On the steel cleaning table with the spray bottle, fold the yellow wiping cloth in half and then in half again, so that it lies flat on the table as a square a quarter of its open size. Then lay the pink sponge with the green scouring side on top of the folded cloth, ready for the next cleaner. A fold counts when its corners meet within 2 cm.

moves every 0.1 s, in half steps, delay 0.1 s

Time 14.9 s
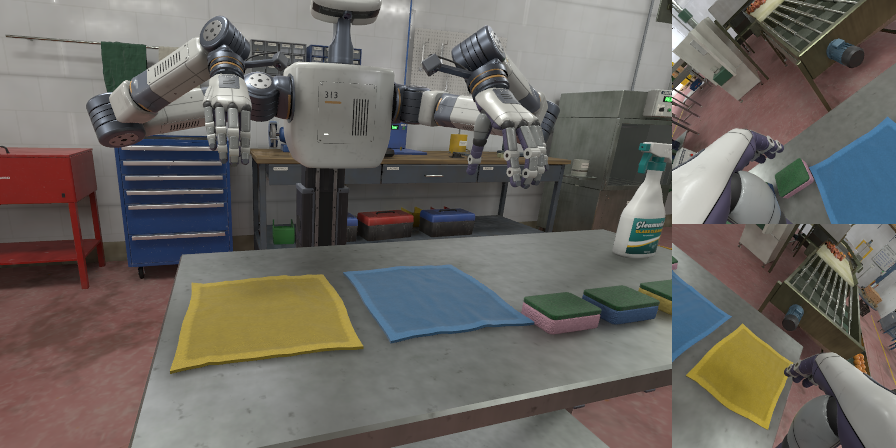C516 R459516422500600500528500404096t515488623i521606624m504606625r487607622l472604602e381506468 L566519406500600500472500596096t515512623i521394624m504394625r487393622l472396602e617498484

hold
B500500494
B500500479
B500500461
B500500447
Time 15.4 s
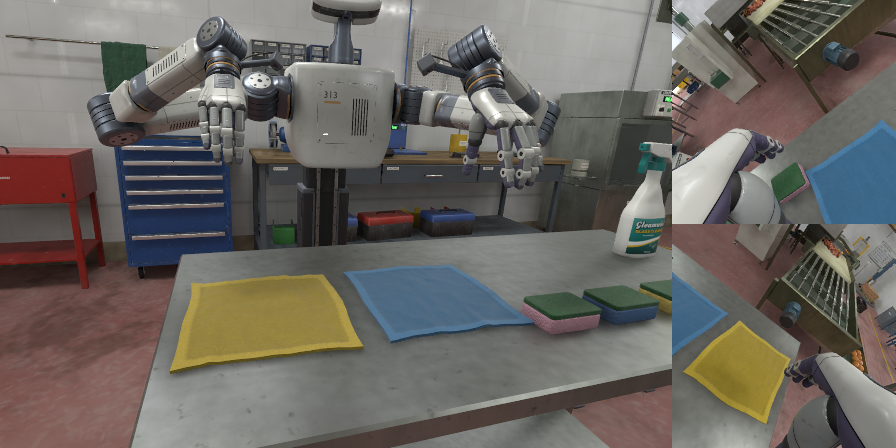C516 R455516424500600500524500403096t515488623i521606624m504606625r487607622l472604602e379506470 L562519404500600500476500597096t515512623i521394624m504394625r487393622l472396602e616498481

B500500442
B500500446
B500500461
B500500480
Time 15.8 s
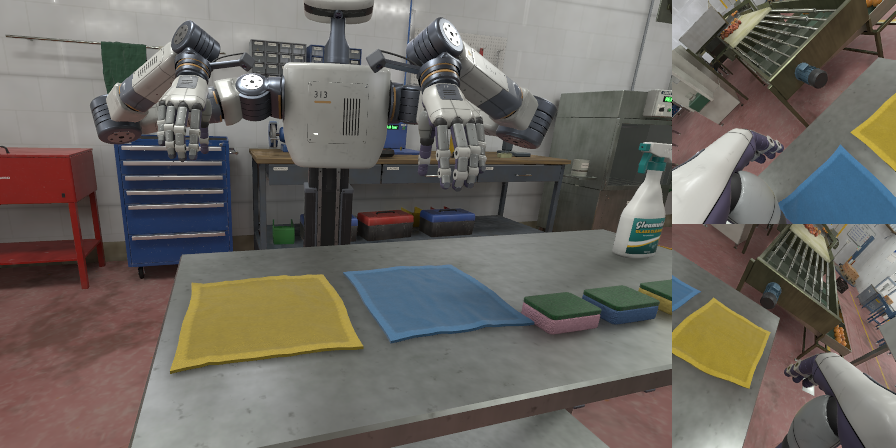C516 R435517432500600500509500400096t515488623i521606624m504606625r487607622l472604602e368506490 L538519396500600500491500600096t515512623i521394624m504394625r487393622l472396602e604498464

hold
hold
hold
hold
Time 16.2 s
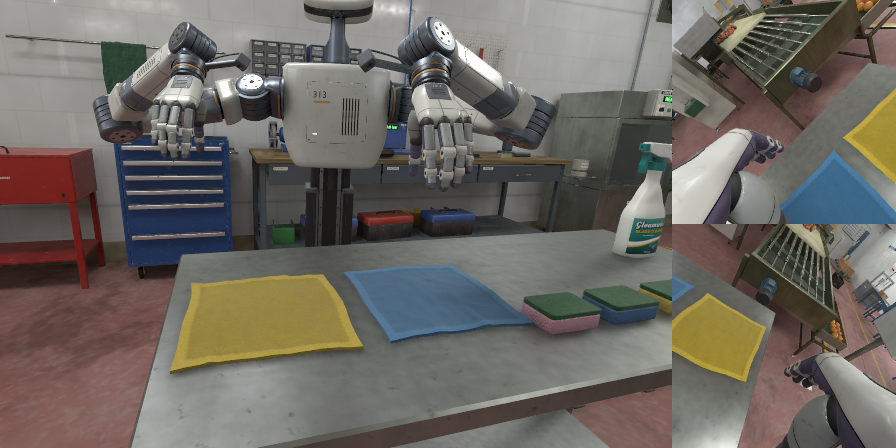C516 R434516434500600500507500400096t515488623i521606624m504606625r487607622l472604602e367506495 L535519395500600500493500600096t515512623i521394624m504394625r487393622l472396602e601498460

hold
hold
R504502501502500498500
R508506501505498497500
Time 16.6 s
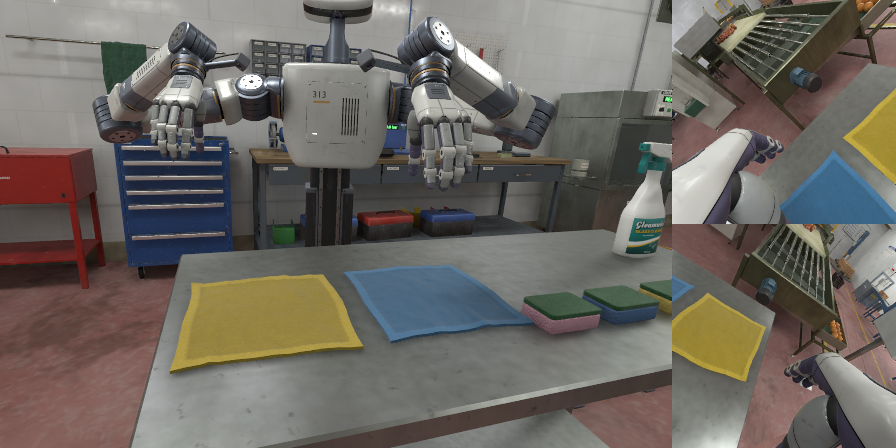C516 R433516434500600500507500400096t515488623i521606624m504606625r487607622l472604602e367506495 L535519395500600500493500600096t515512623i521394624m504394625r487393622l472396602e601498460

R514510504507494493500
R520514505510492489500e497500504
R527516508514492484500
R533518511519492480500e500502498
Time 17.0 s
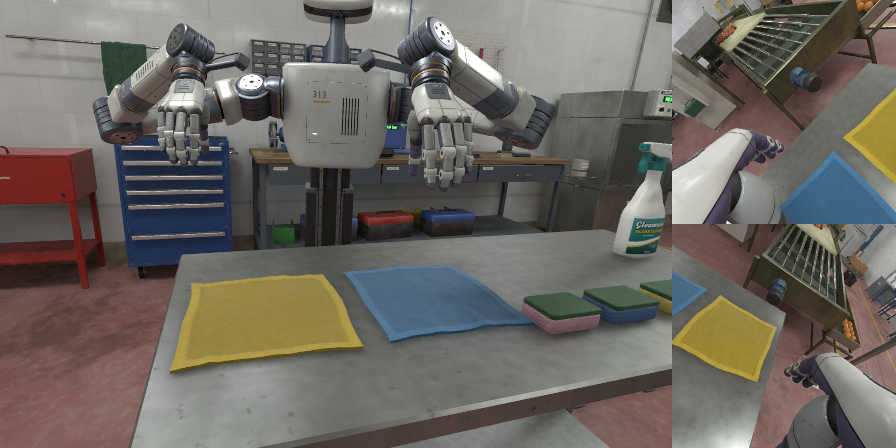C516 R437519435506600506511505401096t515488623i521606624m504606625r487607622l472604602e367506495 L535519395500600500493500600096t515512623i521394624m504394625r487393622l472396602e601498460

R541520514521490477500e500504498
R546520514524488471500e500504500
R552516517527488467500e503508496
R556512520531490462500e503510496
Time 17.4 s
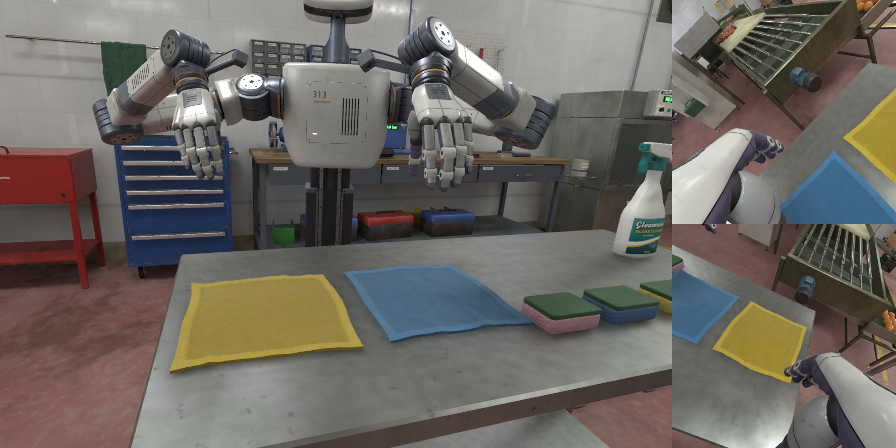C516 R446522438523595522521518404096t515488623i521606624m504606625r487607622l472604602e367507494 L535519395500600500493500600096t515512623i521394624m504394625r487393622l472396602e601498460

R560506520534492458500e503512496
R560500518535494452500e507510495
R563488515537496449500e505510495
R563478509540500443500e507512493
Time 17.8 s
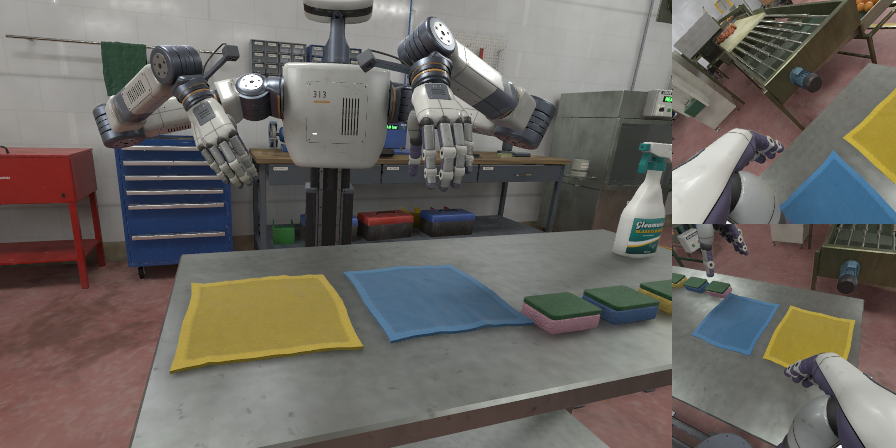C516 R459523443547576545534532411096t515488623i521606624m504606625r487607622l472604602e368509493 L535519395500600500493500600096t515512623i521394624m504394625r487393622l472396602e601498460

R563466500541504439500e507510493
R558456488543508435500e509516491
R552446471543514433500e512520489
R545442454548522432500e514522488
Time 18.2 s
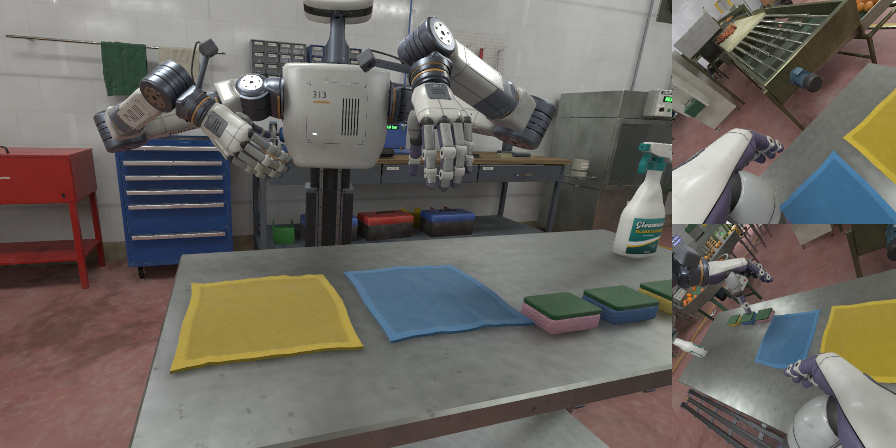C516 R473513443573533560547539421096t515488623i521606624m504606625r487607622l472604602e370512491 L535519395500600500493500600096t515512623i521394624m504394625r487393622l472396602e601498460

R533440432550528432500e514524488
R522444412554534431500e518528484
R507456392556540433500e520530485
R493478372563546438500e523530483
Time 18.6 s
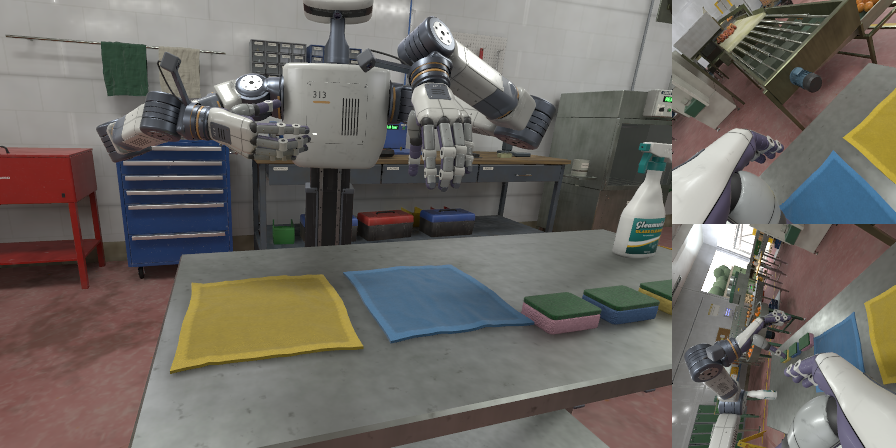C516 R480499427586474544551542425096t515488623i521606624m504606625r487607622l472604602e373517488 L535519395500600500493500600096t515512623i521394624m504394625r487393622l472396602e601498460

R478502354571552441500e527534481
R463530340580556444500e531534478
R449558328592558444500e536534475
R435580324605556442500
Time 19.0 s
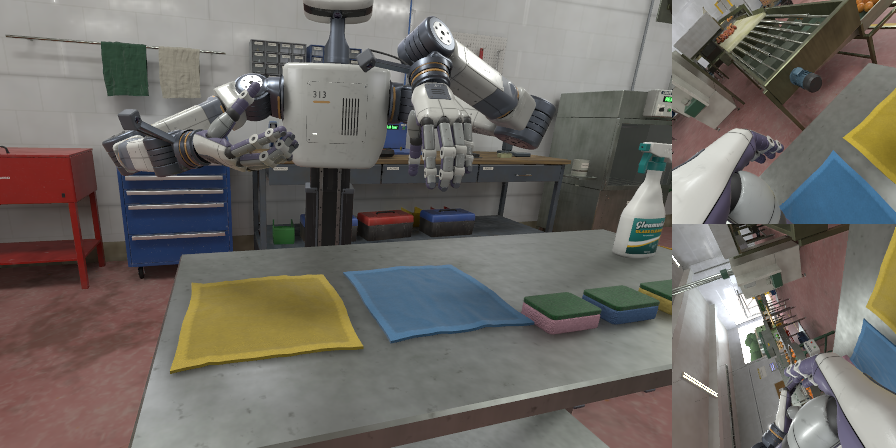C516 R474499394572431488546559434096t515488623i521606624m504606625r487607622l472604602e379524484 L535519395500600500493500600096t515512623i521394624m504394625r487393622l472396602e601498460

R426592334612554434500
R419594352611554424500
R420586376604552415500
R430572406592550414500e544506456
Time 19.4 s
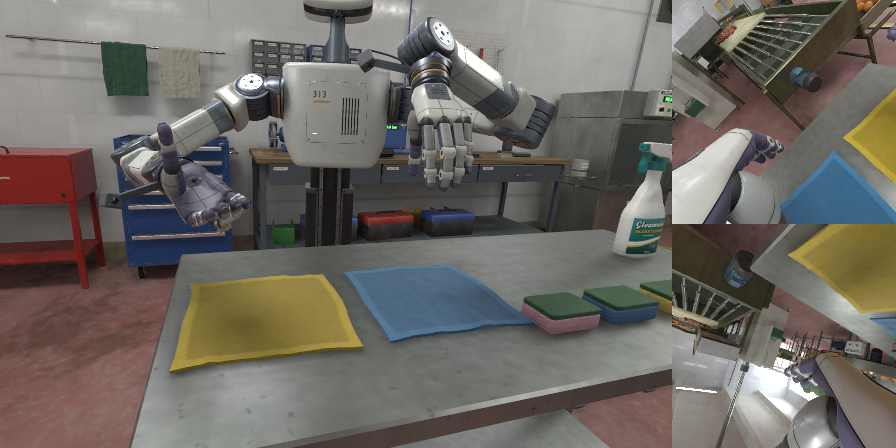C516 R456519359520447418560573468096t515488623i521606624m504606625r487607622l472604602e387529476 L535519395500600500493500600096t515512623i521394624m504394625r487393622l472396602e601498460

R443558430580548414500e540496457
R457550448572548417500e540492457
R469544463565546420500e540492461
R481540477559546423500e537490465
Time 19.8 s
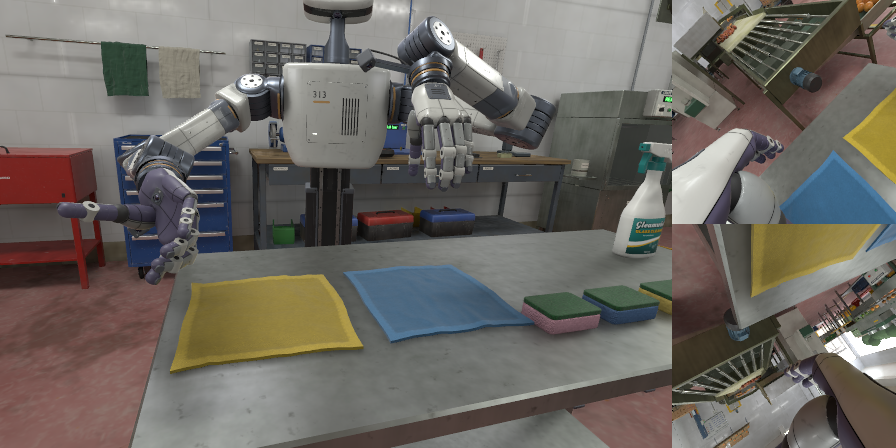C516 R443534344472502404587542476096t515488623i521606624m504606625r487607622l472604602e396529468 L535519395500600500493500600096t515512623i521394624m504394625r487393622l472396602e601498460

R491536489556544427500e537488467
R502532498554544431500e535486468
R511528506551542434500e534486470
R519522511547542440500e532486474
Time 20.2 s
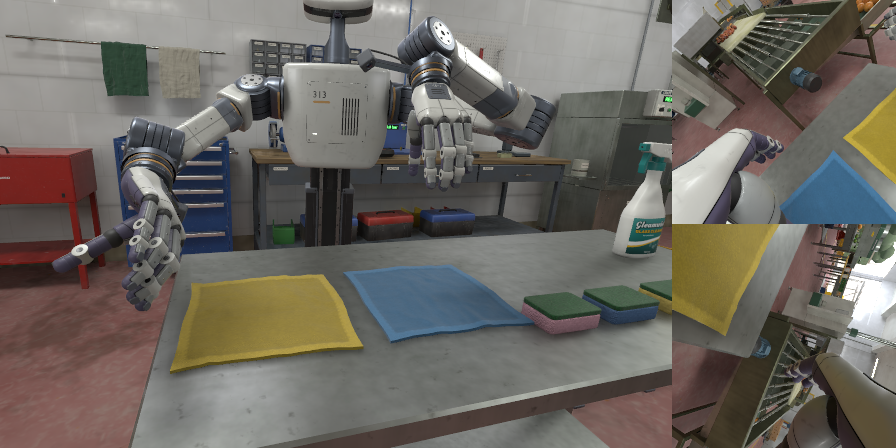C516 R442543343460555427590508457096t515488623i521606624m504606625r487607622l472604602e403526461 L535519395500600500493500600096t515512623i521394624m504394625r487393622l472396602e601498460

R522518513544540445500e530486476
R526514516543538449500e529486478
R528510518540534455500e527486479
R530504518538530461500e525484481
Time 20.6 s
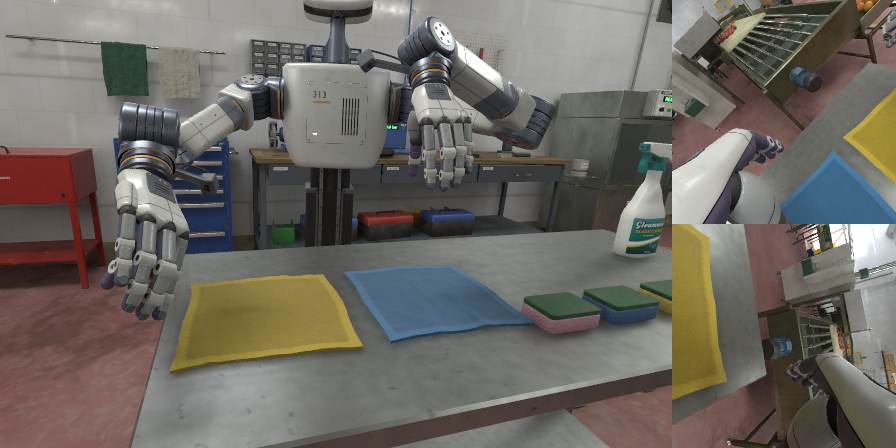C516 R447548348472587460575494434096t515488623i521606624m504606625r487607622l472604602e410524455 L535519395500600500493500600096t515512623i521394624m504394625r487393622l472396602e601498460

R528502518533528466500e522488485
R528498516530526470500e520488487
R526498516528522474500
R520496513523518479500
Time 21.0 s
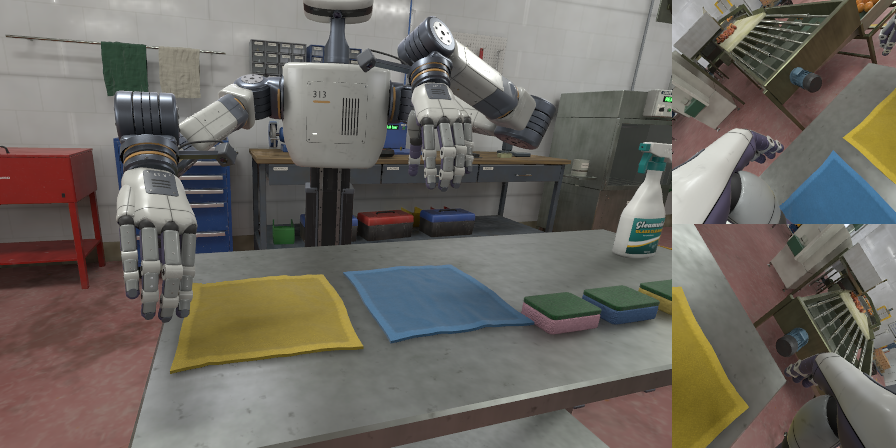C516 R453549352489598486559495419096t515488623i521606624m504606625r487607622l472604602e414521452 L535519395500600500493500600096t515512623i521394624m504394625r487393622l472396602e601498460

R516496512518514484500
R515498510514510490500
R509498507509508491500
R504498503
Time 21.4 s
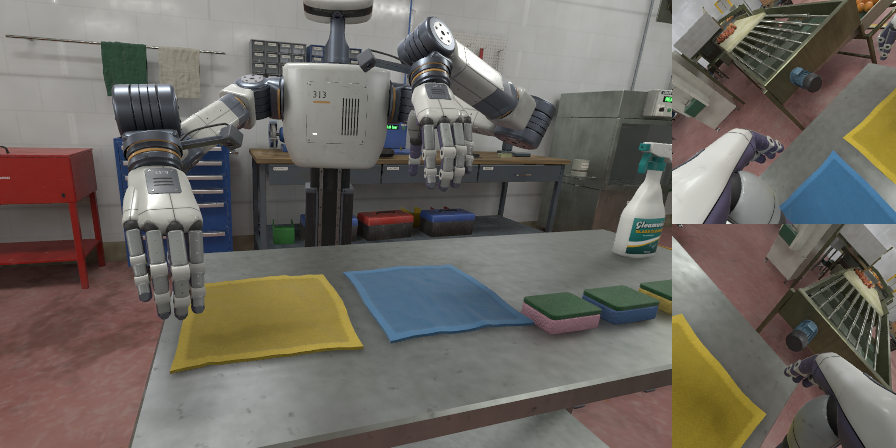C516 R457548355499600498550499414096t515488623i521606624m504606625r487607622l472604602e417520450 L535519395500600500493500600096t515512623i521394624m504394625r487393622l472396602e601498460

R500500500502502498500
R500500500
hold
hold
Rt500501500i500499500m500499500r500499500l500499500 L498502498t500499500i500501500m500501500r500501500l500501500
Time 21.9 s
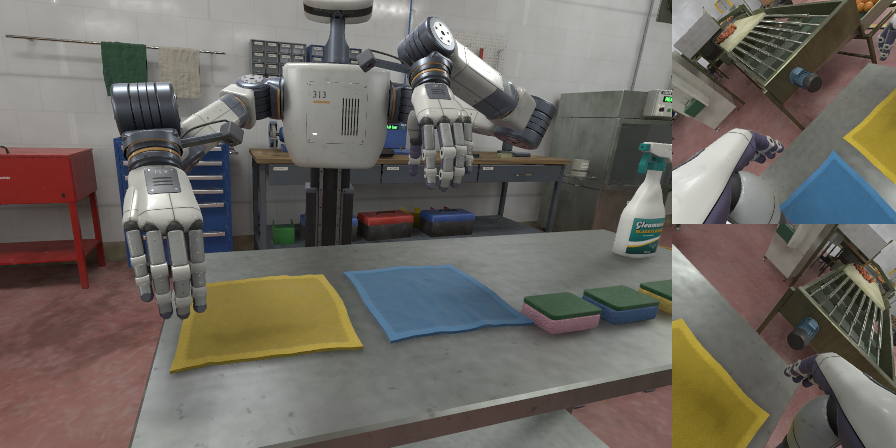C516 R458548355500600500549500413096t515488623i521606624m504606625r487607622l472604602e418520450 L535519395500600500493500600096t515512623i521394624m504394625r487393622l472396602e601498460

R500502498t500512501i500488501m500488500r500488500l500491505 L491512491t500489501i500512501m500512500r500512500l500509505
R500504498t500511501i500487501l500492504 L481526479i500513501r500512500l500508504
R503506496t500514501i500487501m500488500r500489500 L465544463500502500500t500485501i500513501m500512500r500512500
R503510496t500513500i500488500m500488500r500488500l501490504 L454558449500504500500t500487500i500512500m500512500r500512500l501510503
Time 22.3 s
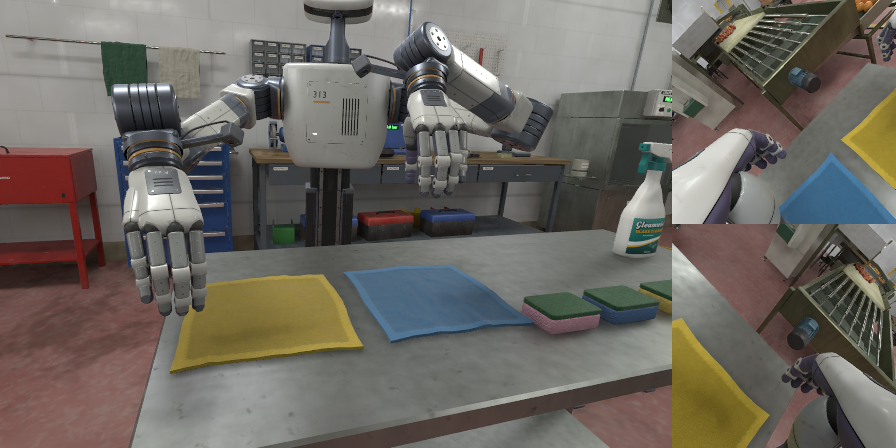C516 R458549355500600500549500413081t515498624i521593625m504596625r488596622l472596607e418520450 L533522393500600500493500600081t515502624i521407625m504405625r488404622l472404607e600499459

R503512494t500513500i500489500m500488500r500488500l500487502 L445568444t500487500i500511500m500512500r500512500l500513502
R503512494t500512500i500490500m500488500r500488500l500487501 L442572440500502500500t500488500i500510500m500512500r500512500l500513501
R503510494t500511500i500489500m500488500r500488500l500490500 L442574440498504500500t500489500i500511500m500512500r500512500
R503510494t500501500i500499500m500499500r500494500l500497499 L442574440t500499500i500501500m500501500r500506500
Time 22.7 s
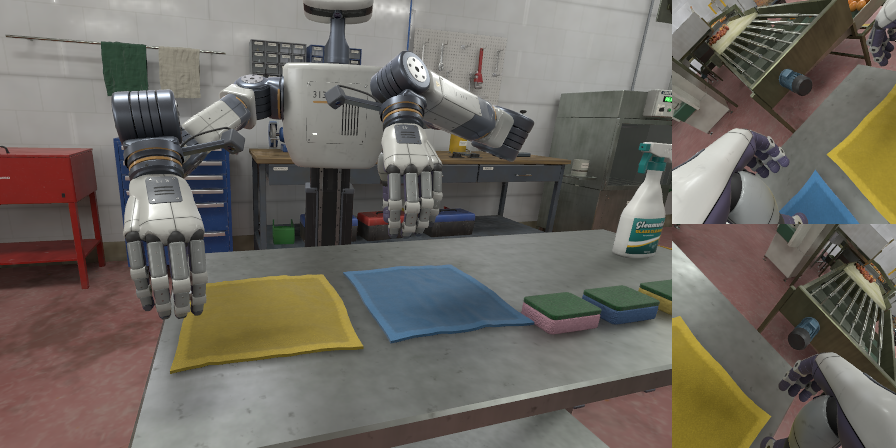C516 R458551354500600500549500413052t515514624i521580626m504581625r488582622l473580609e419520450 L521536381500600501496499600052t515486624i521420626m504419625r488419622l473420610e588504455

R503510496t501511498i500494499m500497499r500494500l500497500 L445570442498504500500t501489498i500506499m500503499r500506500l500503500e428516482
R503508496t500503500i500496500m500495500r500496500l500497500 L449564447t500497500i500504500m500505500r500504500l500504500
R500506498i500495500m500495500 L462550456i500505500m500505500
R500504498t499500501m500496500 L474534472t499500501m500504500
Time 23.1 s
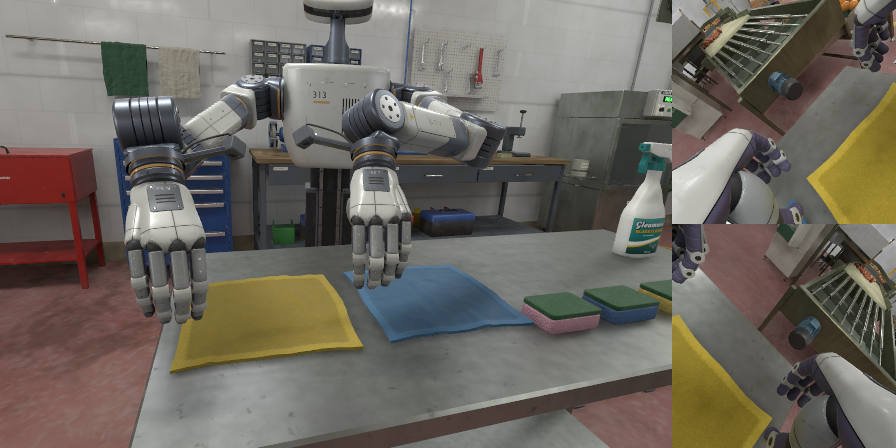C516 R459553353500600500549500413038t516521624i521573625m504575625r488574622l473576609e420520449 L510550370500600501498499600038t516479624i521427625m504425625r488426622l473424609e573508451

Rt500510498i500494499 L488516486t500490498i500506499
Rt500501500i500499500m500499500 Lt500499500i500501500m500501500
Ri500501500 Li500499500
hold
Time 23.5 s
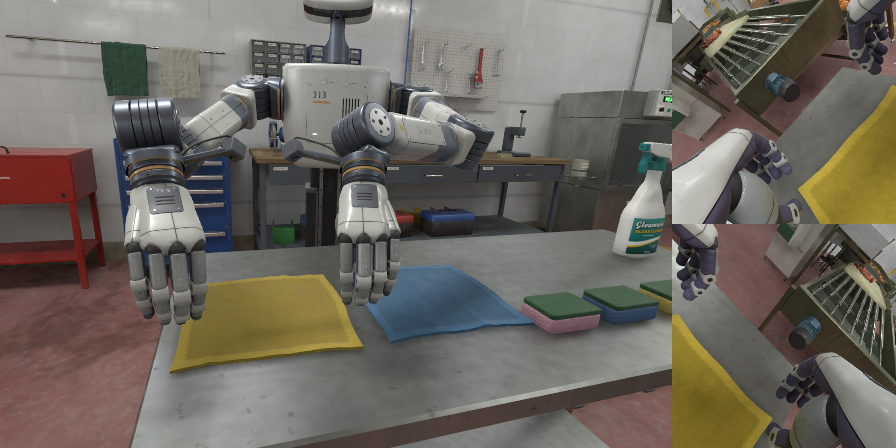C516 R459553353500600500549500413031t515525624i521570625m504573625r488573622l473575609e421520449 L508553367500600500498500600031t515475624i521430625m504427625r488427622l473425609e567509450

hold
R503516496 L499514494500502500500
R505532493 L500532488
R510552489 L498552482
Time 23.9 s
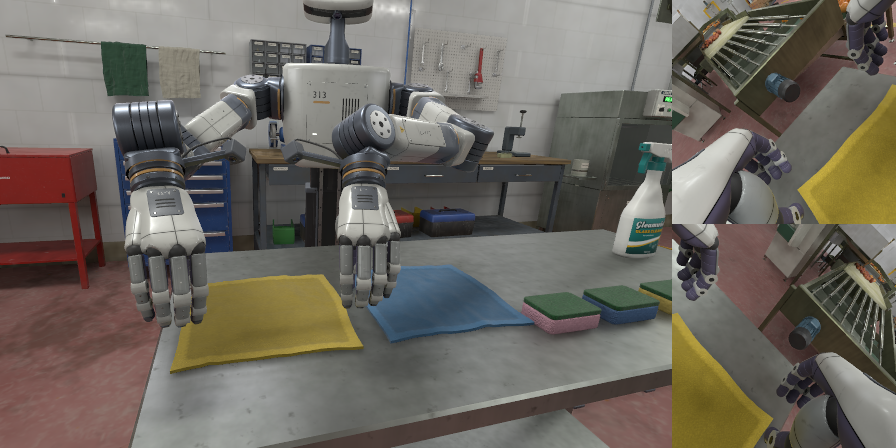C516 R459555353500600500549500413036t515522624i521572625m504573625r488573622l473575609e421520449 L508555366500600500499500600036t515478624i521428625m504427625r488427622l473425609e567510450

R510560489 L497562479
R507558493 L498556486
R505544497 L499544492
R502532498 L500532498
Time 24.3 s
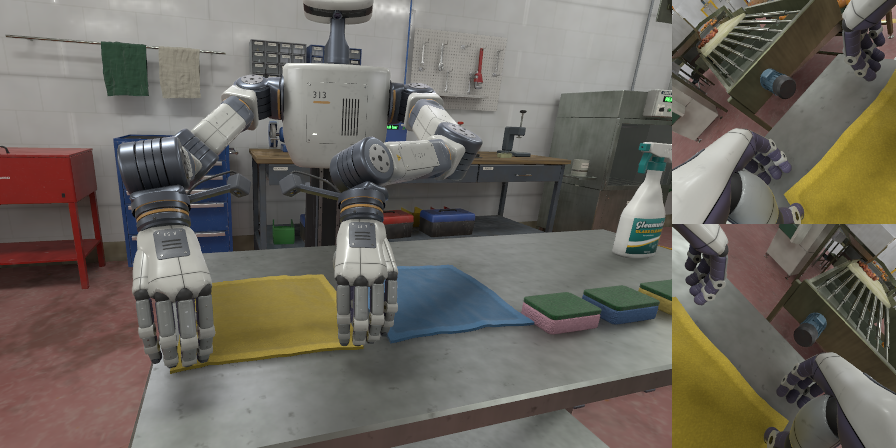C516 R461566351500600500549500413036t515522624i521572625m504573625r488573622l473575609e425523449 L507566363500600500499500600036t515478624i521428625m504427625r488427622l473425609e562514451

R500526500 L500526500
R500516500 L500516500
hold
hold
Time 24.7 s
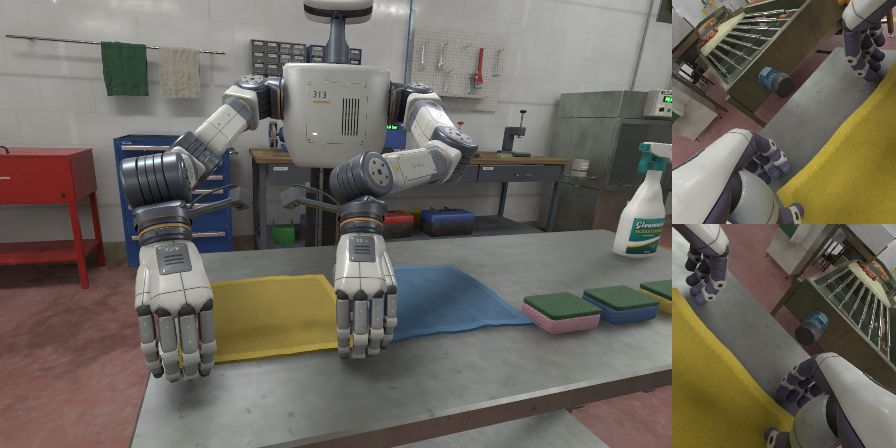C516 R461570351500600500549500413035t515522624i521572625m504573625r488573622l473575609e427524450 L508570363500600500499500600035t515478624i521428625m504427625r488427622l473425609e560516452

Rt500505500i500495500m500495500r500495500l500496500 Lt500496500i500505500m500505500r500505500l500504500
R500504500 L500504500
R500502498i500495500m500495500r500495500l500496500 Li500505500m500505500r500505500l500505500
Rt500504500i500495500m500495500r500495500l500495500 L500504498t500496500i500505500m500505500r500505500l500505500
Rt500504500i500495500m500495500r500495500l500495500 Lt500496500i500505500m500505500r500505500l500505500
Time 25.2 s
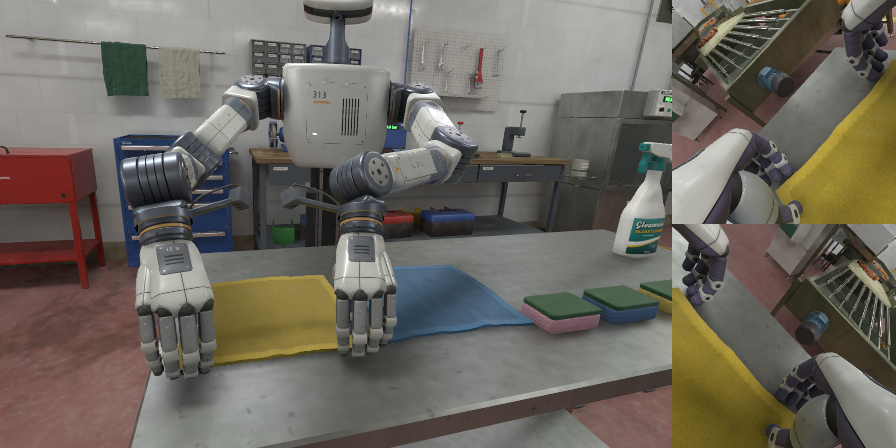C516 R461570351500600500549500413027t515526624i521567625m504568625r488568622l472571609e427524450 L507570363500600500499500600028t515475624i521433625m504432625r488432622l473429609e560516452

Rt500504500i500495500m500495500r500495500l500495500 Lt500496500i500505500m500505500r500505500l500505500
Rt500504500i500495500m500495500r500494500l500495500 Lt500496500i500505500m500505500r500505500l500505500
Rt500504500i500495500m500495500r500494500l500494500 Lt500495500i500505500m500505500r500505500l500505500
Rt500504500i500495500m500495500r500494500l500494500 Li500506500m500505500r500505500l500505500
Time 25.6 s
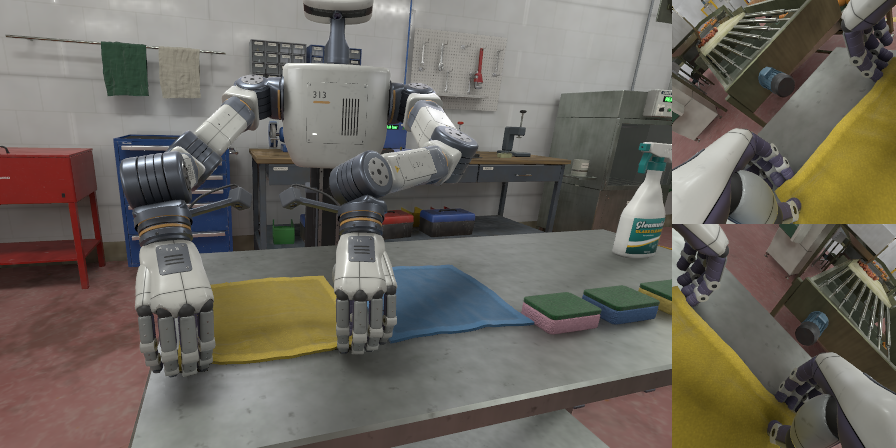C516 R461570351500600500549500413017t515529624i521562626m504562625r488562622l472565609e427524449 L507570363500600500499500600019t515472624i521438626m504438625r488438622l472436609e560516452

Rt500505500i500494500m500495500r500494500l500494500 Lt500495500i500506500m500505500r500505500l500506500
Rt500505500i500494500m500495500r500494500l500494500 Lt500495500i500506500m500505500r500505500l500506500
Rt500505500i500494500m500495500r500494500l500494500 Lt500495500i500506500m500505500r500506500l500506500
Rt500506500i500493499m500495500r500494500l500494500 Lt500494500i500507499m500506500r500506500l500506500
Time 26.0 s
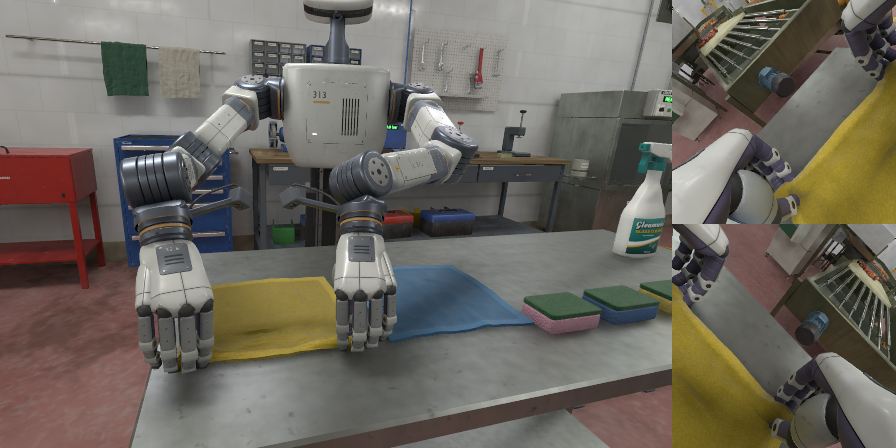C516 R461570351500600500549500413007t515534625i521555626m504556626r488554622l472558610e427524449 L507570363500600500499500600008t515468625i521445626m504444626r488445622l472443609e560516452

Rt500507499i500493498m500494499r500495500l500494500 Lt500493500i500507498m500506500r500506500l500506500
Ri500493498m500494499l501495500 Lt500492499m500506499r500505500l501505500
R498502500i500497499m500498499 L500504498t501490497i499506498m500503498
R498490502t501518495i499491497m500496498 L500492500t502477492i498513495m500506497
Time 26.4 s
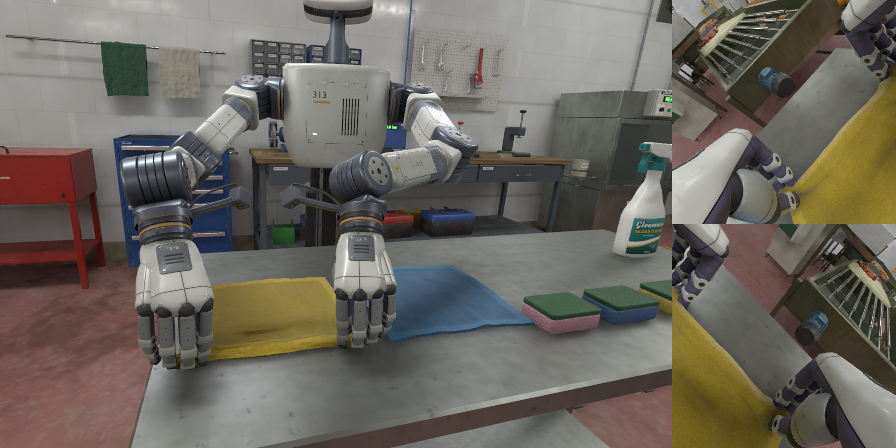C516 R461569351500600500549500413001t515535626i522551626m504551626r487548622l472550610e427524449 L507569363500600500499500600001t515466626i522449626m504450626r487452622l472450610e560516452

R497474504t503529489i498485494m501493496 L499474504t504467485i497519491m501509495e513484496
R497454504t504537483i497482492m501490495 L499454506t504465484i498520491
R497442508i496482491 L499442508m501509495
R499446508i495483492e480482497 L499446508
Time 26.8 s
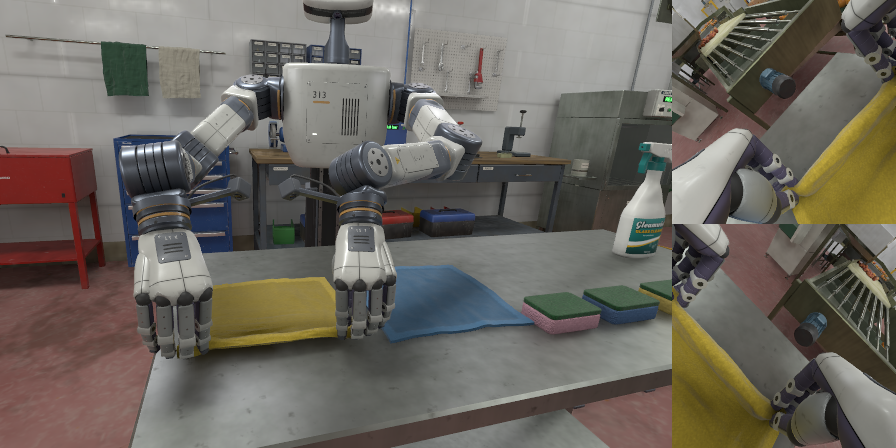C516 R461565351500600500549500413000t515538625i524549625m504550625r488547622l473549610e425524450 L507565363500600500499500600000t515464625i522451625m504450626r487453622l473451610e562513451

R499460506i496482491m500490495 L499460506
R498480502i497481491 L500480502
Ri498480491
Rm503491496 L502500500
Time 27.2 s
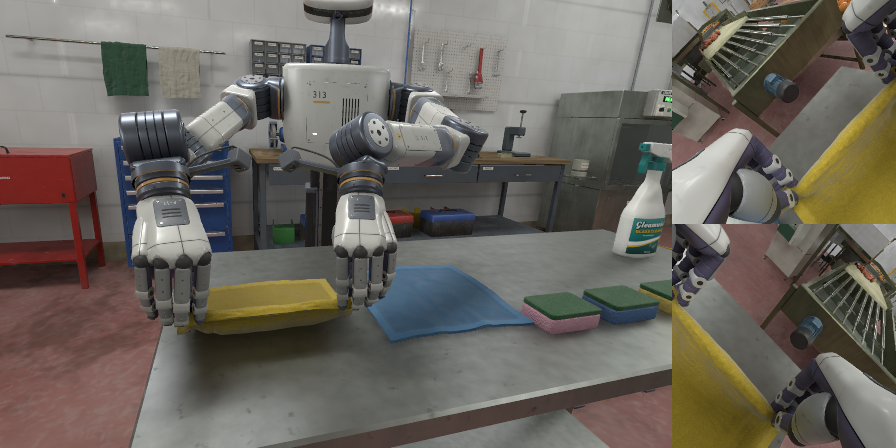C516 R460556353500600500549500413000t513539625i521551626m502550625r488547622l473549610e421521449 L507556365500600500499500600000t514464625i521450625m504450626r487453622l473451610e564510450

Rt506534484
R500498500
hold
R497494504 L499496506
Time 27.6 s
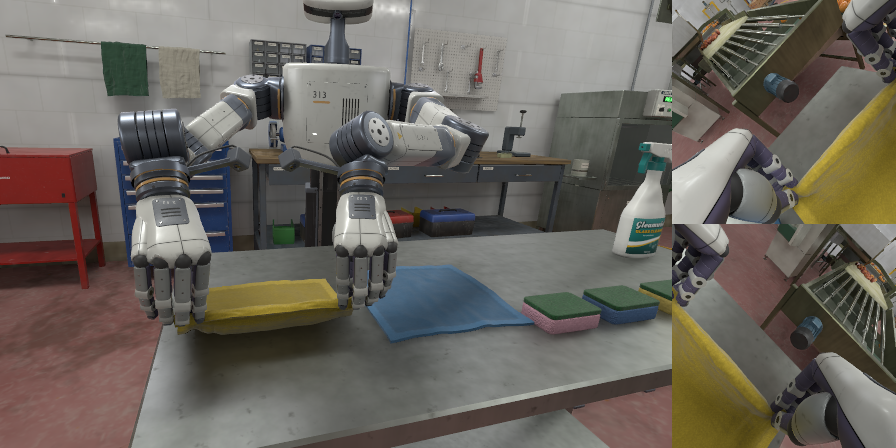C516 R460556353500600500549500413000t513539625i521550626m503550625r488547622l473549610e422521449 L507556365500600500499500600000t514464625i521450625m504450626r487453622l473451610e564510450

R494488513502502502500 L496488516502500500500
R488478529 L490478531
R483474548504500503500 L485472550504500501500
R477480564506500503500 L479478566506500499500
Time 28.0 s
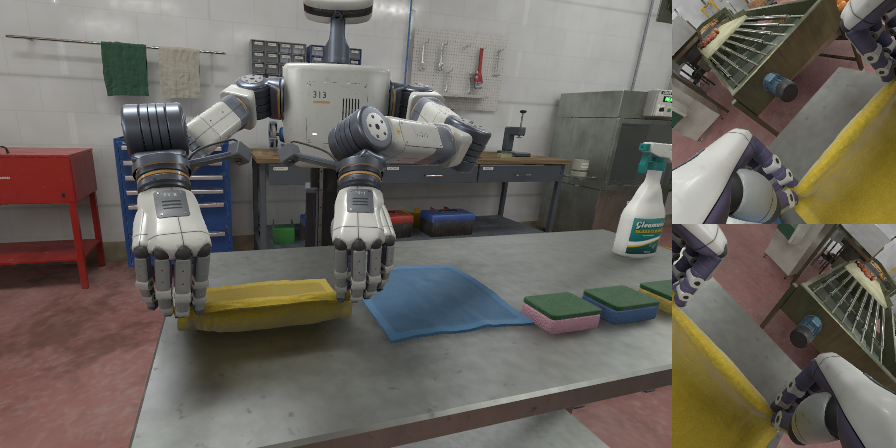C516 R460554355499600501548501412000t513539625i521550626m503550626r488547622l473549610e419521450 L506554368500600501499499600000t514464625i521450625m504450626r487453622l473451610e566510450

R476490573508500503500 L478490576508500499500e524502505
R476506571508500503500 L478506574508502501500e520508505
R477520565 L481518568506502501500
R483526552506498503500 L485524552506500499500
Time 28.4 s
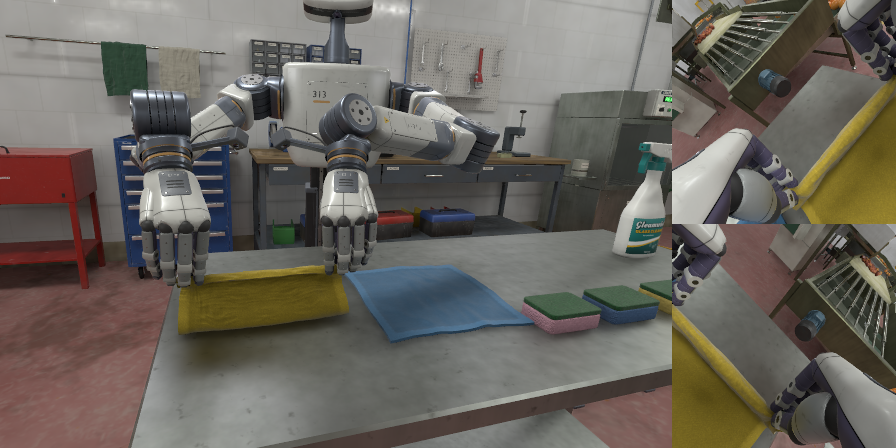C516 R455551369497600504548505413000t513539625i521550626m503550626r488547622l473549610e408525457 L502551382500600505499495600000t514464625i521450625m504450626r487453622l473451610e571511451

R487522539 L489522539
R491514523504500501500 L493514523504500501500
hold
hold
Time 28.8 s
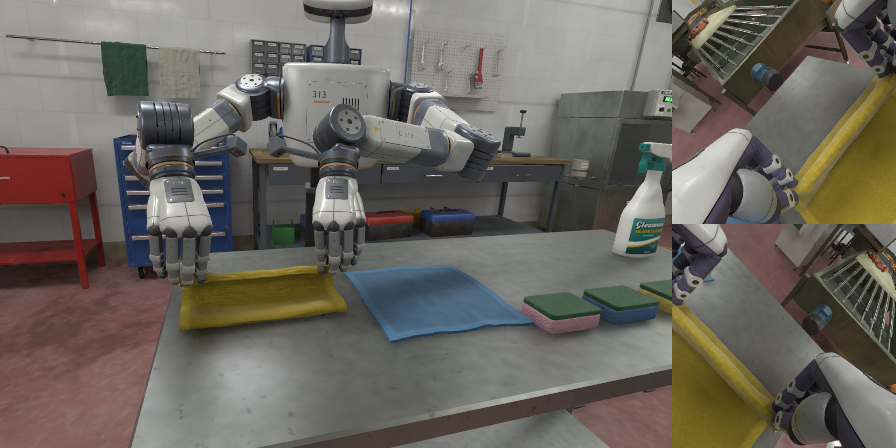C516 R452555378496600506549507413000t513539625i521550626m503550626r488547622l473549610e402529463 L499556391500600507499493600000t514464625i521450625m504450626r487453622l473451610e572514453

L502502500
hold
hold
hold
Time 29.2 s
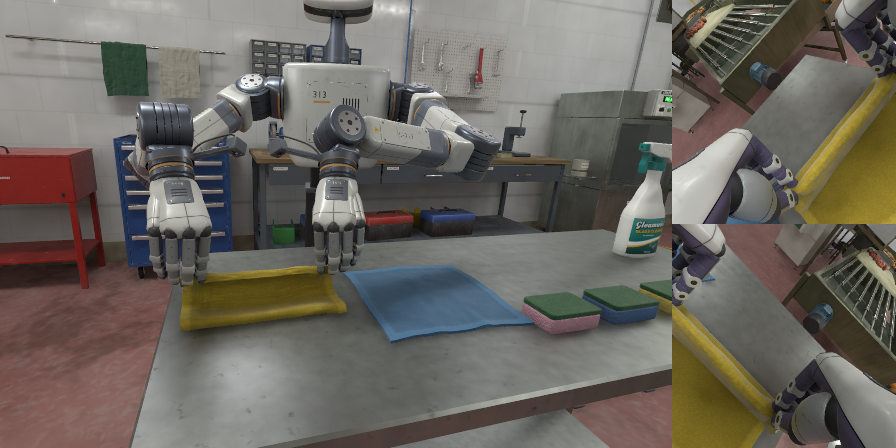C516 R452556378496600507549508413000t513539625i521550626m503550626r488547622l473549610e402529463 L499556391500600508499492600000t514464625i521450625m504450626r487453622l473451610e572515453

R497502506496500499500 L499500504496500499500
R494504513491500495500 L497502510490500499500
R491506523485500492500 L495508520482500500500
R490508529479500489500 L495512525476500499500
R490516531474498486500 L494518529472498498500
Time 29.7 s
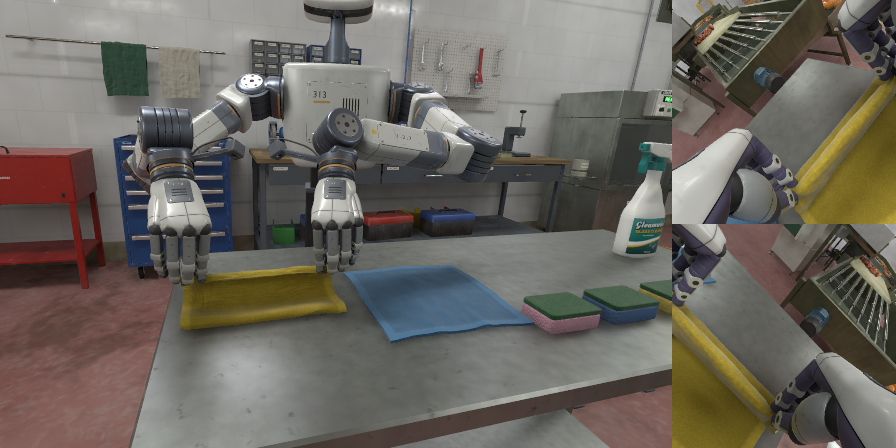C516 R452556380499600501549502413000t513539625i521550626m503550626r488547622l473549610e399531467 L498556393500600501499499600000t514464625i521450625m504450626r487453622l473451610e573516453

R488522531474498484500 L495520525470498500500
R488526527474498484500 L495524524470500500500t505466484e515522512
R491524521478500487500m502490495 L495522520474500500500
R496520516483500490500 L496518514482500500500
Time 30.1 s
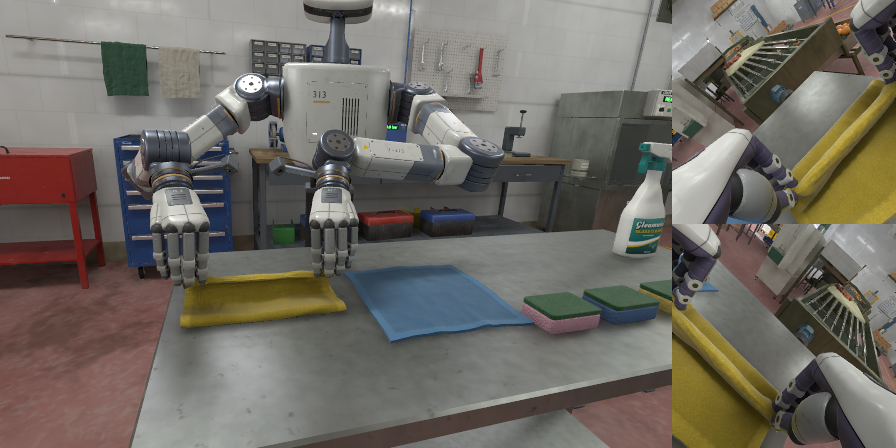C516 R450560386509598483549481415000t513539625i521550626m503550626r488547622l473549610e390537481 L497560398500598480498520598000t514463625i521450625m504450626r487453622l473451610e577521456

R497514510489500492500 L499512510488500500500
L499506506494500499500
R500502502496500499500
L500500498
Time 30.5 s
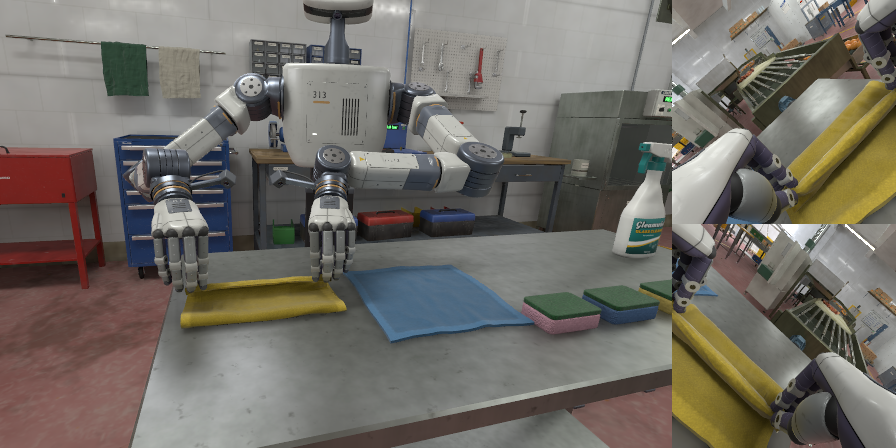C516 R449563387514596475547471417000t514539625i521550626m504550626r488547622l473549610e387540488 L496563400500596471498529596000t514463625i521450625m504450626r487453622l473451610e578524458

R500502502500500500500 L500500498500500500500
hold
R498494500 L500494498
R498484502 L503484496
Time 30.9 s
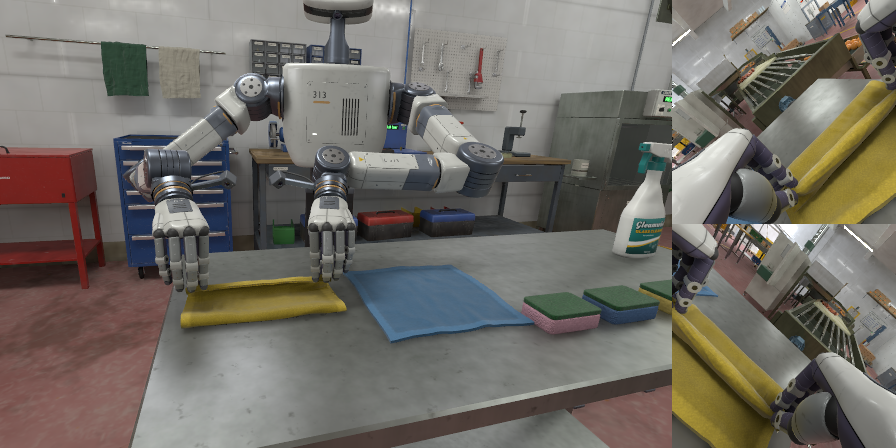C516 R450563388514596474547470417000t514539625i521550626m504550626r488547622l473549610e387540488 L496563399500596471498529596000t514463625i521450625m504450626r487453622l473451610e577524458

R497474504 L503474496
R499470508 L503472496
R496482512 L500486502
R496508514 L497508508
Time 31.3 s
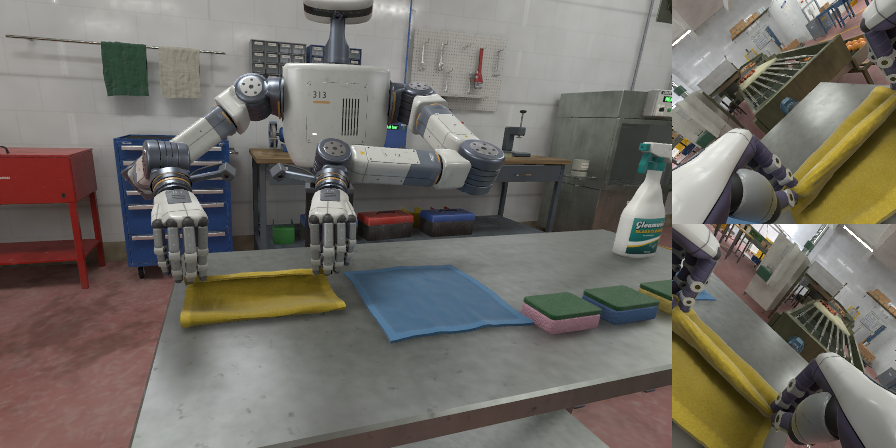C516 R449559389514596474547470417000t514539625i521550626m504550626r488547622l473549610e386538488 L497559399500596471498529596000t514463625i521450625m504450626r487453622l473451610e578522457

R494526513 L496524514
R496530512 L496528514e499508504
R497520508 L499520510
L499510504
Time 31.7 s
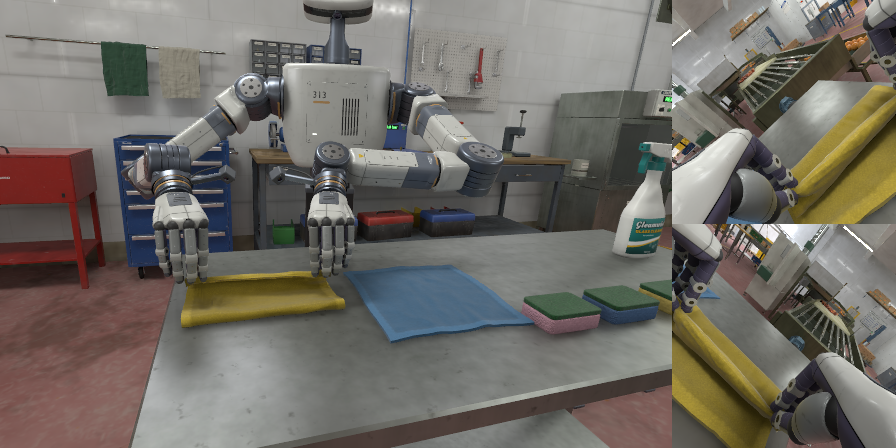C516 R448562391514596474547470417000t514539625i521550626m504550626r488547622l473549610e385539491 L496562401500596471498529596000t514463625i521450625m504450626r487453622l473451610e577524458

hold
hold
hold
Rt505529486i498484493m500493496r500502500l499502500 Lt504472488i498514494m501505497r499496501l498496501
Rt503510495i500500499m500506499r499510501l497512501 Lt502496497i500492501m500486501r498482503l495483503
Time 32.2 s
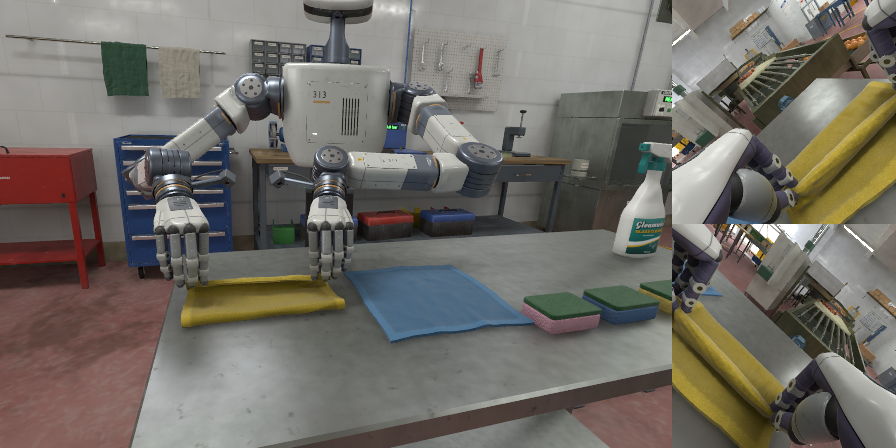C516 R448563392514596474547471417000t514539625i521550626m504550626r488547622l473549610e385539491 L496563401500596471498529596000t514463625i521450625m504450626r487453622l473451610e577524458

Rt501488499i499518501m500518500r499520501l498524501 Lt501526501i501467502m500470501r498463502l498469502
Rt501479500i500521500m501522501r500521500l501525500 Lt501536501i501462500m500461500r500464500l502465498
Rt501474500i498523498m500516499 Lt500537500i500471499r501477498l503475496
Rt500486500i499512498m500510499r501508499 Lt500518498i500484497r502491498
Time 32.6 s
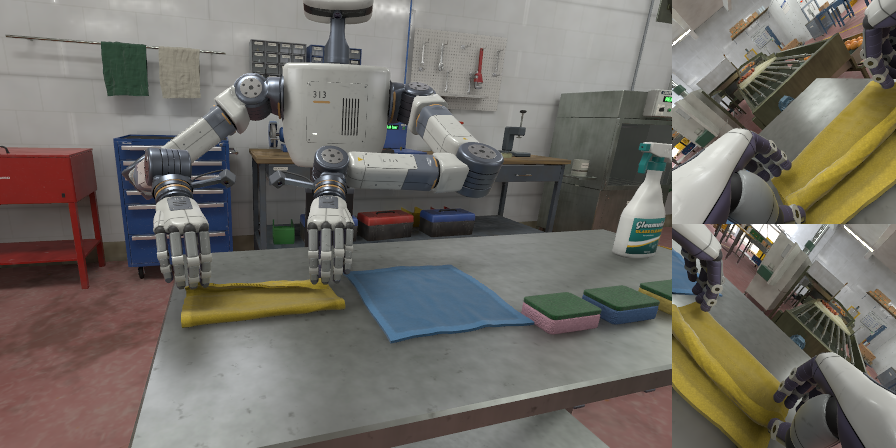C516 R448563392514596474547471417027t515526624i522568626m504569626r487567623l471573610e385539491 L496563401501596471498529596056t515488626i521417627m504417627r486417624l471417611e577524458

Rt500496500i499505499r500507499l501503499 Lm500495499r501493498l501493498
Ri500500501l500501499 Li500497499l500493498
Ll500494498
hold
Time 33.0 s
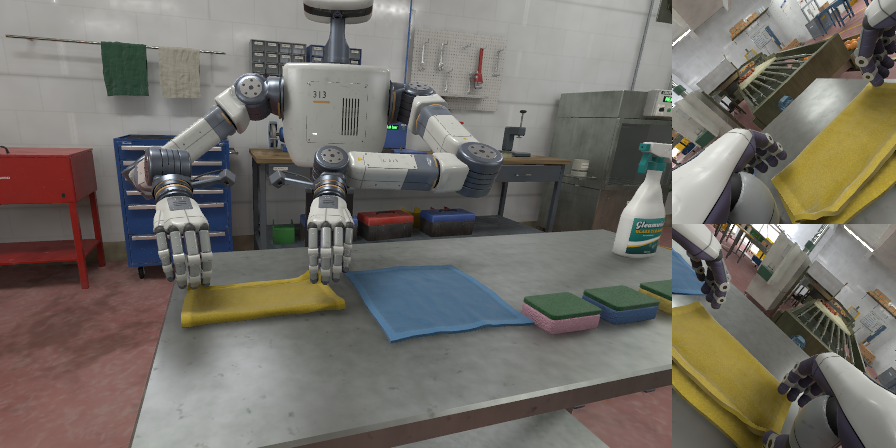C516 R448563392514596474547470417042t515518624i521576625m504575625r487575621l473578609e385539491 L496563401500596471498529596076t515499624i521408625m504408625r487408622l472409608e577524458

hold
hold
R499494508 L497496508
R495486522 L496488518
R498478528500494502500 L503474523
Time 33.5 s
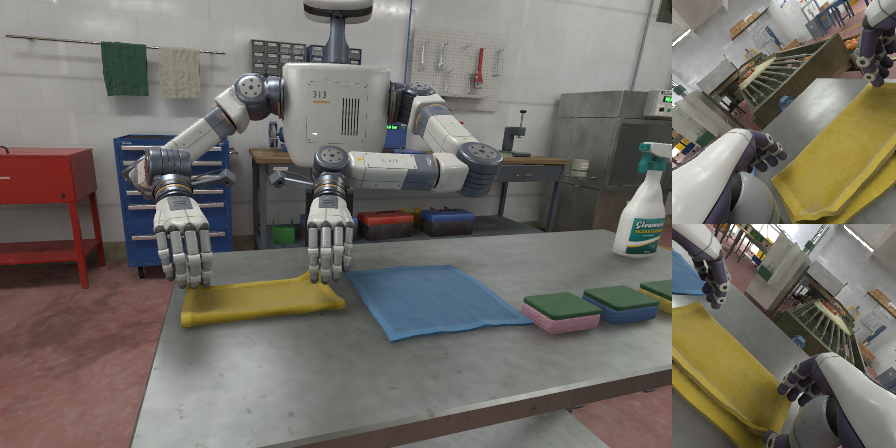C516 R448563392514596474547470417042t515518624i521575626m504575625r487576621l472578609e384539492 L496563402501596471498529596076t515499624i521408625m504408625r487407622l472406607e577524458

R511474526501486504500 L524462517502496500500
R526474514503476506500 L550454503506494501500
R540480503507468511500 L573452486508494501500
R545482494507464511500 L586454475508494501500e567464511
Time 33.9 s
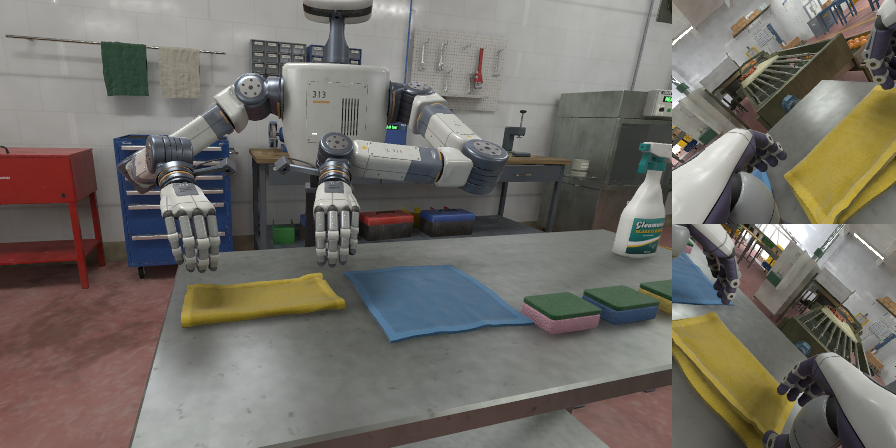C516 R450558397514596476555472422042t515518624i521575626m504575625r487576621l472578609e382536491 L500556405501596472496528596076t515499624i521408625m504408625r487407622l472406607e581522458

R547482494505464511500 L592460474508494501500e569464515
R547482496505464511500 L594468476508492501500e569472524
R547484496504462513500 L598476479508492501500e569476530
R549484495504462513500 L601486481510492501500e566476533
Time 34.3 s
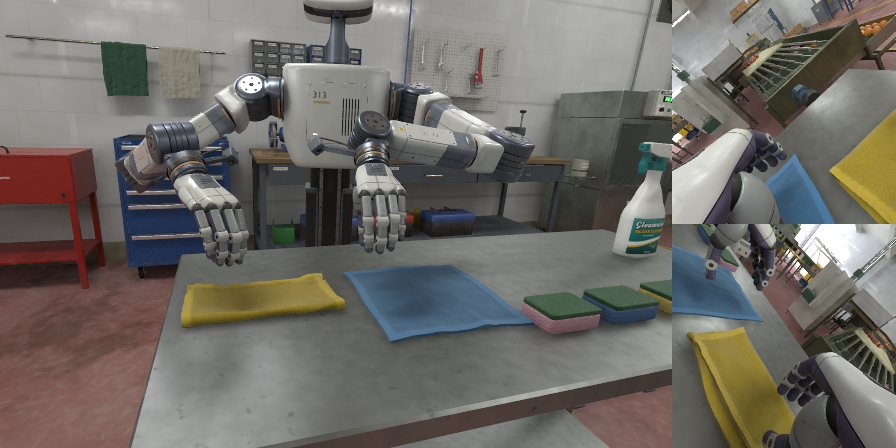C516 R459554396511598483575481437042t515518624i521575626m504575625r487576621l472578609e387533481 L518548400501597477491523597076t515499624i521408625m504408625r487407622l472406607e595516461

R549488497506464513500 L603494484510492501500
R549490499507464511500 L603498486510492501500
R548492501505462511500 L602504490510492501500
R548496501505462511500 L602506490508492501500
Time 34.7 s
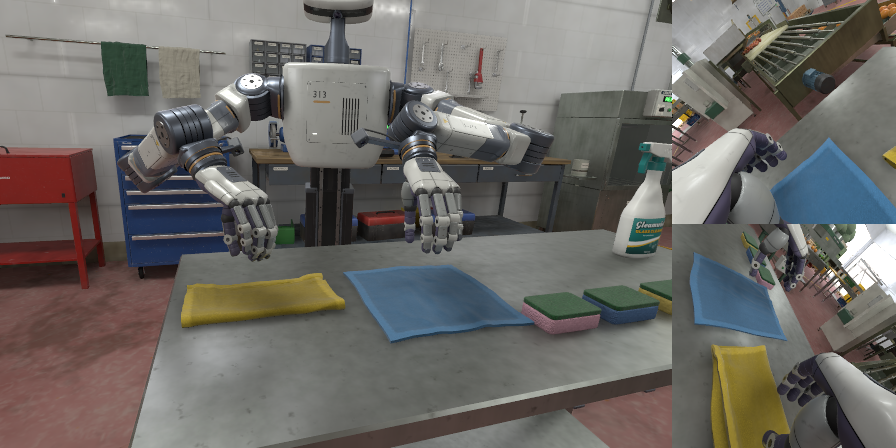C516 R469552396506599489591490459042t515518624i521575626m504575625r487576621l472578609e395530469 L539546397501599484486516598076t515499624i521408625m504408625r487407622l472406607e609512469

R548498502504464513500 L600508489508492501500e551484543
R550502505504464513500 L602508490508492501500e547480543
R550506505505464511500 L602506490508492501500
R552508505505464511500 L602506490508492501500
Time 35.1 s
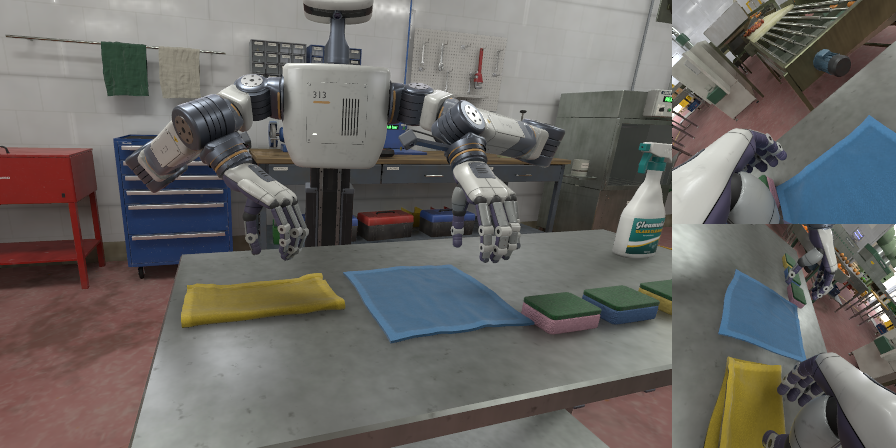C516 R479551397500600493599499485042t515518624i521575626m504575625r487576621l472578609e405528460 L560547395501600490480510598076t515499624i521408625m504408625r487407622l472406607e619509478

R552510507504464513500 L602508490508492501500
R550508507504464513500 L598506489508494501500
R546510506505466511500 L590506490508494501500
R540508505505472509500 L576504492506494501500
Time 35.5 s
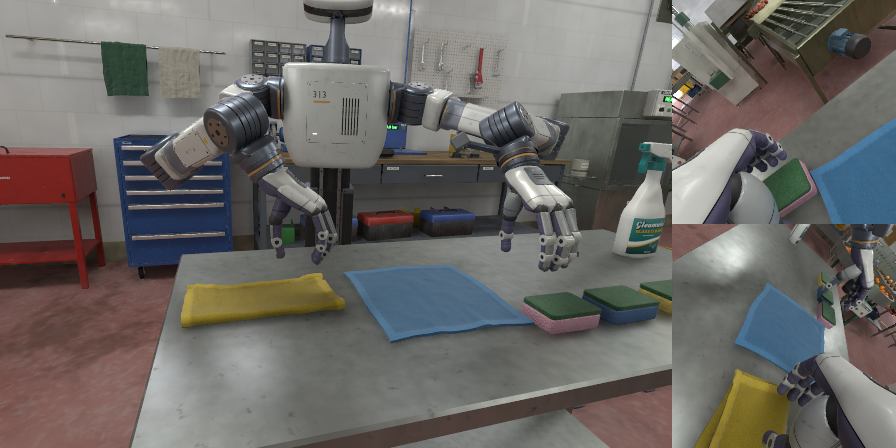C516 R489553398493600496599507510042t515518624i521575626m504575625r487576621l472578609e417525453 L581549393500600496475504597076t515499624i521408625m504408625r487407622l472406607e626507486

R528506504503480506500 L553504493504496501500
R516502502501488504500 L533502496
hold
R502500500500498500500 L502500500
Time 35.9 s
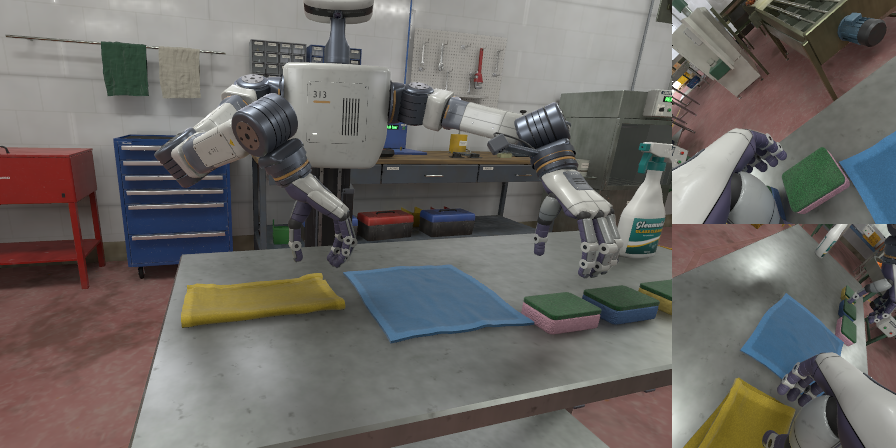C516 R495554399488599497596512526042t515518624i521575626m504575625r487576621l472578609e426522449 L593550392500600500472500596076t515499624i521408625m504408625r487407622l472406607e628506489

R500500500
hold
R500502500 L500502498
R506514501 L499512492
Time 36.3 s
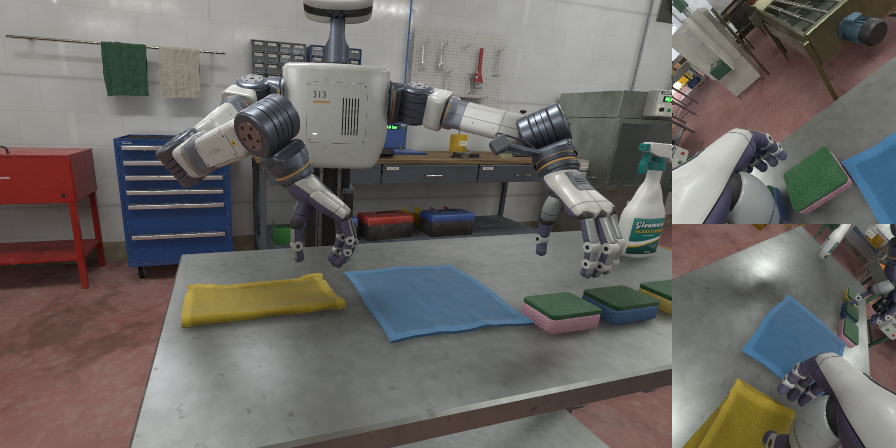C516 R495554399488599497595512527042t515518624i521575626m504575625r487576621l472578609e426522449 L594550392500600499472500596076t515499624i521408625m504408625r487407622l472406607e628506489

R514528504 L496526481e490504485
R521544507 L494546471
R524554505 L495556465
R518550504 L495560475
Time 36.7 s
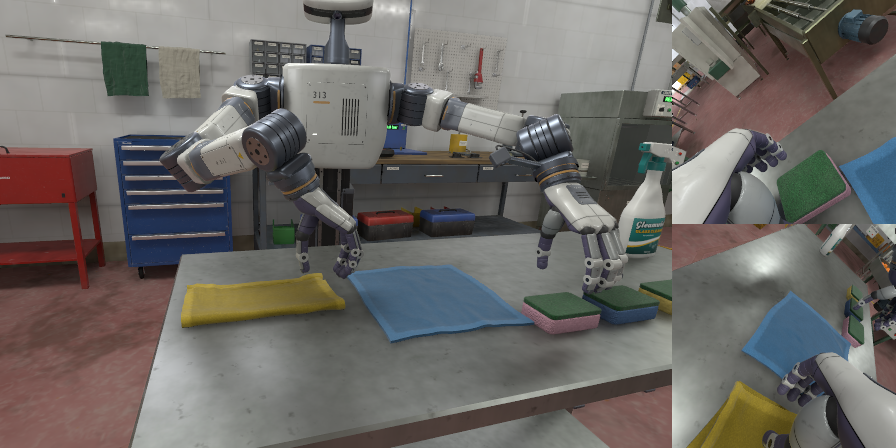C516 R498561400488599497595512527042t515518624i521575626m504575625r487576621l472578609e428525449 L593556388500600500472500596076t515499624i521408625m504408625r487407622l472406607e626507486

R508540503 L498550488
R502530502 L498542498
R500524500 L500532500
R500514500 L500520500
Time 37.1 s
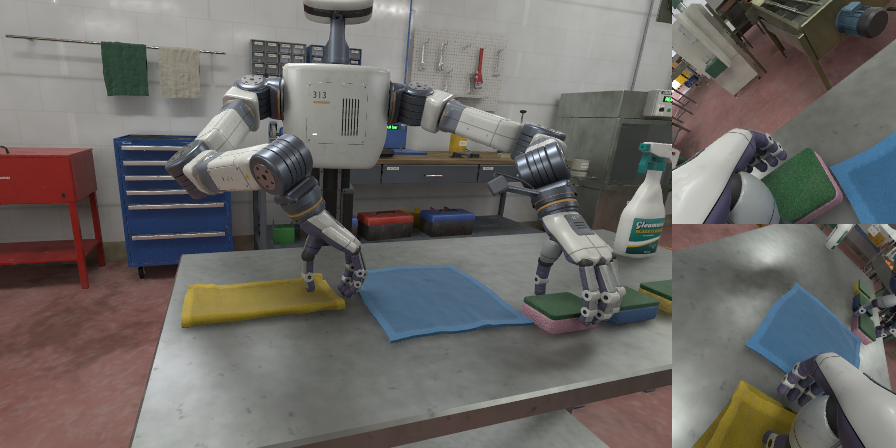C516 R500569400488599497595512527042t515518624i521575626m504575625r487576621l472578609e429528451 L592566385500600500472500596076t515499624i521408625m504408625r487407622l472406607e623512484

hold
Ri500501500
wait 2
Rt500505500i500495500m500496500r500495500l500494500 Lt500487500i500513500m500512500r500512500l500511502
Lt500486500
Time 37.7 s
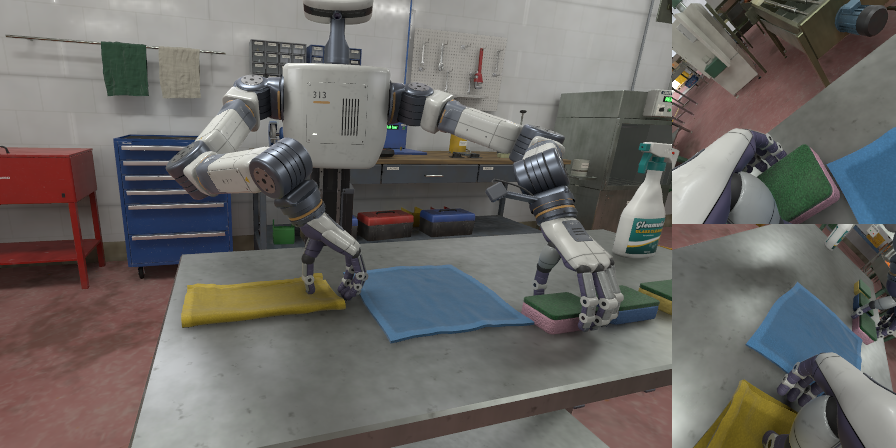C516 R500569400489599497596512527042t515518624i521575625m504575625r487576621l472578609e430529451 L592568385500600499472501596076t515499624i521408625m504408625r487407622l472406607e623513484

Rt500505500m500496500r500495500l500494500 Lt500488500i500512500m500512500r500512500l500507501
Rt500505500i500495500m500496500r500495500l500495500 Lt500493500i500503500m500501499l500504500
Ri500495500m500496500r500495500l500495500 Lt501480498i500509499m500504499r500504500l500504500
Rt500505500i500495500m500496500r500495500l500495500 Lt502469494i500515498m500507498r500503500l500504500
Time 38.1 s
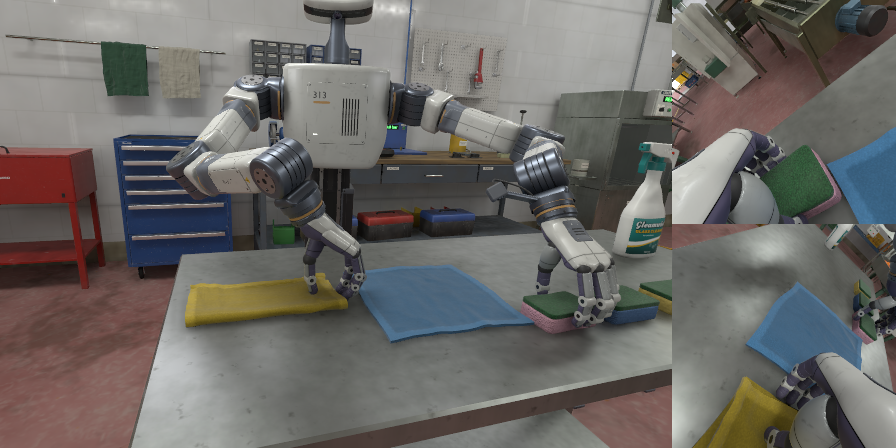C516 R500569400489599497596512527032t515523625i521570625m504571625r487570621l472570609e430529451 L592568385500600499472501596055t515490624i521420625m504419626r487420622l472417610e623513484

Rt500505500i500495500m500496500r500495500l500495500 Lt502468492i499517497m500509498r501504500l500504500
Rt500505500i500495500m500496500r500495500l500495500 Lt501476494i499515498m500510499r501507500l500506500
Rt500506500i500495500m500496500r500495500l500495500 Lt500488498i500510499r500509500l500507500
Rt500506500i500495500m500496500r500495500l500495500 Lt499495500i500507500m500506500r500509499l500506500
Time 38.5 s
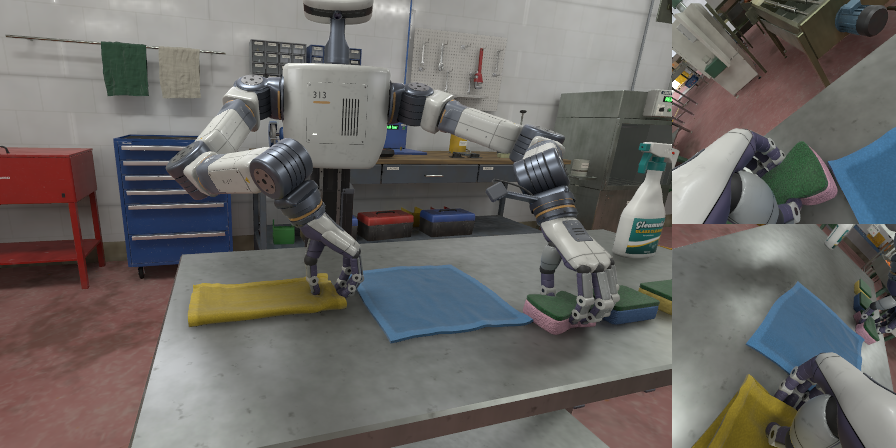C516 R500570400489599497596512527022t515527625i521564625m504566625r487564621l472564609e430529451 L592568385500600499472501596030t517471622i520427624m504424624r487422622l472423610e623513484

Rt500506499i500495500m500496500r500495500l500495500 Lt499497500r500508499l500505500
Rt500507499i500494500m500496500r500495500l501495500 Lt499497500i500505500r500507499l500504500
Rt500507499i500494499m500495500r500495500l501495500 Lt499497499i500504499m500503500
Ri500493500m500495500r500495500l500495500 Lt499496499i500503499
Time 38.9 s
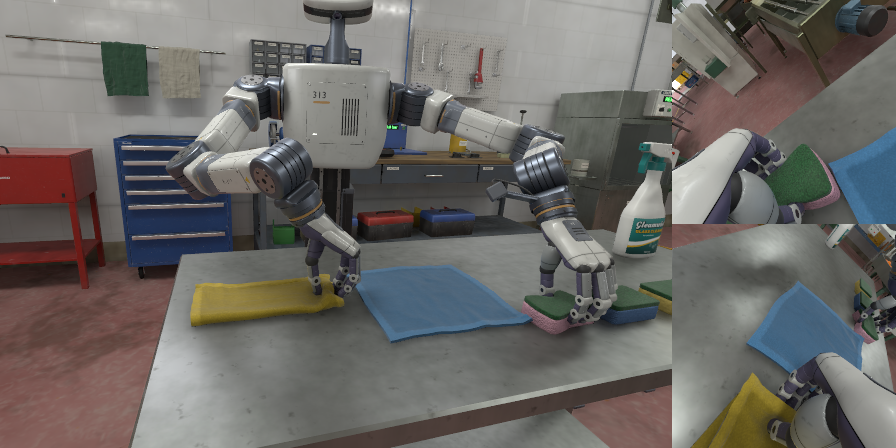C516 R500570400488599496595512527013t515532625i521558626m504561625r487557622l472558609e430529451 L592568385500600499472501596035t517477624i520428626m504427625r487430622l472430610e623513484

Rt500506500i500494500m500495500r500495500l500495500 Lt499496499l501501500
R500504500t500501500i500493499m500495500r500495500l500495500 Li500502500
Ri500493498m500494500r500495500l500496500 Lt499495500m500501500
Rm500494499r500495500
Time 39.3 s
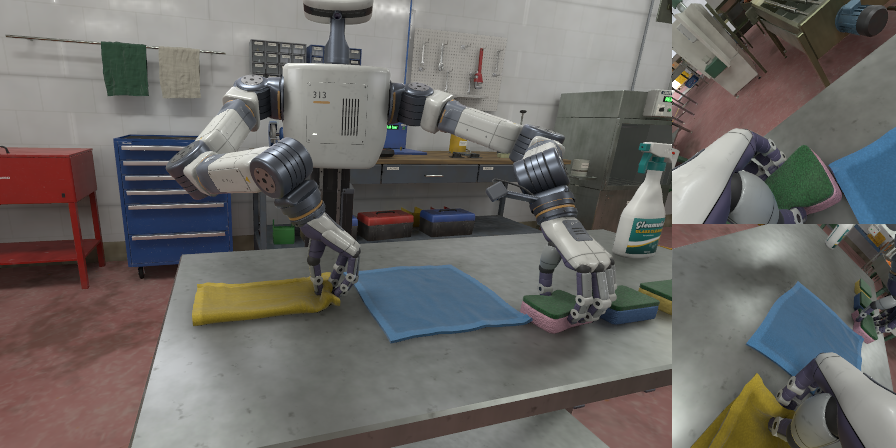C516 R500569400488599496595512527006t515534625i521553626m504556626r487552622l472552609e430529451 L592568385500600499472501596040t516482625i520428625m504427625r487431622l473431610e623513484

Rm500494499
Rm500493499 Lt499493499
Rt502516495i499492497m501496498 Lt499493499
Rt503528490i498486494m501494496
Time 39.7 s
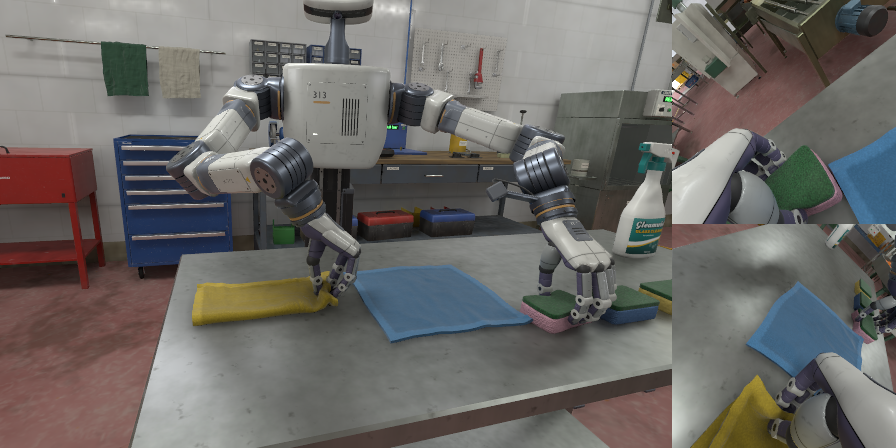C516 R500569400488599496595512527004t514531625i522550626m504551626r487547622l472549609e430529451 L592568385500600499472501596042t516484625i521427626m503427626r487431622l473432610e623513484

Rt504537484i497482491m501492494
hold
Rm501490495
hold
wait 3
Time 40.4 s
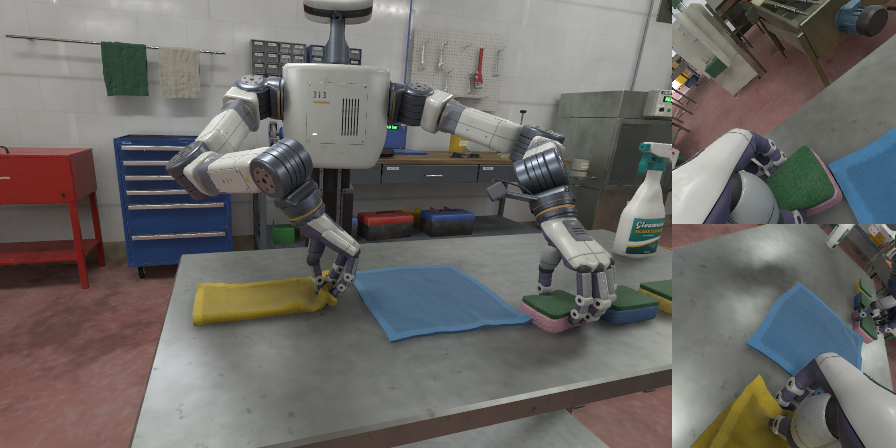C516 R500570400488599496595512527001t515535625i522550626m505552626r487547622l472549609e430529451 L592568385500600499472501596043t516484625i521427626m503427626r487431622l473432610e623513484

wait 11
R498498500500500498500 L500492500
R496486497503500494500 L500474500
R490468497503500490500e484488498 L496450499
R481450493504500488500 L488428498
R469440492504500484500 L466428499
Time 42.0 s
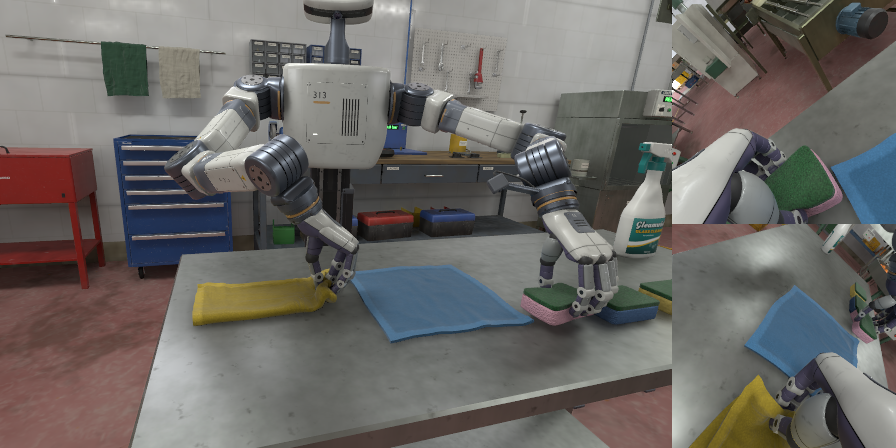C516 R499567400492600498596509527001t515535625i522550626m505552626r487547622l472549609e428528451 L592563385500600499472500596043t516484625i521427626m503427626r487431622l473432610e623511484

R457438486507500481500 L431446501502502500500e482482469
R446446481507500479500 L403472501e469492459
R435456475507500479500 L389486501500502500500e460500454
R425470474505500478500 L383492500500504500500e452506451
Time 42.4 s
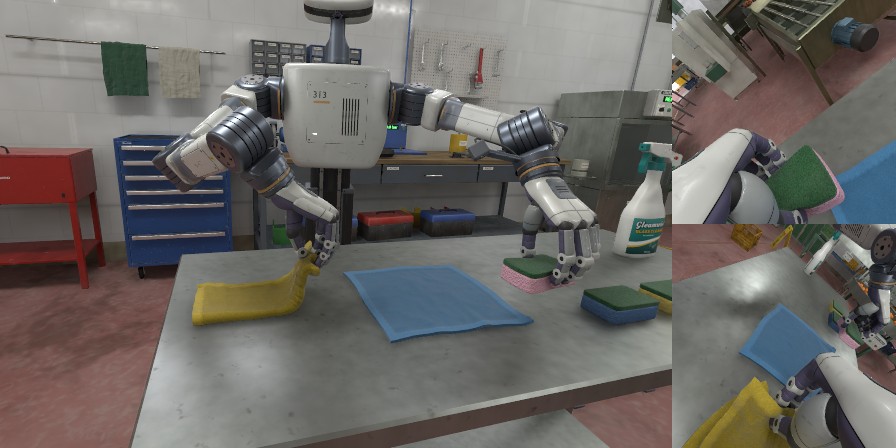C516 R492555398504600501596495527001t515536625i522551626m505552626r487547622l472549609e422525451 L580551385500600500473500596043t516484625i521427626m503427626r487431622l473432610e620507479

R421482473505500478500t504533485 L385494502e448506451
R425502476507500481500 L387494503
R431518476506500483500 L387494501500504500500
R442530480504500482500i496480491 L389494499
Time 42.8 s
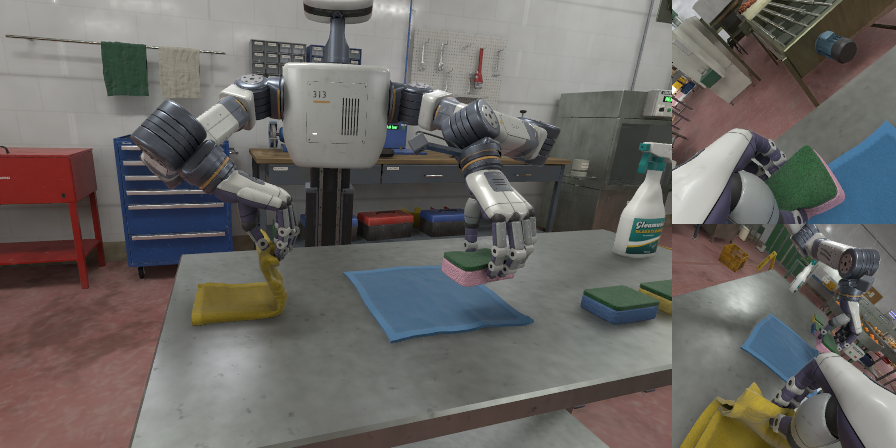C516 R477551392519598505594480527001t515536625i523551626m505553627r487547622l472549609e416524453 L556550386500600500475500597043t516484625i521427626m503427626r487431622l473432610e610509469

R448536483504500484500 L393494500500504500500
R457534488504500488500 L409494502e440498464
R469528492503500490500t504533485m500488494 L433496501e455494474
R482518496501500494500 L464498501
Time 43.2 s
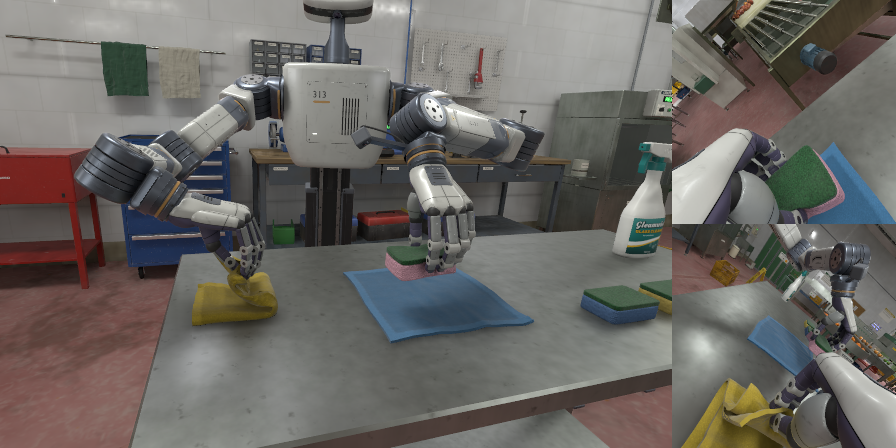C516 R466557389530595508591468526000t515537624i522551626m505553627r487547622l472549609e415524453 L535549386500600500477500597043t516484625i521427626m503427626r487431622l473432610e596510460

hold
Ri496480491 L498500500
hold
hold
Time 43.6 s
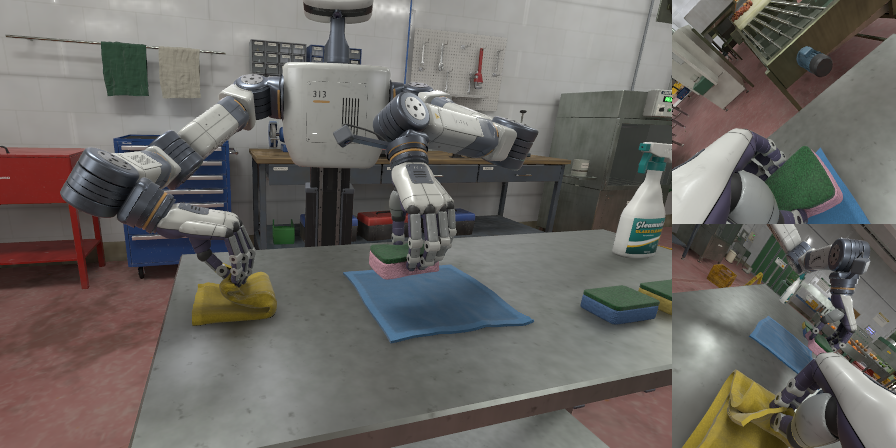C516 R464559388533594509590466526000t514537624i522550626m504553627r487547622l472549609e416524453 L530548386500600500477500597043t516484625i521427626m503427626r487431622l473432610e593509458

R498500500
hold
hold
R496504501500500498500
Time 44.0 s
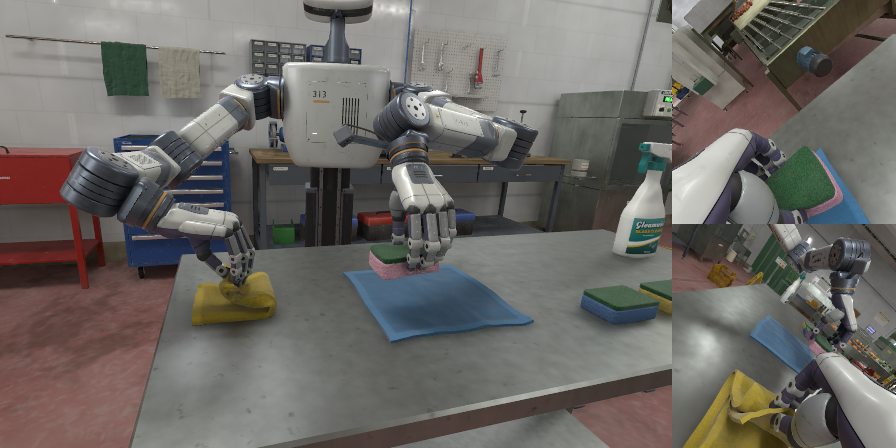C516 R464559388533594509590466526000t514537624i523550626m504553627r487547622l472549609e415524453 L530548386500600500477500597043t516484625i521427626m503427626r487431622l473432610e593509458

R492508503503500496500
R488514502503500496500
R488514502501500496500
R487512504501500496500
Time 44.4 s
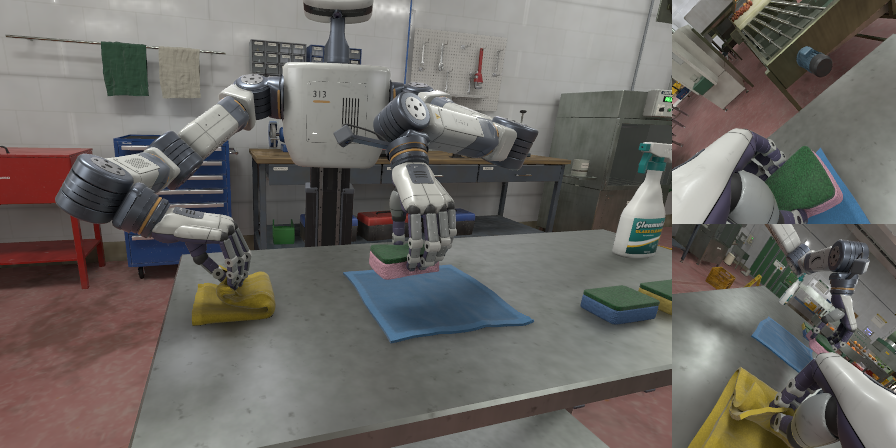C516 R462561389535593510590464525000t514537624i523550626m504553627r487547622l472549609e415525454 L530548386500600500477500597043t516484625i521427626m503427626r487431622l473432610e593509458

R489510505501500496500
R494506501
R498502500500500498500
hold
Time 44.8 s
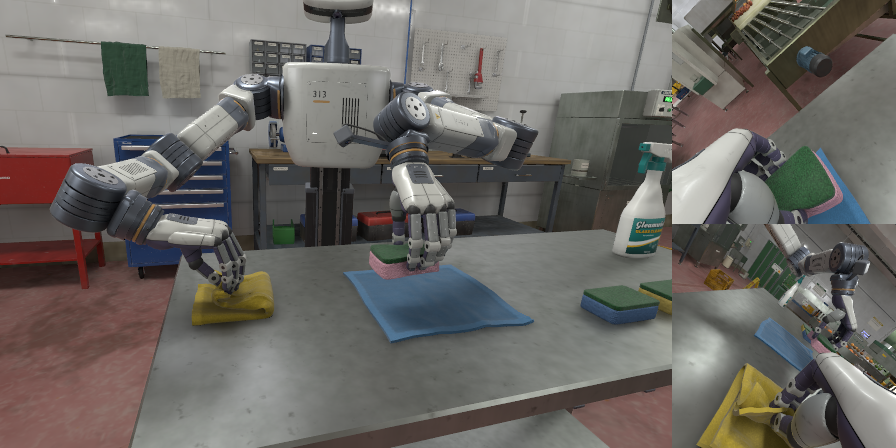C516 R461563389537592510589461525000t514537624i523550626m504553627r487547622l472549609e415526454 L530548386500600500477500597043t516484625i521427626m503427626r487431622l473432610e593509458

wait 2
Rt505528487i497484492m501490494r500502500l500502501
Rt503510496i498501500m500503498r500511501l498510501
Rt502489500i500517500m500513499r499519501l499521501
Rt502480501i500521500m500517499r500524500l500522500
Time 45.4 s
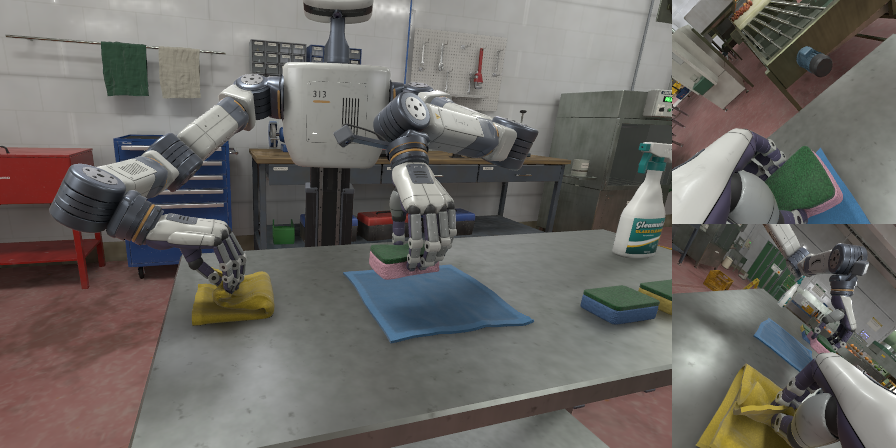C516 R461563389538592510589461525000t513538624i521552626m504555627r487550622l472552610e415526454 L530548386500600500477500597043t516484625i521427626m503427626r487431622l473432610e593509458

Rt501478501i500521499m501514499r501517499
Rt500488500i500512499m500511499r501510499l501507499
Rt500497500i500504500m500505500l501505499
Rl501503499
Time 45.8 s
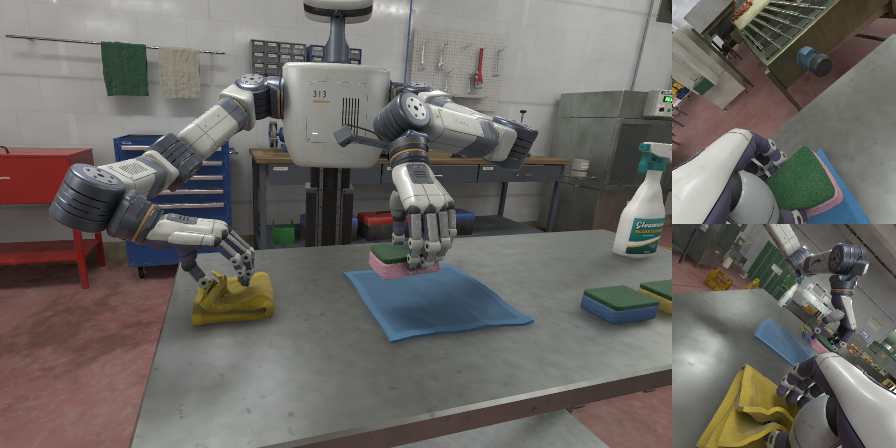C516 R461563389538592510589461525039t515519624i521574626m504572625r487573622l471574610e415526454 L530548386500600500477500597043t516484625i521427626m503427626r487431622l473432610e593509458

Rt500501500i500499500
hold
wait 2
R492498499500500502500 L496500501
R480492495499500504500 L488500500
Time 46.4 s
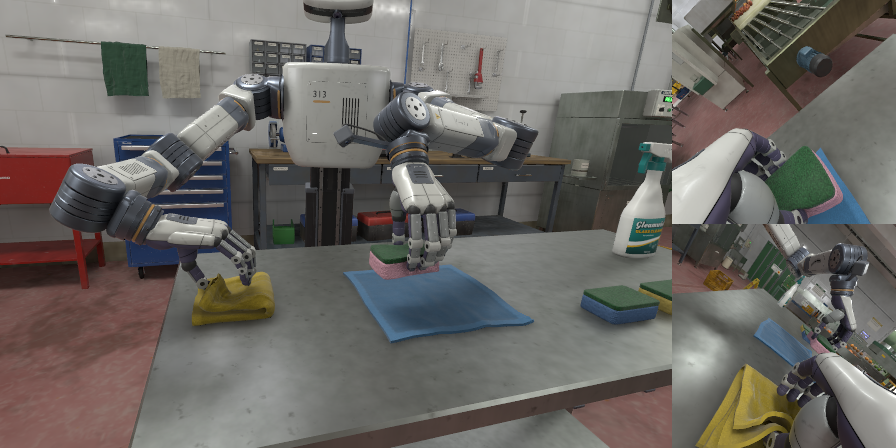C516 R461563389538592510589461525040t515519624i521574625m504575626r487575622l472577609e415526454 L530548386500600500477500597043t516484625i521427626m503427626r487431622l473432610e593509458

R467484493499500506500 L480500501
R456476494499500506500 L476500501
R454476500499508508500 L470500500
R461478507500520512500 L464500501
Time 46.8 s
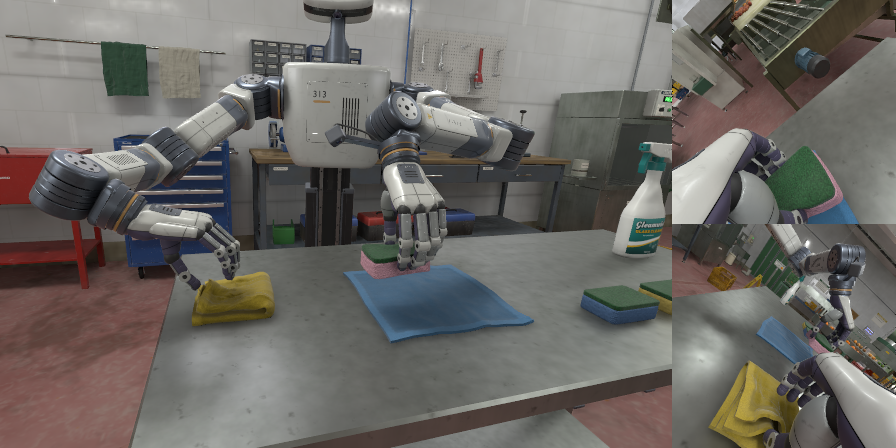C516 R453559388534594510590465525040t515519624i521574625m504575626r487575622l472577609e413523454 L526548386500600500477500597043t516484625i521427626m503427626r487431622l473432610e590510457

R464480515502528514500 L455502502
R463478521502532512500e426512553 L449502501
R458476525502534512500 L445502501
R458474527502534512500 L443500500
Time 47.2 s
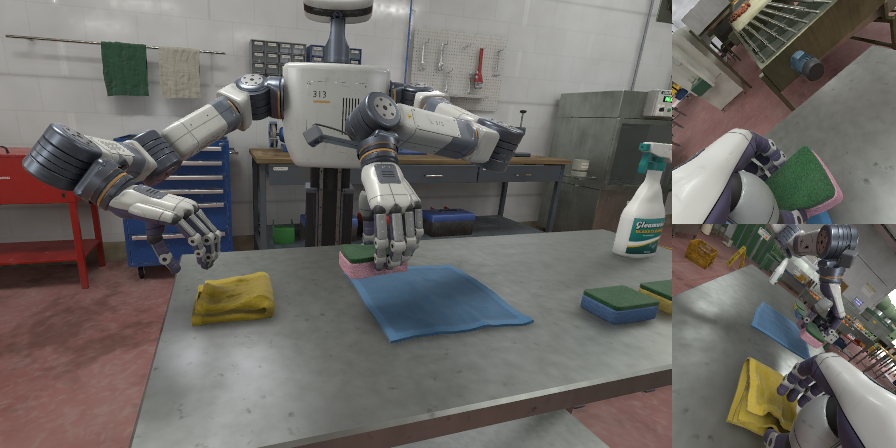C516 R445555391526596504596474506040t515519624i521574625m504575626r487575622l472577609e401525461 L517549386500600500477500597043t516484625i521427626m503427626r487431622l473432610e584510454

R458474525502534512500 L445502501
R458474525502534514500 L445502501e455494488
R458474525502534514500 L445502501e453492488
R458474525502534512500 L445500501
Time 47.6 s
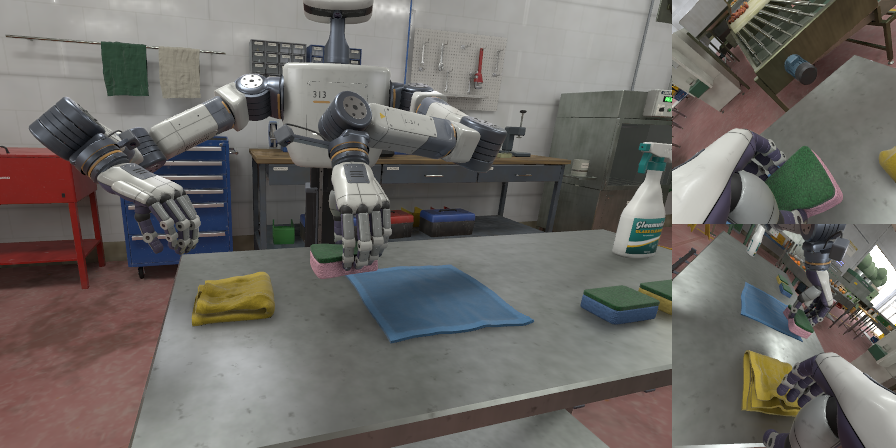C516 R436550396516599501597484482040t515519624i521574625m504575626r487575622l472577609e388524472 L505549386500600500477500597043t516484625i521427626m503427626r487431622l473432610e574510452

R459476523502534512500 L449502501
R459476523502532512500 L454502500
R463476523502530512500 L462502501
R465476521502530512500 L470500500
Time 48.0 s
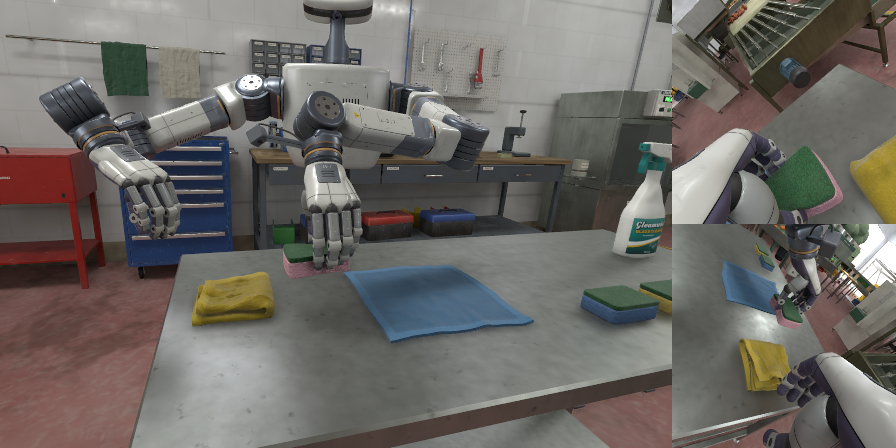C516 R427545401508600499591493459040t515519624i521574625m504575626r487575622l472577609e378520482 L495549387500600500477500597043t516484625i521427626m503427626r487431622l473432610e565509450

R469480518503526510500 L478500501
R476486513501518508500 L482500500
R487492506501510504500 L486500500
R494498501500506502500 L492500499
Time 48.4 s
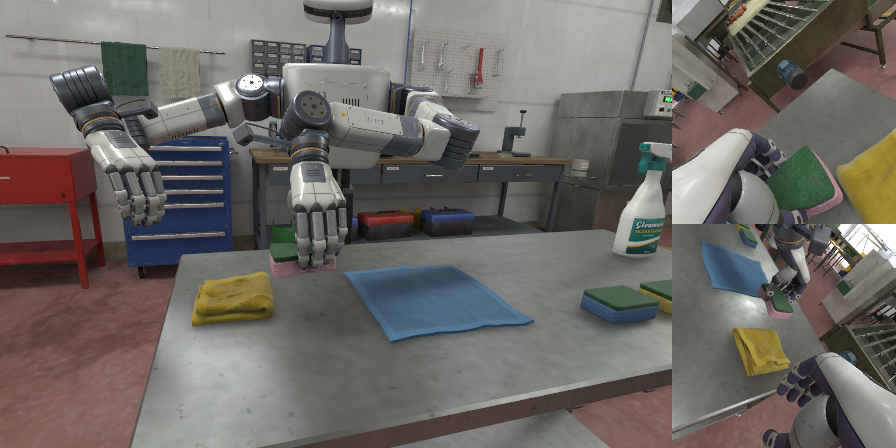C516 R421541405500600499584499445040t515519624i521574625m504575626r487575622l472577609e372515488 L490549387500600500477500597043t516484625i521427626m503427626r487431622l473432610e559509450

R498500500
hold
hold
R515506494500502500500t500493500i500507500m500507500r500507500l500507500
R532516486500508500500
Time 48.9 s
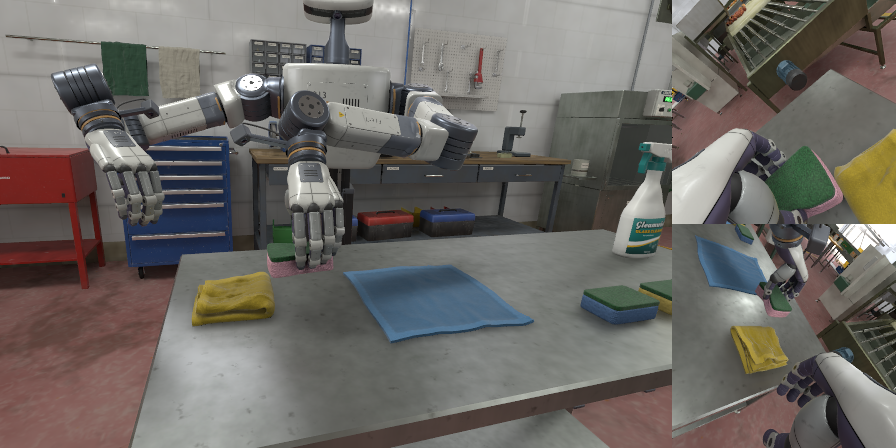C516 R421541405500600499583500444040t515519624i521574625m504575626r487575622l472577609e372514489 L490549387500600500477500597043t516484625i521427626m503427626r487431622l473432610e558509450

R556528477500514500500
R571534469500520500500
R583540465498524498500
R588544461498526498500
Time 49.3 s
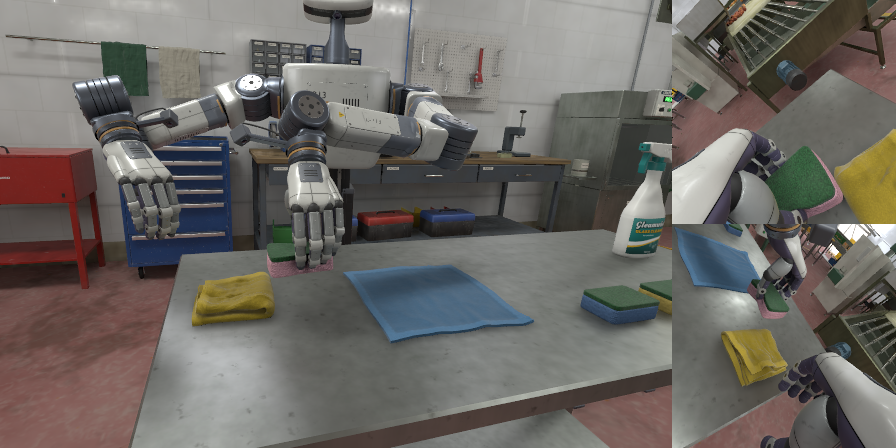C516 R431546400500600500577500436053t515513624i521581625m504582626r487581622l472583609e376519484 L490549387500600500477500597043t516484625i521427626m503427626r487431622l473432610e558509450

R590546464498526498500
R588544463498524500500
R575542468498520500500
R558540476498514500500
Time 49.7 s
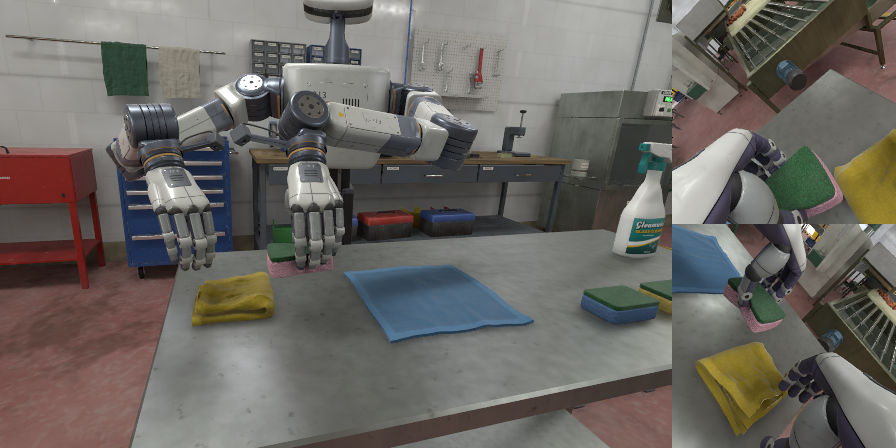C516 R449555393501600499564498423053t515513624i521581625m504582626r487582622l472583609e386527476 L490549387500600500477500597043t516484625i521427626m503427626r487431622l473432610e558509450

R534542484
R519542491
R507534495
R502526498
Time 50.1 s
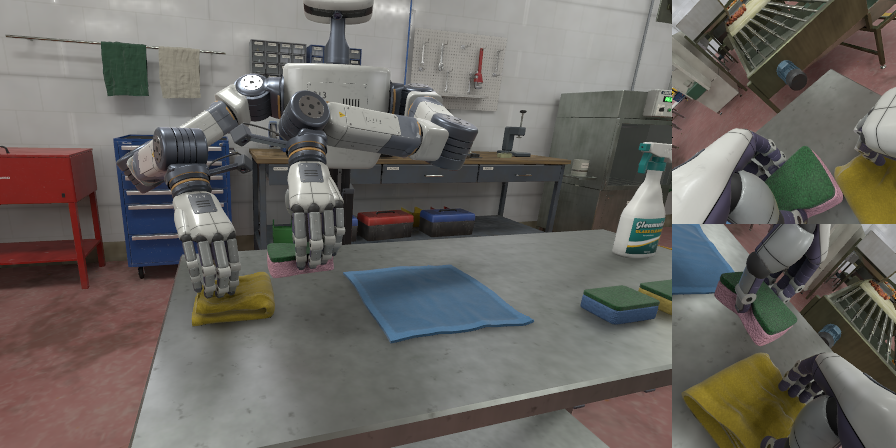C516 R457563389501600498559498420053t515513624i521581625m504582626r487582622l472583609e393532472 L490549387500600500477500597043t516484625i521427626m503427626r487431622l473432610e558509450

R500516500
hold
hold
R500504500
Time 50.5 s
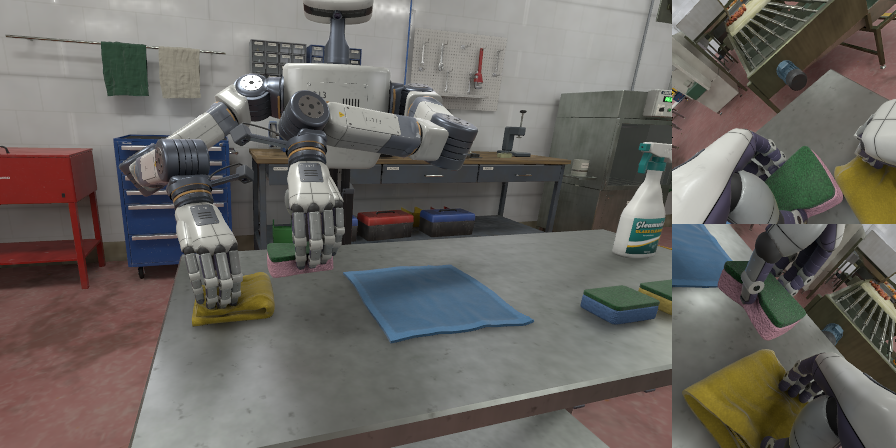C516 R458567388501600498560498420054t515512624i521581625m504582626r487582622l472583609e394533473 L490549387500600500477500597043t516484625i521427626m503427626r487431622l473432610e558509450

R500506500
Rm500499500
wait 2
Ri500501500
Rm500500499
Rt500490500i500511500m500510499r501511499l501507500
R497502504t500488500i500512500m500512500r501512499
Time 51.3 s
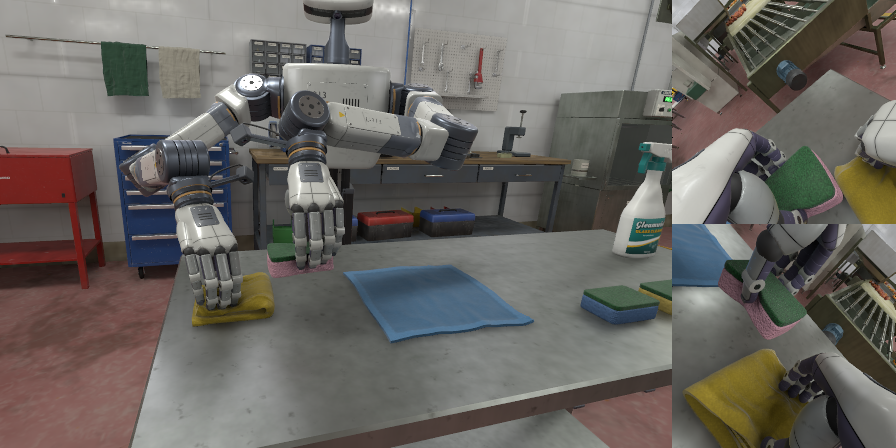C516 R458567388501600498560497420054t515512624i521581625m504581625r487582622l472583609e394533473 L490549387500600500477500597043t516484625i521427626m503427626r487431622l473432610e558509450

R495502505t500487499i500512499m500511499
R495502507t501491499i500507499m500507500r500502500l500502499
R495502507t501493499r499499501
R495502505i500501500r499498501l499503499
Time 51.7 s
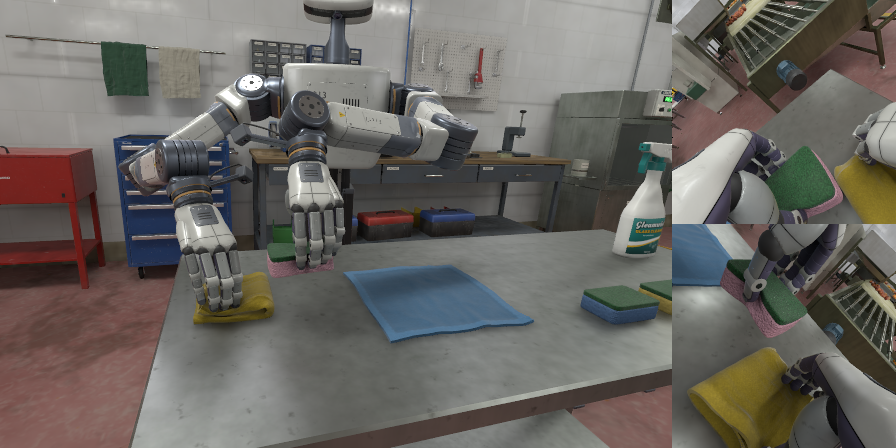C516 R457567389501600498560498420076t515502624i521594625m504593624r488593621l473590609e393533474 L490549387500600500477500597043t516484625i521427626m503427626r487431622l473432610e559509450

R495504503t500504501i500497501m500499501r500494500l499500500
Rt500513501i500492501m500495500r500495500
R500494502t500522500i500488501m500493500
R500480500t501525499i500487501m500493500
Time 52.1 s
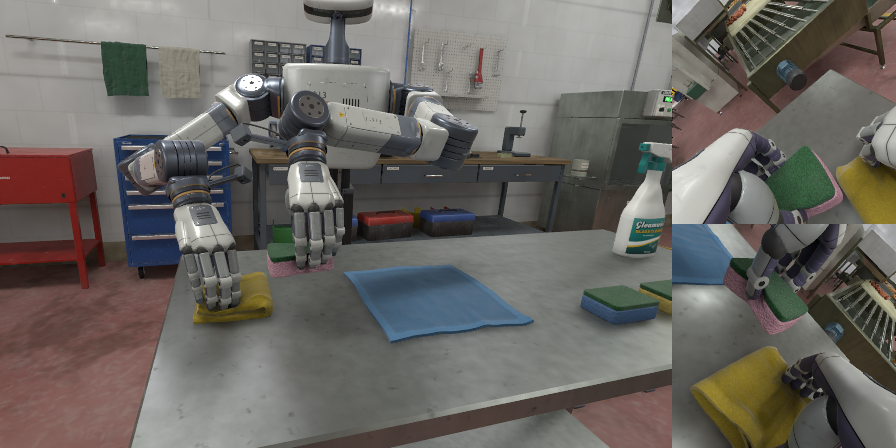C516 R457567390501600498559498420074t515503625i521593625m504593625r488588621l473587610e392533474 L490549387500600500477500597043t516484625i521427626m503427626r487431622l473432610e559509450

R496462499t501516498i500490500m500494500r500496500l499499499
R490446503t500507499i500492499m500492500r500491500l499494499e487472492
R473438508500496500500t499484500i500504499m500499500r500499500l500498500
R447444517502488500500t499477501i500512499m500506500r500507500l500509497 L500500502
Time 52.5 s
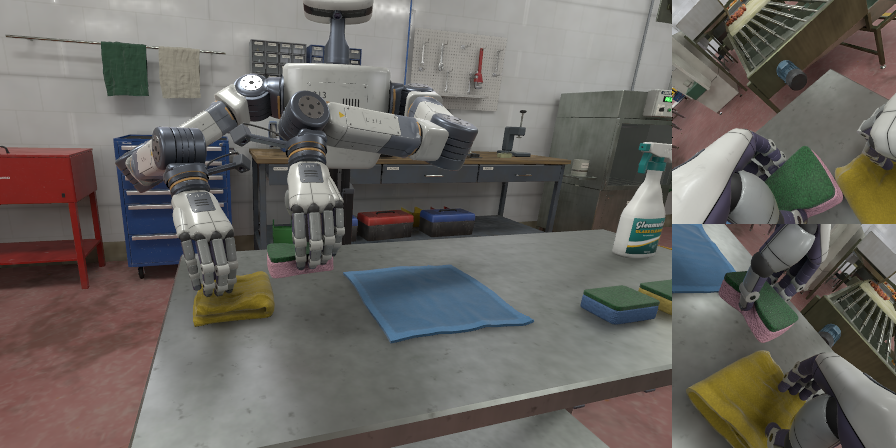C516 R456560391501600498560498420040t516526623i521579626m504584625r488583622l473584611e391530474 L490549386500600500477500597043t516484625i521427626m503427626r487431622l473432610e558509450

R428448523502480500500i500512500m500508500
R420454525502478502500r500506500
R420458525502478502500
R424460524502480500500l500500501
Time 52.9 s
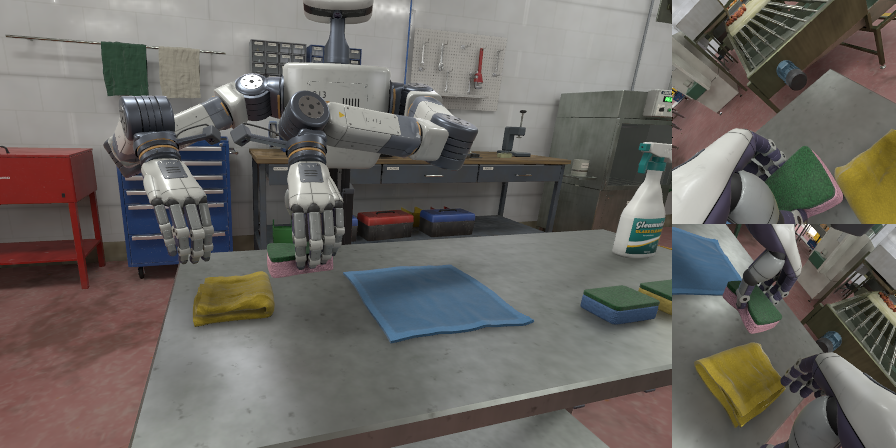C516 R443550395500600499568499427070t515504624i521590625m504590625r488590622l473592608e382523478 L490549387500600500477500597043t516484625i521427626m503427626r487431622l473432610e559509450

R439466520502484500500
R458478514502488500500l499500500
R475486509l500501500
hold
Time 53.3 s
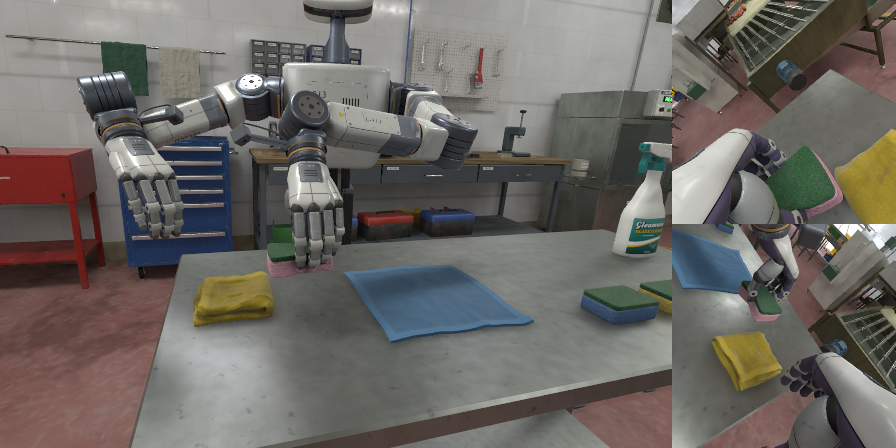C516 R430543399500600499577500436072t515503624i521591625m504590625r487591622l473591609e376517483 L490549387500600500477500597043t516484625i521427626m503427626r487431622l473432610e559509450

hold
hold
hold
L486500502
L467502504e472492498
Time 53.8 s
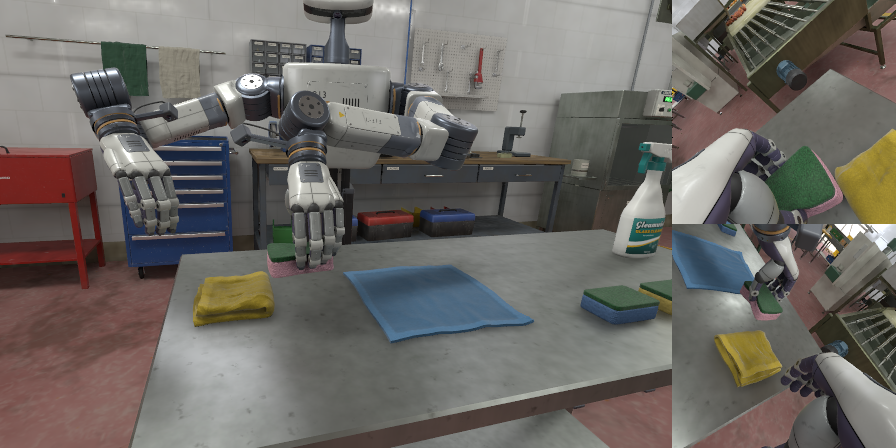C516 R429542400500600500577500436072t515503624i521591625m504590625r487591622l473593608e376517484 L490549387500600500477500597043t516484625i521427626m503427626r487431622l473432610e559509450

L441504506e448474495
R498500500 L422504508e432458495
L412504508e419464501
L412508508e414482510
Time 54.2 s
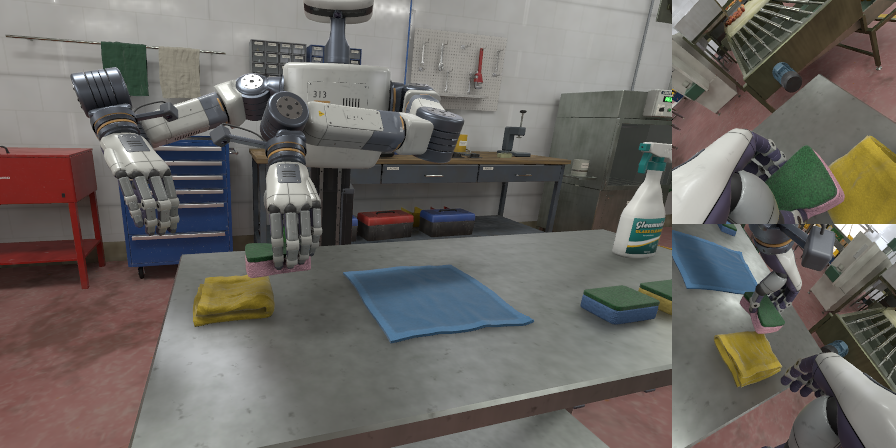C516 R429542400500600500577500436072t515503624i521591625m504590625r487591622l473593608e376517484 L479550388500600500477500597043t516484625i521427626m503427626r487431622l473432610e549505449

R500500500 L430520507e427500514
L451532505e446510515
L476538501
L492538501
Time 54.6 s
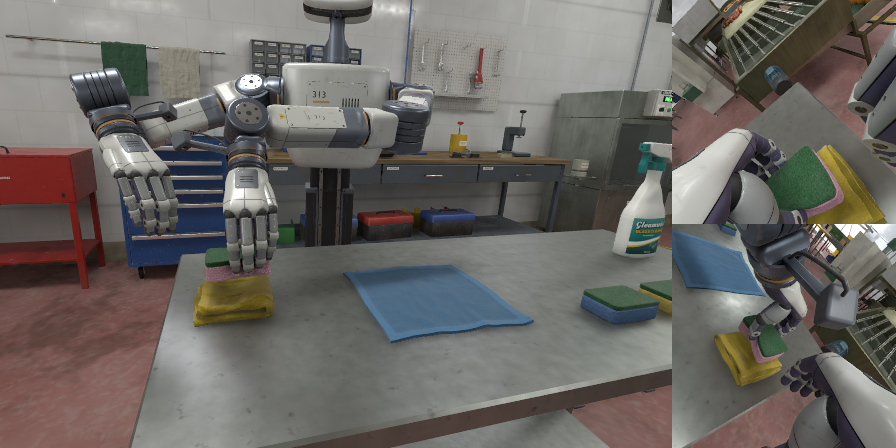C516 R429542400500600500577500436072t515503624i521591625m504590625r487591622l473593608e376517484 L465554389500600500477500597043t516484625i521427626m503427626r487431622l473432610e534503452

L500534500
L500528500
L500516500
L500506500
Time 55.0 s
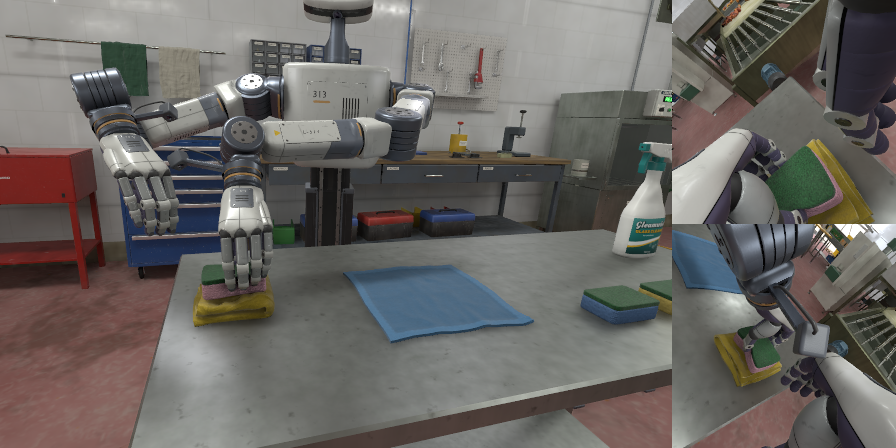C516 R429542400500600500577500436072t515503624i521591625m504590625r487591622l473593608e376517484 L464561389500600500477500597043t516484625i521427626m503427626r487431622l473432610e532507453

hold
hold
Lt499495500i501501500m501500500r501500500l500498500
Lt499504500i501492500m501491500r500490501l499488501
Lt499513500i500483500m500483500r500479500l499478499
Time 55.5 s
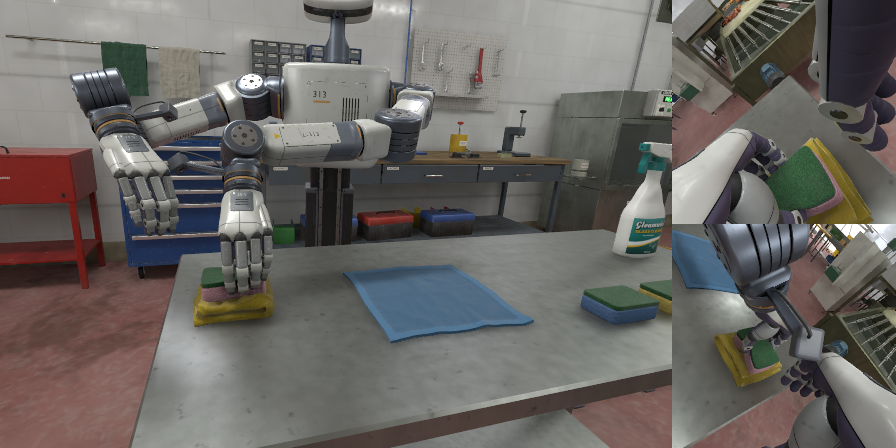C516 R429542400500600500577500436072t515503624i521591625m504590625r487591622l473593608e376517484 L464562389500600500477500597045t516486625i521426626m504426626r487430622l473430610e532507453

Lt499514499i500482499m500483499r501482500l499478497
Lt499512499i500486499m500487499r501484499l501487497
Lt500506499i500494499
Lt500502500i500498500m500498500r500496499
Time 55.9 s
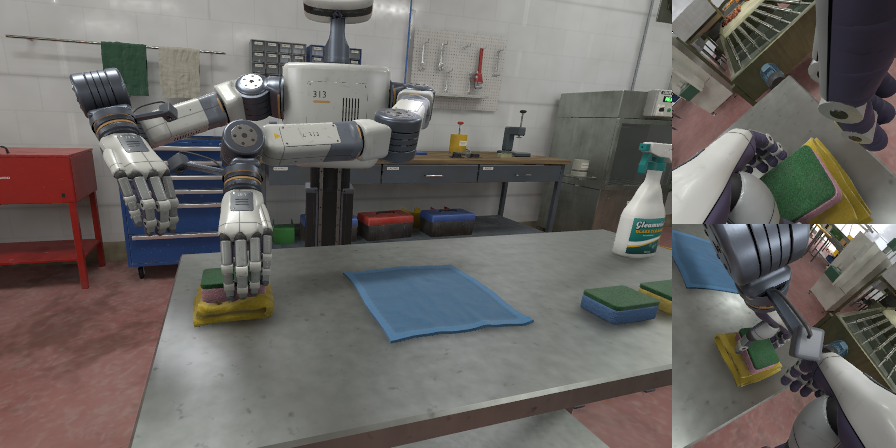C516 R429542400500600500577500436072t515503624i521591625m504590625r487591622l473593608e376517484 L464562389500600500477500597079t515501624i521406625m504406625r488407622l472407608e532507453

Ll500498499
Lt500499500
hold
Ll500500501
hold
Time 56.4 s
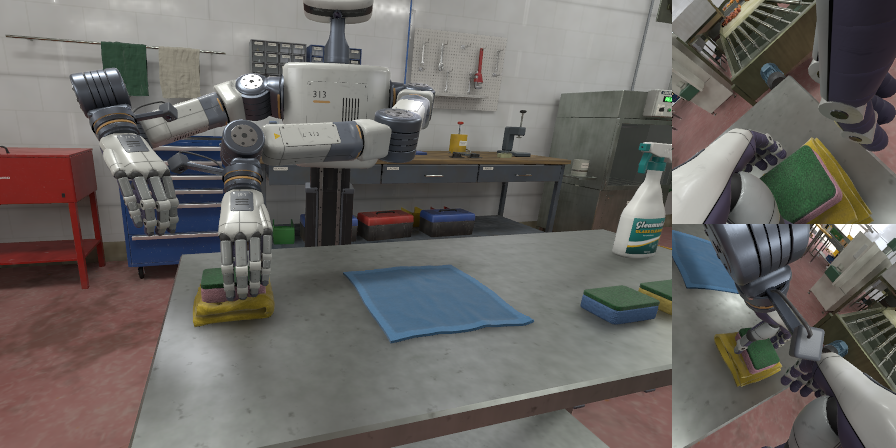C516 R429542400500600500577500436072t515503624i521591625m504590625r487591622l473593608e376517484 L464562389500600500477500597080t515501624i521405625m504406625r488405621l472405607e532507453

Ll501500500
Ll500499500
L500492500
L500476500
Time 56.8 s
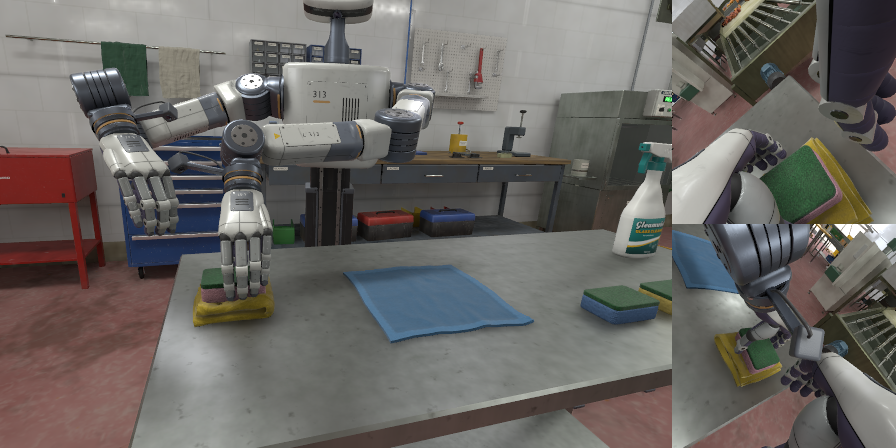C516 R429542400500600500577500436072t515503624i521591625m504590625r487591622l473593608e376517484 L464562389500600500477500597080t515500624i521405625m504406625r488405621l473406607e532507453

L500456502
L501442506
L503436523
L506434545e530466486
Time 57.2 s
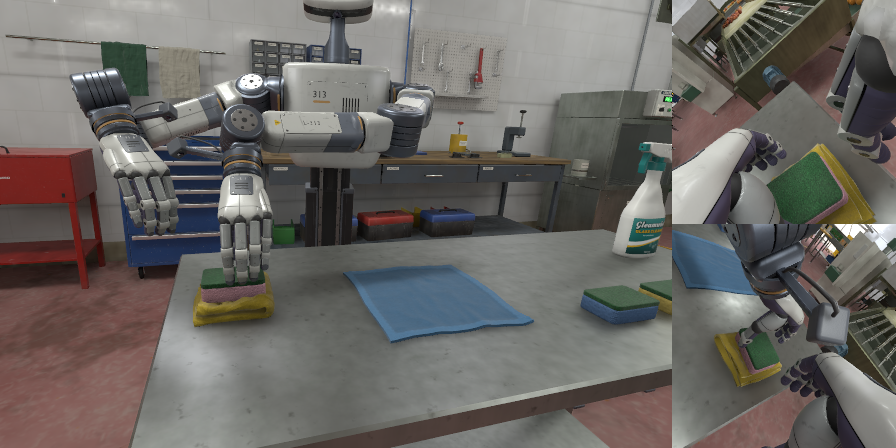C516 R429542400500600500577500436072t515503624i521591625m504590625r487591622l473593608e376517484 L464554390500600500477500597080t515500624i521405625m504406625r488405621l472404607e533504452

L508436564e540452485
L510444572e536454487
L509456566e527462492
L505470549e519462494
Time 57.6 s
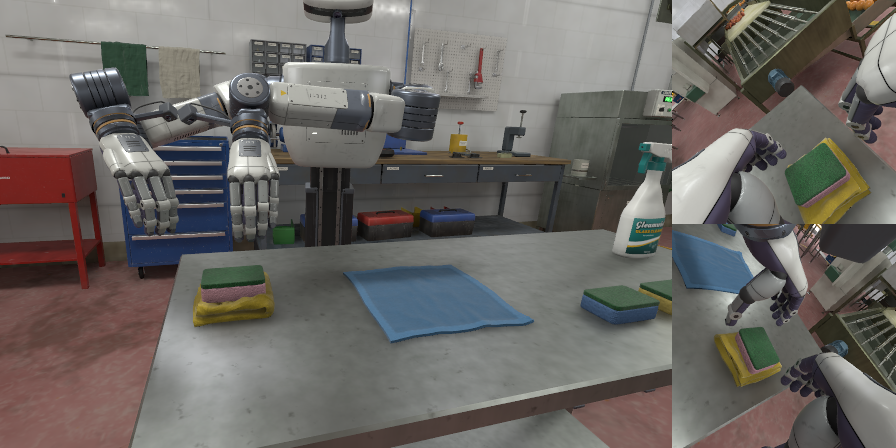C516 R429542400500600500577500436072t515503624i521591625m504590625r487591622l473593608e376517484 L465541401500600499477501597080t515500624i521405625m504406625r488405621l472404607e540496449

L504482529e509464495
Re500504498 Le502484498
hold
L500500500
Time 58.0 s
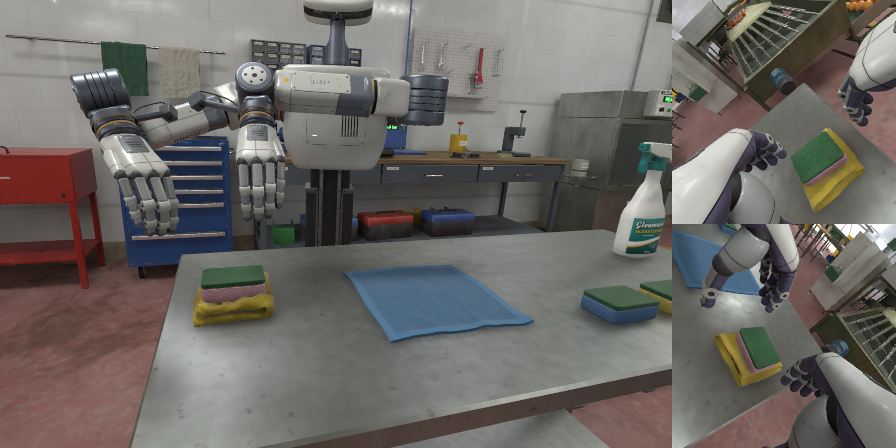C516 R429542400500600500577500436072t515503624i521591625m504590625r487591622l473593608e376517483 L466537408500600499477501597080t515500624i521405625m504406625r488405621l472404607e543490448

hold
hold
hold
hold
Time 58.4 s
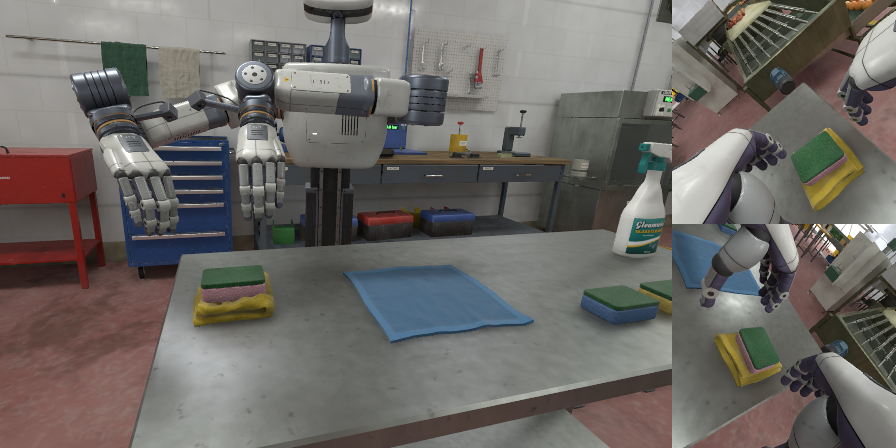C516 R429542400500600500577500436072t515503624i521591625m504590625r487591622l473593608e376517484 L466537408500600500477500597080t515500624i521405625m504406625r488405621l472404607e543490448

hold
hold
hold
hold
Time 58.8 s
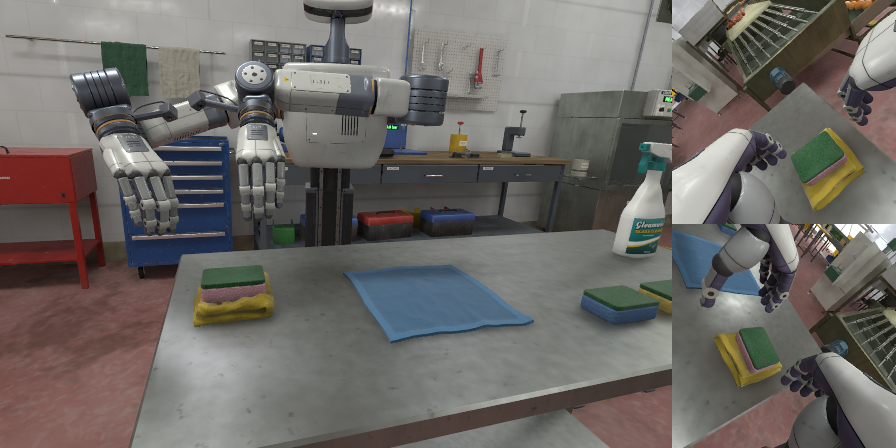C516 R429542400500600500577500436072t515503624i521591625m504590625r487591622l473593608e376517484 L466537408500600500477500597080t515500624i521405625m504406625r488405621l472404607e543490448

hold
hold
hold
hold
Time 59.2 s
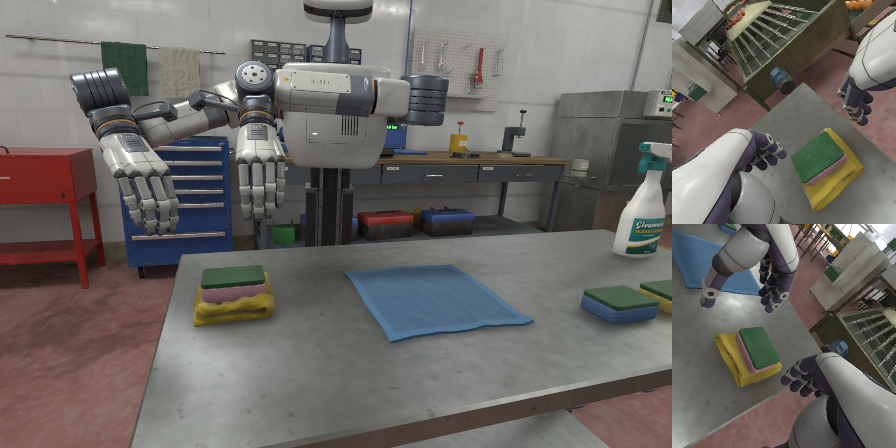C516 R429542400500600500577500436072t515503624i521591625m504590625r487591622l473593608e376517484 L466537408500600500477500597080t515500624i521405625m504406625r488405621l472404607e543490448

done
